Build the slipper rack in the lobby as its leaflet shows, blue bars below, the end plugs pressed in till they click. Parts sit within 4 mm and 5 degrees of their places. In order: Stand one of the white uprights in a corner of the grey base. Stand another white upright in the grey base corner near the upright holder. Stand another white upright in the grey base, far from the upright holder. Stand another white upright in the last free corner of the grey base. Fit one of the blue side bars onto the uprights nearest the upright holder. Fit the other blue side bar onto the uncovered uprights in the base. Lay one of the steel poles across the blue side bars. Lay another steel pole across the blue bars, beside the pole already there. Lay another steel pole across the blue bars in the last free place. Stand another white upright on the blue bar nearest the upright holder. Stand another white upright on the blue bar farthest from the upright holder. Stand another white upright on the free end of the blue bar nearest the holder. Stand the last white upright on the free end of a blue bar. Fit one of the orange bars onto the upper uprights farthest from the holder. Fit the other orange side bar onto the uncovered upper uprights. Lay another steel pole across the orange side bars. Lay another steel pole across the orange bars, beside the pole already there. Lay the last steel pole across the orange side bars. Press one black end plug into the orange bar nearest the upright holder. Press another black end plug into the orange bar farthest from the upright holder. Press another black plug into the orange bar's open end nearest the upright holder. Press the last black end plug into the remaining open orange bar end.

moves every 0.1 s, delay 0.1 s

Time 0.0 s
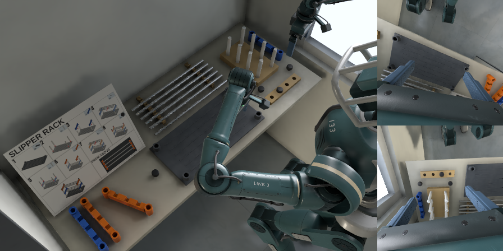C557 R602754506500600500439500421110e676688503 L538763427500600501440501420110e515727358

hold
B502502500
B506508500
B512515499
B518522498
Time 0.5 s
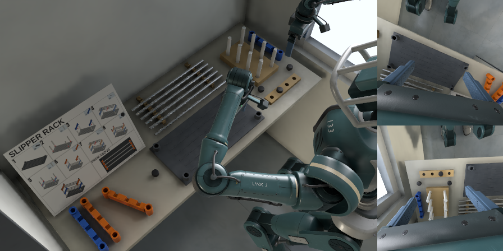C557 R597754505500600500439500421110e672688502 L533763426500600501440501420110e512727357

B523527498
B526531499
B527533499
B527533498
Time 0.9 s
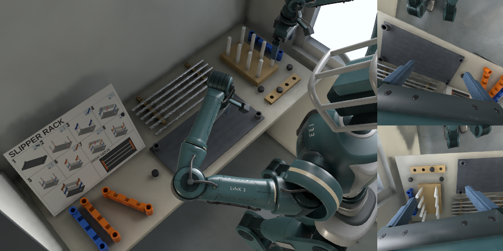C557 R580754501500600500439500421110e657688498 L515763422500600501440501420110e495727354

B525531498
B522527498
B517521499
B512514499
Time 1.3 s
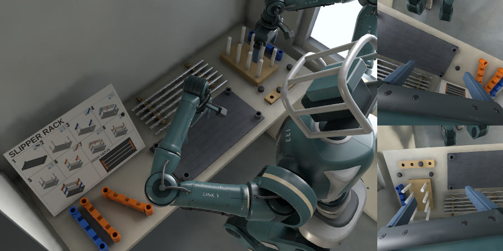C557 R567754498500600500438500421110e642688494 L502763419500600501440501420110e480727351

B506506500
hold
hold
hold
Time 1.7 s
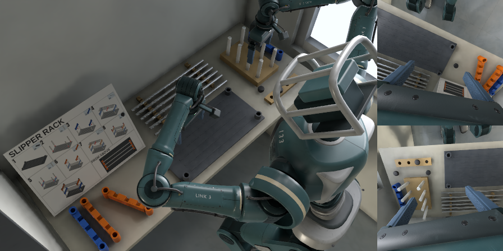C557 R566754498500600500438500421110e640688494 L501763419500600501440501420110e478727351

hold
hold
R500498500 L500497500
R500492500e500492500 L500492500e500492500
R500484500e500483500 L500485500e500484500
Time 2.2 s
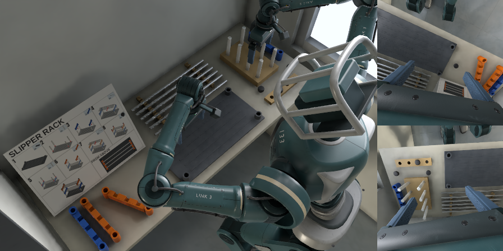C557 R566754498500600500438500421110e640687494 L501762419500600501440501420110e478725351

R500478500e500478500 L500478500e500478500
R500474500e500478499 L500474500e500477501
R500474500e500478499 L500474500e500477501
R500478500e500478500 L500478500e500478500
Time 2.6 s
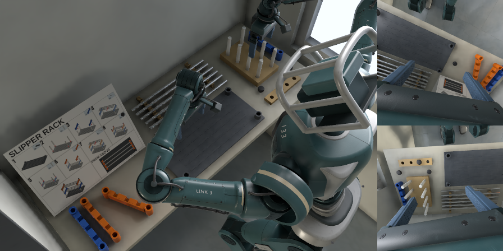C557 R566742498500600500438500421110e640677493 L501751419500600501440501420110e478715351

R500479500e500478500 L500479500e500478500
R500479500e500479500 L500479500e500479500
R500480500e500480500 L500480500e500480500
R500481500e500480500 L500481500e500480500
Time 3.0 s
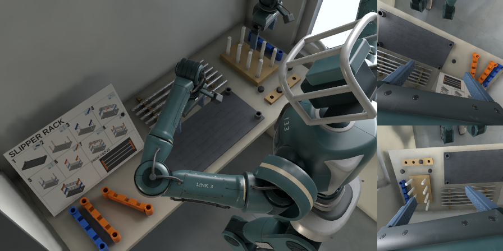C557 R566733498500600500438500421110e640668493 L501741419500600501440501420110e478706351

R500480500e500480500 L500480500e500480500
R500480500e500480500 L500480500e500480500
R500484500e499481501 L500485500e500482499
R500492500e499486502 L500492500e499488499
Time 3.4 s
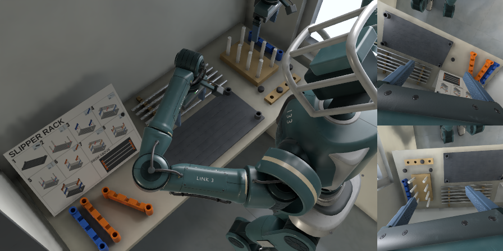C557 R566726498500600500438500421110e640659493 L501734419500600501440501420110e478698351

hold
hold
hold
hold
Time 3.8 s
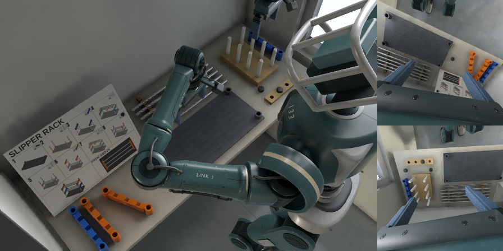C557 R566725498500600500438500421110e640658494 L501733419500600501440501420110e478697351

R502500500500500500460
R513504500500502500460
R527510500500505500460
R544519501500510500460
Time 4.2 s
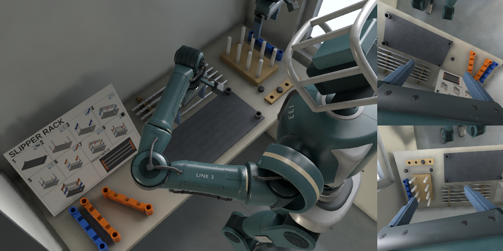C557 R569726498500600500437500423097e646661494 L501733419500600501440501420110e478697351

R553527501500513500460
R545526500500512500460
R533521501500510500460
R527518503500509499467
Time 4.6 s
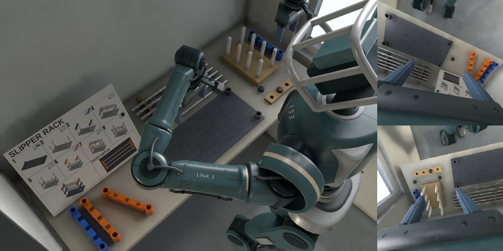C557 R589736498499600500425499434061e666678495 L501733419500600501440501420110e478697351

R525521505500510499500e523523493
R524527511500512499500e518496483 L500500500
R523532516500513499500e514489483
R516539526500516500500e507502495
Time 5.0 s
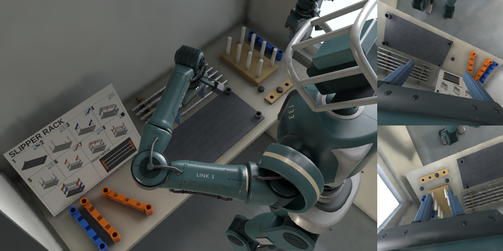C557 R599747501500600500415500447032e674682490 L501733419500600501440501420110e478697351

R507547537500519500500
R497551544500520499500
R487549547501520499500
R482546548501518500500
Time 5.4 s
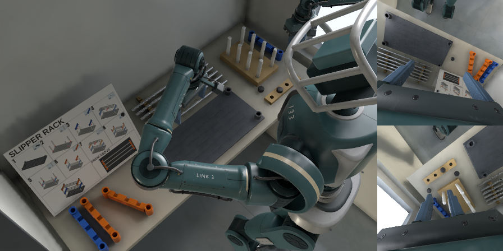C557 R601767517501600500404501472032e670697498 L501733419500600501440501420110e478697351

R481545547501517501500
R484539539500513500500
R487529529500508500500
R492516516501504500500
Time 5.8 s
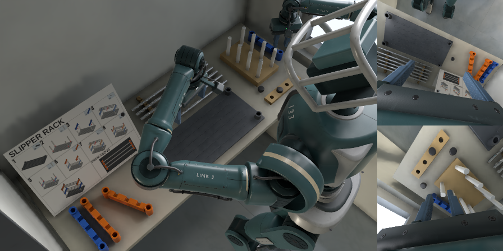C557 R594786535501600499400501494032e661727503 L501733419500600501440501420110e478697351

hold
R500500501
hold
hold
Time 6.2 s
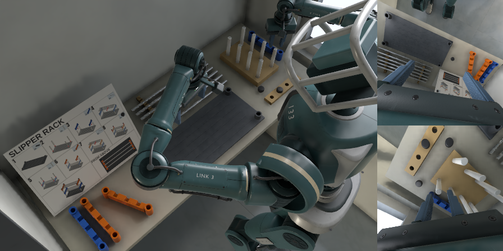C557 R594787537501600500400501495032e660728503 L501733419500600501440501420110e478697351

hold
R502509500
R503519501
R502525500500500499500
R500525500
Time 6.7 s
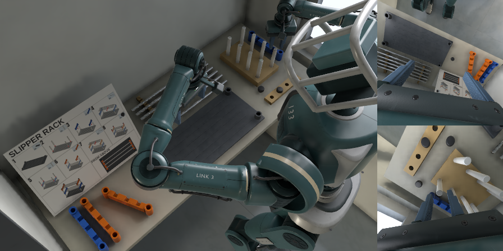C557 R594793537501600500400501495032e660731502 L501733419500600501440501420110e478697351

R500521500
R500515500
R500508500
R500504500
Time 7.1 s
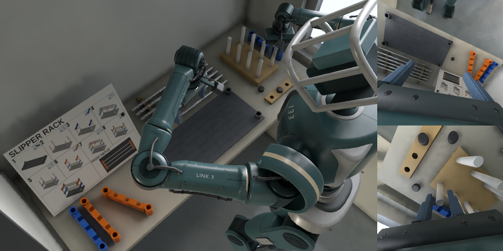C557 R595801537502600500400502495032e659734501 L501733419500600501440501420110e478697351

hold
hold
R500500500500500500468
hold
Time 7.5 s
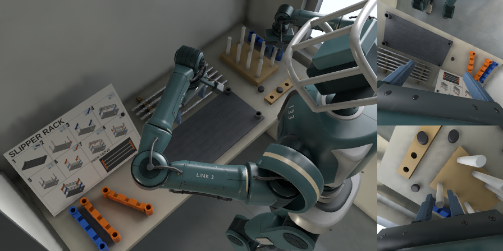C557 R595801537502600500400502495032e659734501 L501733419500600501440501420110e478697351

hold
hold
hold
hold
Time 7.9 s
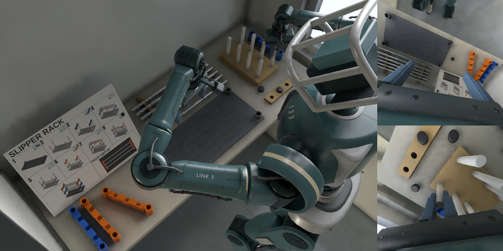C557 R595801537502600500400502495015e659734501 L501733419500600501440501420110e478697351

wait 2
R500485500
R500470499
R498462495
R494462486
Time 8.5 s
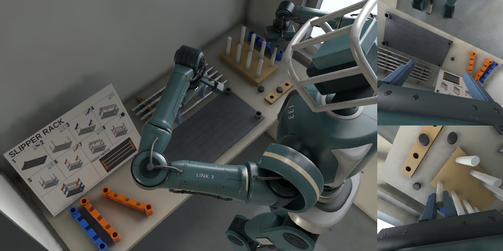C557 R594793537502600501400502495015e660729502 L501733419500600501440501420110e478697351

R487468468
R479477451
R471487442499498500500
R463494444499495500500
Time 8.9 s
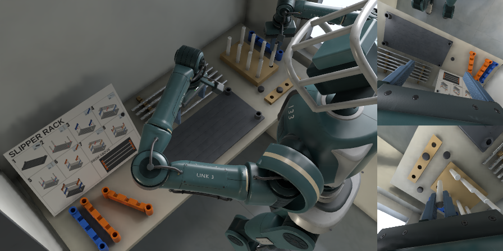C557 R587781521501600501400502495015e658730503 L501733419500600501440501420110e478697351

R451500456499483500500
R441504469499471500500e440527508
R435508483500464500500e436511509
R436510494500464501500e438506504
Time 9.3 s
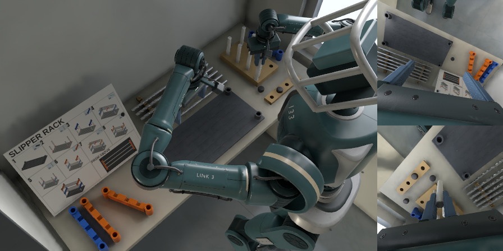C557 R565781504502600500407502465015e633741506 L501733419500600501440501420110e478697351

R447510498500472501500
R462508499500482501500
R480504500500492501500
R494501501
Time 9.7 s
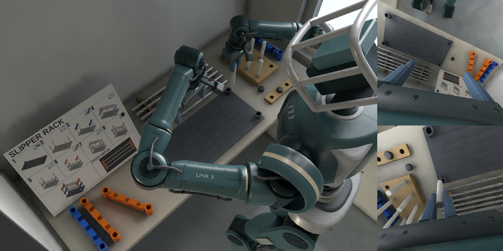C557 R544785503502600500425501433015e617743506 L501733419500600501440501420110e478697351

hold
R501500501500500500500
hold
R500502500
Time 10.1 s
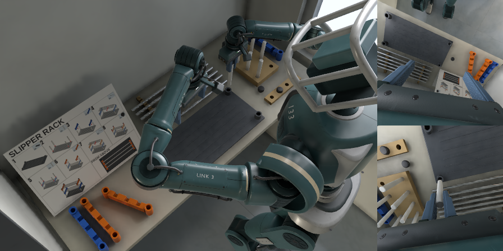C557 R544785503501600500426501433015e617743506 L501733419500600501440501420110e478697351

R500510501
R500518501
R500520501
R499518500
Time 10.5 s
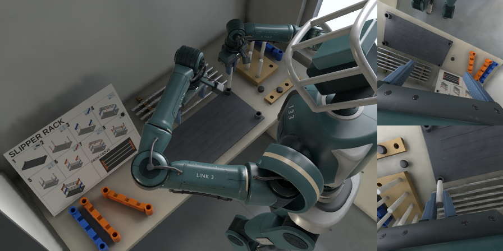C557 R544791504501600500426501433015e618745505 L501733419500600501440501420110e478697351

R499515500
R500514500
R501513500
R501512500
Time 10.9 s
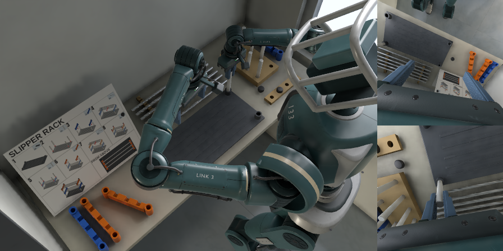C557 R544798504501600500426501433015e618746504 L501733419500600501440501420110e478697351

R500509500
R500506500
hold
hold
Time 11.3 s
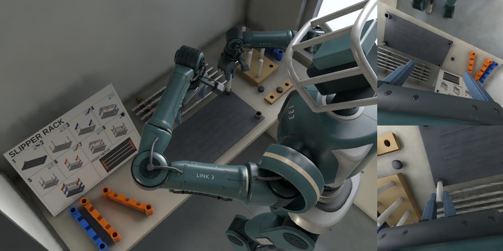C557 R544800504501600500426501433015e618747503 L501733419500600501440501420110e478697351

R500500500
hold
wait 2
R500500501500500500515
hold
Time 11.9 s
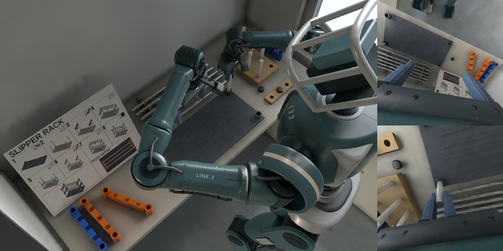C557 R544800504501600500426501433016e618747503 L501733419500600501440501420110e478697351

hold
R500500500
hold
hold
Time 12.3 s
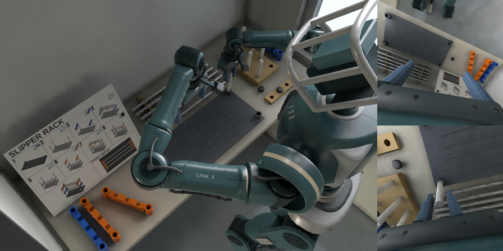C557 R544800504501600500426501433030e618747503 L501733419500600501440501420110e478697351

hold
R501488500
R504476503500500500503
R513468514500502500500
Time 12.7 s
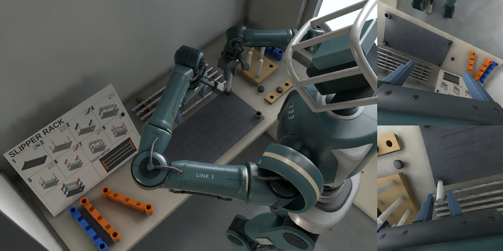C557 R544795504501600501426501433033e619745505 L501733419500600501440501420110e478697351

R523468526500506500500
R534477539500513500500
R541489547500520500500
R545498550500526500500
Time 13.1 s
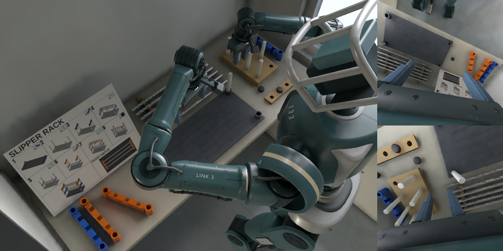C557 R558785520501600500415501448033e631737508 L501733419500600501440501420110e478697351

R545502550500528500500
R544505550500527500500
R542507548500524500500
R535507539500518500500
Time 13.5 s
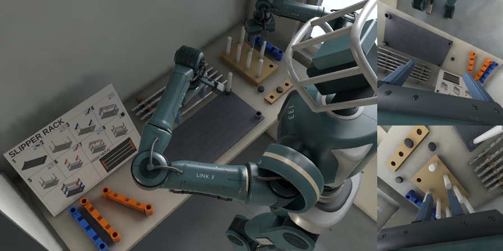C557 R580787543501600500401501488033e644732508 L501733419500600501440501420110e478697351

R525505528500511500500
R513502514
R504500504501501499500
R500500500
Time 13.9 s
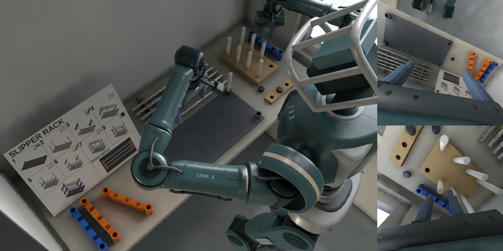C557 R585788548502600500400502495033e647730508 L501733419500600501440501420110e478697351

R499500500500500500500
hold
hold
hold
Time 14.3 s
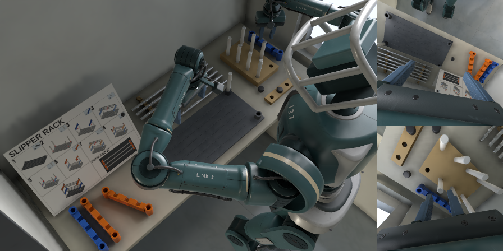C557 R585788548502600500400502495033e647730508 L501733419500600501440501420110e478697351

hold
hold
hold
R500509499
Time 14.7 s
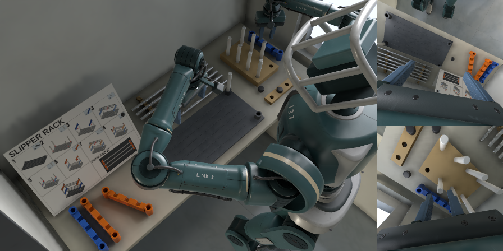C557 R585788548501600500400501495033e647730508 L501733419500600501440501420110e478697351

R499519499
R500525500
R500525500
R500521500
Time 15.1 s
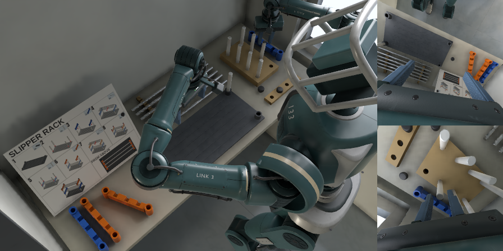C557 R585798548502600500400502495033e646733507 L501733419500600501440501420110e478697351

R500515500e498509497
R500509500
hold
R500501500
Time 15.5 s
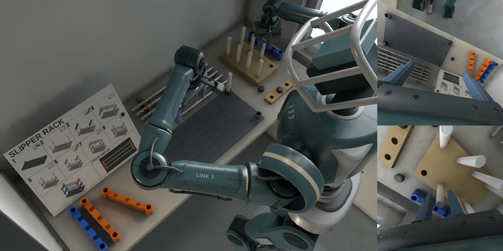C557 R585801548502600500400502495033e645736506 L501733419500600501440501420110e478697351

R500500500500500500467
hold
hold
R500500500
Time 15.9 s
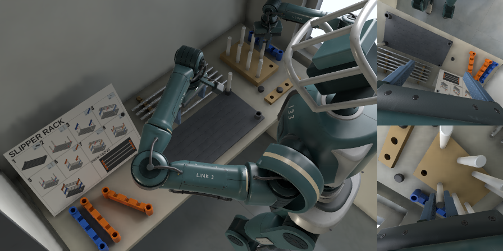C557 R585802548502600500400502495015e645736506 L501733419500600501440501420110e478697351

hold
hold
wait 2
R500488500
R500474500
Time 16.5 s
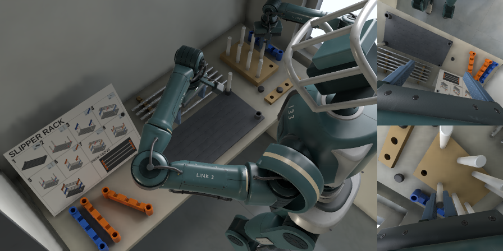C557 R585798548502600500400502495015e645735506 L501733419500600501440501420110e478697351

R500457499
R500445497
R499439493500497500500
R498441486500493500500
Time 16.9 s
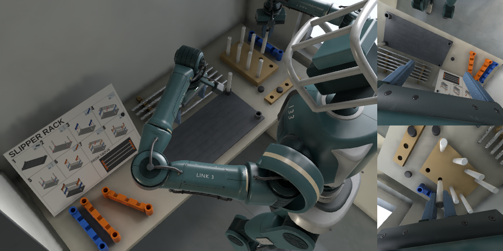C557 R584775546501600500400501492015e648728508 L501733419500600501440501420110e478697351

R496448474500490500500
R494458462500489500500
R493475450499488500500
R492490442499486499500
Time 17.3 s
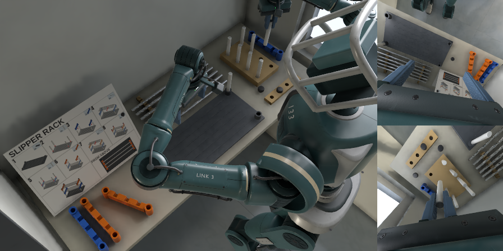C557 R581760531501600501403501478015e650723508 L501733419500600501440501420110e478697351

R491502439499485499500
R491509438499485500500
R491515438499485500500
R491519440499485500500
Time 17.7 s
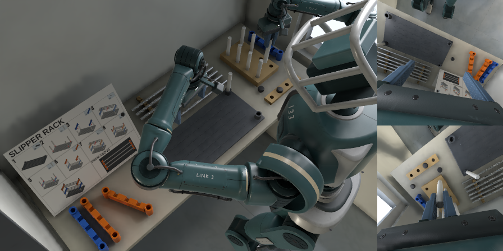C557 R577763502501600501411502454015e649725508 L501733419500600501440501420110e478697351

R491524441499485500500
R491528443499486500500e481520500
R492532447499488500500e479520499
R493535454499490500500
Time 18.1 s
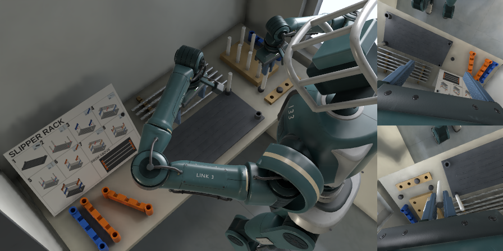C557 R573774481501600501421501439015e641734508 L501733419500600501440501420110e478697351

R496533468499493500500
R498526483500495501500
R499515494
hold
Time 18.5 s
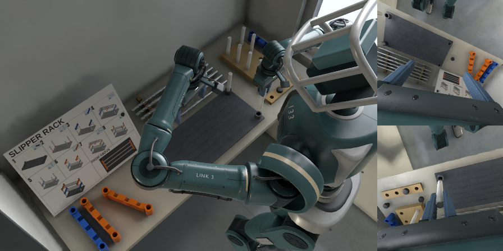C557 R572785472501600501426501433015e638741506 L501733419500600501440501420110e478697351

R500500500
hold
R500501501
R500509501499500499500
R500517501
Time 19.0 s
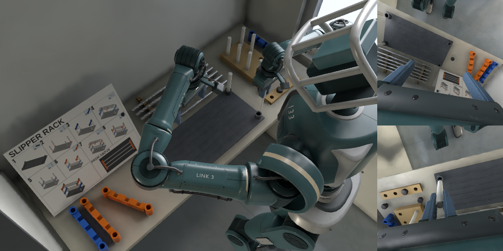C557 R572787472501600500426501433015e638741506 L501733419500600501440501420110e478697351

R500519501
R500517501
R500515500
R500514499
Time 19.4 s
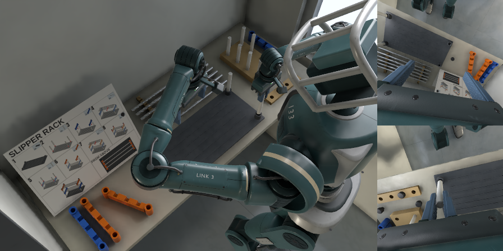C557 R572794472502600500426501433015e639743504 L501733419500600501440501420110e478697351

R500514500
R500513500
R500509500
R500505500
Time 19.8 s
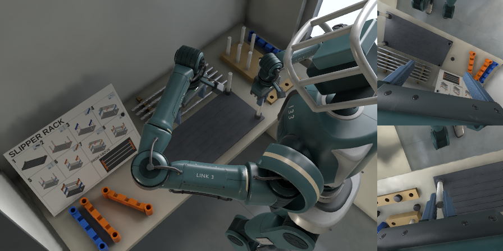C557 R572800472502600500426501433015e640744503 L501733419500600501440501420110e478697351

hold
hold
hold
R500500500
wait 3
R500500500500500500515
hold
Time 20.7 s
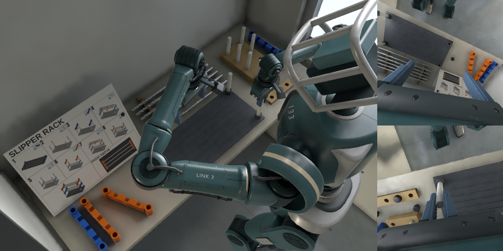C557 R572800472501600500426501433015e640745503 L501733419500600501440501420110e478697351

hold
hold
hold
hold
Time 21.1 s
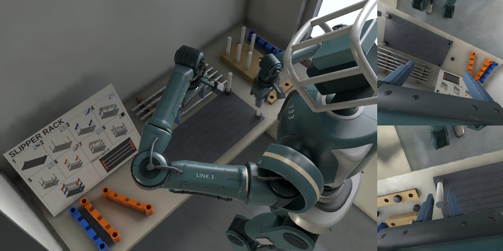C557 R572800472501600500426501433030e640745503 L501733419500600501440501420110e478697351

hold
hold
hold
R500489501500502500500 L492504494500498500500e500497489
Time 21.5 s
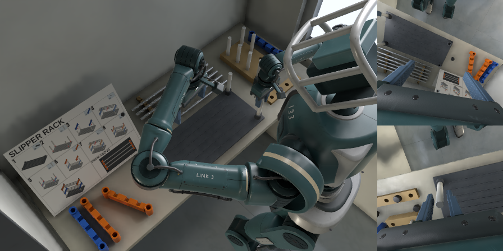C557 R572800472501600500426501433030e640745503 L501733419500600501440501420110e478697351

R501478504499505499503 L481509486500495500500e500497478
R502471514498512498500 L469514477500490500500e500502467
R503470526496519497500 L460518471500486500500
R504478540494527497500 L455520467500483500500
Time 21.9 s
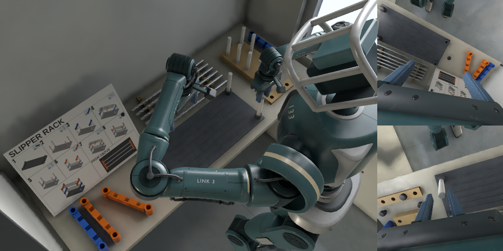C557 R573790476503600497418501443033e641739506 L491738412500600501448501414110e478698338

R505488550493533497500 L454521466500480500500
R505496554492535498500 L454521467500479501500
R504500554492535499500 L454521467500478501500
R504503555493533499500 L454521466500478500500
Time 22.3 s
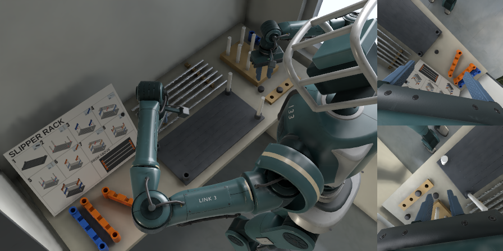C557 R575785498502599485401500488033e650731506 L471747398500600501476501403110e480704323

R504505555494530500500 L454521466500479500500
R503505545495522501500 L454521467500482500500
R502504532497513501500 L457520469500485501500e505503489
R501503516499506500500 L466516475499489501500
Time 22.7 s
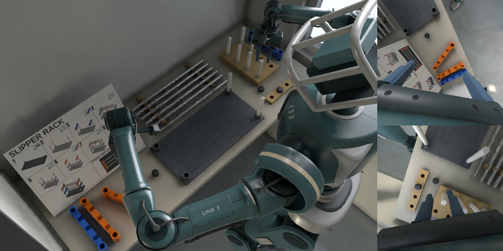C557 R577787520494597476404501528033e651730506 L449757381500600501508501400110e483707315

L476510482499494501500
R500500500 L488505491500498500500
hold
L500500501
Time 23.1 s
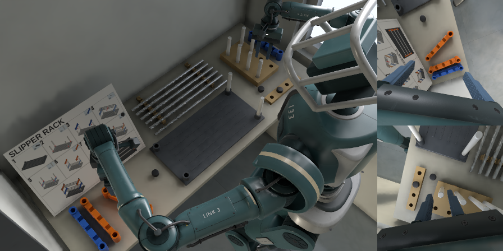C557 R577788521494597476405501530033e650730506 L443760376500600500514500401110e484707314

L500500501500500501500
hold
hold
R500509500
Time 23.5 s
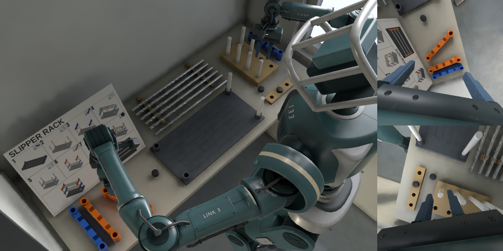C557 R577788521494597476405501530033e650730506 L443760377499600501514501401110e484707314

R500519500501500500500
R500525500
R500525500
R500521500
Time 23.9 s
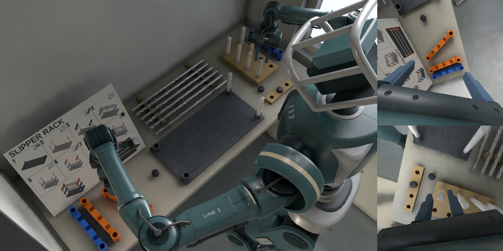C557 R577796521494597477404501529033e649733506 L443760377499600501514501401110e484707314

R500515500
R500509500
R500504500
hold
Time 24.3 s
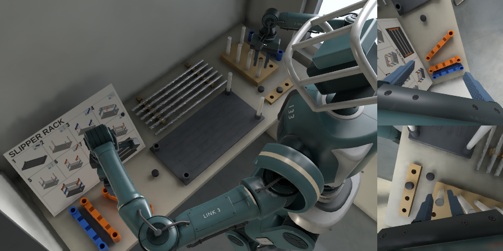C557 R577801521494597477404501530033e649735505 L443760377499600501514501401110e484707314

hold
R500500500500500500467
hold
hold
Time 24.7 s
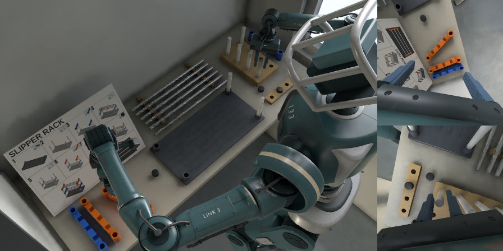C557 R577802521494597477404501530016e649735505 L443760377499600501514501401110e484707314

hold
hold
hold
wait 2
R500487500
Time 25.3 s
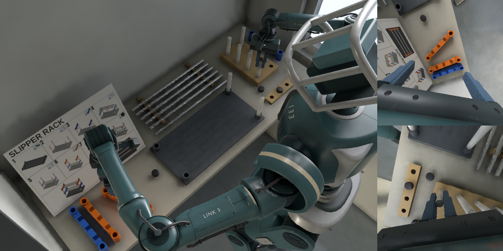C557 R577802521494597477404501530015e649735505 L443760377499600501513501401110e484707314

R500472500500501500500
R498455499500505500500
R494443496500510500500
R486440489500517500500
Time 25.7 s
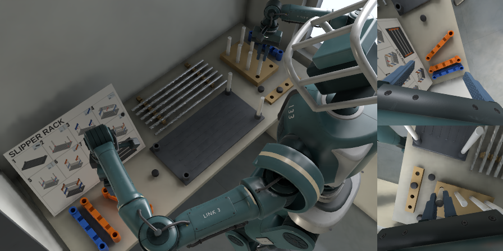C557 R576784520492597478407501537015e651729506 L443760377499600501514501401110e484707314

R477444481499523500500
R467453473499528500500
R461461468499531500500
R456469465500532500500
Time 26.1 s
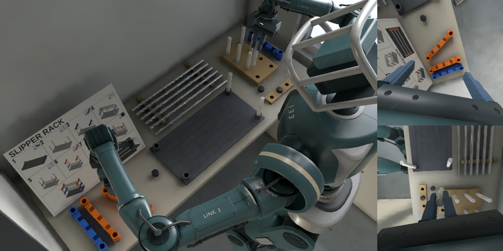C557 R562763510484597483428501570015e643728509 L443760377499600500514501401110e484707314

R453476463500532500500
R452481461500531500500
R452485460499528500500e445499501
R451489460499521501500e446488500
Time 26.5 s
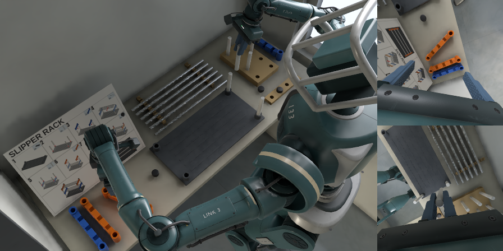C557 R542754493479597492466501594015e620731511 L443760377499600500513501401110e484707314

R450492460500515501500e444488495
R450495459500509500500
R450499458
R450503459
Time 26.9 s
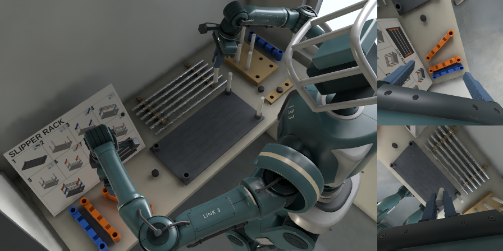C557 R517752474478597495480500598015e595727506 L443760377499600500514501401110e484707314

R451506460
R450509460
R450513460
R450517461
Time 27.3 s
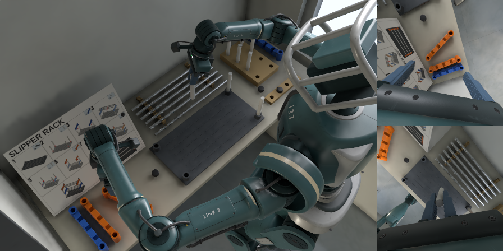C557 R495756456478598496479500598015e574726493 L443760377499600500514501401110e484707314

R451521463
R454526465
R457533466
R462542471
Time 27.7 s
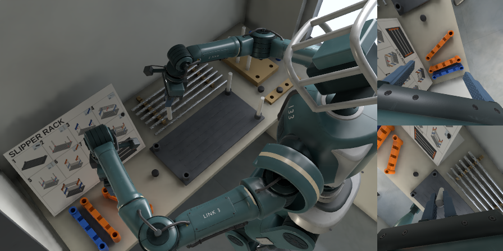C557 R478766443478597496479499598015e558725474 L443760377499600500514501401110e484707314

R469548477
R481544487
R492534495
R498520500
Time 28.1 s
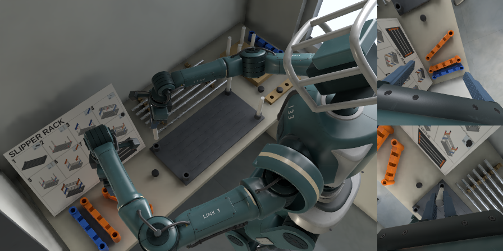C557 R469783436478597496479499598015e554729460 L443760377499600501513501401110e484707314

hold
hold
hold
R500509501
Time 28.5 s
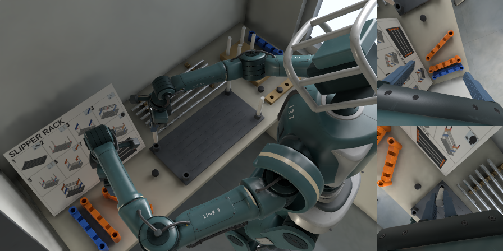C557 R469785436477597496479499598015e554730460 L443760377499600501513501401110e484707314

R499517500500500501500
R499519499
R499517500
R500515501
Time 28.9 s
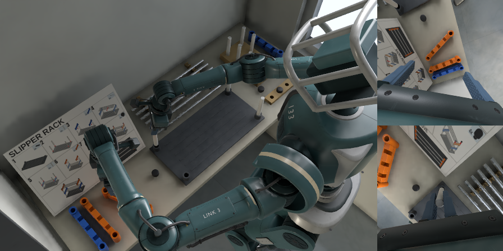C557 R469793436477597496479499598015e554733458 L443760377499600501514501401110e484707314

R500514500
R500514499
R500513500
R500509500
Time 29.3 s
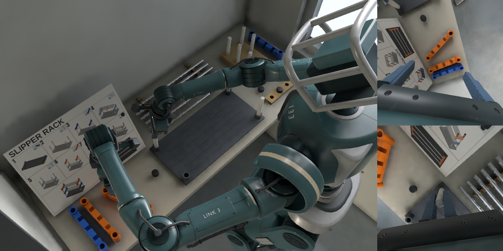C557 R469799436477597496479499598015e554735456 L443760377499600501514501401110e484707314

R500505500
R500502500
R500501500
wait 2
R500501500500500500515
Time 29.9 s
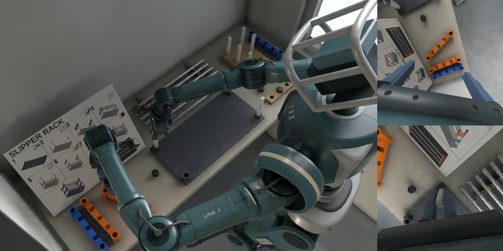C557 R469800436476597496479499598015e554735455 L443760377499600501513501401110e484707314

hold
hold
hold
hold
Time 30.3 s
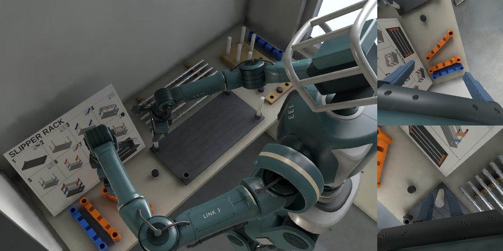C557 R469800436476597496479499598030e554736455 L443760377499600501514501401110e484707314

hold
R501488501
R503476505
R509469517500500500503e508496528
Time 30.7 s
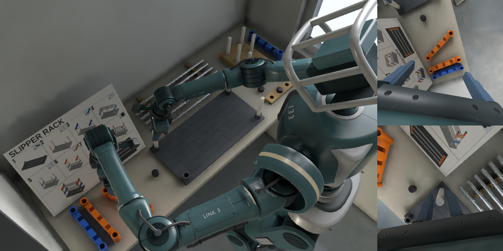C557 R469795437476597496479499598030e555734459 L443760377499600501513501401110e484707314

R518469531500499499500e515499539
R527477544501494497500
R533486551501488494500
R535494554502483492500
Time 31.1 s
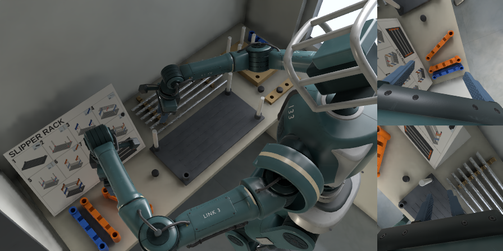C557 R480785454481598495471499596033e563733477 L443760377499600501513501401110e484707314

R536498555504480491500
R537500556505477490500
R537501556506475489500
R536501556508475490500
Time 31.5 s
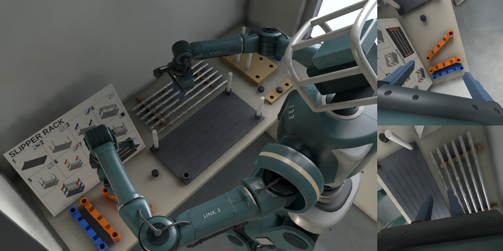C557 R496785478496600498441499581033e572730490 L443760377499600501514501401110e484707314

R536502557509475490500
R536502557509475491500
R535501557509475493500
R535502557509477494500
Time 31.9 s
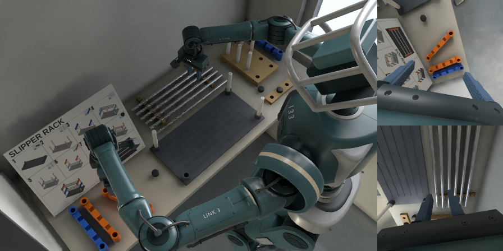C557 R512785502508599512416500554033e583726499 L443760377499600501513501401110e484707314

R535502557509480495500
R535502556507484497500
R535502555505488498500
R535503554503494499500
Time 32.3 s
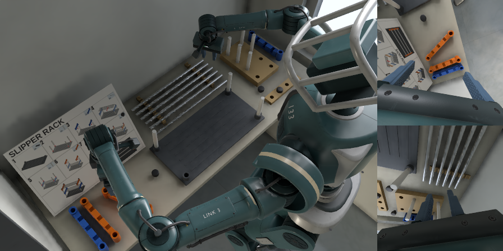C557 R527786526508597524405501531033e597724508 L443760377499600501513501401110e484707314

R535503554
R535503553
R533503550
R527503541
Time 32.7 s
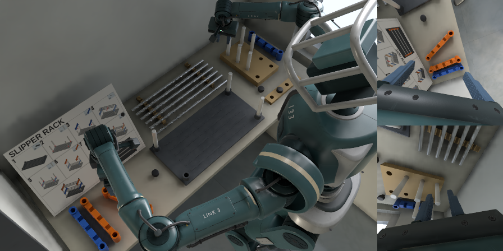C557 R545787551509596525405501530033e608722511 L443760377499600501513501401110e484707314

R518501529
R509500515
hold
R500500500
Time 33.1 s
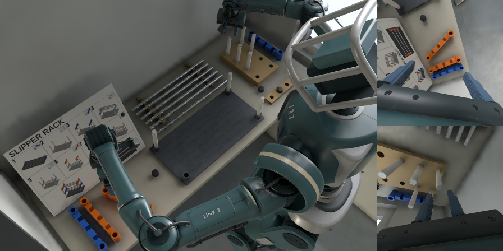C557 R548787557509596525405501530033e610722512 L443760377499600501514501401110e484707314

hold
hold
hold
R499509499
R499518499500499499500
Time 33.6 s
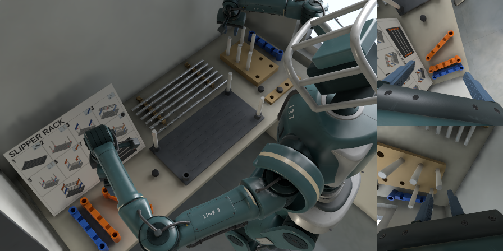C557 R548788557509596525405501530033e610723511 L443760377499600501514501401110e484707314

R500525499
R500525500501500500500
R500521500
R500515500
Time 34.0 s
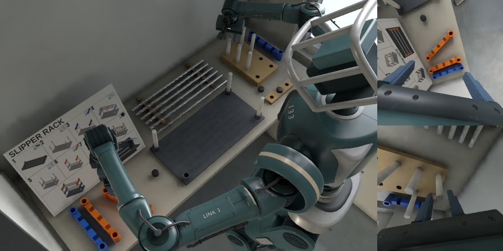C557 R548799557509596526404501529033e608727510 L443760377499600501513501401110e484707314

R500508500
R500504500
hold
hold
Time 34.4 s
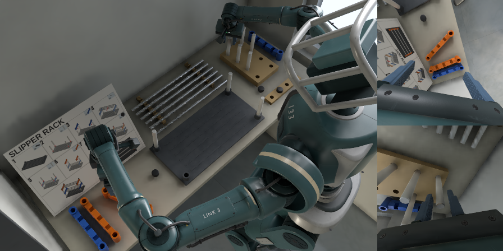C557 R548801557509596526404501529033e608728510 L443760377499600501513501401110e484707314

R500500500500500500467
hold
hold
hold
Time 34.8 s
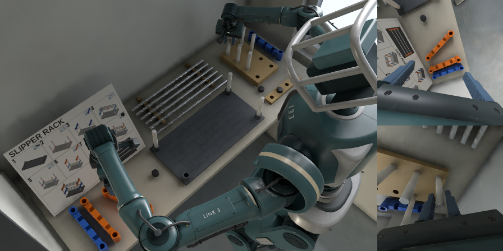C557 R548801557509596526404501529016e608728510 L443760377499600501513501401110e484707314

hold
hold
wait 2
R500486500
R499473499
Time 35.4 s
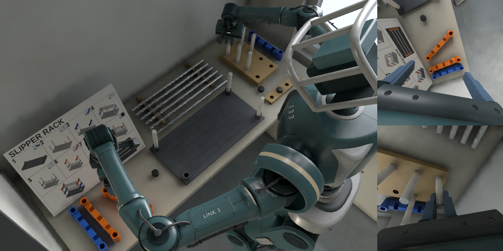C557 R548801557509596526404501529015e608727510 L443760377499600501514501401110e484707314

R498469493
R495473483
R489481465
R484488448
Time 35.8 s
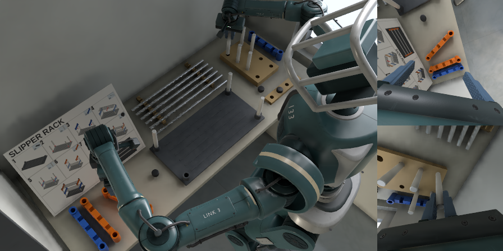C557 R545788549509596526404501529015e611723512 L443760377499600501514501401110e484707314

R481492438
R480494435499500500500e488507496
R480496435
R480496434499499500500
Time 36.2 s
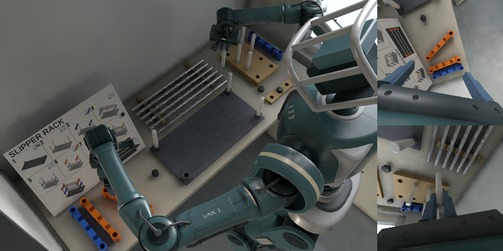C557 R538785525509596526404501529015e606725510 L443760377499600501514501401110e484707314

R479496435500494500500
R479497435500487500500
R479498435500479499500
R478498435499473499500
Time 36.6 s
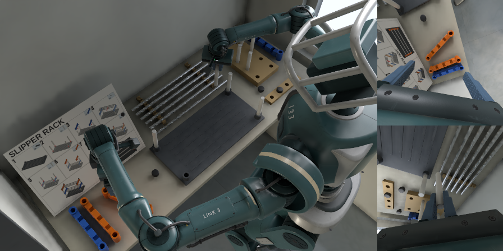C557 R528784497505596527401500516015e595727506 L443760377499600500514501401110e484707314

R477498435499468500500
R477499435500465500500
R478500434500462500500
R478501434499461500500
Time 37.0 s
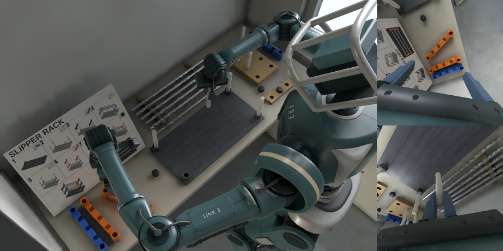C557 R518783469493596526405502468015e581727498 L443760377499600500513501401110e484707314

R478501433499461500500
R478502433500462500500
R478502433500463501500
R478502433499465501500
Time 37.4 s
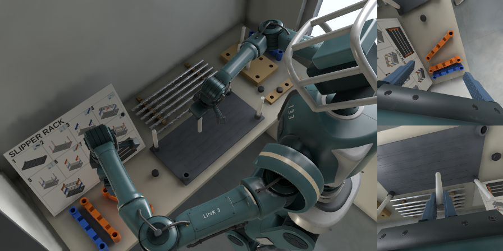C557 R507784436479596516444501417015e566726485 L443760377499600500514501401110e484707314

R479502434499468500500e473502460
R480502436500472500500e475503457
R484501447500480500500
R489501463500488500500
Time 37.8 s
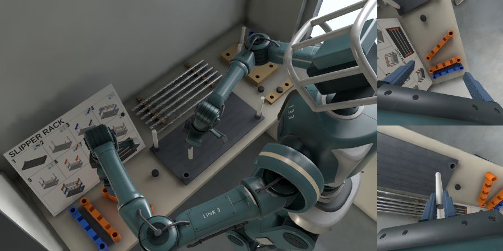C557 R499785412475597507479501402015e555726467 L443760377499600500513501401110e484708314

R494500482
hold
R500500500
hold
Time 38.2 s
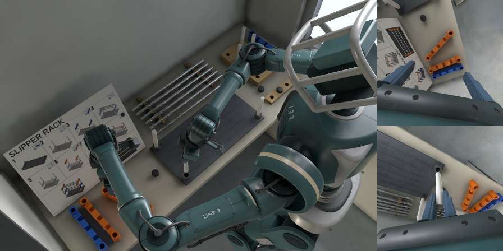C557 R496785405474597505486501401015e554726463 L443760377499600501513501401110e484708314

R500502500
R500509500499499500500
R500517500
R500519501
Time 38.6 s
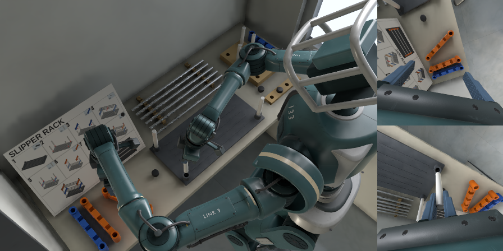C557 R496787405474597504487500401015e554728463 L443760377499600501513501401110e484708314

R500517501
R500515500
R500514500
R500513500500500501500
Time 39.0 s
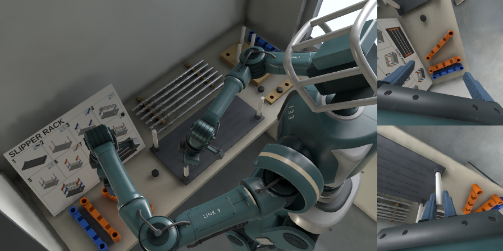C557 R496795405474597504487500401015e555731463 L443760377499600501514501401110e484708314

R500512500
R500509500
R500506500
hold
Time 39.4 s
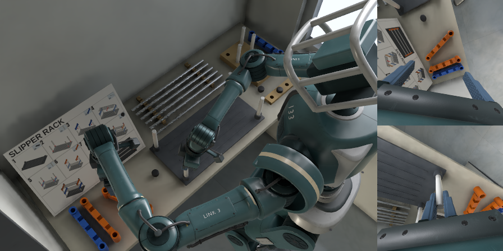C557 R496799405474596504487500401015e555733462 L443760377499600501513501401110e484708314

hold
R500500500
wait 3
R500500500500500500515
hold
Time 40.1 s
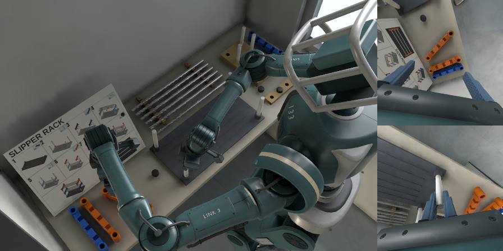C557 R497799405474596504487501401016e555733462 L443760377499600501514501401110e484708314

hold
hold
hold
hold
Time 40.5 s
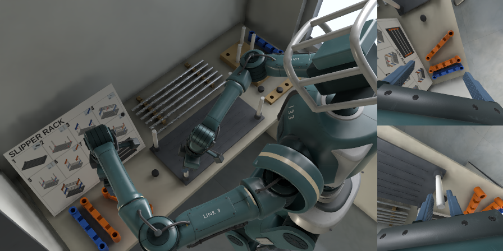C557 R497799405474596504487501401030e555733462 L443760377499600501514501401110e484708314

R500489501500502500500
R502476505500505499512
R509467517499511498500
R517465532499517498500
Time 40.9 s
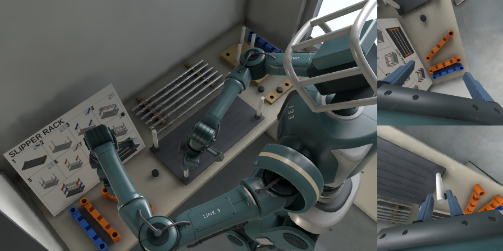C557 R498791408475597506479500402041e555729466 L443760376499600501513501401110e484708314

R523471545499522497500
R528480554499526497500e523495542
R531488557499529497500e529500543
R532494559498531496500e533502541
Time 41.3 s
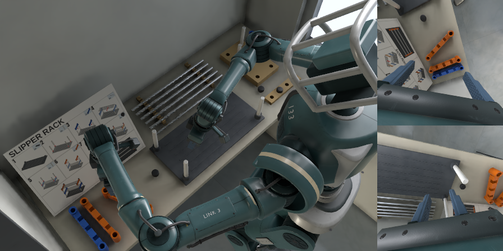C557 R508781426481598511450500414042e565726483 L443760377499600501513501401110e484708314

R532497559497533496500e536503538
R532499559497535496500
R532501557497536497500
R531501556496538498500
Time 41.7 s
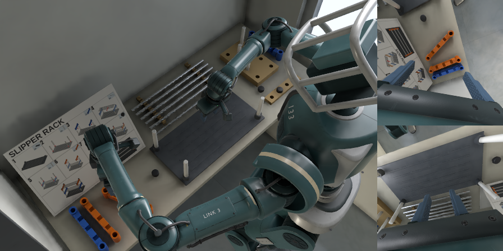C557 R522780451492599513414500449042e582727499 L443760377499600501513501401110e484708314

R530501555495538498500
R529501553495537498500
R528501552496537499500
R527500551496538500500
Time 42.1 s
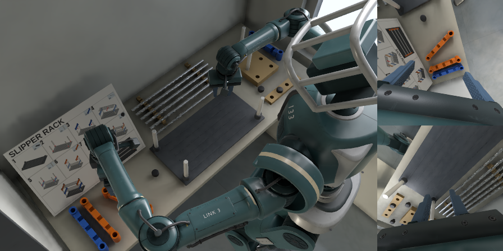C557 R537780478501600508400500510042e603727509 L443760377499600501513501401110e484708314

R527501550496538501500
R527501551496538502500
R526500551496537502500
R526500551496537503500
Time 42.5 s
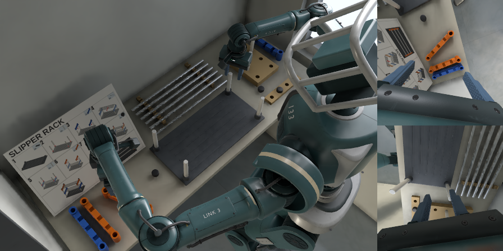C557 R547781497501600502418500557042e622725512 L443760377499600501513501401110e484708314

R526500551497537503500
R526500552498537503500
R526501554498537504500
R527501556499538505500
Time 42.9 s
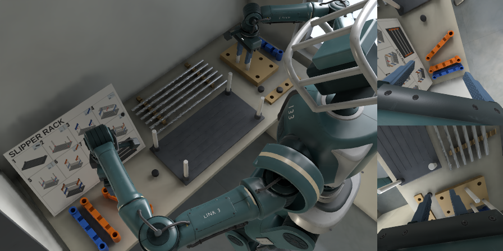C557 R559781519496600498460500592042e638723512 L443760377499600501514501401110e484708314

R528501557500537504500
R528502557500536504500
R528506557501534504500
R528511557501532504500
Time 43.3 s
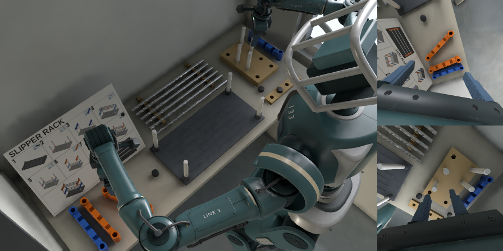C557 R573782547489599503521500598042e646721510 L443760377499600501514501401110e484708314

R527518556502530504500
R526526553502529503500
R522537544502525502500
R517545534502522502500
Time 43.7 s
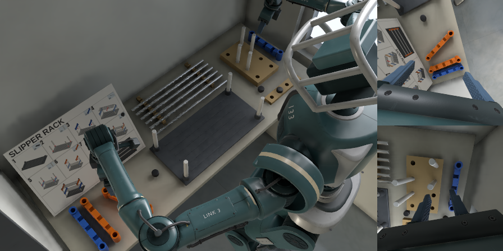C557 R585793569487599511560499580042e644724510 L443760377499600501513501401110e484708314

R509542520502516501500
R503533509502510501500
R500519502502505500500
hold
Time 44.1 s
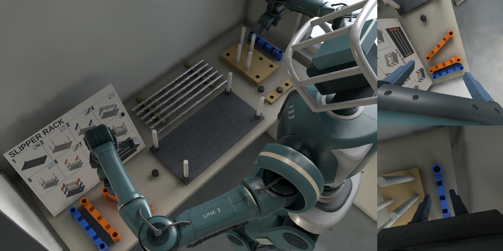C557 R589806575488598515573499568042e639730510 L443760377499600501514501401110e484708314

hold
hold
R499511500500499501500
R499523500
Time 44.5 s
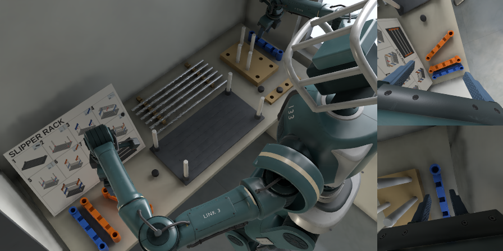C557 R589807575488598516573498568042e639731509 L443760377499600501514501401110e484708314

R499531500
R499532500
R499526500
R500519500
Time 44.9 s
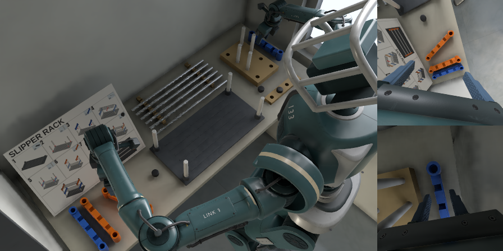C557 R588820574487598515573499569042e633737508 L443760377499600501513501401110e484708314

R501511500
R500505500
R500502500
hold
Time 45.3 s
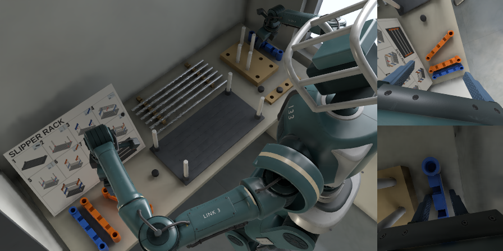C557 R588824574487598516573498569042e631739508 L443760377499600501513501401110e484708314

hold
R500500500500500500460
R500500500500500500460
R500500500500500500460
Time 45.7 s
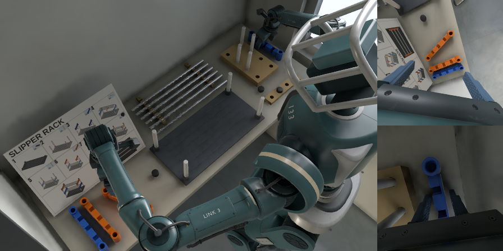C557 R588825574487598516573498569033e631739508 L443760377499600501514501401110e484708314

R500500500500500500467
hold
hold
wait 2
R500487500
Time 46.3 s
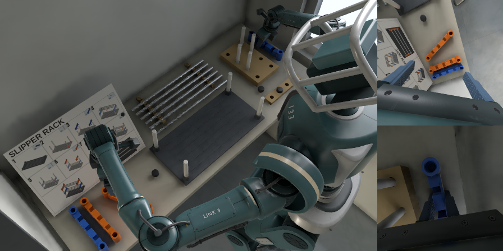C557 R588825574487598516573498569021e631739508 L443760377499600501513501401110e484708314

R500473499
R499456498
R496444494
R493440487
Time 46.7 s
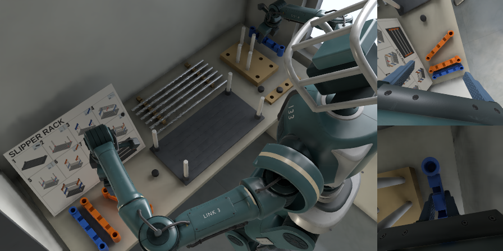C557 R588811574487598516573498568021e640730509 L443760377499600501514501401110e484708314

R489443479e522471502
R482453467e518478500
R477464457499501500500
R474478449
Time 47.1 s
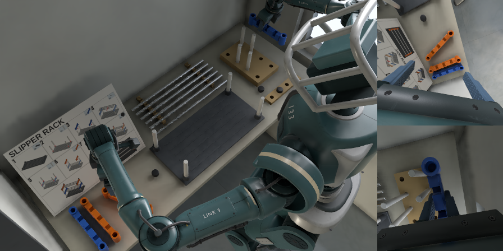C557 R581789563487598516573498568021e648721509 L443760377499600500514501401110e484708314

R473488444
R475494441
R479495440
R483496439
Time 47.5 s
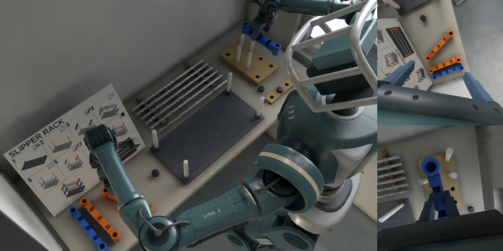C557 R570783539487598516574499567021e649721509 L443760377499600500514501401110e484708314

R486497438
R489498437
R491498440
R493498452e487504503
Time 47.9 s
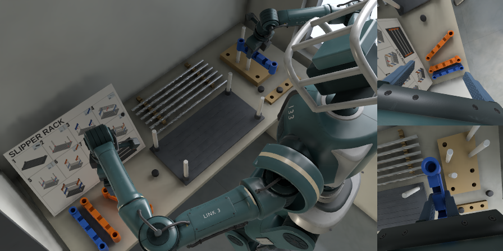C557 R564782512486598516574499568021e645723510 L443760377499600501513501401110e484708314

R495499466
R498500483
hold
R500500500
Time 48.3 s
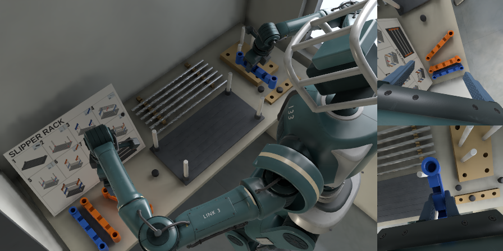C557 R562781500486598516574499568021e642724510 L443760377499600501513501401110e484708314

hold
hold
hold
R494502494
R487504488500501500500
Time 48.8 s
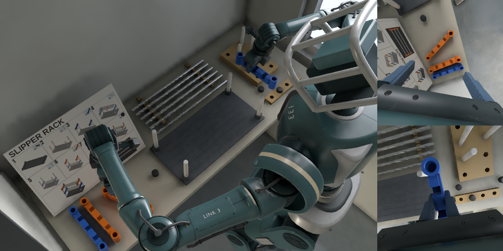C557 R561782499486598516574500568021e641725511 L443760377499600501513501401110e484708314

R483507484
R482509484
R487513488
R493515494
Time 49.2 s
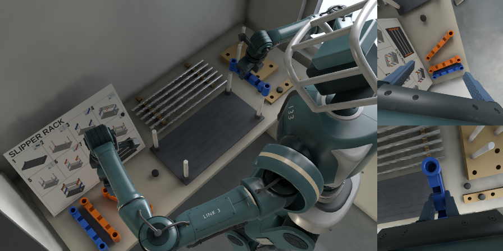C557 R554786493487598516574499567021e632730511 L443760377499600501514501401110e484708314

R498515497
R499513499
R500512500
R500511500
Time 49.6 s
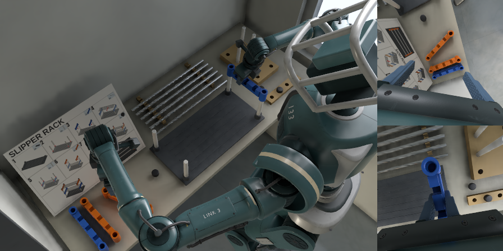C557 R554792493487598516574499567021e631732510 L443760377499600501513501401110e484708314

R500508500
R500505500
R500503500
hold
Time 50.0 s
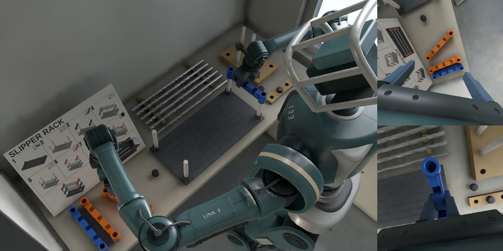C557 R554794493487598516574499567021e631733510 L443760377499600501514501401110e484708314

hold
R500500500500500499515
hold
hold
hold
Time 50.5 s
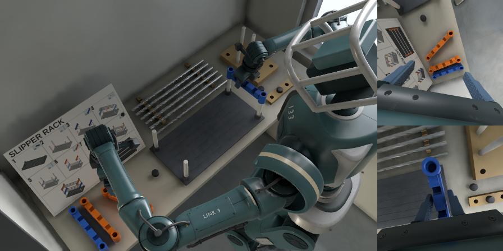C557 R554794493487598516574499567036e631734510 L443760377499600501514501401110e484708314

hold
hold
R500488500499498500500 L495508497500493498460
R497475500499495499500 L489517493501484497460
R486466501498488498500 L484525490502475495460
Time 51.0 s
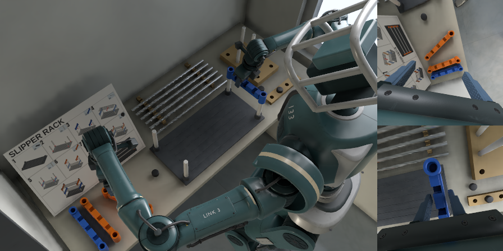C557 R553789493487598515572499569036e631732510 L441763375502600501525501403097e483709315

R473464501497480496500 L481527489503468494460
R457472503496472493500 L482527490503464494460
R446486505496467492500 L483525491504463495463
R442502505496466492500 L484524492505463496500
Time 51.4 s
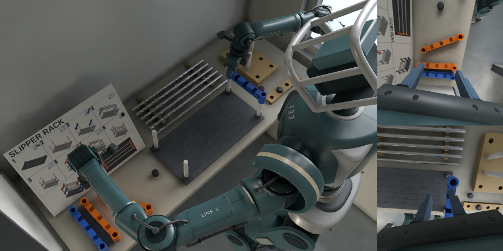C557 R536778494493600505541499591036e613729511 L433775371508599509569501428061e483713316

R444513505498469492500 L484522493506463496500
R456516505499477494500 L484521493506463497500
R469513504500486497500 L483521493507463498500
R484508503501494499500 L483521493507464499500
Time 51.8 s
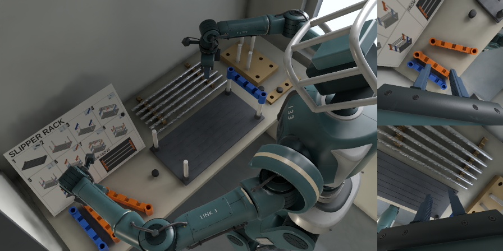C557 R516783496502600500506500600036e591728504 L425785367503597523598501482042e484717315

L483521492507464499500e504504494
L482522492507463500500
R501501500500500501500 L480524491507463502500
L478526490507464503500
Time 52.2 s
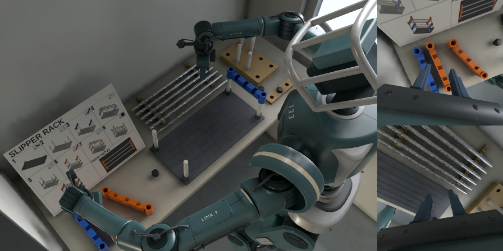C557 R516784496501600501505499600036e590728503 L417795364487594531593501536042e485720313

L477526488506465503500
L479524489505472503500
L484520491503480503500
L491511495501489502500
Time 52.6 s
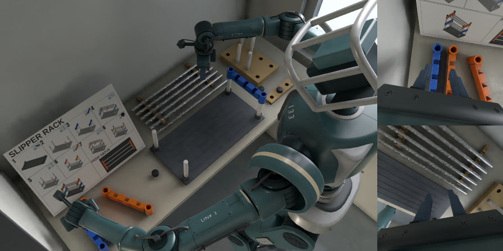C557 R516784496501600501505499600036e590728503 L409804359473591530575501566042e486724314

hold
L500500500
hold
L500502500
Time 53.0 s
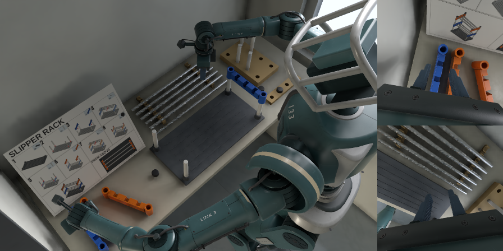C557 R516784496501600501505499600036e590728503 L408805359471591529573501569042e486724314

L500511499
L500522499
L500530500
L500532500
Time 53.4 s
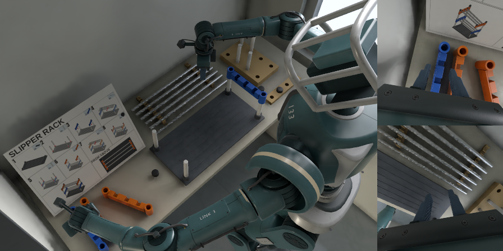C557 R516784496501600501505499600036e590728503 L408813359471591529573501568042e485729318

L500527500
L500519500
L500511500
L500505500
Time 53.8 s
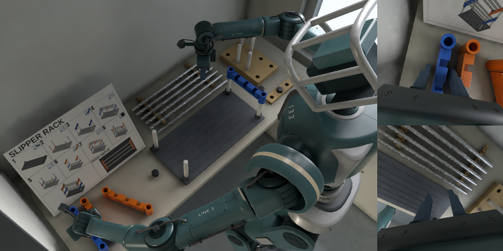C557 R516784496501600501505499600036e590728503 L408822359471591529573501568042e486735323

hold
hold
L500500500500500500460
L500500500500500500460
L500500500500500500460
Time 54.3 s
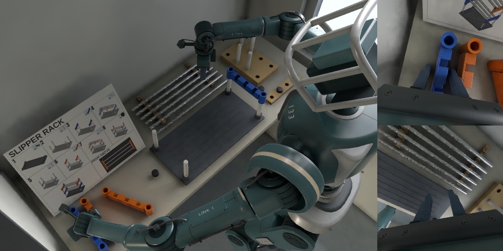C557 R516784496501600501505499600036e590728503 L408822358471591529573501568037e486735323

hold
hold
hold
hold
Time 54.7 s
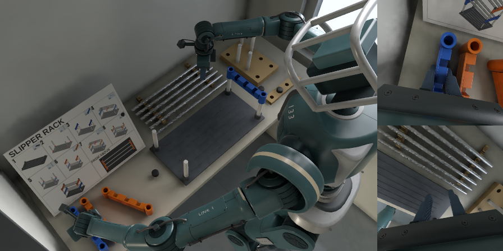C557 R516784496501600501505499600036e590728503 L408822358471591529573501568021e486735323

hold
L501487501
L503472503
L513460512
L526457524
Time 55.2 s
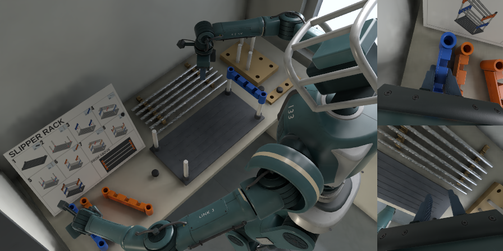C557 R516784496501600501505499600036e590728503 L410812361471591529573502568021e486728316

L536462534
L542470540
L546476543e501486493
L547478544501501499500e498490500
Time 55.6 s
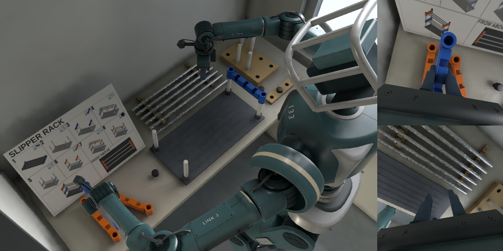C557 R516784496501600501505499600036e590729503 L428798377471591529573502568021e487719309

L547479544
L547480544
L546480544
L546479545
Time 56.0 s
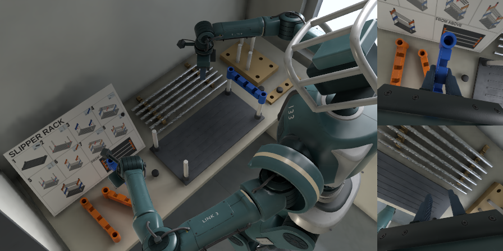C557 R516784496501600501505499600036e590729503 L448789396472591530573501568021e485717312

L546480544e488498527
L545481542
L536484534
L525488524
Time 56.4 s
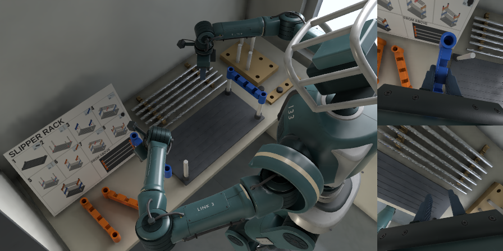C557 R516784497501600501505499600036e590729503 L468781415472591530573500568021e481717324

L513494513
hold
hold
hold
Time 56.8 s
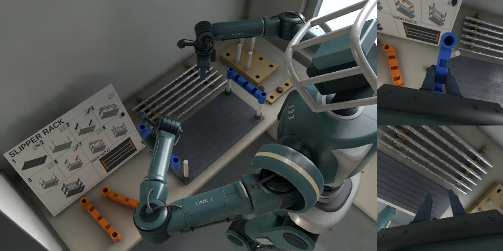C557 R516784496501600501505499600036e590729503 L470780417472591530573500568021e480717327

hold
L506502505
L512504511
L517506516
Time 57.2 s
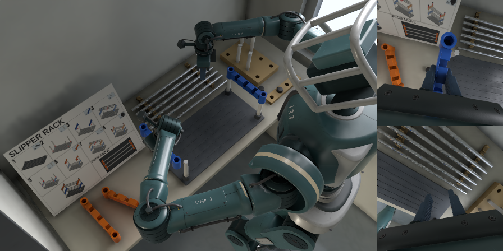C557 R516784496501600501505499600036e590729503 L472781419472591530573500568021e479718330

L517509516
L513512512
L507515506
L503514503
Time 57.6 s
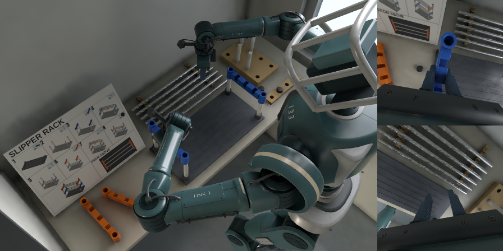C557 R516784496501600501505499600036e590729503 L477786424472591530573500568021e479722336

L501513501e500502503
L500512500
L500511500
L500509500
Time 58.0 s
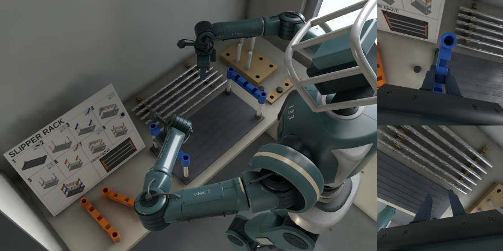C557 R516784496501600501505499600036e590728503 L478791424472591530573500568021e479723337

L500505500
L499504500
hold
hold
hold
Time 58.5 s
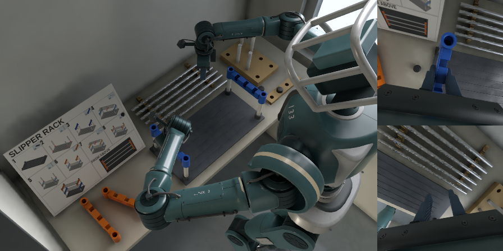C557 R516784496501600501505499600036e590729503 L478792424473592529574500568021e479724338

L500500500500500500500
hold
hold
hold
L500500500500500500515
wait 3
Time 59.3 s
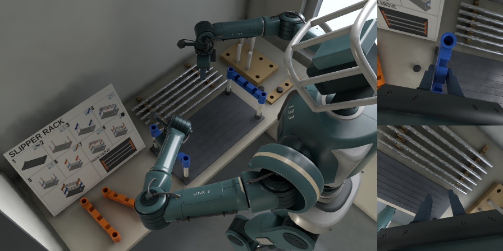C557 R516784496501600501505499600036e590728503 L478792424473592529574500568036e479724338

hold
hold
R494510499503493500484 L498488499501500501500
R488520498508485500500 L496476496
R483526497512475501500 L488469485498500498500
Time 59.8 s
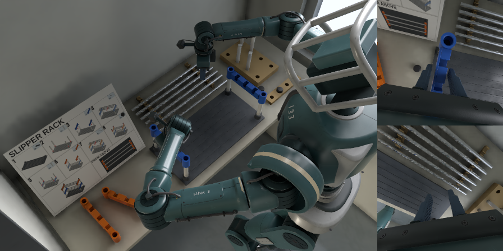C557 R513788496501600506494494600022e587729501 L477787424473591530574500568036e479722336

R481528498515468504500 L478469471494500495500
R479529497516465506500 L469477458490500491500
R478528496515466507500 L465489450487500488500
R480526496512473507500 L463503448486500486500
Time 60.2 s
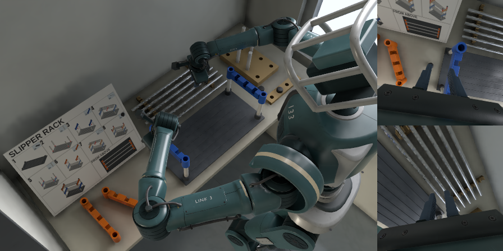C557 R506799495489596524454474585020e584733498 L467778410482596520574500568036e480714324

R484522495508481506500 L465512450486500487500e503495489
R491512497504489504500 L472514460489500491500
R497504499 L479510472494500495500
L489506485497500498500
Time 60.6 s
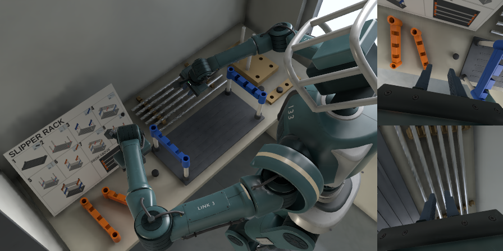C557 R500806494476592529437462568020e584735497 L454782391498600503573500568036e481714321

hold
hold
hold
hold
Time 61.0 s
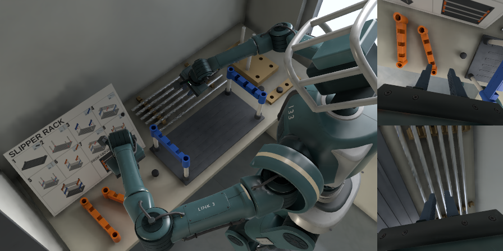C557 R500806494475593529437462568020e584736497 L452783388499600501573500568036e481714321

R500512501
R500524501
R500531500
R500531499
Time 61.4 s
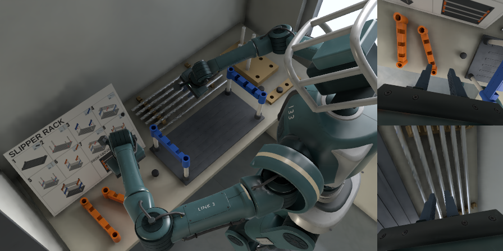C557 R500815494476593529437462568020e583739494 L452783389499600501573500568036e481714321

R500526499
R500518500
R500510500
R500505501
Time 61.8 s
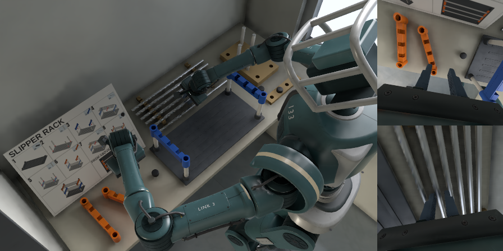C557 R500823494476593529437462568020e582743491 L452783389499600501573500568036e481714321

R500501500
R500500500
R500500500500500500480
hold
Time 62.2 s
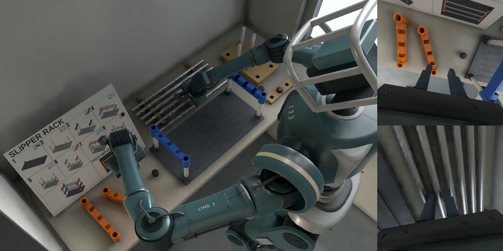C557 R500824494476593529437462568016e582743491 L452783389499600501573500568036e481714321

hold
hold
hold
hold
R500486500
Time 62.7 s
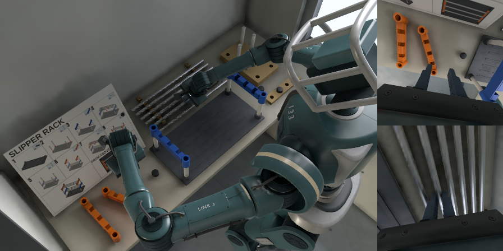C557 R500824494476593529437462568011e582743491 L452783389499600501573500568036e481714321

R500470499499500499500
R502452497497501497500
R504441493494500494500
R508435487491500492500
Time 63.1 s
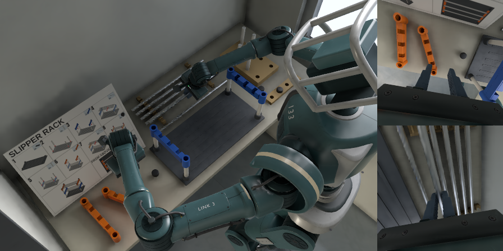C557 R501802492481595523436470570011e583735497 L452783389499600501573500568036e481714321

R514437479489500490500
R521446467489500489500
R527456456489500489500
R532470448490500490500
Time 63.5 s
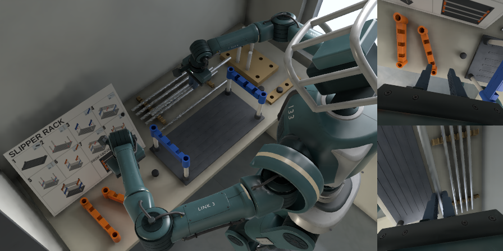C557 R509782479493599509433488574011e583725500 L452783389499600501573500568036e481714321

R535483443491500492500
R536498441494500495500
R535509444
R528512454
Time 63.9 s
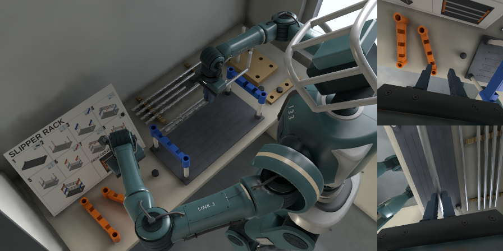C557 R525780452500600501433499574011e583727499 L452783389499600501573500568036e481714321

R519509467
R510506482
hold
hold
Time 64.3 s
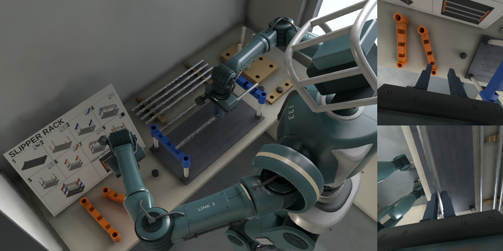C557 R528781446500600500433500574011e582730498 L452783389499600501573500568036e481714321

hold
R501505501501500498500
R502509502503500497500
R501511501
R501509500
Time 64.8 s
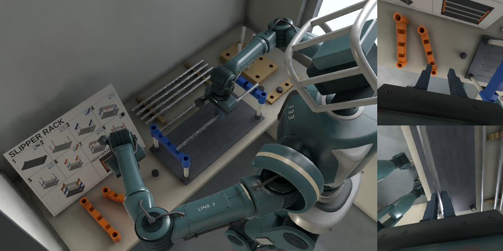C557 R529784446503600503433500574011e581731497 L452783389499600501573500568036e481714321

R500507500
R499506500
R497505498
R497504497
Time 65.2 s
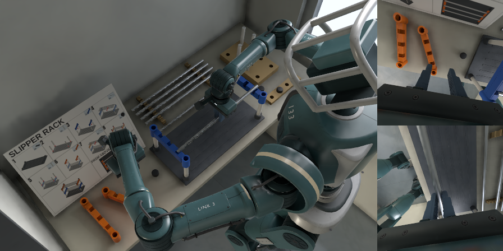C557 R529787446503600503433500574011e581732496 L452783389499600501573500568036e481714321

R498504498
R499505499499500501500
R500506500
R501506501499500501500
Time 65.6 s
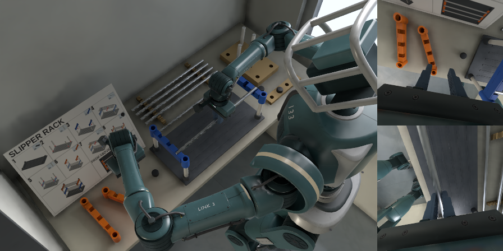C557 R528790445502600502433500574011e581734496 L452783389499600501573500568036e481714321

R501505501499500501500
R501504501499500501500
hold
R501501500
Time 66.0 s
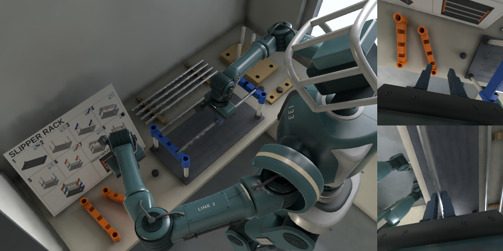C557 R528791446501600501433500574011e583735497 L452783389499600501573500568036e481714321

hold
hold
R500500501500500500512
hold
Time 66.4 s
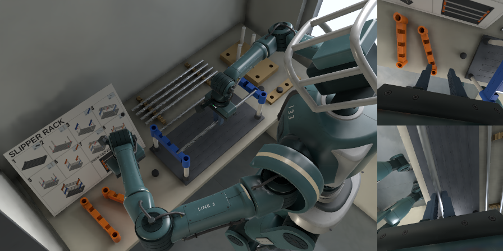C557 R528791446501600501433500574013e583735497 L452783389499600501573500568036e481714321

hold
hold
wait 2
R499489500
R498479503
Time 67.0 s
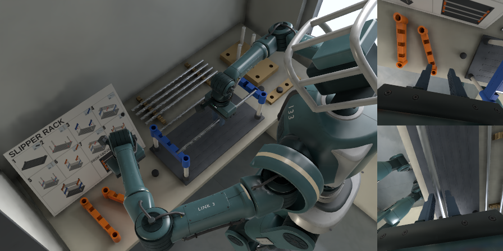C557 R528791446501600501433500574023e583734497 L452783389499600501573500568036e481714321

R492479515
R484487528
R477500541
R472513548
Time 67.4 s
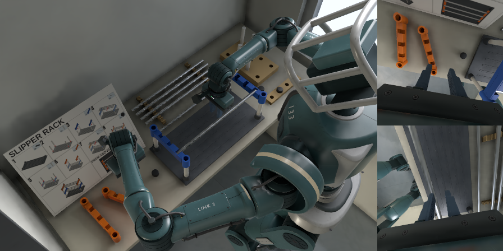C557 R523784454501600501433500574023e584729499 L452783389499600501573500568036e481714321

R472525550
R473533547
R475539543
R478540539
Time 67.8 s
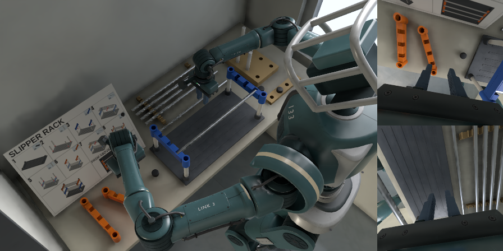C557 R512795475501600500433501574023e582732497 L452783389499600501573500568036e481714321

R483534531
R488525521
R493513511
hold
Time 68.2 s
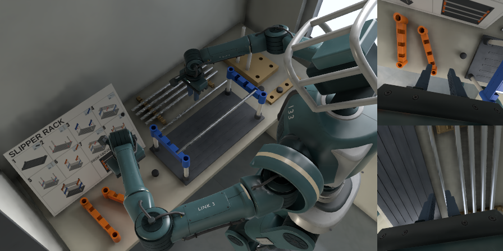C557 R506808488501600501433500574023e578736492 L452783389499600501573500568036e481714321

hold
R500500499500501500500
hold
R500502500
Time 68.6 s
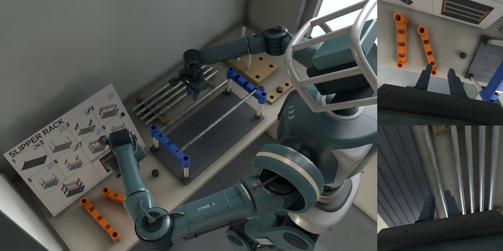C557 R506808488501600501433500575023e578736492 L452783389499600501573500568036e481714321

R500512500
R500524500
R499531499
R499531499
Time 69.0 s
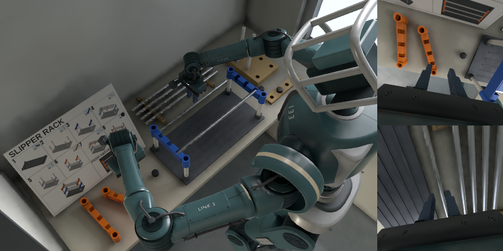C557 R506817488501600501433500575023e577739489 L452783389499600501573500568036e481714321

R500525500
R500518500
R500510501
R500505500
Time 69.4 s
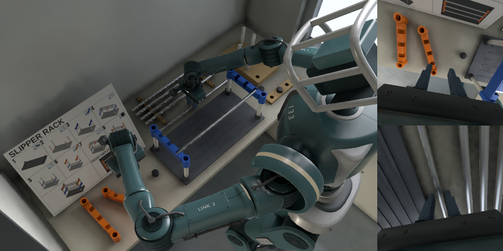C557 R506825488501600501433500574023e575743485 L452783389499600501573500568036e481714321

R500502500
hold
hold
R500500500500500500476
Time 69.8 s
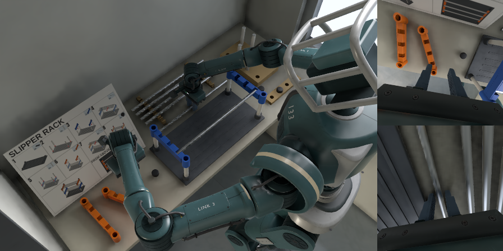C557 R506826488501600501433500574023e575743485 L452783389499600501573500568036e481714321

hold
hold
hold
hold
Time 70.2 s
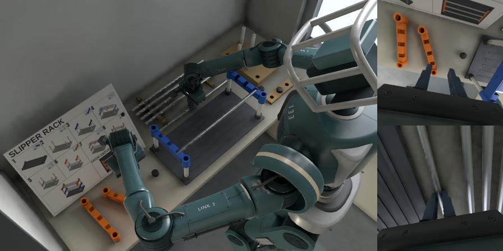C557 R506826488501600501433500574012e575743485 L452783389499600501573500568036e481714321

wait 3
R500489500
R500475500
R500459501
R500448500
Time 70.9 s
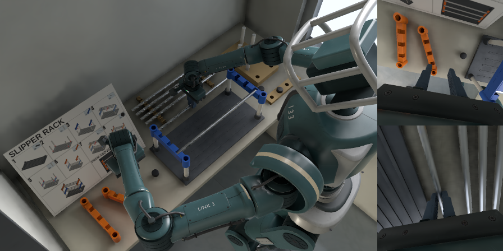C557 R506819488501600501433500574012e577739490 L452783389499600501573500568036e481714321

R501441497
R504441493
R507443486
R511448477
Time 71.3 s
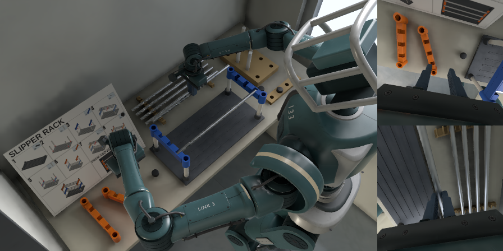C557 R506794486501600501433500575012e580728497 L452783389499600501573500568036e481714321

R516458466
R521471457
R523487451
R523501451
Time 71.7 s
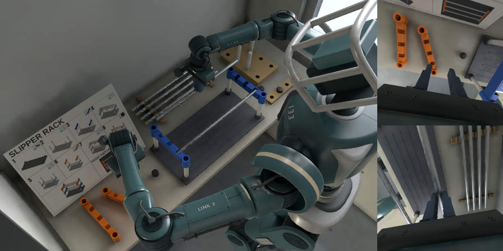C557 R513778470501600501434500575012e582724500 L452783389499600501573500568036e481714321

R519508460
R513508472
R507505486
R502502495
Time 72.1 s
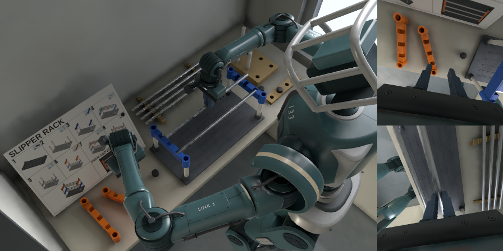C557 R520780455501600501433500575012e581727498 L452783389499600501573500568036e481714321

hold
R500500500
R500501501
R501505502501499499500
R502509502503499498500
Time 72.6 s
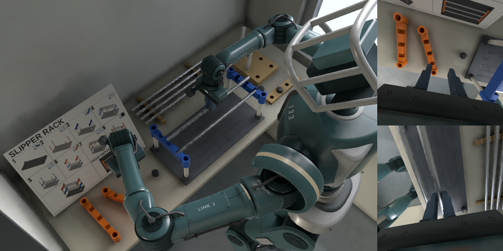C557 R521781454501600501433500575012e581727498 L452783389499600501573500568036e481714321

R502510501
R501509500
R500508500
R499506499
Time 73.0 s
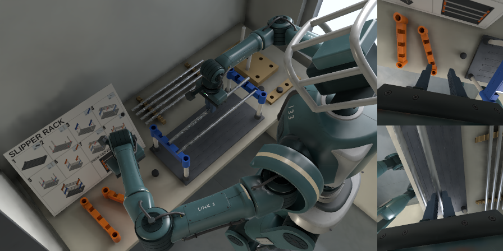C557 R521785455503600503433500574012e581729497 L452783389499600501573500568036e481714321

R497505498
R496504497
R498504498
R500505499499500501500
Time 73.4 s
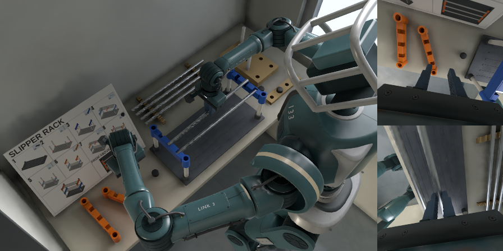C557 R520787454503600503433500574012e580730496 L452783389499600501573500568036e481714321

R501506500
R501505501499500501500
R501505501499500501500
R501505501499500501500
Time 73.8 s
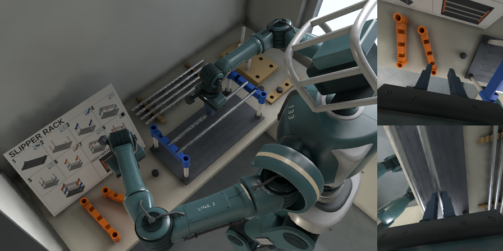C557 R520790454501600502433500574012e581731497 L452783389499600501573500568036e481714321

R501503501499500501500
hold
hold
hold
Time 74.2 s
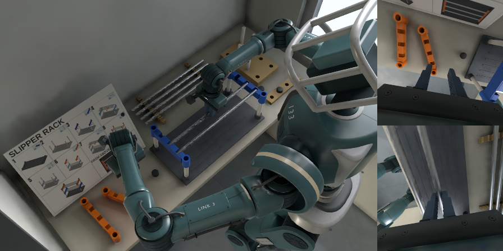C557 R521791454501600501433500574012e582732497 L452783389499600501573500568036e481714321

R499500500500500500512
hold
R500500500
hold
hold
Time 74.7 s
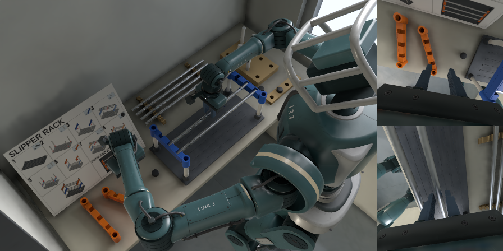C557 R521791454501600501433500574024e582732497 L452783389499600501573500568036e481714321

hold
R499489501500500501496
R497478504501500501500
R490477517503500503500
R482485531505500504500
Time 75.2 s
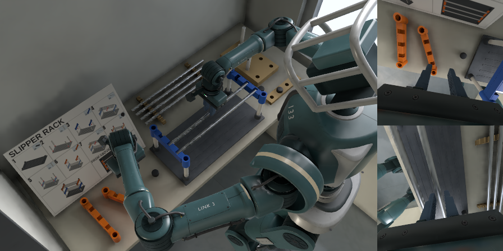C557 R520785456499600502433498574020e582728498 L452783389499600501573500568036e481714321

R474499544507500506500
R468511552509500509500
R468523553510500510500
R470532551511500510500
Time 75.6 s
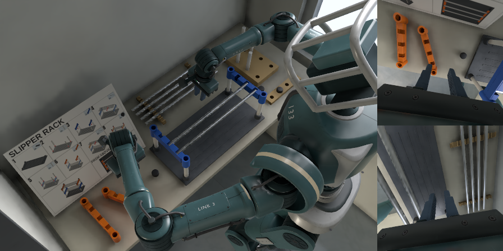C557 R508786476489598513434483573020e583727499 L452783389499600501573500568036e481714321

R472539547510500509500
R474540542509500508500
R480534533506500506500
R487525523504499504500
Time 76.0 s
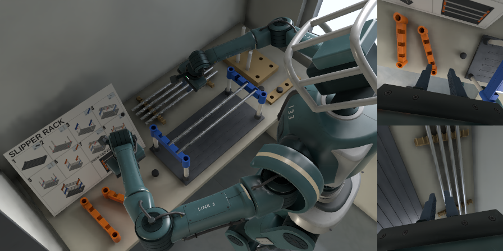C557 R497801495478594527437466569020e580733496 L452783389499600501573500568036e481714321

R493513512
hold
hold
hold
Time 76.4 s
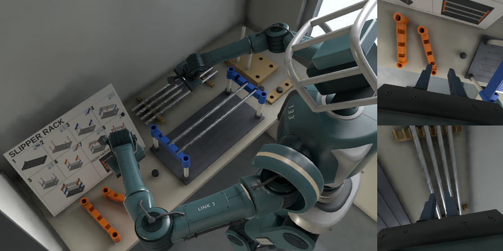C557 R495806500476593529437462568020e580734495 L452783389499600501573500568036e481714321

R501513500
R501525499500501500500
R501532499
R500531500
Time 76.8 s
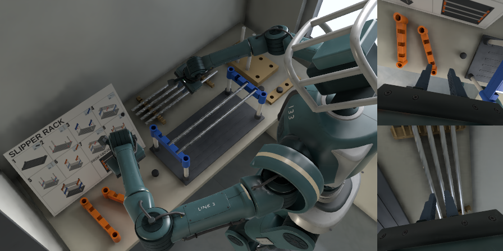C557 R495813499476593529437462568020e579738492 L452783389499600501573500568036e481714321

R500526500
R500518500
R500511500
R500506500
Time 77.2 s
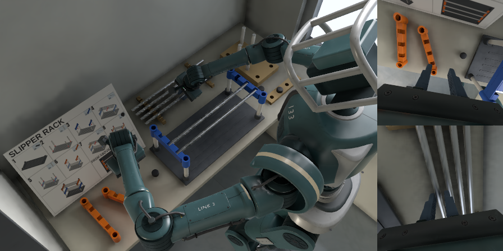C557 R495823499476593529437462568020e577742488 L452783389499600501573500568036e481714321

hold
hold
R500500500500500500480
hold
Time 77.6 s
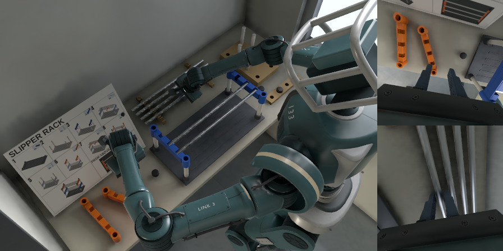C557 R495824499476593529437462568020e577742488 L452783389499600501573500568036e481714321

hold
hold
hold
hold
R500486500
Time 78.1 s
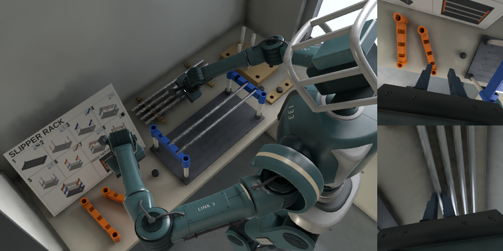C557 R495824499476593529437462568012e577742488 L452783389499600501573500568036e481714321

R500471499499500499500
R501453497496500497500
R504442493492500494500
R508437486490500491500
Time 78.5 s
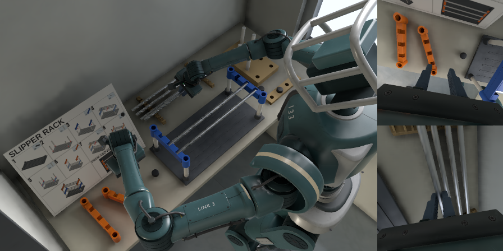C557 R496809498478594525437467570012e579734494 L452783389499600501573500568036e481714321

R512440477489500489500
R518448465489500489500
R524458455489500490500
R528475446491500491500
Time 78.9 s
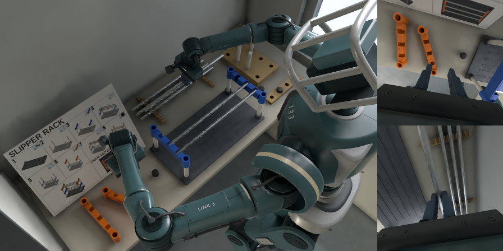C557 R501785487492599510434487574012e579724498 L452783389499600501573500568036e481714321

R529490444493500493500
R524500452495500495500
R517503466
R509503482
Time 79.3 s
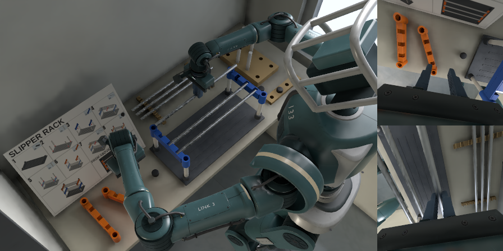C557 R512781465500600501433499575012e579726497 L452783388499600501573500568036e481714321

R503502494500500500500
hold
hold
R501505501501500498500
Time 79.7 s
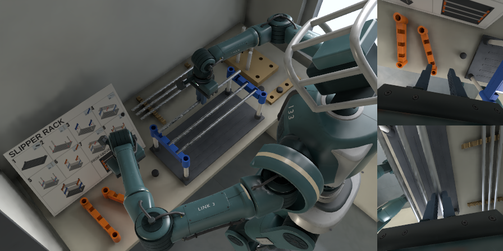C557 R513782463500600501433500575012e579726497 L452783389499600501573500568036e481714321

R502510502502500497500
R502511501
R501509500
R500507500
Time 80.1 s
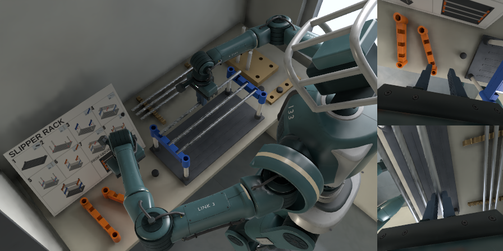C557 R514785463503600502433500575012e579727496 L452783389499600501573500568036e481714321

R499506500
R497505498
R497504497
R498504498
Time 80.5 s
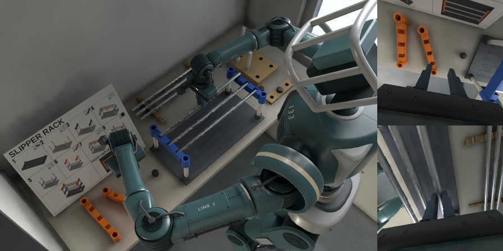C557 R513788463503600502433500574012e578728495 L452783389499600501573500568036e481714321

R499505499500500501500
R500506500
R501506501499500501500
R501505501498500501500
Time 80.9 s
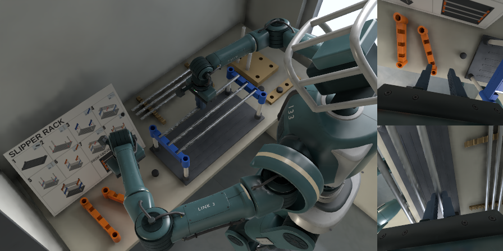C557 R513791462502600502433500574012e579730495 L452783389499600501573500568036e481714321

R501504501
R501502500499500501500
hold
hold
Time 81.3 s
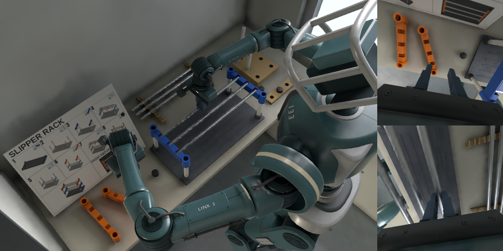C557 R513792462501600501433500574012e580731496 L452783389499600501573500568036e481714321

hold
R500501500500500500512
hold
hold
hold
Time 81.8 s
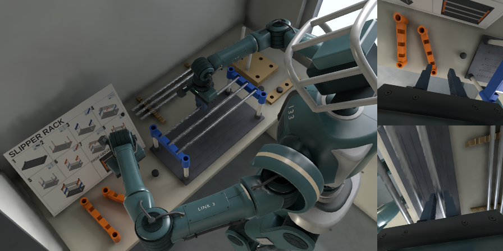C557 R513792462501600501433500574024e580731496 L452783389499600501573500568036e481714321

hold
hold
R500487501
R503474505500499500508
R513468518501494499500
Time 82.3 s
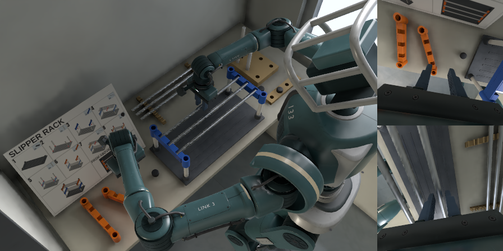C557 R514786463501600501433500574027e580728497 L452783389499600501573500568036e481714321

R525470532503488498500
R534477545504482497500
R538486551505477496500
R540493555507474495500
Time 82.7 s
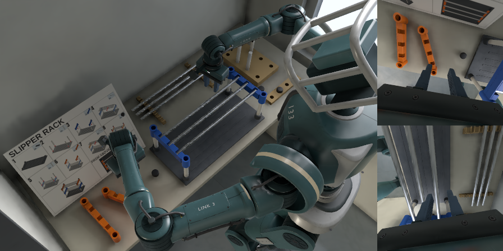C557 R527777481504600506416500555032e594721507 L452783389499600501573500568036e481714321

R540498556508472496500
R540504555508472496500
R539508555508473497500
R538512554508475499500
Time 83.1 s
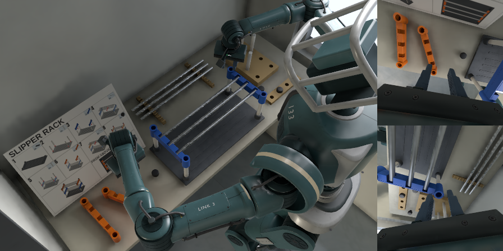C557 R545777505504598520401500517032e615717513 L452783389499600501573500568036e481714321

R538515553506479500500
R538518552504487499500
R536518550502494499500
R529515540
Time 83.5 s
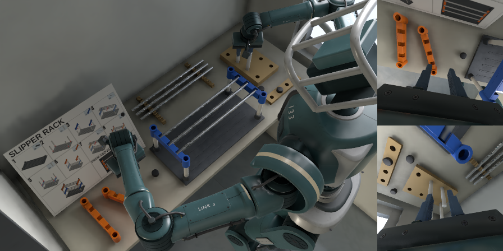C557 R561785527500597526400501496032e635717513 L452783389499600501573500568036e481714321

R521511528
R511506515
hold
hold
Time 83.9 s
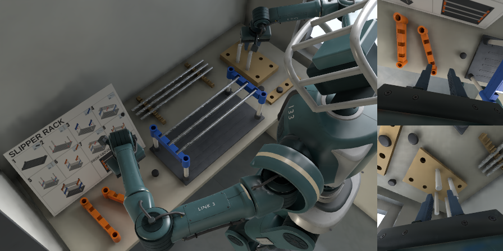C557 R567788535500597526400501495032e640717512 L452783388499600501573500568036e481714321

hold
hold
R499508499
R499518499500499500500
R500524500
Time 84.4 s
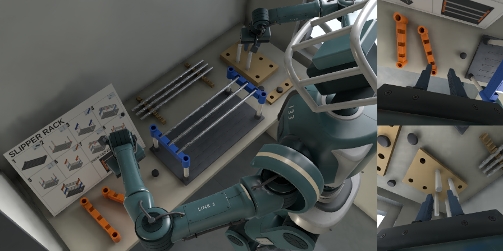C557 R567791534500597526400501495032e639718512 L452783389499600501573500568036e481714321

R500525500
R500521500
R500515500
R500508500
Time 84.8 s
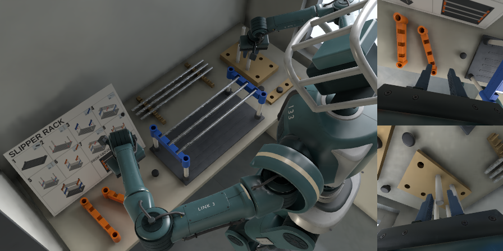C557 R567801534500597526400501494032e638721512 L452783389499600501573500568036e481714321

R500504499
hold
hold
R500500500501500500468
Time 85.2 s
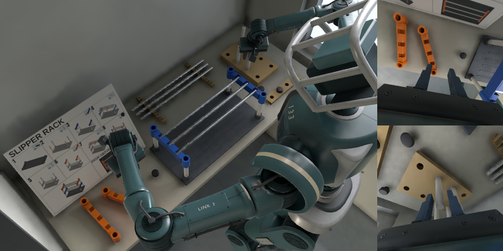C557 R567801534500596526400501494032e637721512 L452783389499600501573500568036e481714321

hold
R500500500500500500500
hold
hold
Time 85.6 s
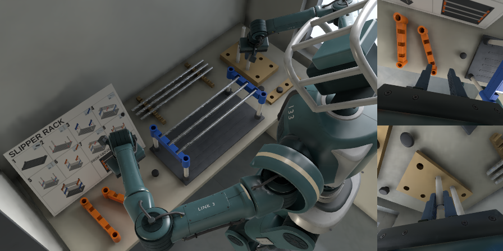C557 R567801534500596527400501494015e637721512 L452783389499600501573500568036e481714321

hold
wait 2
R500485500
R500469499
R501453494
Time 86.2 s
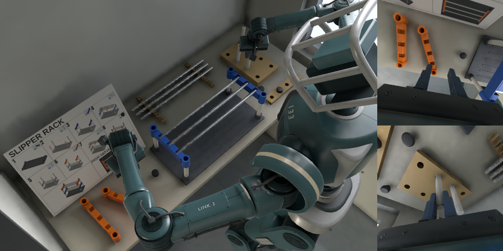C557 R567792534500596527400501494015e639719512 L452783389499600501573500568036e481714321

R501444486500501500500e512481500
R502443471500503500500e509482500
R504449457500506500500e503486500
R506457448499514499500e496489502
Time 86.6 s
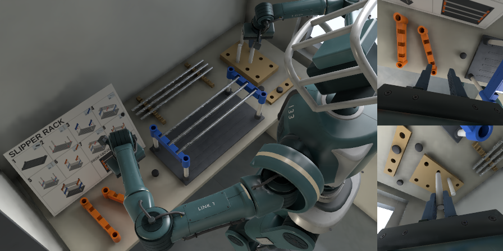C557 R568771522500596527400500499015e643712512 L452783388499600501573500568036e481714321

R507463443499522500500
R507469440500527500500
R507473437499529499500
R507478435499528499500e461482504 Le500500499
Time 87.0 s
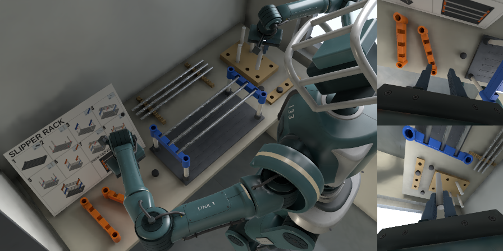C557 R570757497509596525406500535015e634709514 L452783389499600501573500568036e481714321

R507484435499526499500e460467501
R506489446500520500500e465466498
R504493461500512500500e473472496
R502497479499506499500e485483497
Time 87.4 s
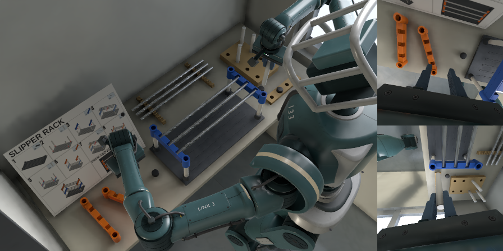C557 R572751474515596522420499560015e619696513 L452783388499600501573500568036e481713321

hold
R500500499
hold
R500502500
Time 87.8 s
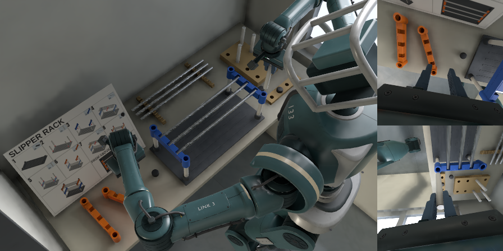C557 R572751473517596520421501561015e618695513 L452783389499600501573500568036e481714321

R499509500
R499516500501500500500
R499518500
R500517499
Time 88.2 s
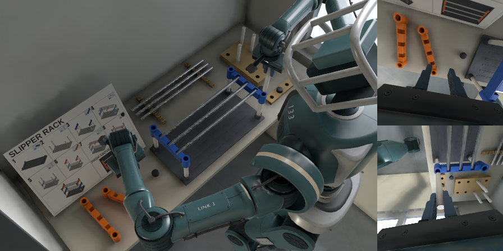C557 R572756473517596522421500561015e616697513 L452783389499600501573500568036e481714321

R500515499
R500514500
R500513500
R500513500
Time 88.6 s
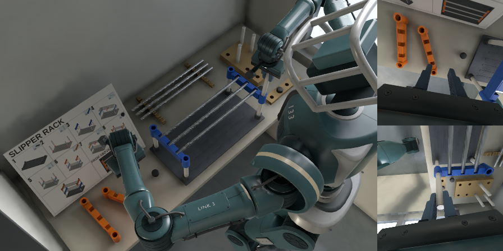C557 R572763472517596522421500561015e616701513 L452783389499600501573500568036e481714321

R500509500
R500505500
R500503500
R500501500
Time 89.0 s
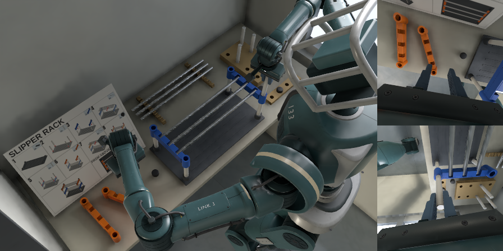C557 R572766472517596522421500561015e615702513 L452783388499600501573500568036e481714321

hold
hold
R500501500500500500515
hold
hold
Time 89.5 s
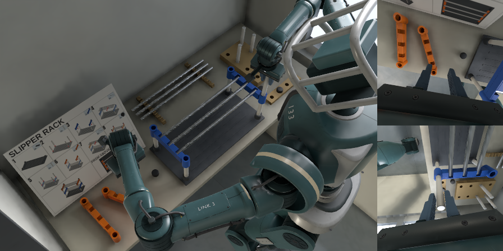C557 R572766472517596522421500561030e615702513 L452783389499600501573500568036e481714321

hold
hold
hold
R500488501
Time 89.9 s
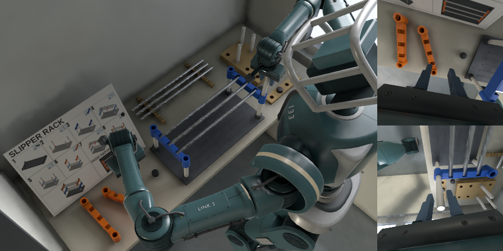C557 R572766472517596522421500561030e615702513 L452783389499600501573500568036e481714321

R500475503500500500503
R499470512
R498472524
R496485540e528495501
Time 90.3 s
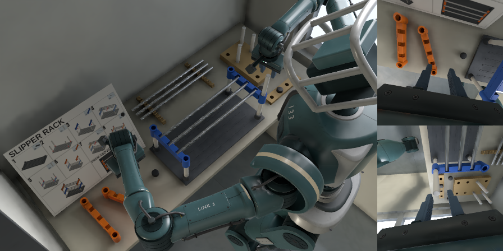C557 R572755478517596521421500561033e621698513 L452783388499600501573500568036e481714321

R495499552e531502501
R494512558500500500500e528509501
R494519559e520511500
R494523558e513510500
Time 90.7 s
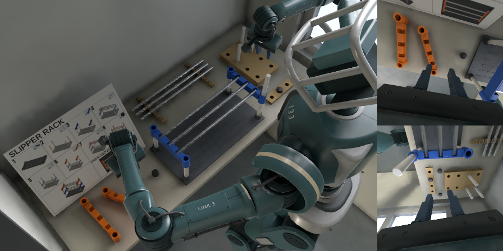C557 R570758502517596521421501562033e632700513 L452783389499600501573500568036e481714321

R494524558e507508500
R495525559
R494525559500499501500
R494524558
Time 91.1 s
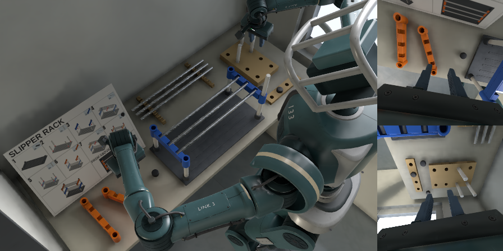C557 R568768527517596521421501561033e633704514 L452783389499600501573500568036e481714321

R494524558
R494524558
R493525558
R493525557
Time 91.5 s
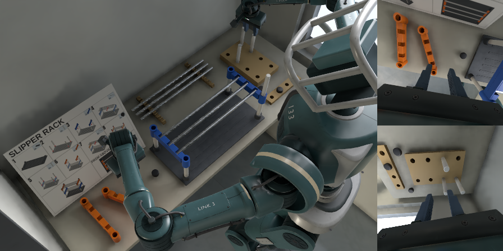C557 R566779555517596520421501561033e626708514 L452783389499600501573500568036e481714321

R493524554
R494520543
R496515529
R497508515
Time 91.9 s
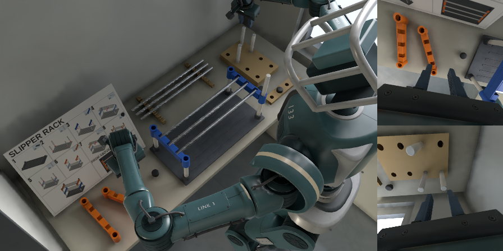C557 R566787571517596521421501561033e613714513 L452783389499600501573500568036e481714321

hold
hold
hold
R500510500
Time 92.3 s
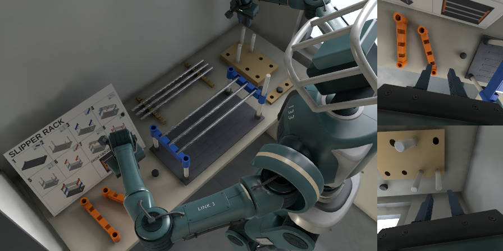C557 R565787572517596521420501561033e611715513 L452783389499600501573500568036e481714321

R500520500
R500526500
R500525500
R500520500
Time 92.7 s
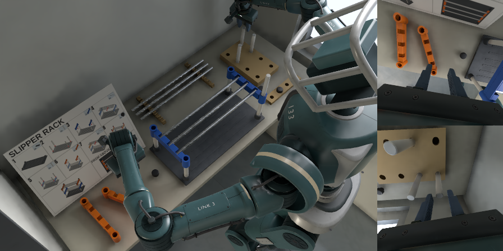C557 R565797572517596521420501561033e609719512 L452783389499600501573500568036e481714321

R500514500
R499509499500499500500
R499504500
hold
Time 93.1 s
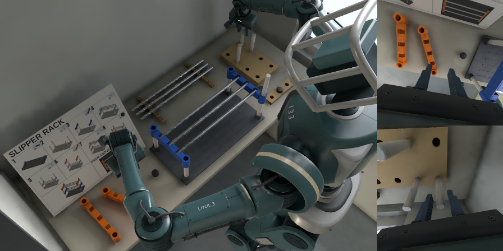C557 R565801571517596522420501560033e607722511 L452783389499600501573500568036e481714321

hold
R501500500500500500467
hold
hold
hold
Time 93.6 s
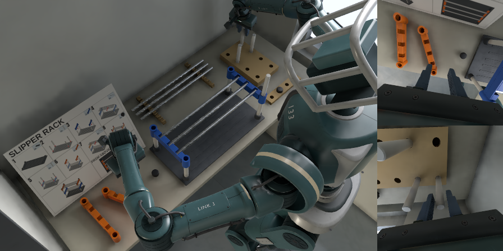C557 R565801572517596522420501560015e607722511 L452783389499600501573500568036e481714321

hold
hold
hold
hold
R500487500
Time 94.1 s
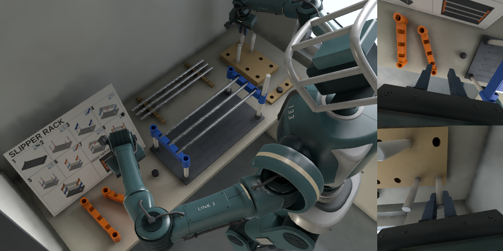C557 R565801571517596521420501560015e607722511 L452783389499600501573500568036e481714321

R499474499
R496466494
R491466486500499500500
R480470472500494500500
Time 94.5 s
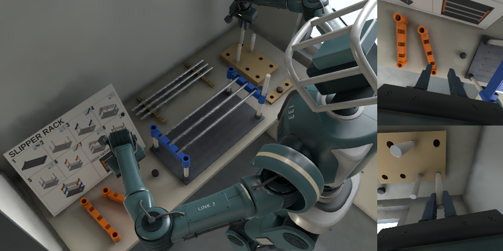C557 R563788569516596522420500559015e612715513 L452783389499600501573500568036e481714321

R471475459500487500500e504483503
R465478451500480499500e499483501
R464480449499475499500
R462482448499471500500
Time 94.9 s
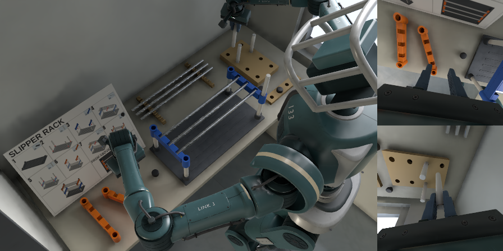C557 R549778550510596525407501536015e613708513 L452783389499600501573500568036e481713321

R462483447499468500500
R461483447500466500500
R461483447500464500500
R461484446500462500500
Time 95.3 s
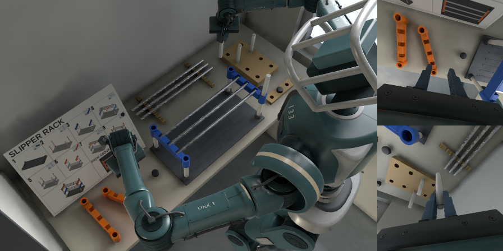C557 R531771527497596527401501486015e607705512 L452783389499600501573500568036e481714321

R462485446499462500500
R461485446499462500500e474490491
R462485446500463500500
R462486445500464500500
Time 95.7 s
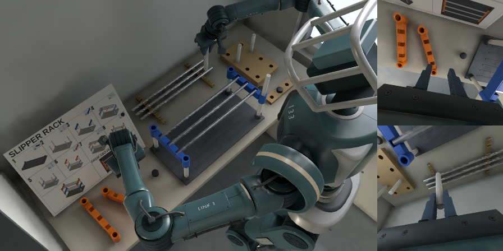C557 R514764504484596521424501434015e596701509 L452783389499600501573500568036e481714321

R462487445499466500500
R462488445499468501500
R463489445500470501500
R463489445500473500500
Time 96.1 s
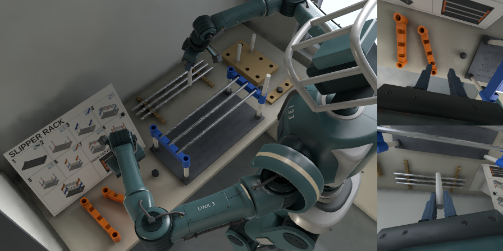C557 R497759480476597510464501407015e581700500 L452783389499600501573500568036e481714321

R463490445500478500500
R463490445500486500500
R463490445500494501500
R464489446500498501500
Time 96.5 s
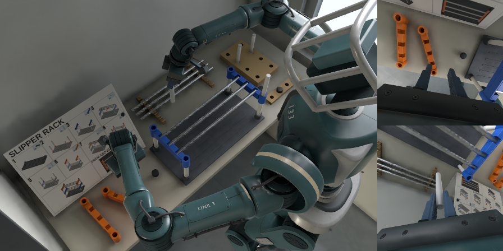C557 R481755456475597504486501401015e564700484 L452783389499600501573500568036e481714321

R466490449
R472493459
R479496470
R489498486
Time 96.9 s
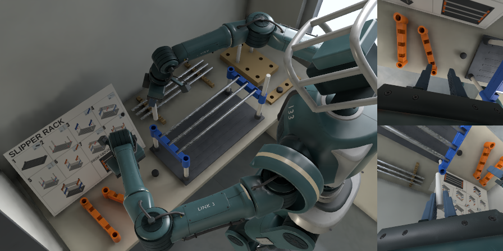C557 R469752438475597504486501401015e552699464 L452783388499600501573500568036e481714321

R497499496
hold
hold
R500508500
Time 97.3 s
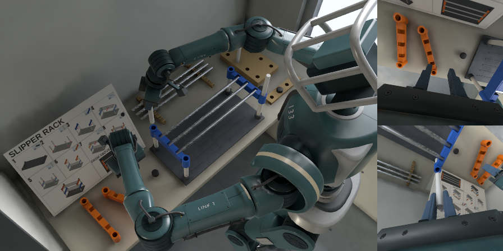C557 R468751437474597504486501401015e552699463 L452783389499600501573500568036e481714321

R499517500
R499520501
R500517500
R501515500
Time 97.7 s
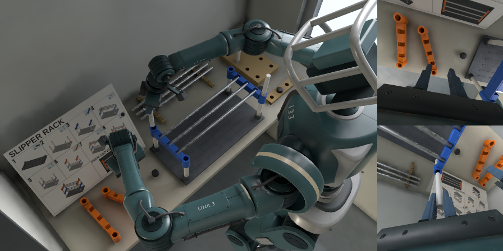C557 R468759437474597504486501401015e551703463 L452783389499600501573500568036e481714321

R500514500
R500514500
R500512500
R500509500
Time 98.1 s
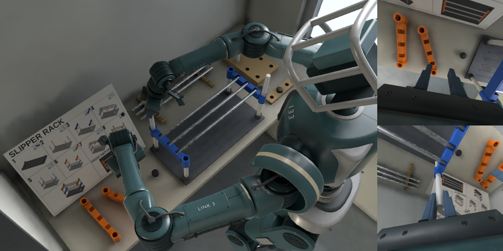C557 R468765437474597504486501401015e551706463 L452783389499600501573500568036e481714321

R500506500
hold
hold
R500501500500500500515
hold
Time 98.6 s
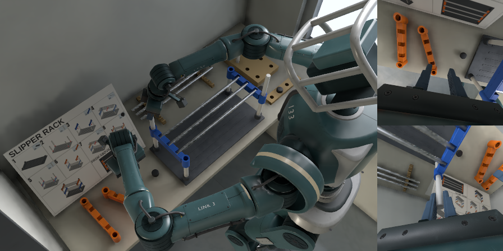C557 R468766437474597504486501401017e551707463 L452783389499600501573500568036e481714321

hold
hold
hold
hold
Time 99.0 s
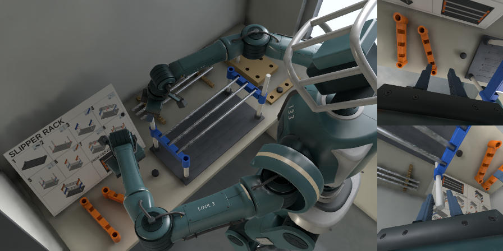C557 R468766437474597504486501401030e551707463 L452783389499600501573500568036e481714321

R501487501500502500500
R503474504500505499500
R511468514500509499503
R520471526499515498500
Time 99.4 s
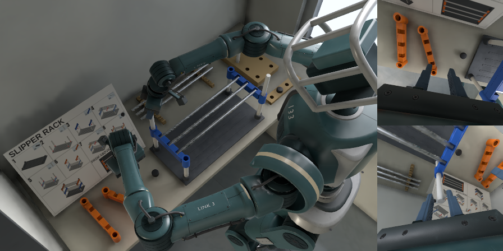C557 R469759438475597506481501402030e553702466 L452783389499600501573500568036e481714321

R531481540499521498500
R539495549499525497500
R542507552498529497500
R541513552498531497500
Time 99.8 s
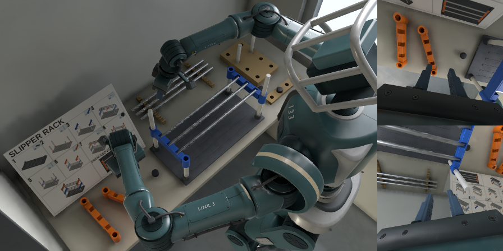C557 R483753456481597511451500413033e564697484 L452783389499600501573500568036e481714321

R541517551498533496500
R542519551497536496500
R542519550496537497500e534504530
R541519550496537498500
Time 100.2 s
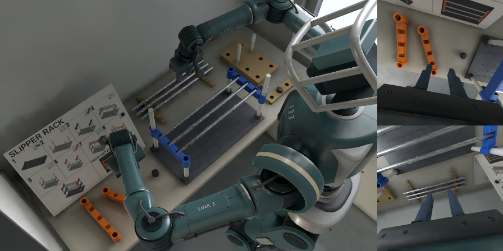C557 R501760478491599515414500448033e578699498 L452783389499600501573500568036e481714321

R540518549496538499500
R541519548496539499500
R540519549496538499500
R540520549496537500500
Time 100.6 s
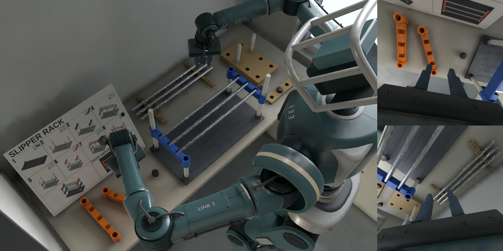C557 R522769501501599510400500510033e595703508 L452783389499600501573500568036e481714321

R539520549497536500500
R539520548497534501500
R539520548497531501500
R538519548497529502500e533505507
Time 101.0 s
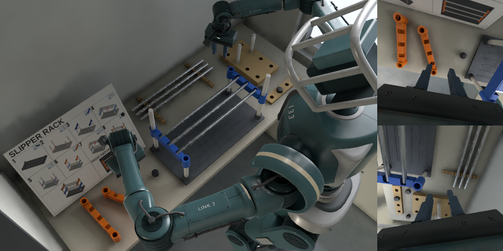C557 R537777520503600505415500553033e611708513 L452783389499600501573500568036e481714321

R538519548498527502500
R536519547499523502500
R530516538499516501500
R521511527500510501500
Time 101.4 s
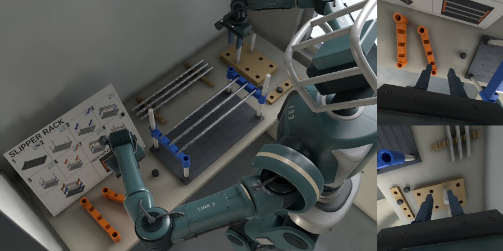C557 R555786541501600501442500581033e622711514 L452783389499600501573500568036e481714321

R510506513500505500500
R503502504
hold
hold
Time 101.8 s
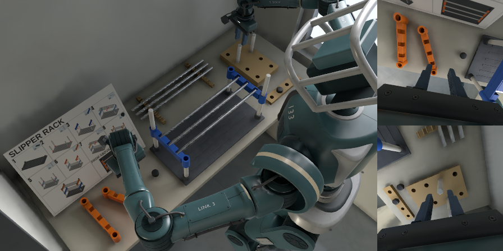C557 R558788545501600500446500584033e623712514 L452783389499600501573500568036e481714321

R499509500
R499519500
R500525500
R500524500
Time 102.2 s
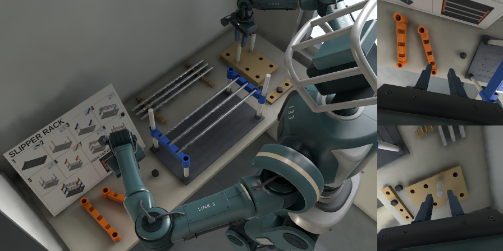C557 R558794545501600500446500584033e621715514 L452783389499600501573500568036e481714321

R500520499
R500515500
R500509500
R499504500
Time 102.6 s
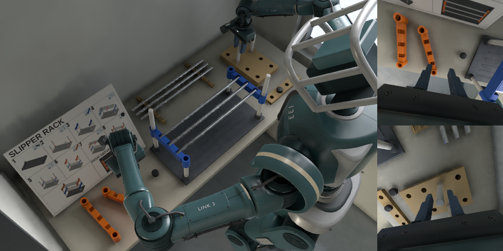C557 R558801544501600500445500584033e620718514 L452783389499600501573500568036e481714321

hold
R500500500
R500500500501500500467
hold
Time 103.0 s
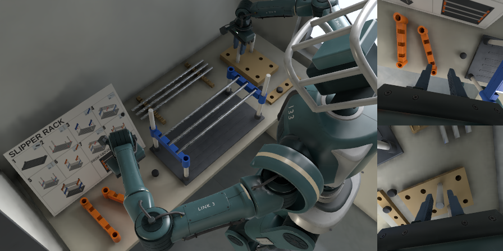C557 R558801544501600501445500584033e619718513 L452783389499600501573500568036e481714321

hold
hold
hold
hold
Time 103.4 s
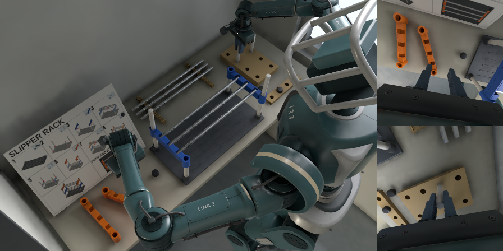C557 R558801544501600501445500584015e619718513 L452783389499600501573500568036e481714321

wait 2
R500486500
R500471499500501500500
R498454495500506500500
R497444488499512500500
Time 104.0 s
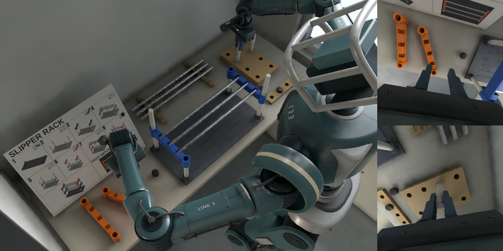C557 R557793544501600502447499585016e622713514 L452783389499600501573500568036e481714321

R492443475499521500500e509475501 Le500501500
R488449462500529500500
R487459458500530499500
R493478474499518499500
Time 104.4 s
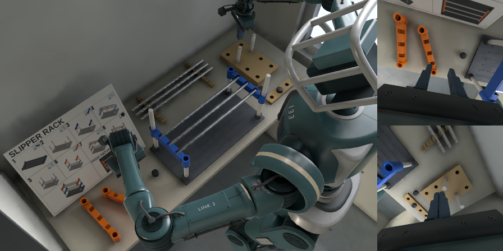C557 R552768530501600502483499599000e625704514 L452783388499600501573500568036e481714321

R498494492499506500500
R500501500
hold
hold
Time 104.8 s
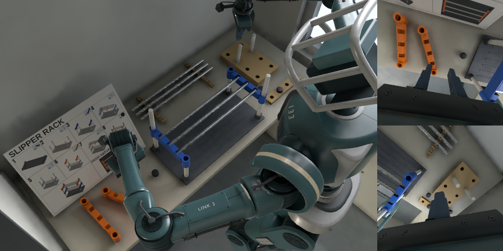C557 R552766528501600501489499599000e625703514 L452783389499600501573500568036e481714321

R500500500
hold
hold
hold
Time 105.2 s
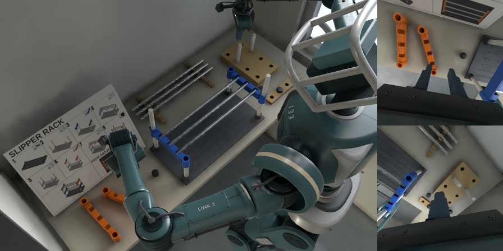C557 R552766528501600501489499599000e625703514 L452783389499600501573500568036e481714321

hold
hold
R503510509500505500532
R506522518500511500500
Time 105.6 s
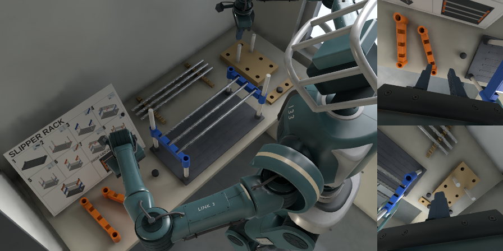C557 R552767528501600501489499599000e625704514 L452783389499600501573500568036e481714321

R510536529500520500500
R511543536500527500500
R510538533500524500500
R507527523501515500500
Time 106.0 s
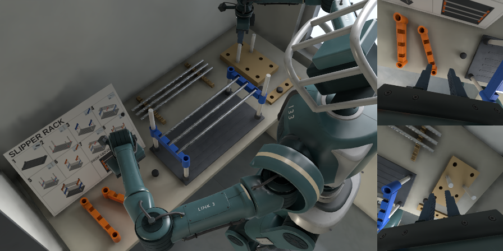C557 R557784542502600500524500597032e623710514 L452783389499600501573500568036e481714321

R504514512501507500500
hold
hold
hold
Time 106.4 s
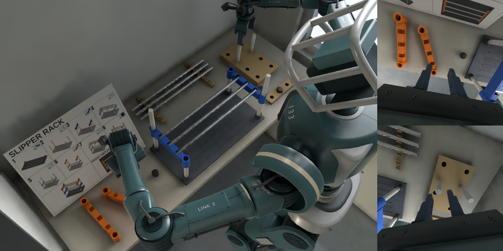C557 R558787545502600501530499595032e623712514 L452783389499600501573500568036e481714321

R500500500
hold
R500507499
R499516498
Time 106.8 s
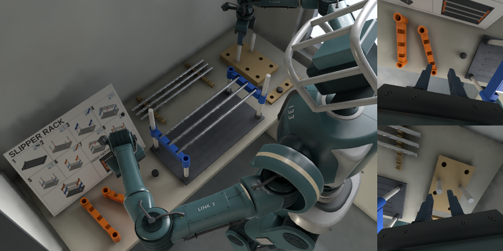C557 R558788545501600501530499595032e623712514 L452783389499600501573500568036e481714321

R499523498
R499525499
R500522500
R500517500500500501500
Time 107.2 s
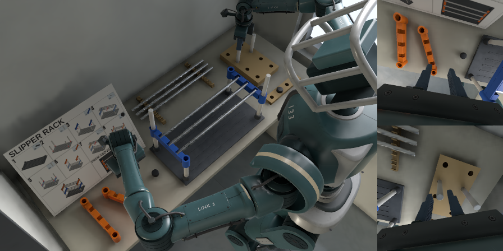C557 R558798545502600501530499596032e620716514 L452783389499600501573500568036e481714321

R500510500
R500505499
R499502500
hold
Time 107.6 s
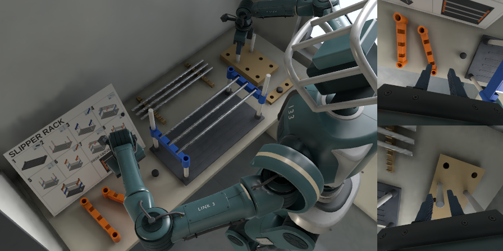C557 R558801545501600501530499596032e620718513 L452783389499600501573500568036e481714321

hold
R500499500500500500468
hold
hold
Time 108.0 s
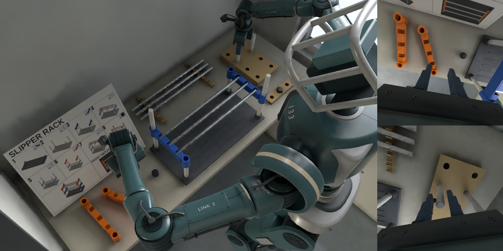C557 R558801545501600501529499596017e620718513 L452783389499600501573500568036e481714321

hold
hold
hold
R500487500
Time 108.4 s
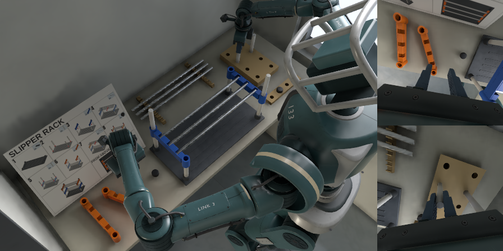C557 R558801545501600501529499596015e620718513 L452783389499600501573500568036e481714321

R500471499
R498454495500504500500e510477502
R497443488500509500500
R492443475499516500500
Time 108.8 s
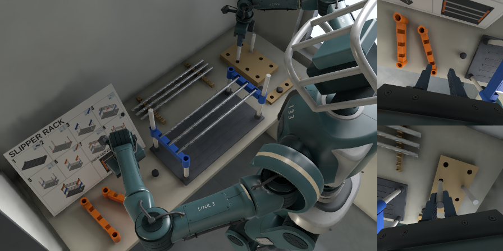C557 R557783542500600501536499593015e624710514 L452783389499600501573500568036e481714321

R488448463499521499500
R485455454500523499500
R484459449500523500500
R484464446499520500500
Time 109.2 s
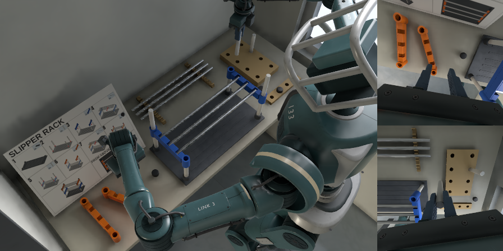C557 R549761521500600501567499574015e625702514 L452783389499600501573500568036e481714321

R483468447499515500500
R486476456499509500500e485487498
R490484468e488489498
R495492484
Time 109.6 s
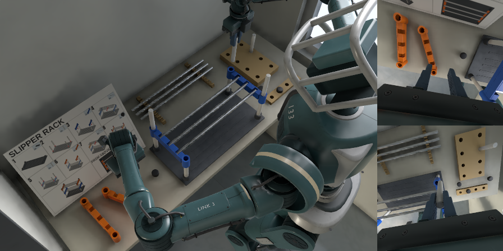C557 R544752505500600501575500567015e619697513 L452783388499600501573500568036e481714321

R498498495
hold
hold
R500509500
R499517500501500500500
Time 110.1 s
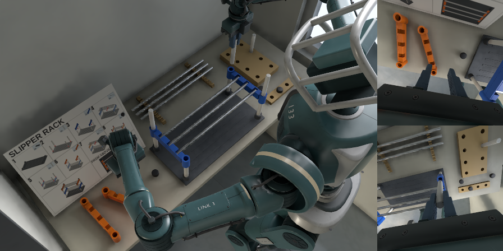C557 R543753504500600500575500567015e618697513 L452783388499600501573500568036e481714321

R500519501
R500517500
R500516500
R500514500
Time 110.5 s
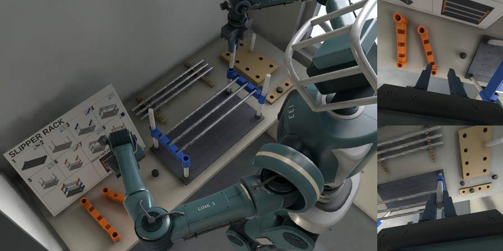C557 R543761504500600501575499567015e618700514 L452783389499600501573500568036e481714321

R500513500
R500512500
R500509500
R500506500
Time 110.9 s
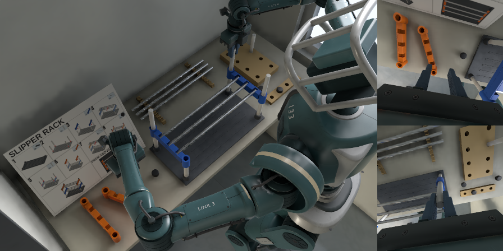C557 R543765504500600501574499567015e618702514 L452783389499600501573500568036e481714321

hold
hold
R500501500500499500515
hold
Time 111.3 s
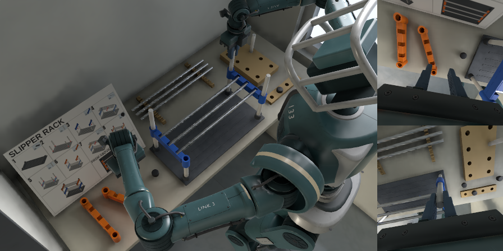C557 R543766504500600501574499567015e617702514 L452783388499600501573500568036e481714321

R500501500500500500500
hold
hold
hold
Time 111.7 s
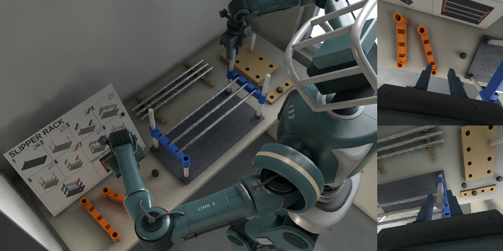C557 R544766504500600501574499567030e617702514 L452783389499600501573500568036e481714321

hold
R500486501
R502473504500500500503
R508470514
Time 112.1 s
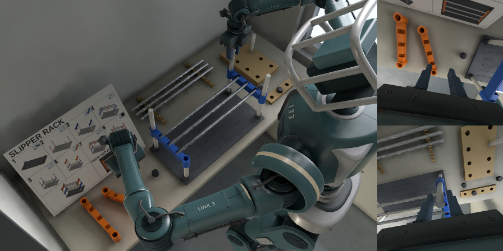C557 R543762504500600501574499567030e618700514 L452783389499600501573500568036e481714321

R514477527500499499500
R522493542498494498500
R528509552497488497500e519505501
R530523555496482495500e514506500
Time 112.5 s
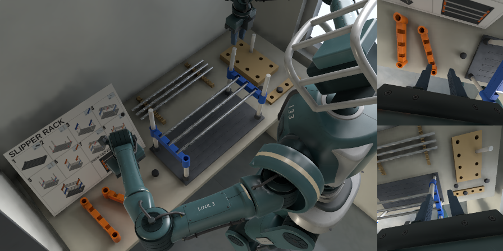C557 R551756518502600499570499571033e626700514 L452783388499600501573500568036e481714321

R529529554495477493500
R528535551495474491500
R528540548496473491500
R527543547498475491500
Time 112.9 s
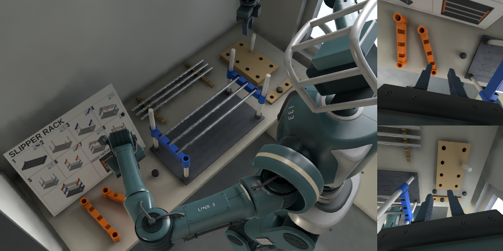C557 R564769540514599494542499591033e624705514 L452783389499600501573500568036e481714321

R525543545499478492500
R519536536499483494500
R513525525500489496500
R506513513
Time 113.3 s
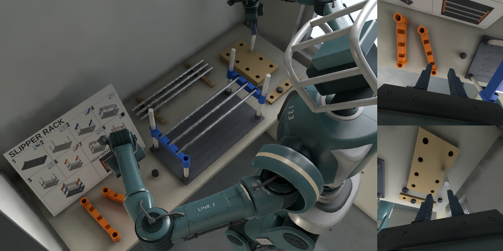C557 R575785558526596496515500599033e616712514 L452783389499600501573500568036e481714321

hold
R500501501
hold
hold
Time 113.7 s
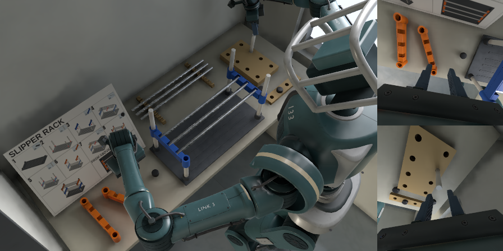C557 R576787560527596498512499599033e616713514 L452783388499600501573500568036e481714321

hold
R499509499
R499519499
R499525500
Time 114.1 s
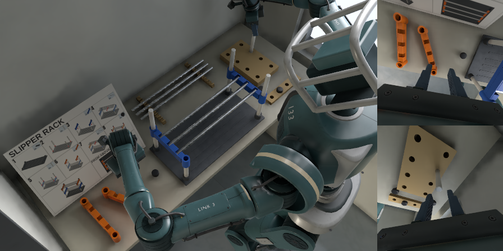C557 R576791559527596498512499599033e614715513 L452783388499600501573500568036e481714321

R499525500
R500520500
R500514500
R500508500
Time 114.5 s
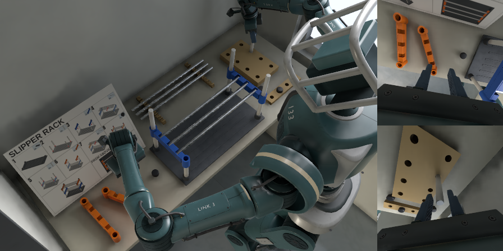C557 R576800559527596498512499599033e612720512 L452783389499600501573500568036e481714321

R500504500
hold
hold
R500500500500500500467
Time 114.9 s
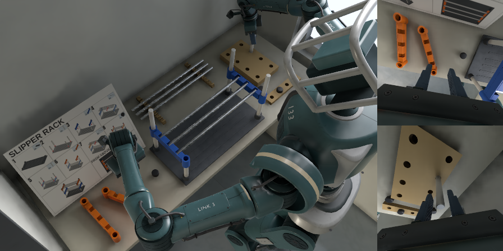C557 R576801559527596498512499599033e611720512 L452783389499600501573500568036e481714321

hold
hold
hold
hold
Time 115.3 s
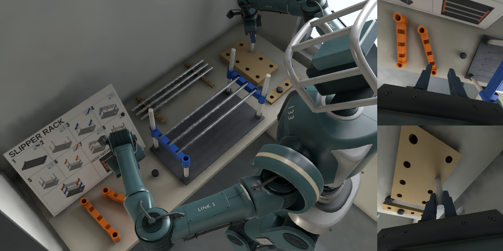C557 R576801559527596498512499599015e611720512 L452783389499600501573500568036e481714321

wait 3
R500487500
R499472499
R497455496
R492446490
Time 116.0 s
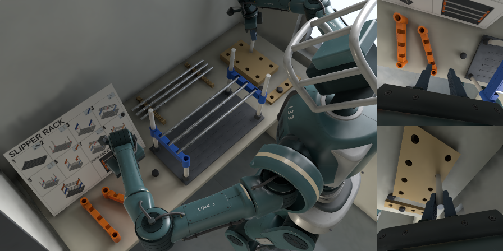C557 R575793559527596498512499599015e615715513 L452783389499600501573500568036e481714321

R482448478500502500500e507473502
R473456466499504500500e498477500
R466465457499507500500
R463473453499509500500
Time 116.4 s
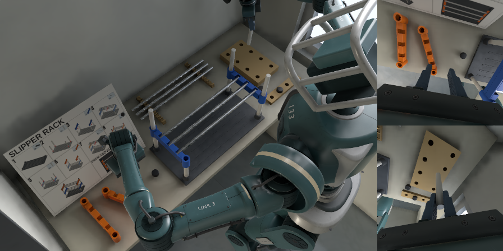C557 R566772548526596497517499599015e615705514 L452783388499600501573500568036e481713321

R462478451500510500500
R461482450500511500500
R461484448499513500500
R461486448499514500500e471491491
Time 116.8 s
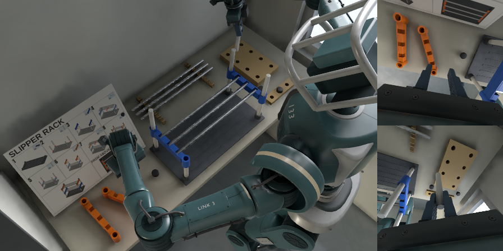C557 R547762524525597492534499594015e606702512 L452783388499600501573500568036e481713321

R462488447500514500500e470492490
R464488445500514500500
R465489443500515500500
R468491443499515500500
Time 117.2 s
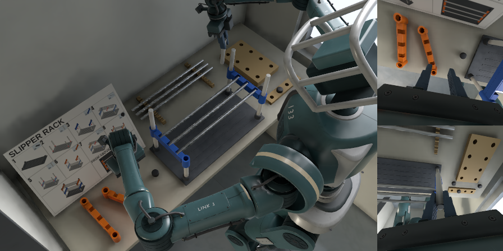C557 R532757504523597488551499586015e593699507 L452783389499600501573500568036e481714321

R470492442499515500500
R472492440500516500500
R474493439500516500500
R476494438500515501500
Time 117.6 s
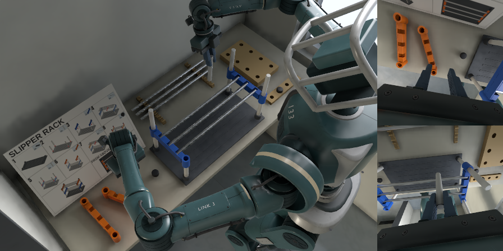C557 R519754478519597483569499572015e581698500 L452783389499600501573500568036e481714321

R478495438500514501500
R480496437500514500500e475492476
R482497437500513500500e474492473
R484498437499512500500e475496472
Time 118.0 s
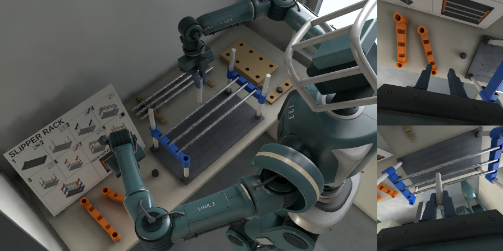C557 R508752448514597480584499554015e569695490 L452783389499600501573500568036e481714321

R485498436499512500500e475497469
R485498436500511500500e475498465
R485498436500509500500
R486499439500507501500
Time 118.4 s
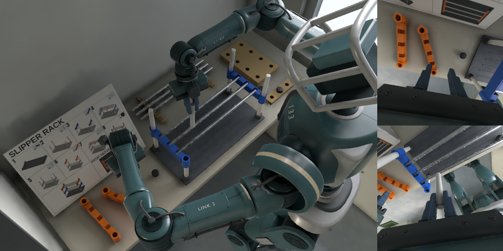C557 R502751423511597477591499542015e558695474 L452783389499600501573500568036e481714321

R489500450
R493500465
R496500482499500500500
hold
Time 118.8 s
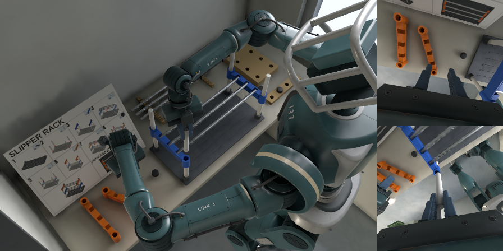C557 R498751404509597477593500538015e552695462 L452783388499600501573500568036e481714321

hold
hold
R500509500
R500518500
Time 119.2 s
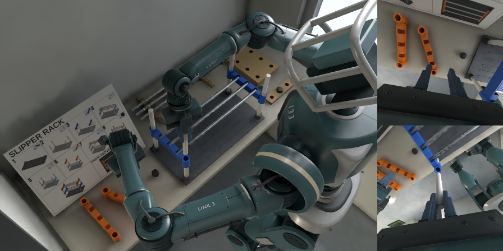C557 R498751404509597476593500538015e552696462 L452783389499600501573500568036e481714321

R500520500
R500518500
R501515500
R501514500
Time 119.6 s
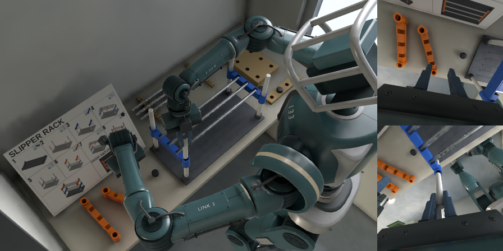C557 R498760404510597476593500538015e552699463 L452783389499600501573500568036e481714321

R500513501
R500512501
R500509500
R500506499
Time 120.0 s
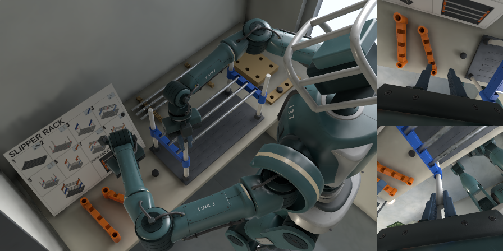C557 R498765404510597477593500538015e551702463 L452783389499600501573500568036e481714321

R500503500
hold
hold
hold
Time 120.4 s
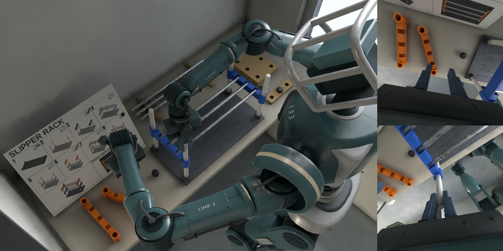C557 R498766404509597476593500538015e551702463 L452783389499600501573500568036e481714321

R500500500
hold
hold
hold
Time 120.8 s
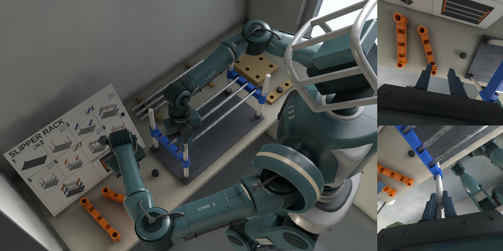C557 R498766404510597477593500538015e551702463 L452783389499600501573500568036e481714321

R500500500500500500515
hold
hold
hold
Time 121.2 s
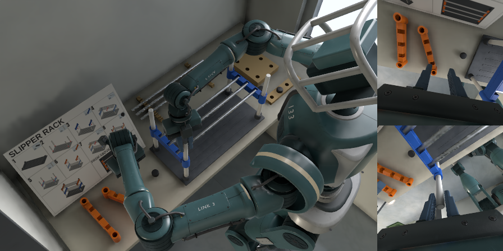C557 R498766404510597477593500538030e551702463 L452783389499600501573500568036e481714321

hold
hold
hold
R500489501 L489508493500500500506
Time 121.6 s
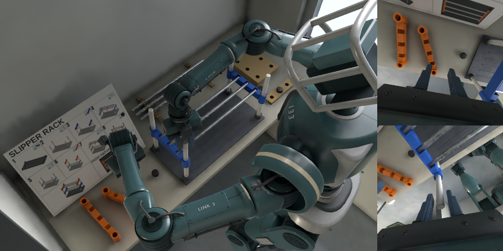C557 R498766404510597477593500538030e551702463 L452783389499600501573500568036e481714321

R501477504501500500500 L476517485
R504469515502500501500 L463526476500499500500
R509467529502500501500 L454532470500498500500
R514475545503501501500 L449535467500498500500
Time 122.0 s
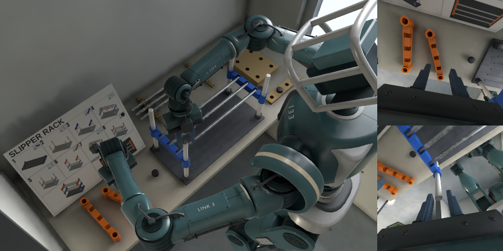C557 R499756408508597478593500538030e555695468 L440791381499600501573500569042e481718322

R517487555504500501500 L450534468500497501500
R518497560504500501500 L459528473
R519503561505500501500 L471520480
R519506562505500502500 L484510490
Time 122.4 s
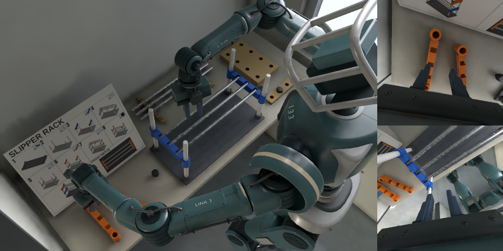C557 R507751432506598484593500537030e567691486 L421804368499600501570500571042e480725330

R519507561505500502500 L495503497
R519507562506500502500 L499500500
R518507562506500502500
R518507561505500502500
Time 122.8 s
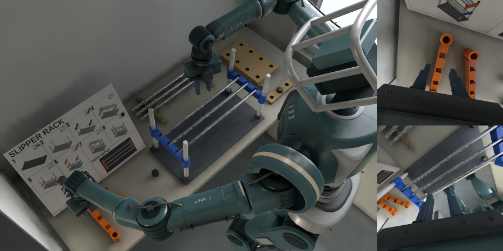C557 R515754459503600492593500537030e582691499 L418806366498600501571501571042e480725331

R518507561505500501500
R518507561505500501500
R517507561504500501500
R518507561503500501500e531503513
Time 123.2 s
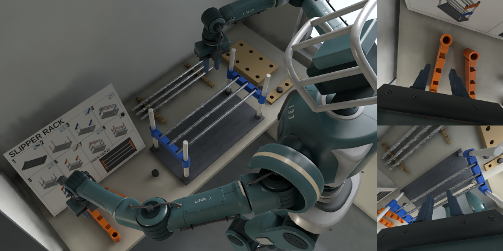C557 R524757485501600498593499537030e596694508 L418806366498600501571501571042e480725331

R518507561502500501500
R517507560
R517507556
R514505545
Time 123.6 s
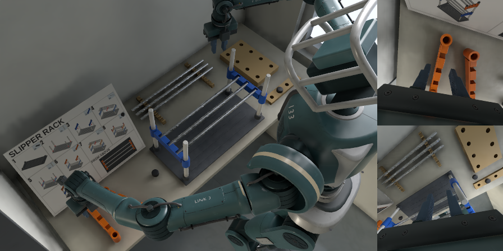C557 R533760514501600500593499537030e607696511 L418806366498600501571501571042e480725331

R509504532
R504502517
hold
hold
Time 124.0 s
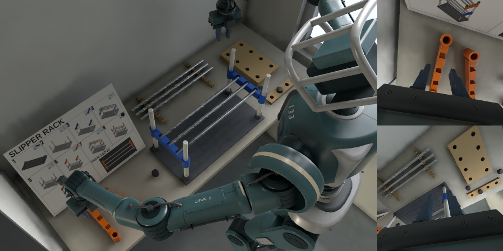C557 R536761523501600501593499537030e609698512 L418806366498600501571501571042e480725331

hold
hold
L500511500500500499500
L500522500
L500531500
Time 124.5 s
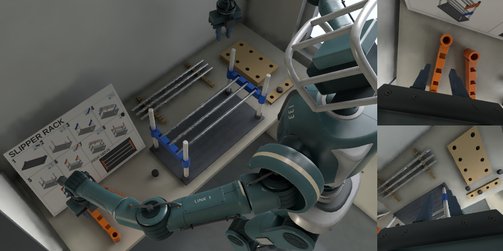C557 R536761523501600501593499537030e609698512 L418809366499600501571500571042e480728334

L499532500
L500527500
L500519501
L500511500
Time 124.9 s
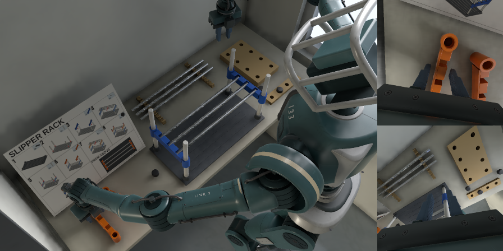C557 R535761523501600501593499537030e609698512 L418821366499600501571500571042e482735342

L500505500
hold
hold
L500500500499500500460
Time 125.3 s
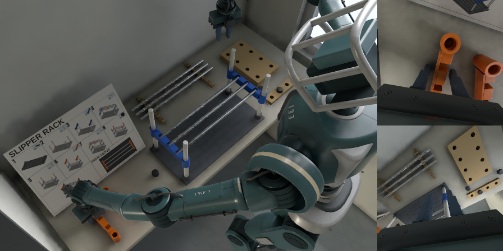C557 R536761523501600501593499537030e609698512 L418823366499600500571500571042e482736343

L500500500499500500460
L500500500500500500460
hold
hold
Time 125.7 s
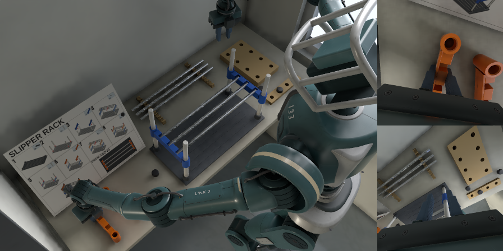C557 R536761523501600501593499537030e609698512 L418823366499600500571501571022e482736343

hold
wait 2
L500489502
L503476504
L511464510
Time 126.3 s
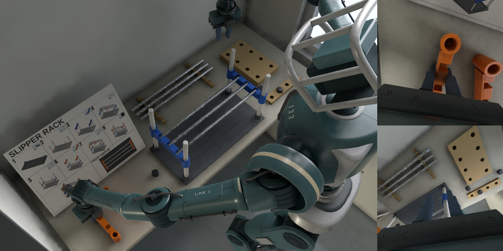C557 R535761523501600501593499537030e609698512 L418820367499600500571501571021e481732339

L520458517
L526455524
L531455528
L533456531500501499500e498477490
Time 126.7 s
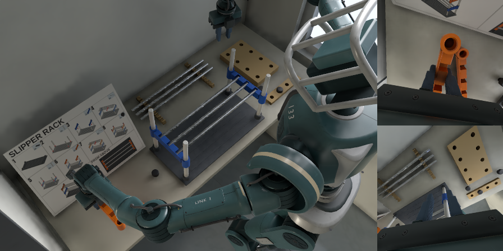C557 R536761523501600501593499537030e609698512 L427802375498600500571501571021e480721327

L534457532
L534457532500501499500
L534457532500502499500
L533457532
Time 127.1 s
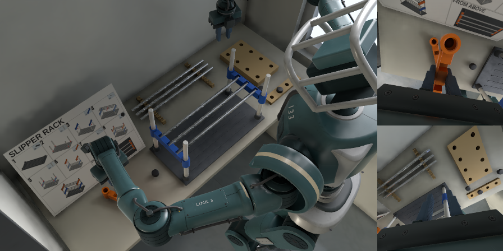C557 R536761523501600501593499537030e609698512 L442784389499600501572500570021e480714326

L533457532
L534457532500501500500
L534457532
L533458531500501499500
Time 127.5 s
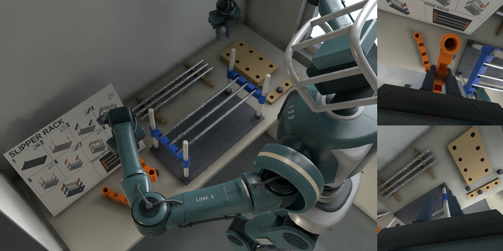C557 R535761523501600501593499537030e609698512 L457765402499600501573500569021e478708332

L532459531
L527466525e498484523
L520475518e500484515
Re500498500 L511487509e501491508
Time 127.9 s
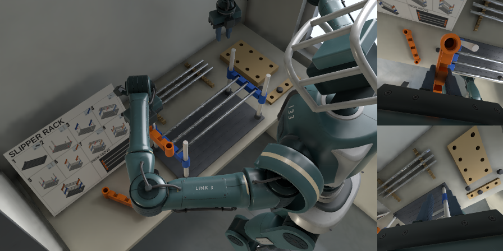C557 R536761523501600501593499537030e609698512 L469749414500600501573500568021e477701341

L504495503
hold
hold
L505503506
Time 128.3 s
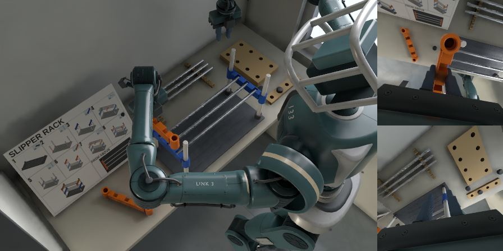C557 R535761523501600501593499537030e609697512 L471747416500600501573499568021e477700342

L512505512
L516507515
L517509515
L513512512
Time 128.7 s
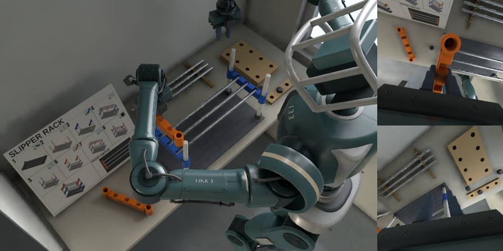C557 R536761523501600501593499537030e609697512 L476749421500600501573499568021e477701347

L507514507
L503515503
L500514501
L500512500
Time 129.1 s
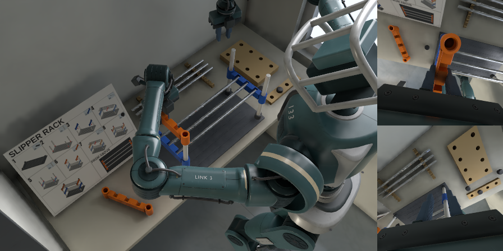C557 R535761523501600501593499537030e609697512 L479756424500600501573499568021e477704349

L500511499
L500508500
L500505500
hold
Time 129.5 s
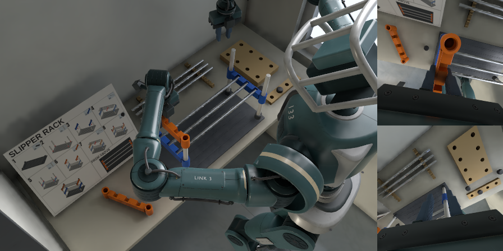C557 R535761523501600501593499537030e609697512 L479760424500600501573499568021e477705349

L500501500
hold
hold
L500501500499500500515
hold
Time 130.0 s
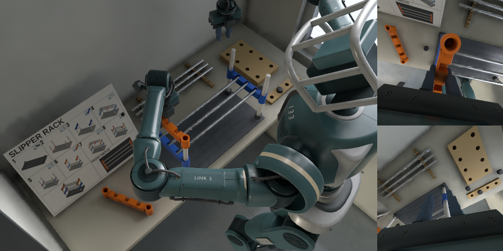C557 R536761523501600501593499537030e609697512 L479760424500600501573499568022e477705349

L500501500500500500500
hold
hold
hold
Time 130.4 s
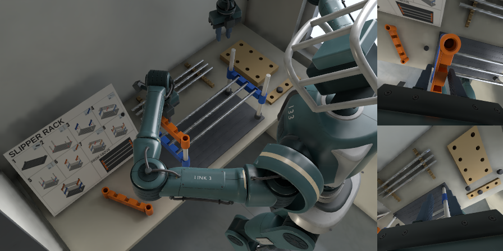C557 R536761523501600501593499537030e609697512 L479760423500600500573500568036e477706349

L499486499
L497474497500499500506
L490471489500497500500
L481479479500496500500
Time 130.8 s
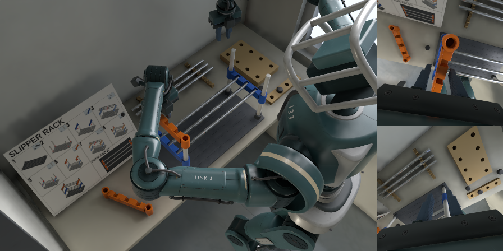C557 R536761523501600501593499537030e609697512 L476750420500600500571500570042e477702347

L469496468500494500500
L462515460500492500500
L461532459500490500500
L465542464500489500500
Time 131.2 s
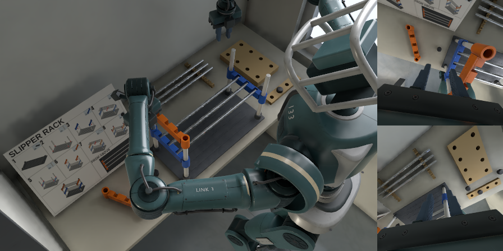C557 R535761523501600501593499537030e609697512 L462756406500600501563499577042e478705333

L469550468499489500500e504514479
L473554471499489500500
L475556473500489500500
L476558475500490501500
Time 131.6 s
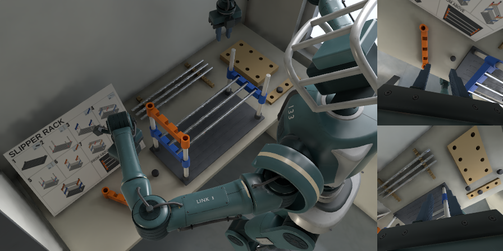C557 R536761523501600501593499537030e609697512 L450779393501600500550500587042e480712326

L477557477500491501500
L479555478500492500500
L483545482500494500500
L488532487500497501500
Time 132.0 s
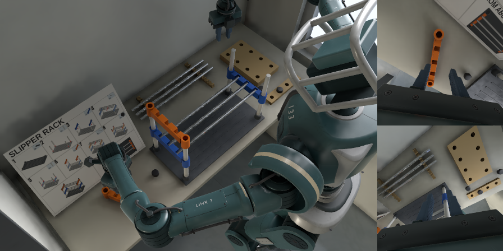C557 R535761523501600501593499537030e609697512 L441802383501600499539500592042e481721326

L494516494
hold
hold
hold
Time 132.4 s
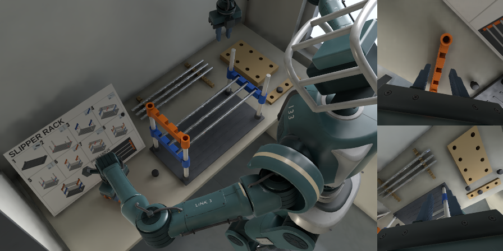C557 R536761523501600501593499537030e609697512 L440806382500600500538501592042e481723327

hold
L500500500
L500506500
L499516500501499500500
L500526500
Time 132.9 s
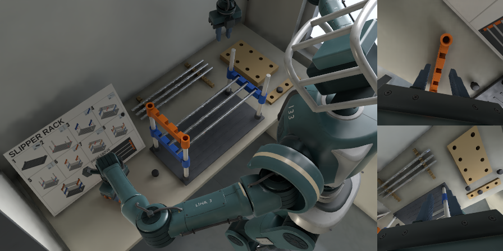C557 R536761523501600501593499537030e609697512 L439809382500600500538500593042e481724327

L500532500
L500530500
L500522500
L500514500
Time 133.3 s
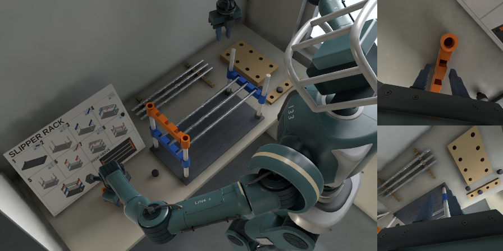C557 R535761523501600501593499537030e609697512 L439821381500600500538500593042e481730331

L500508500
L500503500
L500501500
L500500500500500500460
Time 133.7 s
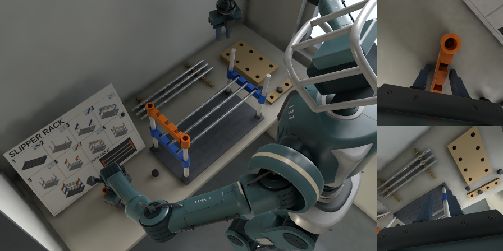C557 R536761523501600501593499537030e609697512 L439823381500600500538500593042e482731332

L500500500500500500460
L500500500500500500460
hold
hold
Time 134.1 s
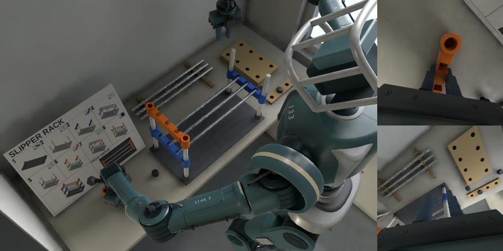C557 R536761523501600501593499537030e609697512 L439823381500600500538500593022e482731332

hold
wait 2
L500487500500502500500
L500471500500505500500
L499453500500513500500e497474485
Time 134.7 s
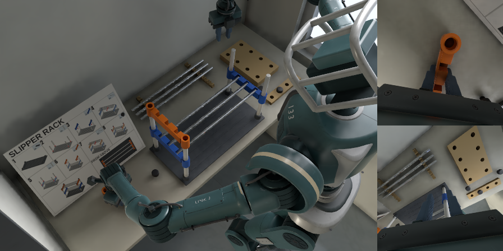C557 R535761523501600501593499537030e609697512 L439820381499600500540500592021e481728330

L500441501500520500500
L502435501499525499500
L504434502499529499500
L507434504500533499500
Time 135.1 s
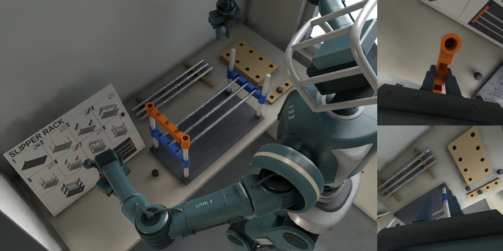C557 R536761523501600501593499537030e609697512 L440794382500600500566500575021e481716323

L510435506500535500500
L514437509500536500500
L519439513500538499500
L526446516499539499500
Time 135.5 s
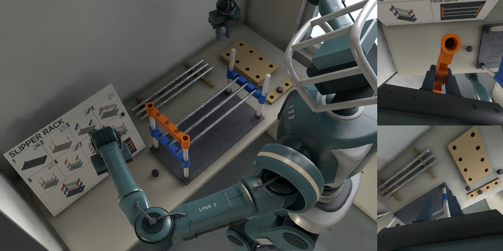C557 R536761523501600501593499537030e609697512 L445766385499600501595500531021e481708320

L532453520499539500500e498481508
L538463525500538500500
L543472528500538499500
L546482530500539499500
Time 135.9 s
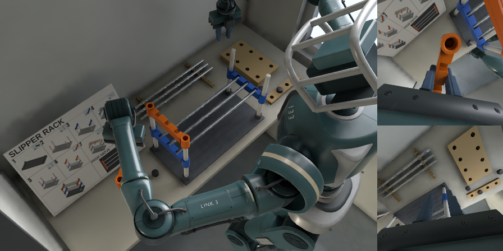C557 R536761523501600501593499537030e609697512 L460748395500600501597501474021e480701325

L549489532500539500500
L550493532500539500500
L551494533500539499500
L552496534500538499500e496494537
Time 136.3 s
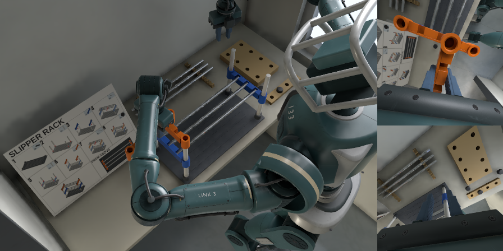C557 R535761523501600501593499537030e609697512 L481743408500600500565501424021e478700337

L553498535500538500500e498494542
L555501535500538500500e501495547
L556503536500536499500
L555505536500534499500
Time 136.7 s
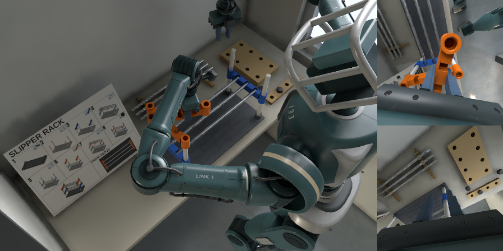C557 R536761523501600501593499537030e609697512 L507743425500600500507500400021e479697358

L554507536500532500500
L554507536501528500500
L552507535501524500500
L543506528500518499500
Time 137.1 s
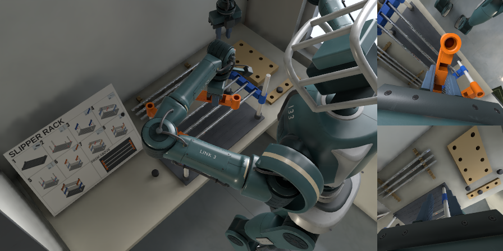C557 R535761523501600501593499537030e609697512 L528745439500600500469500405021e486698382

L530504520500512500500
L515502510
L504501503501501500500
hold
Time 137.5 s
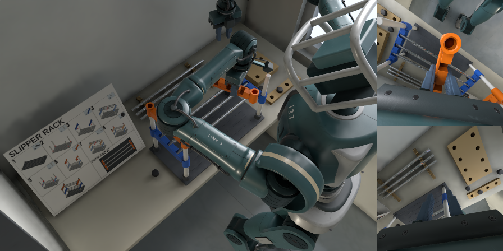C557 R536761523501600501593499537030e609697512 L539747446500600500455500411021e491699390

hold
B500500499
B503500491
B509500475
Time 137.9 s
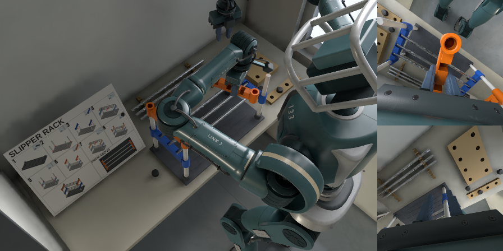C557 R536761523501600501593499537030e610697512 L539747446500600501454501411021e491699391

B515500458
B519499445
B522499437
B523499433
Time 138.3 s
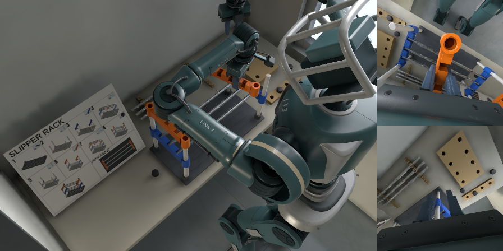C557 R550761535501600501597499524030e624697514 L543747458500600501443501418021e488699412

B523499435
B520499443
B515499456
R500499499 L500499499 B509499472
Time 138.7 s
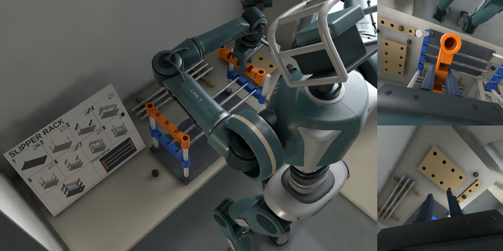C557 R572762548501600500600499506030e639697514 L551747474500600500429500430021e488699437

hold
hold
hold
hold
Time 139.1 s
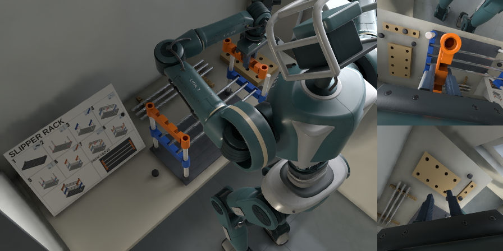C557 R576761549501600500600499503030e641697513 L552747476500600500427501432021e488699439

hold
L506502506
L512504512
L516507515
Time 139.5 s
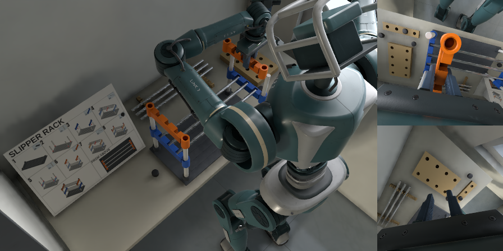C557 R576761549501600500600499503030e641697513 L555748478500600500427500432021e491699441

L516510516
L512513512
L507514507
L503514503
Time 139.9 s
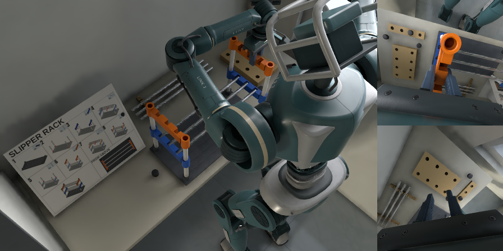C557 R576761549501600500600499503030e641697513 L560752483500600500427500432021e497702445

L500513501
L500512499
L500511499
L500508500
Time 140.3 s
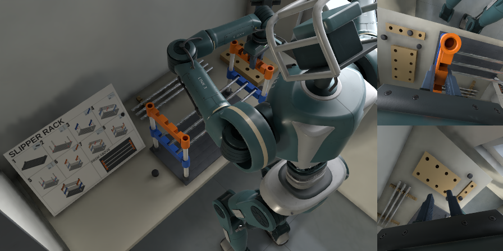C557 R576761549501600500600499503030e641697513 L560758484500600500427500432021e497704445

L500505501
L500503500
hold
hold
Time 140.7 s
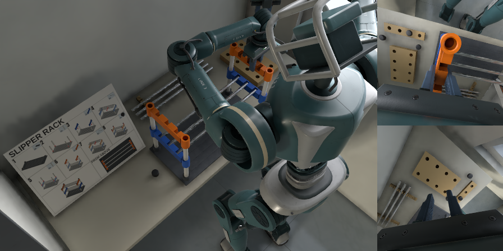C557 R576761549501600500600499503030e641697513 L560759484501600500427500432021e497705445

hold
L499501500500500500515
hold
hold
hold
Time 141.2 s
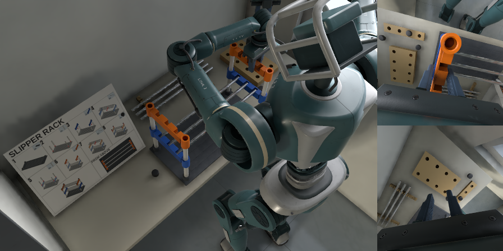C557 R576761549501600500600499503030e641697513 L560760484501600500427501432036e496705445

hold
hold
L500488500500499500500
L498475501500496500484
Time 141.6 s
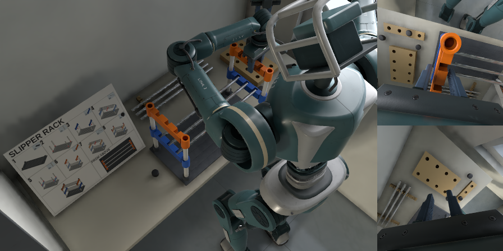C557 R576761549501600500600499503030e641697513 L560758484501600500427500431036e496704445

L490466503500491500500
L479467504500486500500
L464480507500480500500
L451497510500475500500
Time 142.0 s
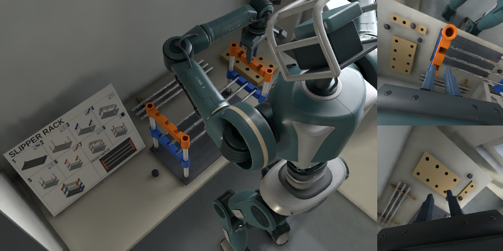C557 R576761549501600500600499503030e641697513 L551746486501600500443501418020e491698441

L444513511500471500500
L443522512500467500500
L445527513500465500500
L446529514500464500500
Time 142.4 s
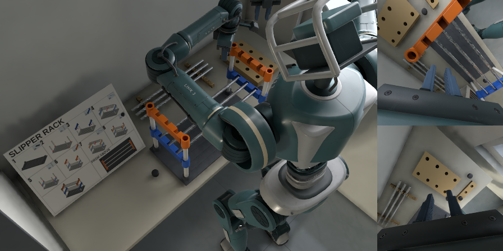C557 R576761549501600500600499503030e641697513 L527754491501600500487500401020e480703433

L447531516500464501500
L449533516500465501500
L452537516500467500500
L454540516500469500500
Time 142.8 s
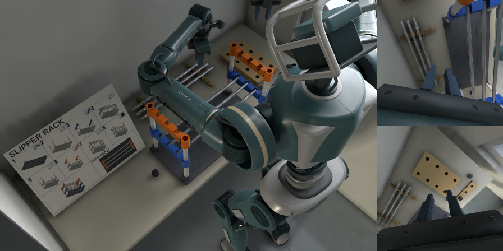C557 R576761549501600500600499503030e641697513 L505768497501600500539500408020e476710429

L460546514500473501500
L468551512501478501500
L478556509501486500500
L485557506501494500500
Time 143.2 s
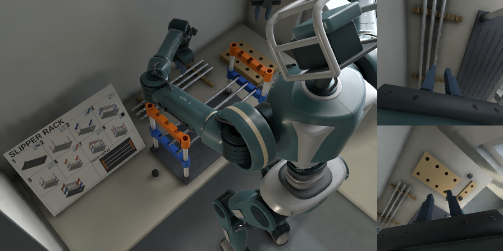C557 R576761549501600500600499503030e641697513 L489793502501600500568499426020e478721430

L493547504
L498533502
L501517501
L501506501500500500500
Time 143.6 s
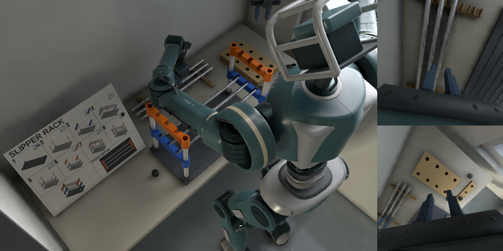C557 R576761549501600500600499503030e641697513 L488805503500600500568500426020e482729432

hold
hold
hold
hold
L500511499
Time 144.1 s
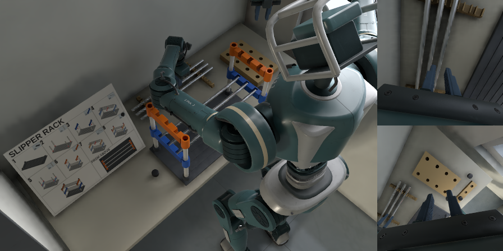C557 R576761549501600500600499503030e641697513 L488805503500600500568500427020e483729432

L501524499500500501500
L501532499
L501531500
L500525500
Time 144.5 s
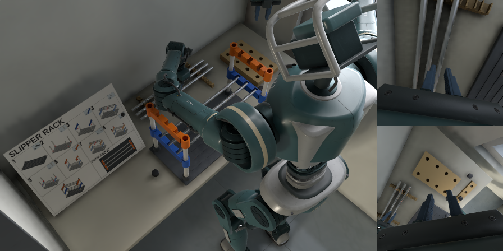C557 R576761549501600500600499503030e641697513 L488816503500600500568500427020e487735434

L500518500
L500510501
L500506500
hold
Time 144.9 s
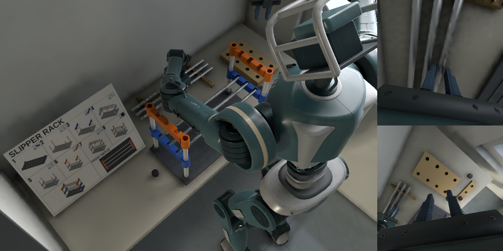C557 R576761549501600500600499503030e641697513 L488822503499600500568500427020e491738435

hold
L500500500500500500480
hold
hold
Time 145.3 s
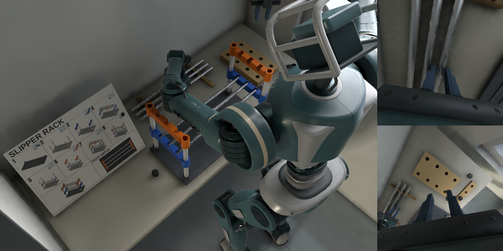C557 R576761549501600500600499503030e641697513 L488823503499600500568500427013e491738435

hold
hold
hold
L500488500
L500473500
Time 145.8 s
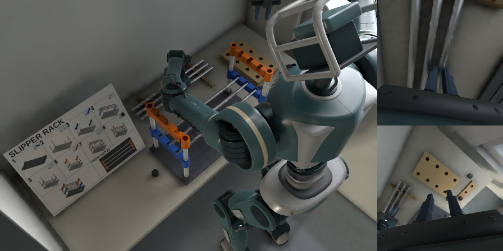C557 R576761549501600500600499503030e641697513 L488823503500600500568500427012e490737434

L499456501
L500445500
L500439500
L501438499
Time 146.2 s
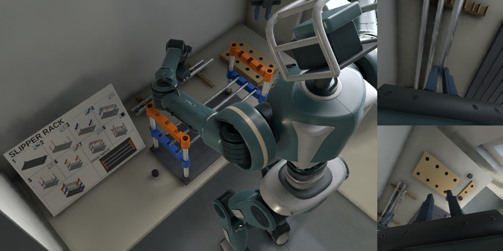C557 R576761549501600500600499503030e641697513 L488802503499600500568501427012e480725431

L502438498
L503438496
L505439492
L509440487
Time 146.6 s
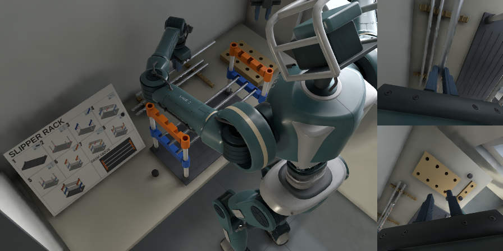C557 R576761549501600500600499503030e641697513 L489775502500600500568501427012e475712428

L514444480
L519449473
L524458464e486476478
L528467457500500499500
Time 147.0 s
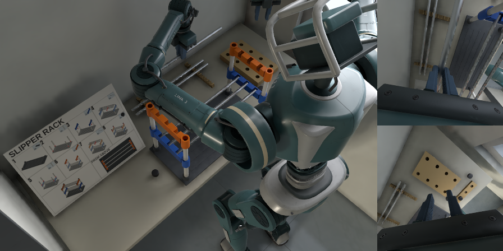C557 R576761549501600500600499503030e641697513 L496752492500600501568501427012e470701421

L532477452
L534485450
L535494449
L535501448
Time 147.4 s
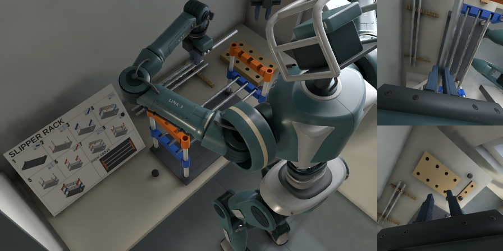C557 R576761549501600500600499503030e641697513 L510742472500600502568501426012e464697412

L535507448
L533510452
L527510461
L520508472e501497500
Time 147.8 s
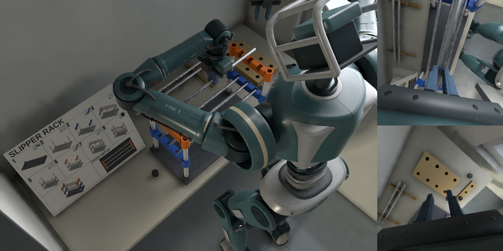C557 R576761549501600500600499503030e641697513 L524745450500600501568501426012e463697408

L511504486e501498501
L504501496e501499501
hold
hold
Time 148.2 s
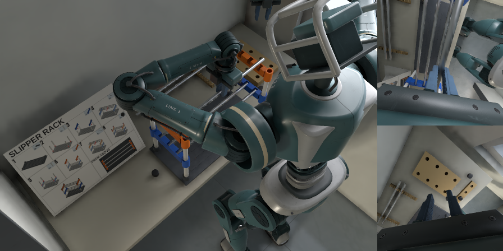C557 R576761549501600500600499503030e641697513 L528747445500600501568500427012e463697408

L499505499498500501500
L498510498497500503500
L499511499
L500509500
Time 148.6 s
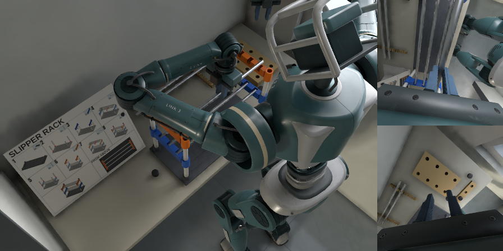C557 R576761549501600500600499503030e641697513 L527749445498600498568500426012e463698410

L500507500
L501506501
L502505502
L503504503
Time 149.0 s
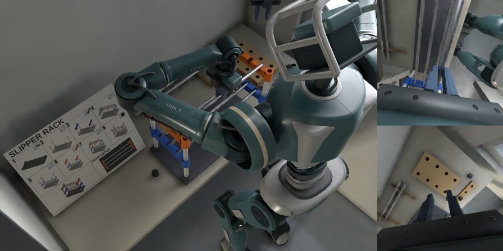C557 R576761549501600500600499503030e641697513 L527752445498600498568500427012e464699411

L503504502
L501505501501500499500
L499506500
L499506499501500498500
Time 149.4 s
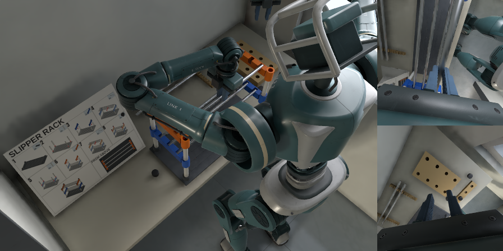C557 R576761549501600500600499503030e641697513 L528754446499600499568500427012e463701411

L499505499501500498500
L499504499
hold
L500501500
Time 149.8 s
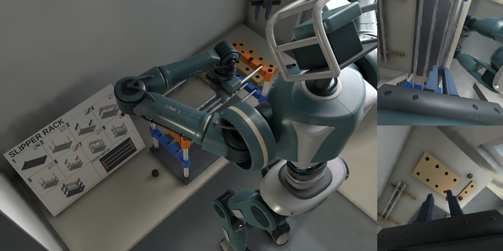C557 R576761549501600500600499503030e641697513 L528757445500600500568500427012e463702409

hold
hold
L500500500500500500512
hold
hold
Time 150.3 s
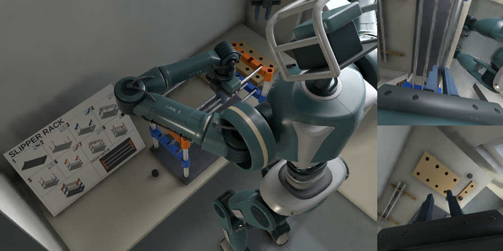C557 R576761549501600500600499503030e641697513 L528757445500600500568500427021e463702409

hold
hold
hold
L500489500501500500496
L498480503
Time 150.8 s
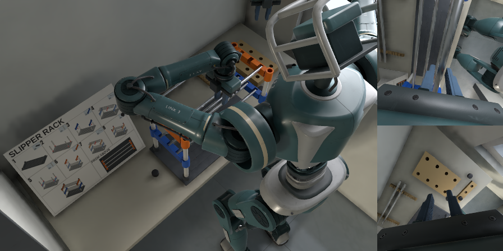C557 R576761549501600500600499503030e641697513 L528754446500600501568500427020e463701409

L492484512
L485495522500500501500
L478512532501500501500
L473527540502500501500
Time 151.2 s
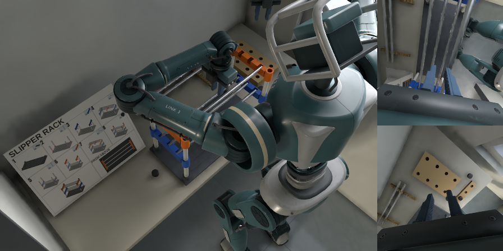C557 R576761549501600500600499503030e641697513 L520754456500600502568502427020e463701409

L471536543502500502500
L471539543502500503500e503516509
Re500500500 L471540543503500503500e505515511
L471540542504500502500e507518512
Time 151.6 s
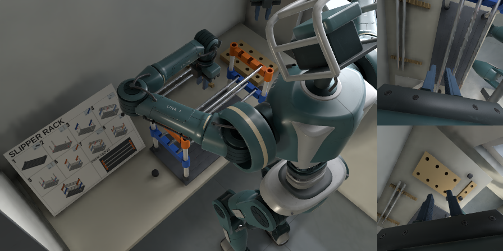C557 R576761549501600500600499503030e641697513 L509769472496600504568505427020e464709413

L470541542503500502500e509520514
L470541542503500503500e511519516
L471541542503500503500e514520518
L471540542503501502500e517520520
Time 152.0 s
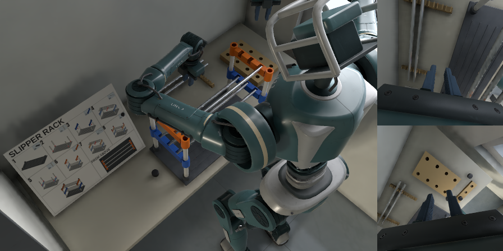C557 R576761549501600500600499503030e641697513 L495788492493599507568510427020e469717420

L472540541503501502500
L473539539503500502500
L478532531
L485523522502500501500
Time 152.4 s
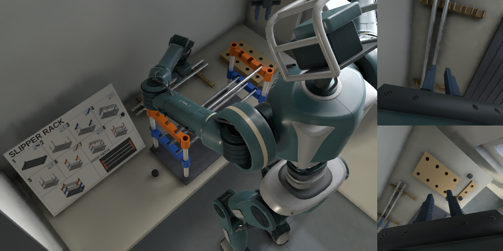C557 R576761549501600500600499503030e641697513 L485802506491599509567513427020e479726430

L492512512
hold
hold
hold
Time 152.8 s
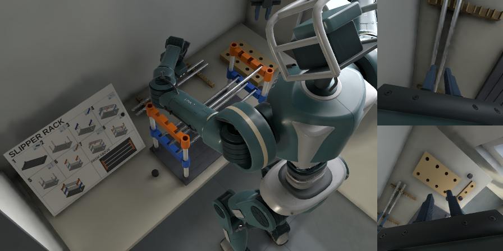C557 R576761549501600500600499503030e641697513 L483805508491599510567514427020e482728432

L500512501
L500524501
L501532500
L500531500
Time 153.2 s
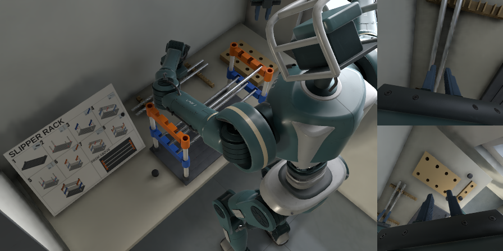C557 R576761549501600500600499503030e641697513 L483816509491599510567514427020e486732433

L501526500
L500518500
L500510500
L500505500
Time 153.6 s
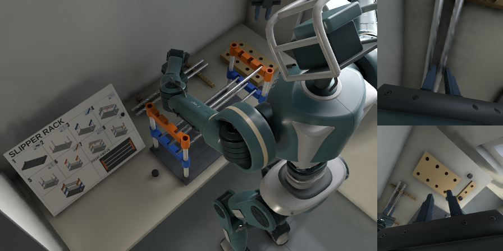C557 R576761549501600500600499503030e641697513 L483822509491599510567514427020e490737435

hold
hold
L500500500500500500480
hold
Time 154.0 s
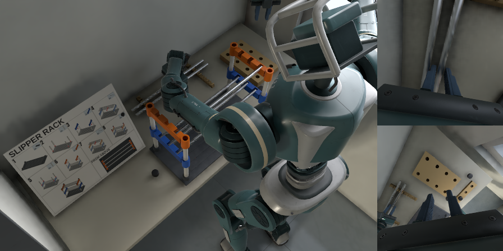C557 R576761549501600500600499503030e641697513 L483823509491599510567514427016e491738435

hold
hold
hold
hold
L500488500
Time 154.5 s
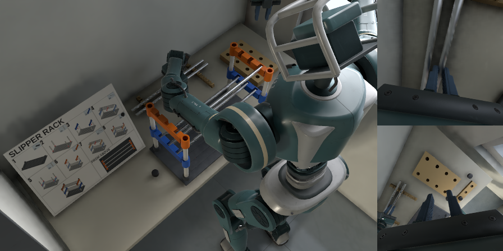C557 R576761549501600500600499503030e641697513 L483823509491599510567514427012e491738435

L500474500
L501457499
L502445497
L503439494498500499500
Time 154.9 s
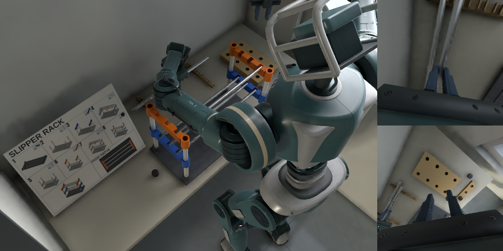C557 R576761549501600500600499503030e641697513 L483806508490599511567515427012e482728432

L506438492498500498500
L508438489498500498500
L511440484498500498500
L514442479497500498500
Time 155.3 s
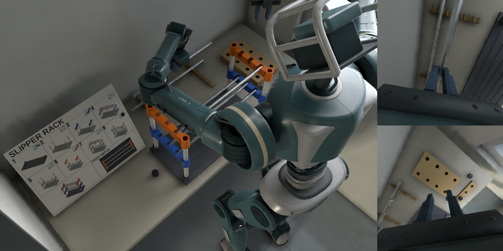C557 R576761549501600500600499503030e641697513 L487780503493599509567511427012e474715427

L517444475497500498500
L520448470497500497500
L523452466497500497500
L525458462497500498500
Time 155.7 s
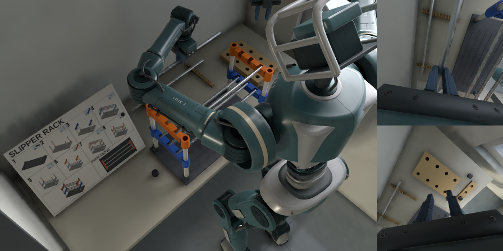C557 R576761549501600500600499503030e641697513 L495757491496600505568507427012e468704420

L528463458497500498500
L531472454497500497500e491484481
L533481450
L534493449498500498500
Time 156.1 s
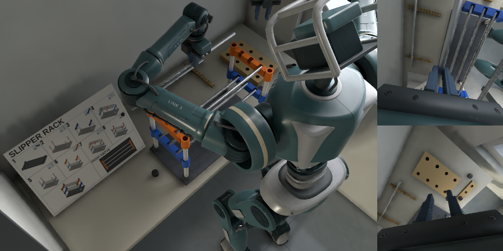C557 R576761549501600500600499503030e641697513 L510744469499600503568503426012e464698411

L533502450497500498500
L526507460
L518507473
L510504486
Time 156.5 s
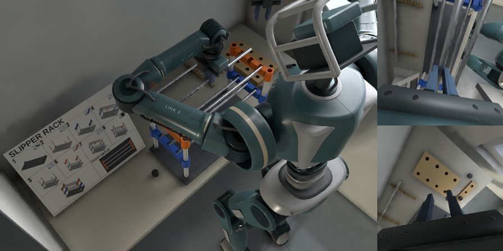C557 R576761549501600500600499503030e641697513 L520746454500600501568501426012e462698407

hold
hold
hold
L499505499499500501500
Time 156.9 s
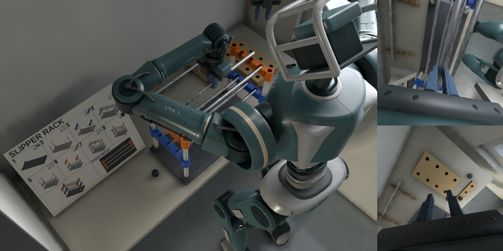C557 R576761549501600500600499503030e641697513 L520747453500600500568500426012e462698407

L498510498498500502500
L499511498498500502500
L500510500
L500508500
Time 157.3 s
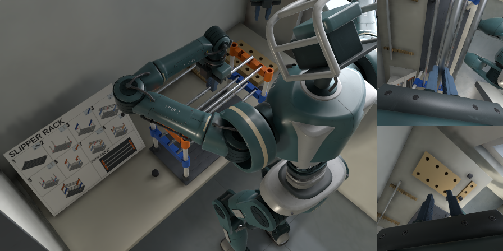C557 R576761549501600500600499503030e641697513 L520751453498600498568500427012e462700408

L501505501
L502504502
L503504503
L502505502
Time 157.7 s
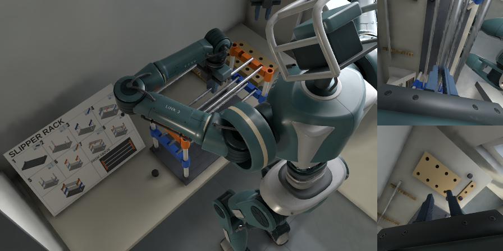C557 R576761549501600500600499503030e641697513 L520753454498600498568500427012e463701409

L501505501501500499500
L500506500
L499506499501500499500
L499505499501500498500
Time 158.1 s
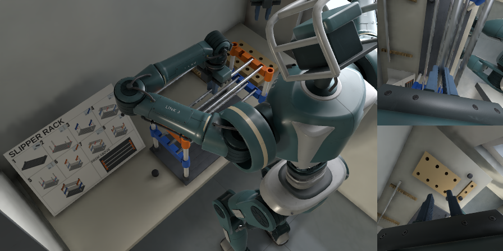C557 R576761549501600500600499503030e641697513 L520756454499600499568500427012e462703409

L499504499
hold
hold
hold
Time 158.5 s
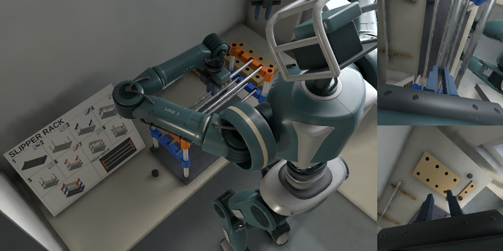C557 R576761549501600500600499503030e641697513 L520757454501600500568499427012e462704407

L500501500500500500512
hold
hold
hold
hold
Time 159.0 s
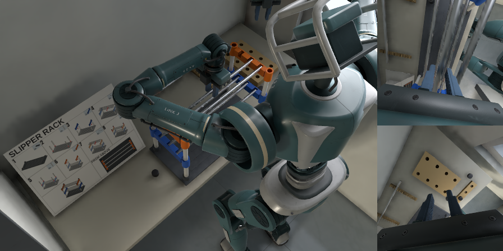C557 R576761549501600500600499503030e641697513 L520757454501600500568499427024e462704407

hold
L500486500500497500500e501490500
L500470501500493500496e501481499
L499452504499486499500e502475499
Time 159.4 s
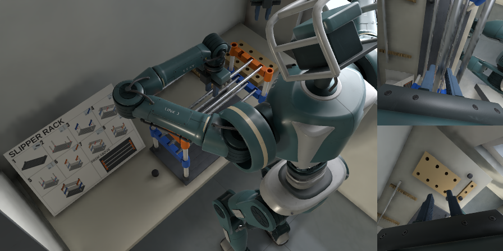C557 R576761549501600500600499503030e641697513 L520753454501600500570499429024e462700407

L497441508498478498500e505470500
L493438517498471497500e508469503
L490443528498467496500e510473507
L484458542498464496500e512481514
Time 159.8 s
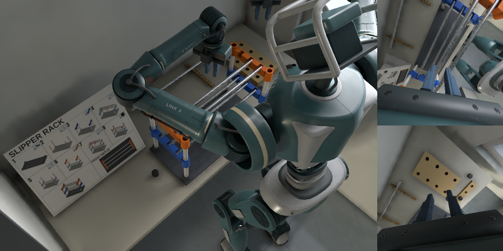C557 R576761549501600500600499503030e641697513 L518728459505600499590495458020e465687409

L479475552499462496500e514486518
L475493556500461495500
L472505554501460495500
L469516550501460496500
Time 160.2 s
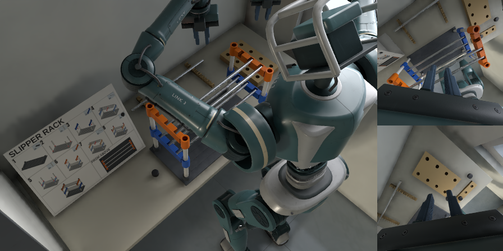C557 R576761549501600500600499503030e641697513 L507719483514599503597486520020e470685416

L467523546502460497500
L467530542503460497500
L468535537504460497500
L470543531505460497500
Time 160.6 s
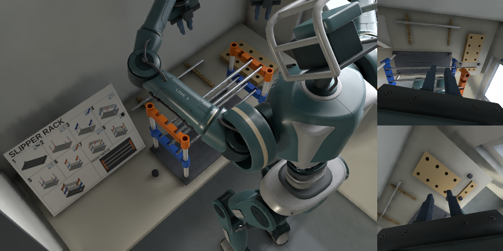C557 R576761549501600500600499503030e641697513 L494730501515598514568480571020e472690422

L474549526505460498500
L478554521505460499500
L482558517505460500500
L485563513505460500500
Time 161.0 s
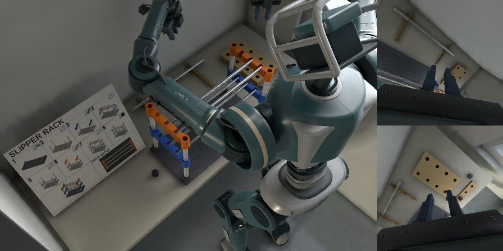C557 R576761549501600500600499503030e641697513 L485749510507596525523474594020e471699423

L488565510505460500500
L490567507505462501500
L492568505505464502500
L494568503504467502500e515528516
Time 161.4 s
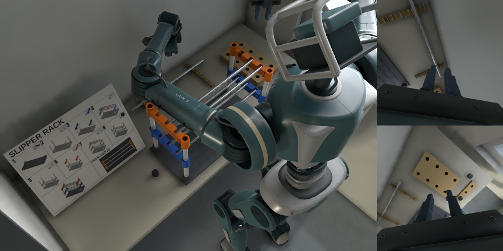C557 R576761549501600500600499503030e641697513 L480777514489595531469467589020e473711426

L496564501503472502500
L497552500503479502500
L498538499502486501500
L499520499501493500500
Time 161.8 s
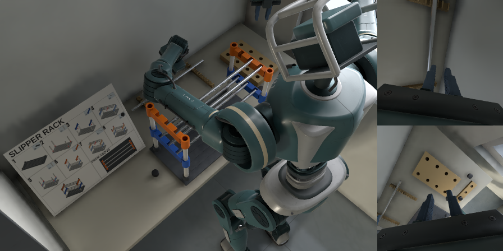C557 R576761549501600500600499503030e641697513 L478803515475593528438463569020e480722432

hold
hold
L500500500
L500502500
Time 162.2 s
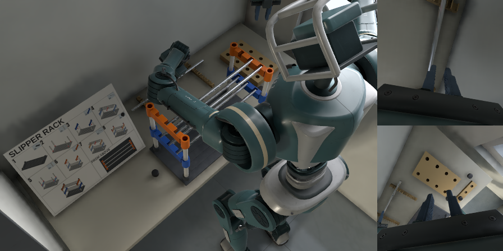C557 R576761549501600500600499503030e641697513 L478805514475593528437463568020e481723432

L500512501
L500523501
L500531500
L500531500
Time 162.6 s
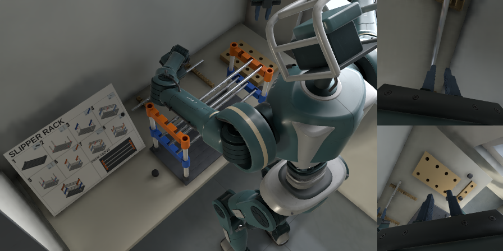C557 R576761549501600500600499503030e641697513 L478815514475593527437463568020e484729433

L500526500
L501518500
L500510500
L500505500
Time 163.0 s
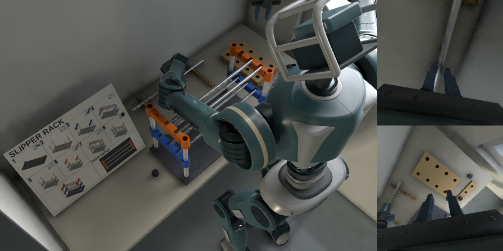C557 R576761549501600500600499503030e641697513 L478822514475593527437463568020e488734434

hold
L500500500
L500500500500500500480
hold
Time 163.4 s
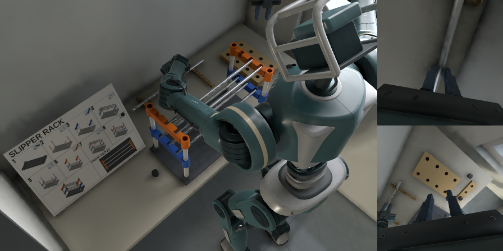C557 R576761549501600500600499503030e641697513 L478823514475593527437463568015e488735435

hold
hold
hold
hold
L500486500
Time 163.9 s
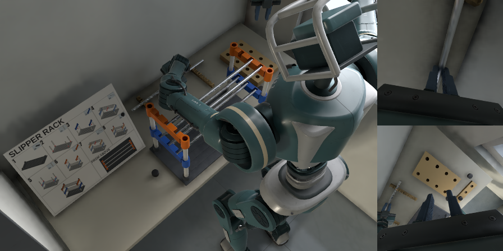C557 R576761549501600500600499503030e641697513 L478823514475593527437463568012e488735435

L502469499499501499500
L510452497497502497500
L519442494494503495500e483461497
L527437492492504494500
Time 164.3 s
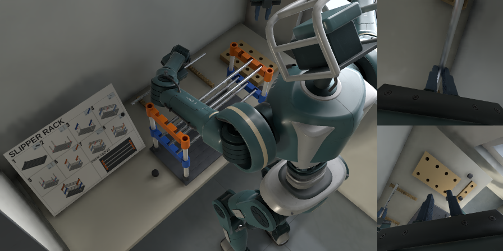C557 R576761549501600500600499503030e641697513 L483801513480595523438469572012e481722433

L531437491491505493500
L533438489490506492500
L534439489489506492500
L534439489490505493500
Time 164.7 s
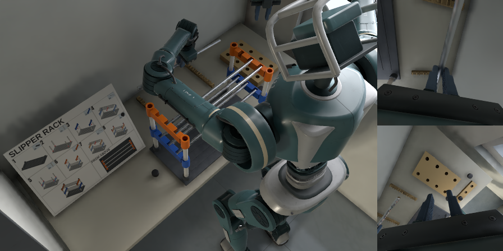C557 R576761549501600500600499503030e641697513 L497774509492599511441487580012e479708433

L535438490491505493500
L534438490492505494500
L532441490493504495500
L526452492
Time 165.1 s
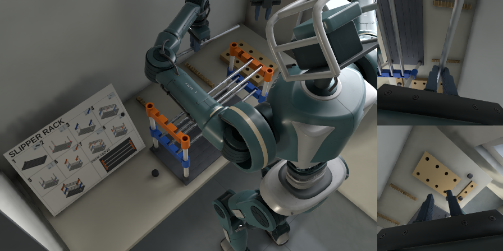C557 R576761549501600500600499503030e641697513 L510751505500600502446498584012e483696435

L519465495
L510482498
L503494499
L500500500
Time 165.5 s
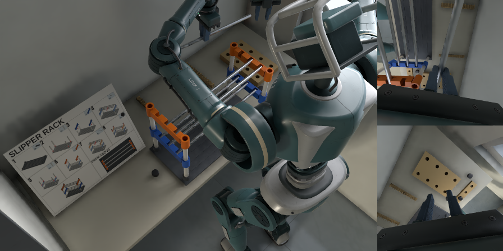C557 R576761549501600500600499503030e641697513 L515741503501600500446500584012e485691435

hold
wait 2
B496501503
B484502513
L500499499 B468504526
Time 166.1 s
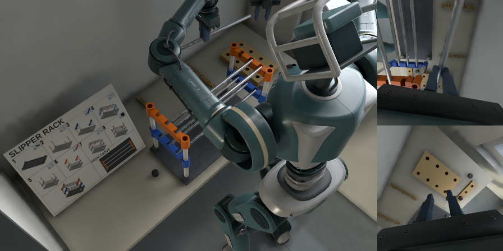C557 R574762547501600500600499504030e640697512 L514742501501600500445500583012e485692431

B455506536
B449507540
B449506540
B457505535
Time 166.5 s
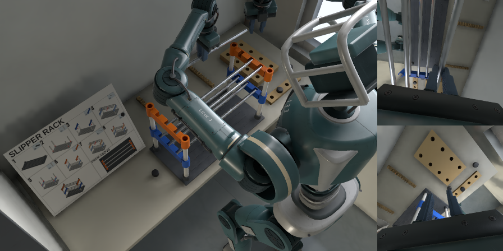C557 R567761525501600501599499516030e636697499 L512742472501600501436500577012e491692401

B470504524
B487502511
hold
hold
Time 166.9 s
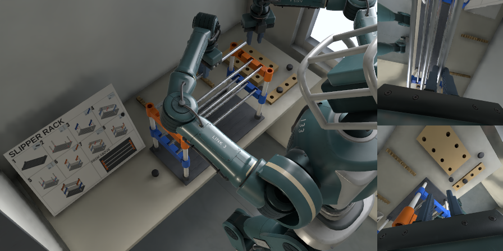C557 R564761517501600501598499520030e635697493 L512741461500600501432500573012e494691389

hold
hold
hold
hold
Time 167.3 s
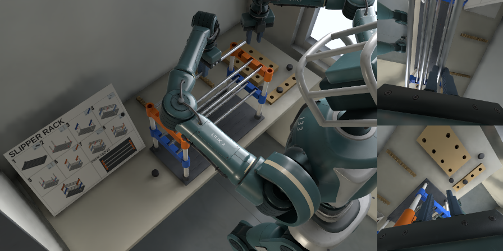C557 R564761517501600501598499520030e635697494 L512742462500600501432500574012e494692389

L500509501501500499500
L501517502502500498500
L501518502
L501515501501500498500
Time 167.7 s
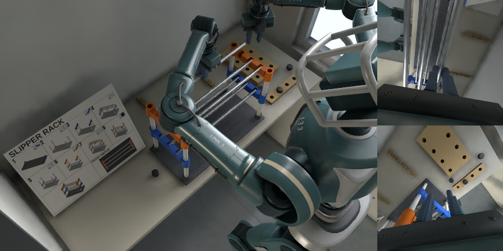C557 R564761517501600501598499520030e635697493 L512747462502600502432500573012e493695389

L501512500
L500509500
L499507500
L499506499
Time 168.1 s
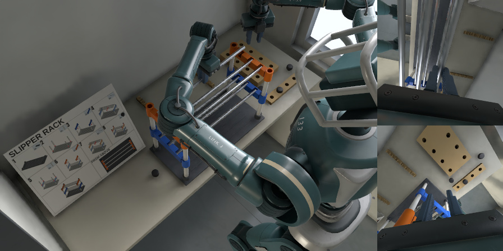C557 R564761517501600501598499520030e635697493 L512751462504600503432500574012e492697389

L498505498
L497504497
L497504498500500501500
L499505500499500501500
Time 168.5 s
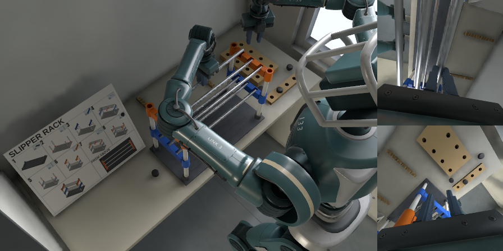C557 R564761517501600501598499520030e635697493 L511754461503600503432500573012e491698388

L501506501499500501500
L502506501499500501500
L501505500499500501500
L500504500499500501500
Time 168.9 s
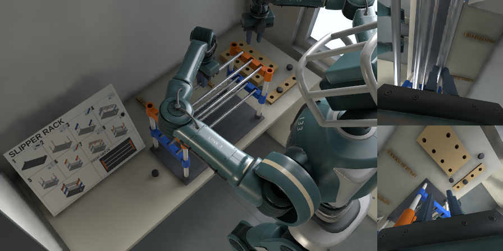C557 R564761517501600501598499520030e635697493 L512756462501600501432500573012e492699389

L500502501499500501500
L501501501
hold
hold
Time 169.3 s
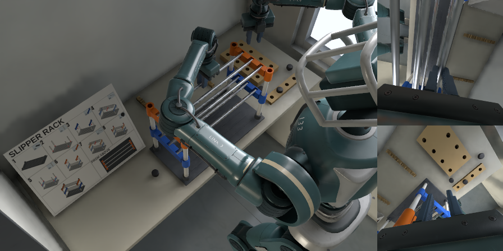C557 R564761517501600501598499520030e635697493 L512757462501600500432500573012e493699390

hold
L500500500500500500512
hold
hold
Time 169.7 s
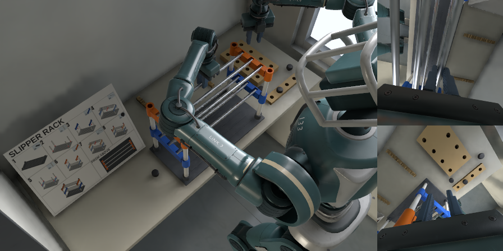C557 R564761517501600501598499520030e635697493 L512757462501600500432500573023e493699390

hold
hold
hold
R510509504499496500514 L498487499
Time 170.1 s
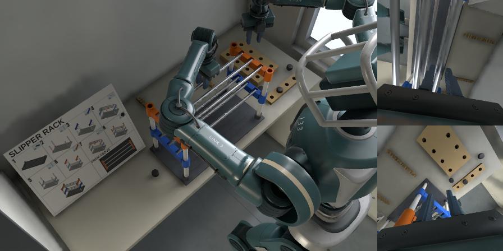C557 R564761517501600501598499520030e635697493 L512757462501600500432500573024e493699390

R521519508497492499500 L494473495
R535531513494484498500 L482466483
R544539517492476497500 L470468471
R548542518491471495500 L467479469
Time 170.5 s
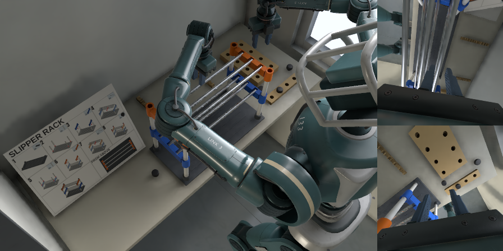C557 R581776523506599491588499547044e642703494 L503743453501600501432500573024e488693382

R549543518491470494500 L473491475
R550544519492471493500 L485498486
R550543520494475493500
R549542521496483496500
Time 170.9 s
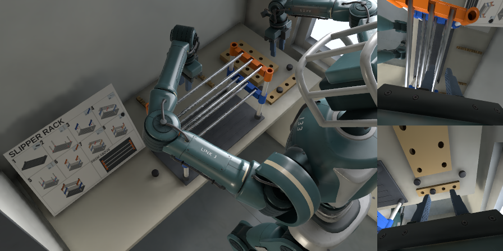C557 R600792530519597485566499575044e644712494 L497742448501600501432500573024e484692375

R546541520498492498500
R538534516
R526524511
R513512506
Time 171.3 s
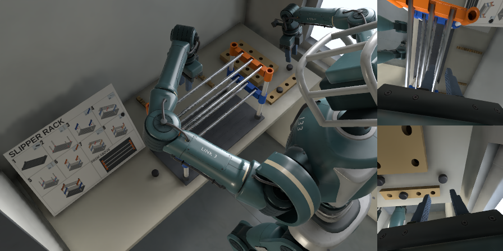C557 R617806537522596484560499580044e646719493 L497742448501600501432500573024e484692375

hold
hold
hold
hold
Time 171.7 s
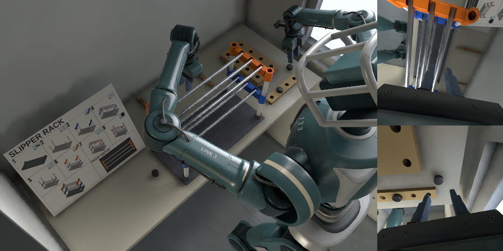C557 R618807537522596485560499580044e646720493 L497742448501600501432500573024e484692375

hold
R500508500
R500518501
R499525501500499500500
R500527500
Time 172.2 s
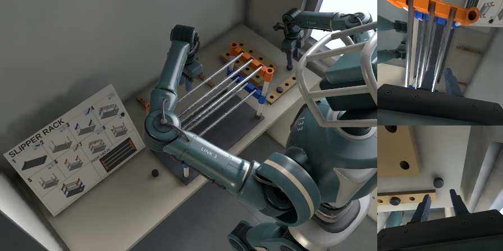C557 R618814537522596485560499580044e643723492 L497742448501600501432500573024e484692375

R500524499
R500517500
R500510500
R499505500
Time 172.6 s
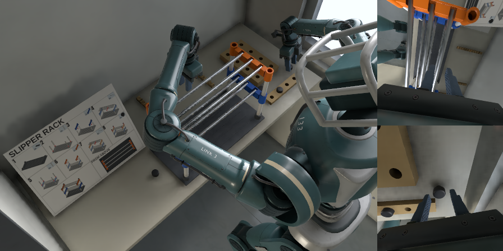C557 R618821537522596485560499580044e640729491 L497742448501600501432500573024e484692375

hold
R500501500
R501500501500500500460
R500500500500500500460
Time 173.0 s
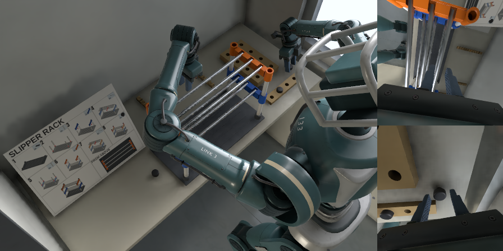C557 R618822537522596485559499580043e639729491 L497742448501600501432500573024e484692375

R500500500500500500460
R500500500500500500466
hold
R500500500
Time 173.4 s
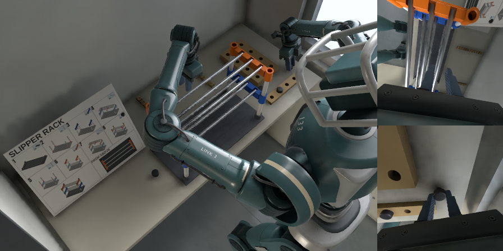C557 R618822537522596485559499580025e639729491 L497742448501600501432500573024e484692375

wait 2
R500488500
R498475499e510479505
R490461495500494500500e514471505
R480453490500488500500e513468504
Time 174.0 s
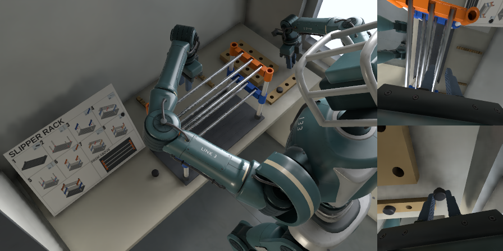C557 R616813536523596486557499582025e643722493 L497742448501600501432500573024e484692375

R471450486500483500500e506471504
R466453483499479499500
R462455482499475499500
R460457482500473500500
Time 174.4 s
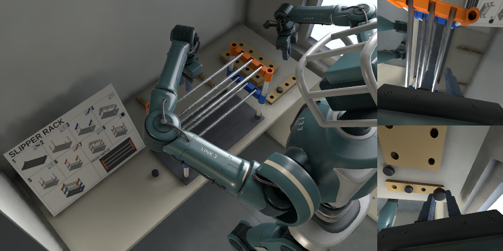C557 R603794531526596492534499594025e644710494 L497742448501600500432500573024e484692375

R460458481500472500500
R459458481499470500500
R458458481499469500500
R459459481500470500500
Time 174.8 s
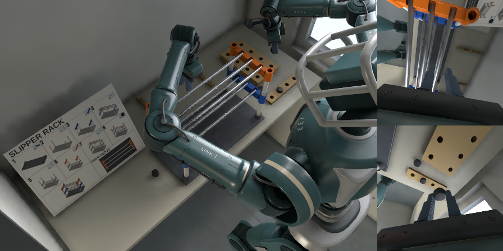C557 R583774522527596504485500599025e637702494 L497742448501600501432500573024e484692375

R459459481500470500500
R458459481500471500500
R457459480500473500500
R457459480500474500500e470478491
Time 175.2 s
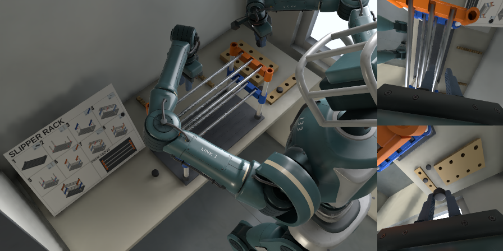C557 R567758515523596514449500586025e626694492 L497742448501600501432500573024e484692375

R457460480500477500500
R459463481500481500500
R467471485500486500500
R477480489500491500500
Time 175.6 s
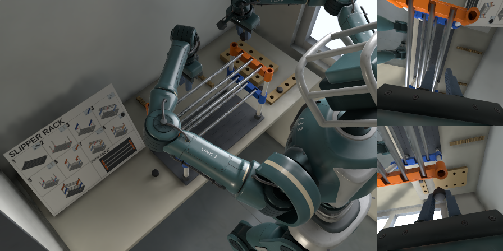C557 R549741507518596520425500566025e613686487 L497742448501600501432500573024e484692375

R489490494
hold
R500500501500500501500
hold
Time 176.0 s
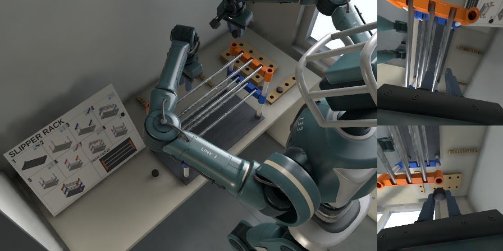C557 R544737505516596521421500562025e610685486 L497742448501600501432500573024e484692375

hold
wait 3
R500500501
hold
hold
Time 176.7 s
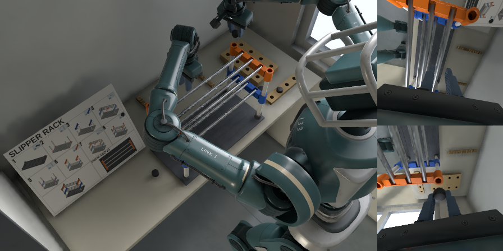C557 R544737505516596521421500562025e610685486 L497742448501600501432500573024e484692375

hold
R500510500
R500519500499500499500
R500522500
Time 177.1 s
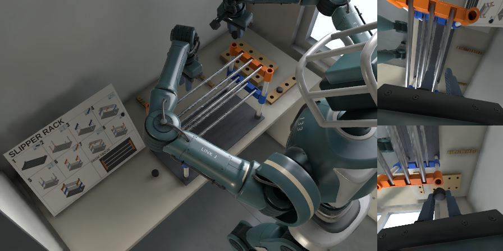C557 R544741505517596521421500562025e610687487 L497742448501600501432500573024e484692375

R499518500
R500514500
R501511500 L500500500
R500509500
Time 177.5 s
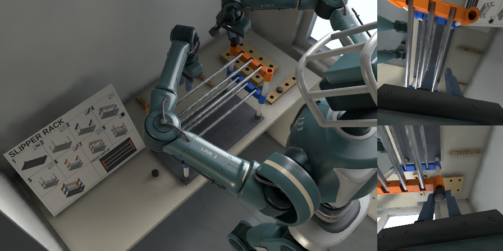C557 R544748505517596521421500562025e610690487 L497742448501600501432500573024e484692375

R500509500
R500509500500500500500
R500509500
R501510500
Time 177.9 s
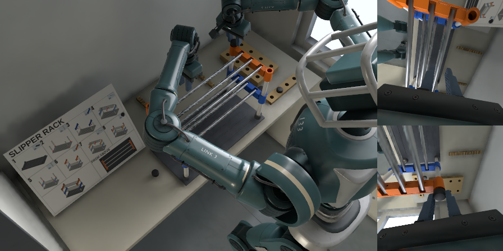C557 R544749505516596521421499562025e610691488 L497742448501600501432500573024e484692375

R501512500
R501513501
R501514501
hold
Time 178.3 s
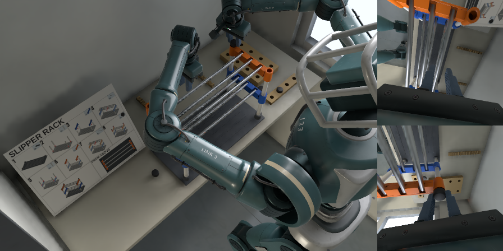C557 R544749505516596522421499562025e610691488 L497742448501600501432500573024e484692375

hold
R501514500
R501514500
R501514501
R501514501
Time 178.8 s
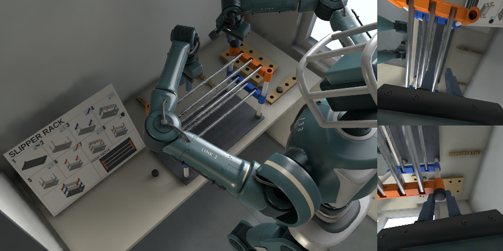C557 R544750505516596522421499562025e610692488 L497742448501600501432500573024e484692375

hold
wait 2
R502507501
R502501501
R501500501
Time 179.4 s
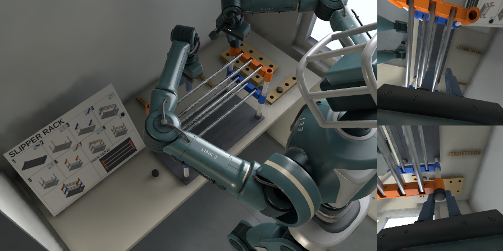C557 R544750505516596521421500562025e610691488 L497742448501600501432500573024e484692375

R500501500499500500516
hold
R500500500
hold
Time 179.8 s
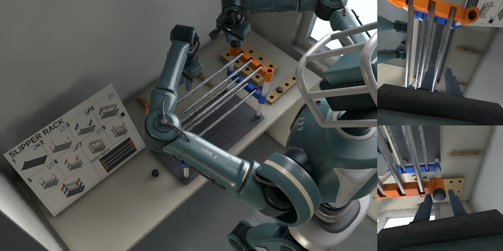C557 R544750505516597520421500562041e610692488 L497742448501600501432500573024e484692375

hold
R500500500
hold
hold
R500486500 L492500489500501500520
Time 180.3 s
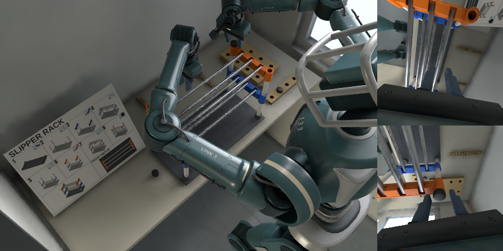C557 R544750505516597520421500562041e610692488 L497742448501600501432500574024e484692375

R500471500 L482500476501504499500
R500464499 L471500461502508498500
R500467499 L465502452503511496500
R500480500 L462509448503514495500
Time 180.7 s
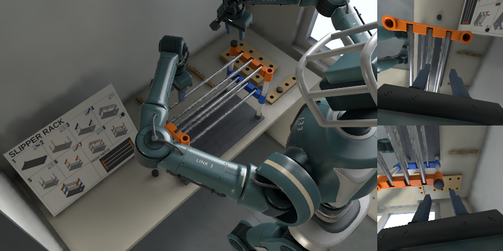C557 R544737505516597520421500562041e610686486 L486742433504600503440500580044e477695358

L463518449503516495500
L467530455503517495500
L473541462502517494500
L482553472502518494500e500519475
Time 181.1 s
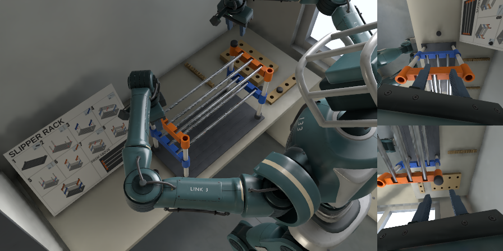C557 R544735505516597520421500562041e610685486 L471757412514599506464500593044e474703337

Re499496499 L489562482502518494500
L495565491501516494500
L499567496501515495500
L500568499501512496500
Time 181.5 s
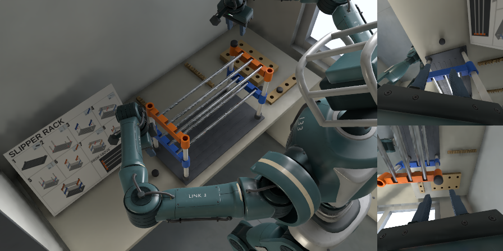C557 R544735505516597520421500562041e610684486 L469785408523597503488500599044e474713336

L500564500501509497500
L501552500
L501537500500501500500
L500519500
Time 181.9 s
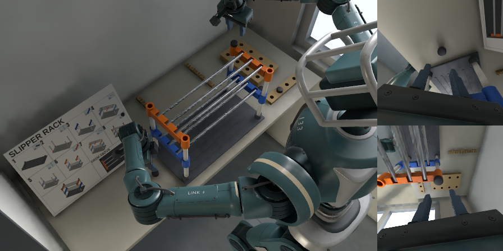C557 R544735505516597520421500562041e610684486 L469806408526597502493500600044e475723341

hold
hold
L500500500
L500502500
L500509500
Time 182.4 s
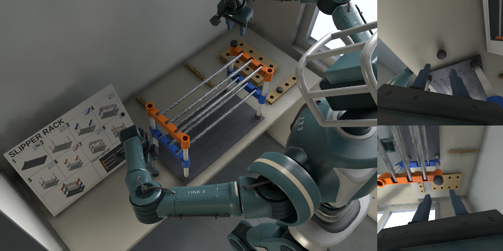C557 R544735505516597520421500562041e610684486 L469806408525597502493500600044e476724342

L500517501
L500524501
L500527500
L500524500
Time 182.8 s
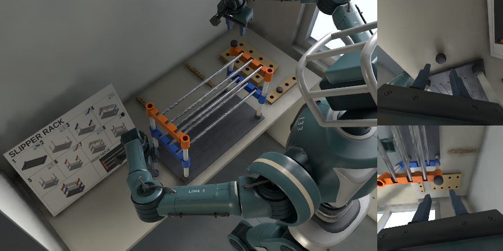C557 R544735505516597520421500562041e610684486 L469816408526597502493500600044e477728345

L500517500
L500510500
L500505500
hold
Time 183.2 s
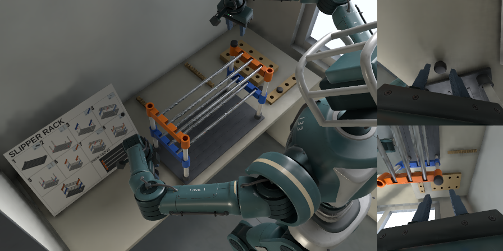C557 R544735505516597520421500562041e610684486 L469821408526597502493500600044e478731346

L500500500
L500500500500501500460
L500500500500500500460
L500500500500500500460
L500500500500500500467
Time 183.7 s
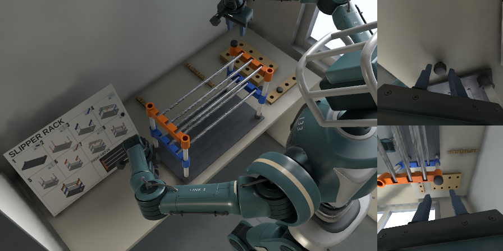C557 R544735505516597520421500562041e610684486 L469821408525597502493500600029e478731347

hold
hold
hold
hold
L500487500
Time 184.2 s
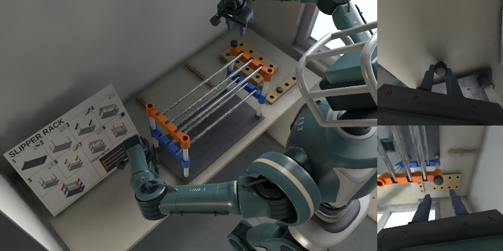C557 R544735505516597520421500562041e610684486 L469821408526597501494500600025e478731347

L500473500
L499456500
L500444500
L500437500500501499500
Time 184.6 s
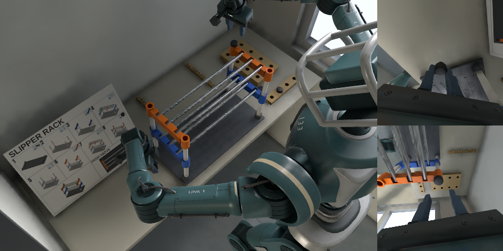C557 R544735505516597520421500562041e610684486 L469800408525597502494500600025e475723341

L501436500500503499500
L501436501500508500500
L500437504500512500500
L500437508499515499500
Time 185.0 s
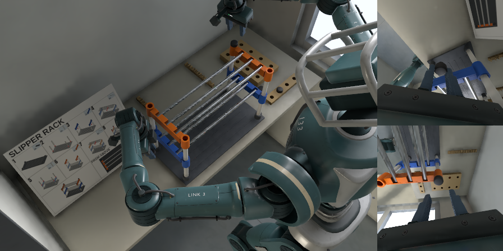C557 R544735505516597520421500562041e610684486 L469776409525597500504499600025e474712338

Re501500500 L500438513499518499500e500474520
L501441522500519500500
L501446530500518500500
L500452538500517500500
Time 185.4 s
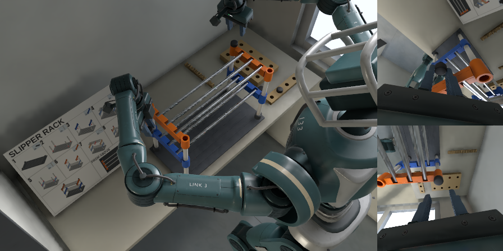C557 R544735505516597520421500562041e610684486 L470750418525597493531499595025e475702350

L499459542500514500500
L500471538500510500500
L501482529500506501500
L500493515
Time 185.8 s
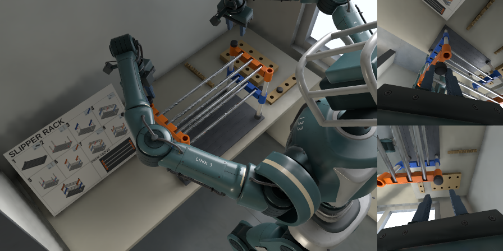C557 R544735505516597520421500562041e610684486 L470737433524596488546499589025e481695370

hold
hold
hold
L500500500
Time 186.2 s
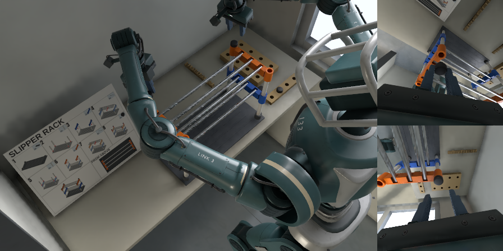C557 R544735505516597520421500562041e610684486 L470737434523597489546499589025e482695372

hold
L499500500
L499500501
hold
hold
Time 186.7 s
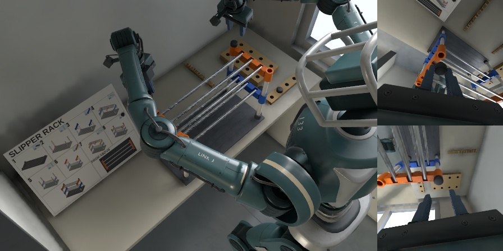C557 R544735505516597520421500562041e610684486 L469736435523597489546499589025e482695372

hold
L500510499
L499519498
L499521498
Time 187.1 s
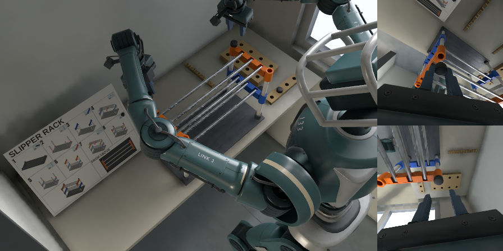C557 R544735505516597520421500562041e610684486 L469742434523597489546500589025e481697371

L500518499
L500514500
L500512500
L500509500
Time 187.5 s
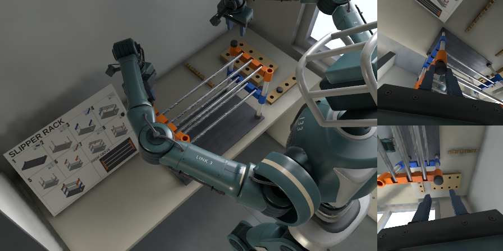C557 R544735505516597520421500562041e610684486 L469747434523597489546499589025e481700370

L500509500
L499510500
L499511500
L500511499
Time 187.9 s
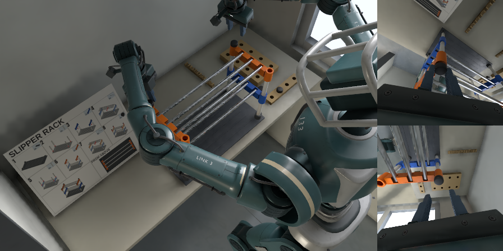C557 R545735505516597520421500562041e610684486 L469748434523597489546499589025e481701370

L500512499
L499514499
L499515500
L499517499
L499518499
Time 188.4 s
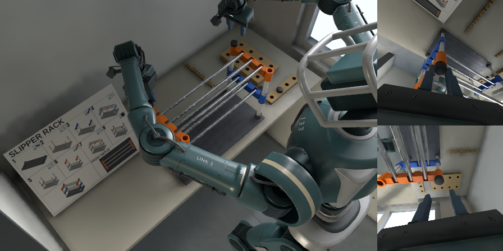C557 R545735505516597521421500562041e610684486 L469748434523597490546498589025e480701370

hold
hold
L499518499
R498500501 L499518499
L499516498
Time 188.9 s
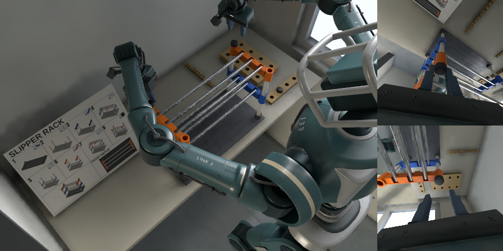C557 R545735505516597520421500562041e610684486 L469749435523597490546499589025e480702370

L499517498
hold
L499517499
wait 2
L499509499
L500501499
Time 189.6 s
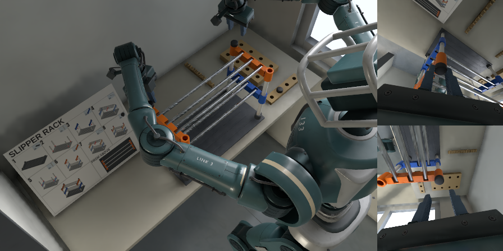C557 R545735505516597521421500562041e610684486 L469749434523597490546499589025e480701370

L500500499
L500500499500500499516
hold
hold
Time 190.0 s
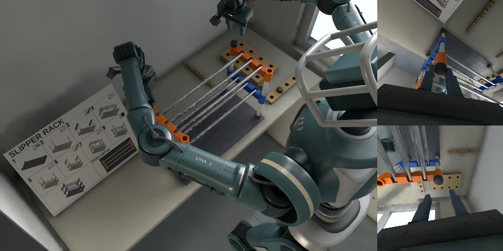C557 R544735505516597520421500562041e610684486 L469749434524597489546499589033e480701370

hold
hold
hold
hold
R511509501500505500503 L499490500500500501500
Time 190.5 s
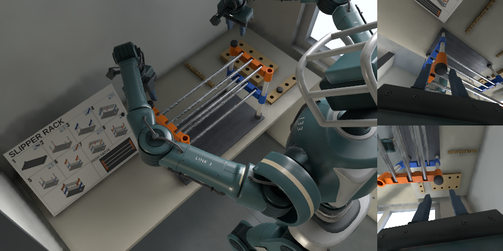C557 R545735505516597520422500562042e610684486 L469749434524597489546499589041e480701370

R525519503499511501500 L497480497501500503500
R540531505498520503500 L488475485505500510500
R549539504497528504500 L479476472508500516500
R551543503496535505500 L477484469508500515500
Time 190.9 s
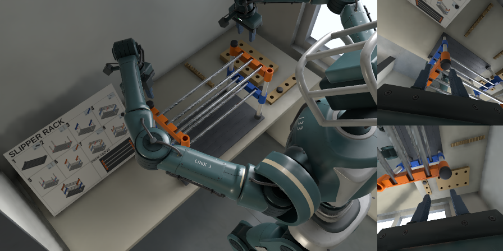C557 R560747507517598513441499581044e625690491 L464740428510599496546499589041e477696359

R547545503496539505500 L481492475506500510500
R537551503497540506500 L489498487502500505500
R527556502499540507500
R518561502500540507500 L500500500500500500500
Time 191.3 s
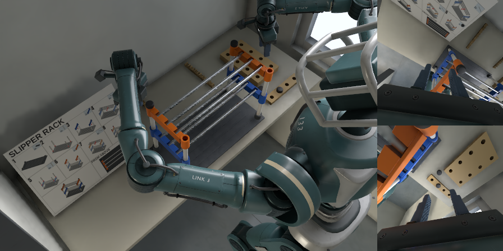C557 R577769507512599501496500600044e643700494 L459738421500600501546499589041e476695350

R510564501501540506500e513522500
R505567500501537506500
R502565501502532505500
R502554501502524504500
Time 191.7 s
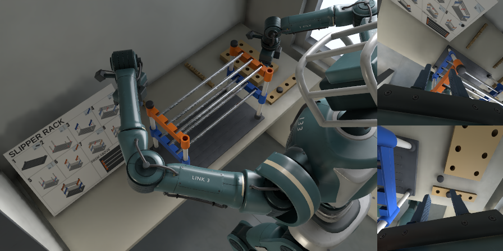C557 R580797508503600499548499588044e645711494 L459737421501600501546499589041e476695349

R500538500502515503500
R499519500501507501500
R500506500
hold
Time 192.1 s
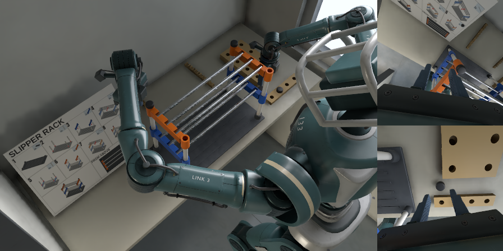C557 R580808508501600500560499580044e644716493 L459737421501600501546499589041e476695350

hold
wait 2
R500509500
R500518500
R500525500
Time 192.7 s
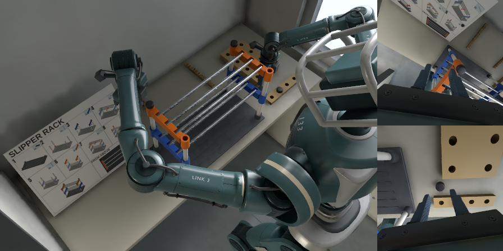C557 R580810508501600500560499580044e643718493 L459737421501600501546499589041e476695350

R499527501
R500524500
R500517499
R500510500
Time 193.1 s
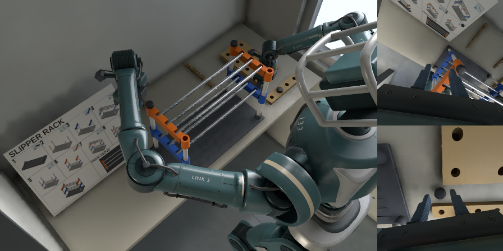C557 R581821507501600500560499580044e640723493 L459737421501600501546499589041e476695350

R500505500
R500502500
hold
R500500500500500500460
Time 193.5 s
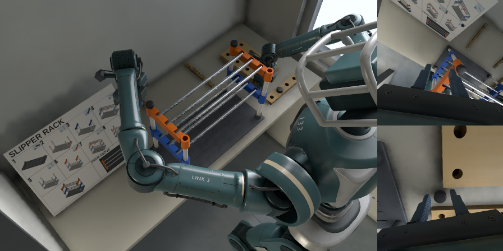C557 R580823508501600500560499580044e639724493 L459737421501600501546499589041e476695350

R500500500500500500460
R500500500500500500461
hold
hold
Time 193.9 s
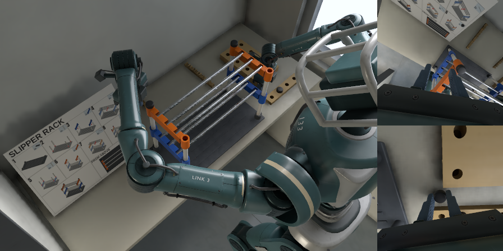C557 R580823508501600500560499580025e639724493 L459737421501600501546499589041e476695350

hold
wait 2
R500487500e502489502
R500473500e507482503
R500456499500496500500
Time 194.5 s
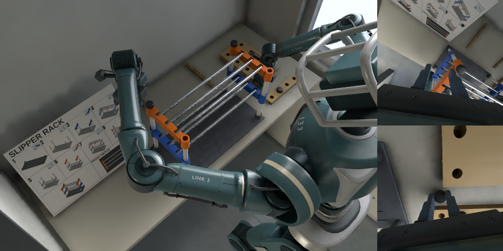C557 R580819508501600501560499580025e641720493 L459737421501600501546499589041e476695350

R500444497500490500500
R499437495500482500500
R498436492500474500500
R498437487500468500500
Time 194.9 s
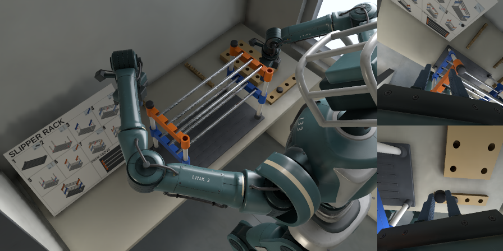C557 R580795506500600501543499590025e649709493 L459737421501600501546499589041e476696350

R497439483499465499500
R496441477499464499500e504477498
R495443471500464500500e502475497
R494446467500466500500e499478498 Le501497500
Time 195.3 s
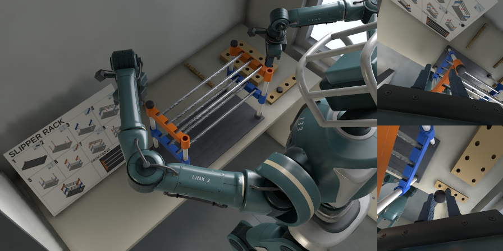C557 R578769498500600500493500600025e652699492 L459737421501600501546499589041e476696350

R493448464500468499500 L500500500
R492450461499474499500
R492455460499481500500
R493466466500490500500
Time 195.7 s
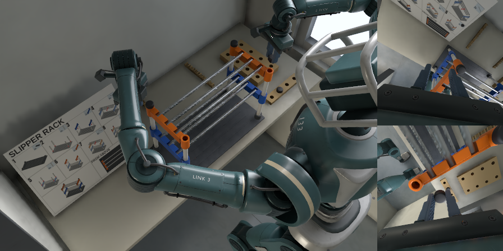C557 R574744480500600500449500586025e648691491 L459738421501600501546499589041e476695350

R494478475
R497489486
hold
hold
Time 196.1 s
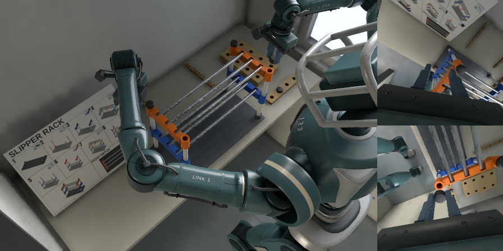C557 R572737473500600500447500585025e645687491 L459738421501600501546499589041e476695350

hold
R498510500499500500500
R496520499
R497522499e497505502
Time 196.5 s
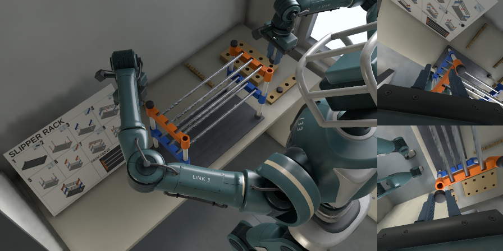C557 R572742473500600499447501585025e644689491 L459738421501600501546499589041e476695349

R499518500
R500514500
R500512500
R500509500
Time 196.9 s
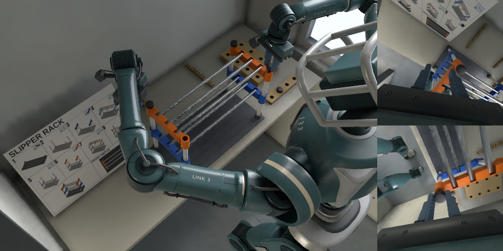C557 R571748472500600499447501585025e644691492 L459738421501600501546499589041e476694349

R501509500
R501510500
R501510500
R501511500
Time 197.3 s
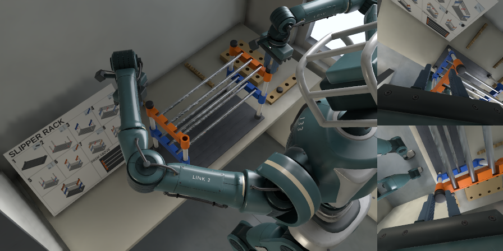C557 R571749472499600500447500585025e644691492 L459737421501600501546499589041e476694349

R501513500
R501515501
R501516501
R502518501
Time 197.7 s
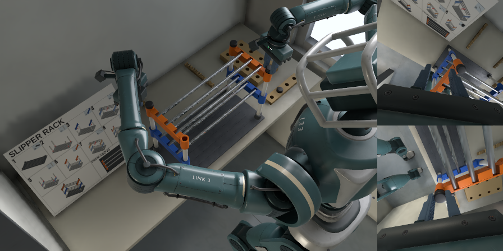C557 R571750472499600500447499585025e644692492 L459737421501600501546499589041e476694349

R502519500
R502516500
hold
hold
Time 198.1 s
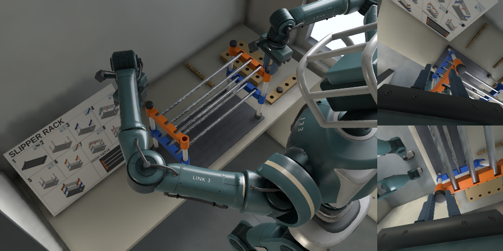C557 R571751472499600500447499585025e644692492 L459737421501600501546499589041e476694349

R503508501
R503502501
R501501501
R501501500500500499516
hold
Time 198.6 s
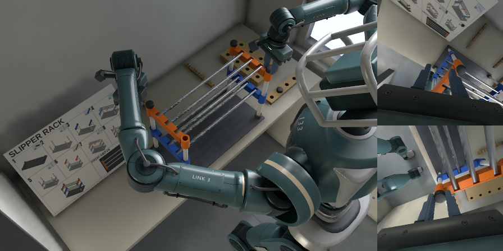C557 R571750473500600500447500585025e644692492 L459738421501600501546499589041e476695349

hold
hold
hold
hold
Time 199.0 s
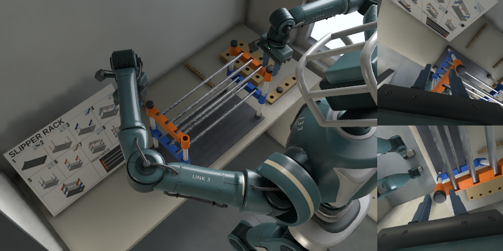C557 R572751472500600500447500585041e644692492 L459737421501600501546499589041e476694349

R500489501500500500503
R502480503
R511483512501499499500
R520495524501498498500e521500497
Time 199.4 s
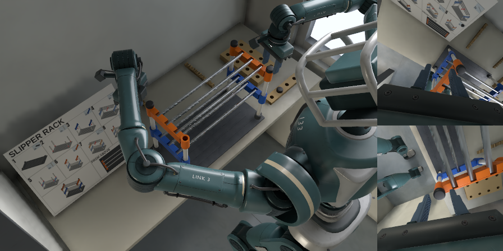C557 R573745475501600501446500584044e646691492 L459737421501600501546499589041e476694349

R528512536502497496500e528508497
R534525542503496495500e530516497
R535535542504496495500e528518496
R533541540505496495500e522517496
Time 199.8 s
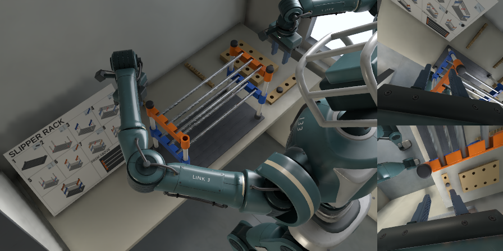C557 R587754491507600504442501582044e659696490 L459737421501600501546499589041e476694349

R528548535505495494500e513518498
R523554528505494494500e505517500
R516558520505495494500e498515502
R510561513505495495500
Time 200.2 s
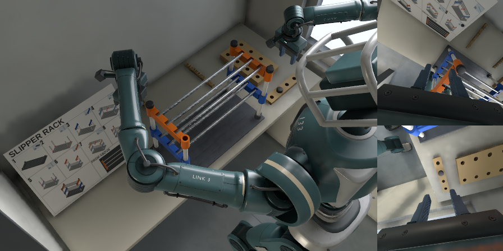C557 R597773503515598511436501577044e662703490 L459737421501600501546499589041e476695349

R506563509504496496500
R504561506503497497500
R502549502
R500535500501499500500
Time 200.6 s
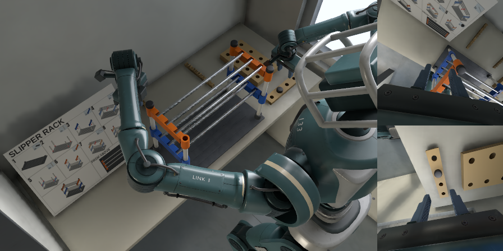C557 R600800506520596517432502574044e655712492 L459737421501600501546499589041e476695350

R500518500
hold
hold
hold
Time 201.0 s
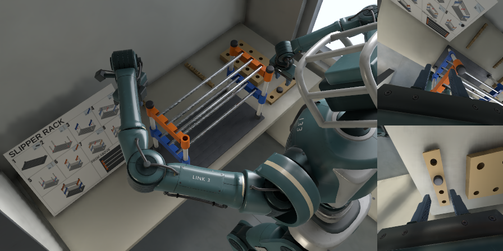C557 R601806506520596518432501573044e653714492 L459738421501600501546499589041e476695350

hold
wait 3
R500508499
R500518499
R500525499e489508501
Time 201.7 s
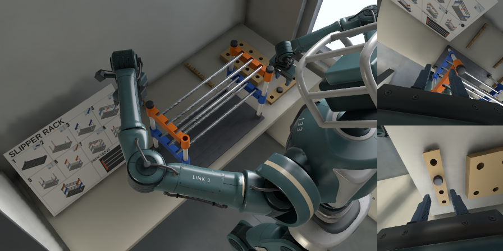C557 R601810506520596518432501573044e652715492 L459738421501600501546499589041e476695350

R500527500
R500524500
R500518500
R499510500
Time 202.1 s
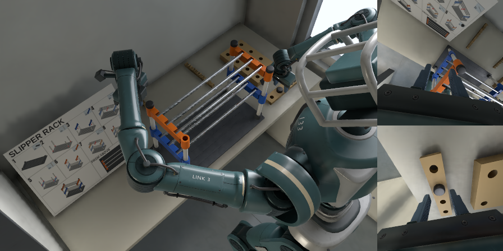C557 R601819506520596518432501573044e648719493 L459738421501600501546499589041e476694349

R500505500
hold
hold
R500500500500500500460
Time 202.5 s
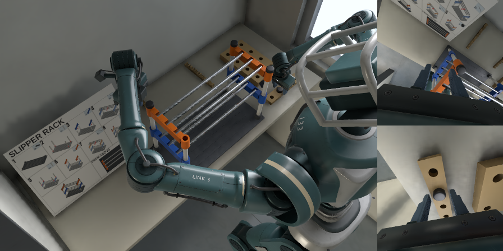C557 R601821506520596518432501573044e647720493 L459738421501600501546499589041e476694349

R500500500500500500460
R500500500500500500461
hold
hold
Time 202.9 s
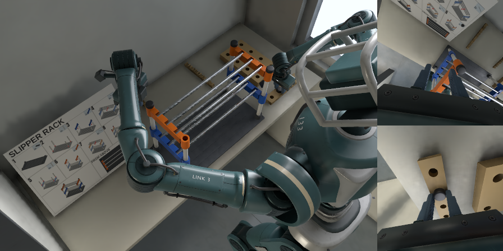C557 R601821506520596518432501573025e647720493 L459738421501600501546499589041e476694349

hold
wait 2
R500486500
R500469500
R500452500500499500500
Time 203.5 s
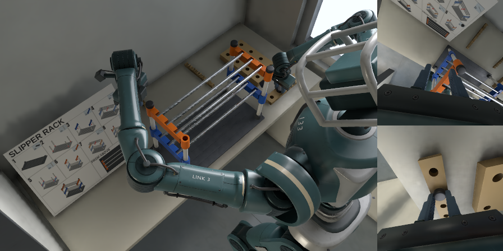C557 R601815506520596518432500573025e650717492 L459738421501600501546499589041e476694349

R500440500500497500500
R499433500500492500500e522472496 Le500501500
R498432500500486499500e521473494
R496433497500482499500e517477494
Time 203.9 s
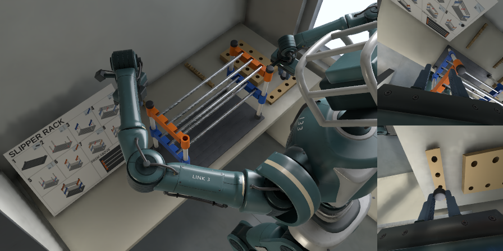C557 R600791506517597520426500567025e660706491 L459738421501600501546499589041e476695350

R492433494500479499500
R486435488500477500500
R480440482500475499500
R472445475500473499500
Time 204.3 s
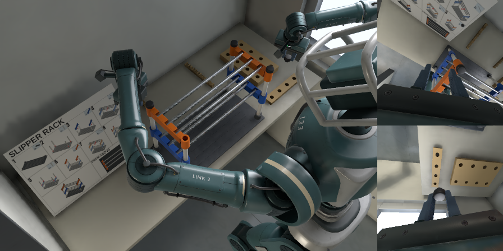C557 R595763502511597524409500540025e663698489 L459738421501600501546499589041e476694349

R466451468500471499500e478476503
R461460462500470500500e471475503
R457468458500470500500e462475502
R454476455499469500500e457478501
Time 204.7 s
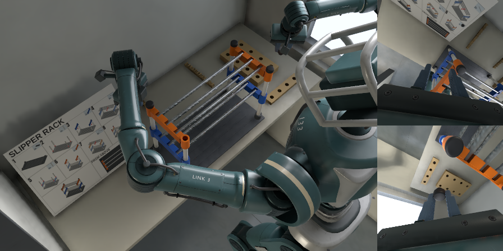C557 R579743488500596526400501498025e650687490 L459738421501600501546499589041e476695349

R452482453499468500500e453482499
R451485453499469500500e451485497
R451488452500469501500e449487493
R451491451500469501500e448491490
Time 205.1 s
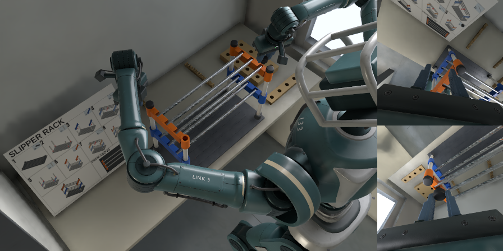C557 R558735468489597523412501453025e629680489 L459737421501600501546499589041e476695349

R451493451499470500500e448494487
R451496451499471500500e448496483
R451499450500472501500
R451501450500474501500
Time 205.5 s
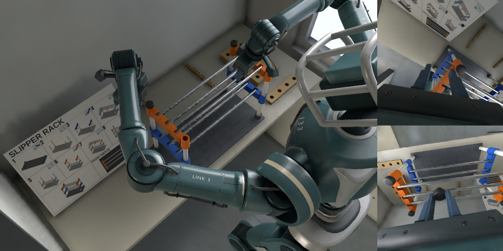C557 R534732444479597515445501416025e605678481 L459738421501600501546499589041e476695349

R451504451500476501500
R452506451500478501500
R452507451500481501500
R452507452500485501500
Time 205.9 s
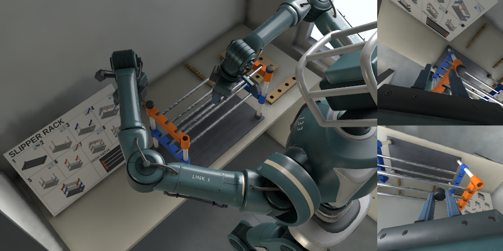C557 R516734425476597508473501404025e584681467 L459738421501600501546499589041e476695349

R454508455499489501500
R462506464
R473504475500499501500
R486502488
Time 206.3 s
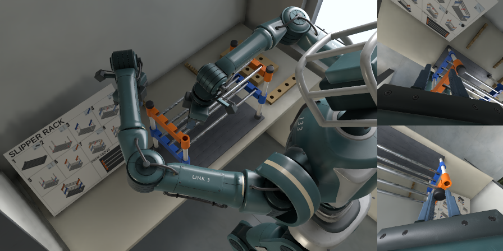C557 R498737407475597504486500401025e570685450 L459738421501600501546499589041e476695349

R495501498
R499500502
hold
hold
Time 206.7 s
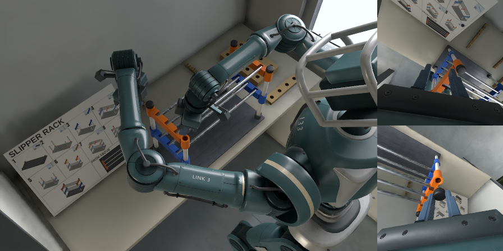C557 R496737405474596504486500401025e569686449 L459738421501600501546499589041e476695349

hold
R500510500
R500519500
R500521500
R500518501
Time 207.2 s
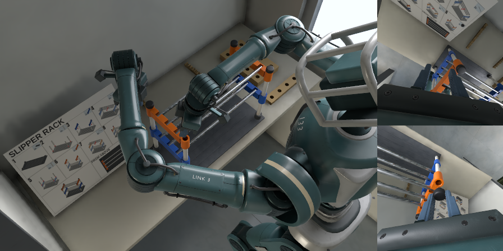C557 R496742405474596504486501401025e569688450 L459738421501600501546499589041e476695349

R500515500
R500512500
R500509500
R501509501
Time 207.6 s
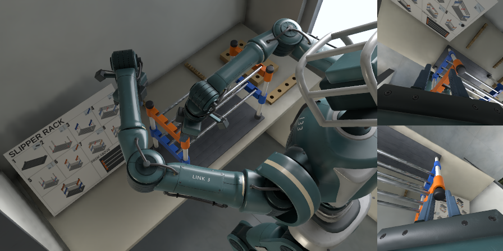C557 R496748405474596504486500401025e569691450 L459737421501600501546499589041e476695349

R500509501
R500509500
R500511500
R500513500
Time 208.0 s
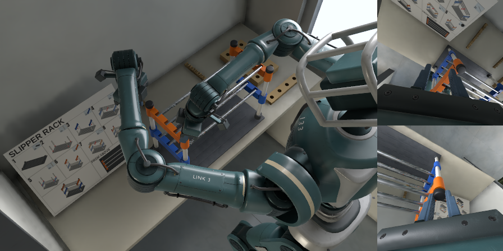C557 R496749405473596504486500401024e569691451 L459737421501600501546499589041e476695349

R500514501
R500516501
R500517501
R500515500
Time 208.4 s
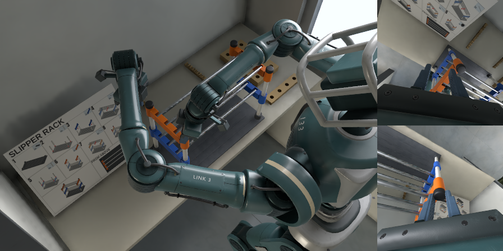C557 R496750405472596504486500401024e568692451 L459737421501600501546499589041e476695349

R501516501
hold
hold
hold
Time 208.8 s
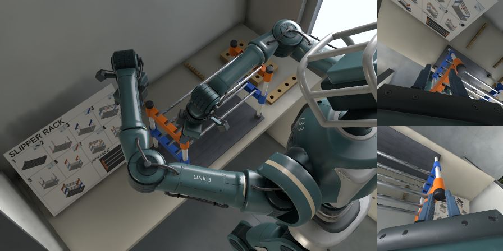C557 R496750405472596504486500401024e569692451 L460737421500600501546499589041e476695349

R500508501
R500501501
R500500500
R500501500500500499516
hold
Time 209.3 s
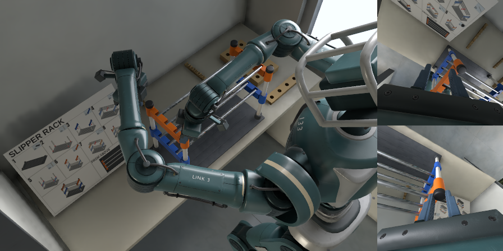C557 R496750405474596504486501401025e568692450 L459738421501600501546499589041e476695349

hold
hold
hold
hold
R502485501500500500540 L496496493500500500540
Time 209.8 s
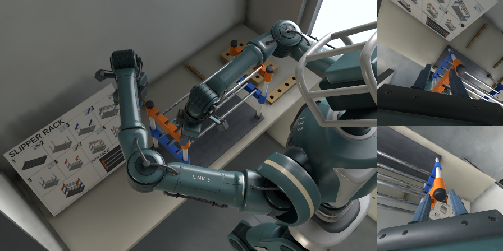C557 R496750405474597504486501401040e568692450 L459737421501600501546499589041e476695349

R506470503500500500540e507481503 L490490484500500500540
R521458510500500500540 L484482474500500500540
R534455516500500500540 L481478468500500500540
R536464519500500500540 L483481471500500500540
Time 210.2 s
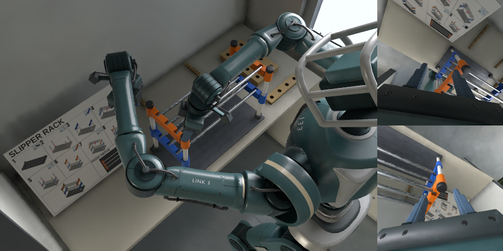C557 R502736408474596504486500401066e575682456 L454732413501600501546499589067e475693342

R530477515500500499539 L488487480500500500539
R517490508500500499500 L493494490
R506498503
hold
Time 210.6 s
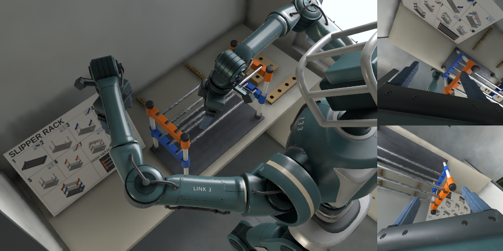C557 R512728413474597504486500401102e581678462 L450727406501600501546499589103e475692339

L500500500
hold
hold
hold
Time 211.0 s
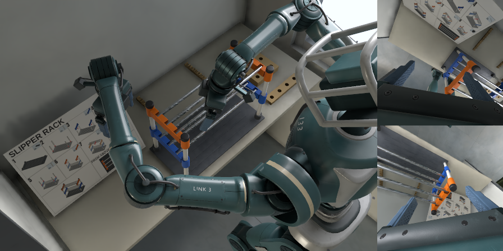C557 R512728413475597504486500401110e581678462 L450727406501600501546499589110e476692339

hold
hold
hold
hold
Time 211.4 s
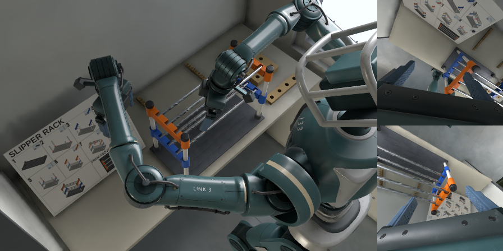C557 R512728413475597504486500401110e581678462 L450727406501600501546499589110e475692339

hold
hold
hold
hold
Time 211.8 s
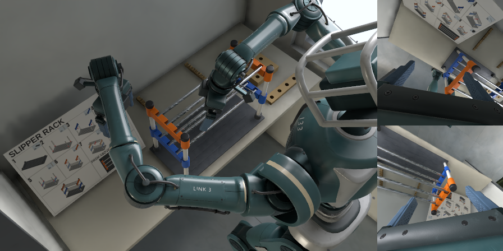C557 R512728413475597504486500401110e581678462 L450727406501600501546499589110e475692339

done
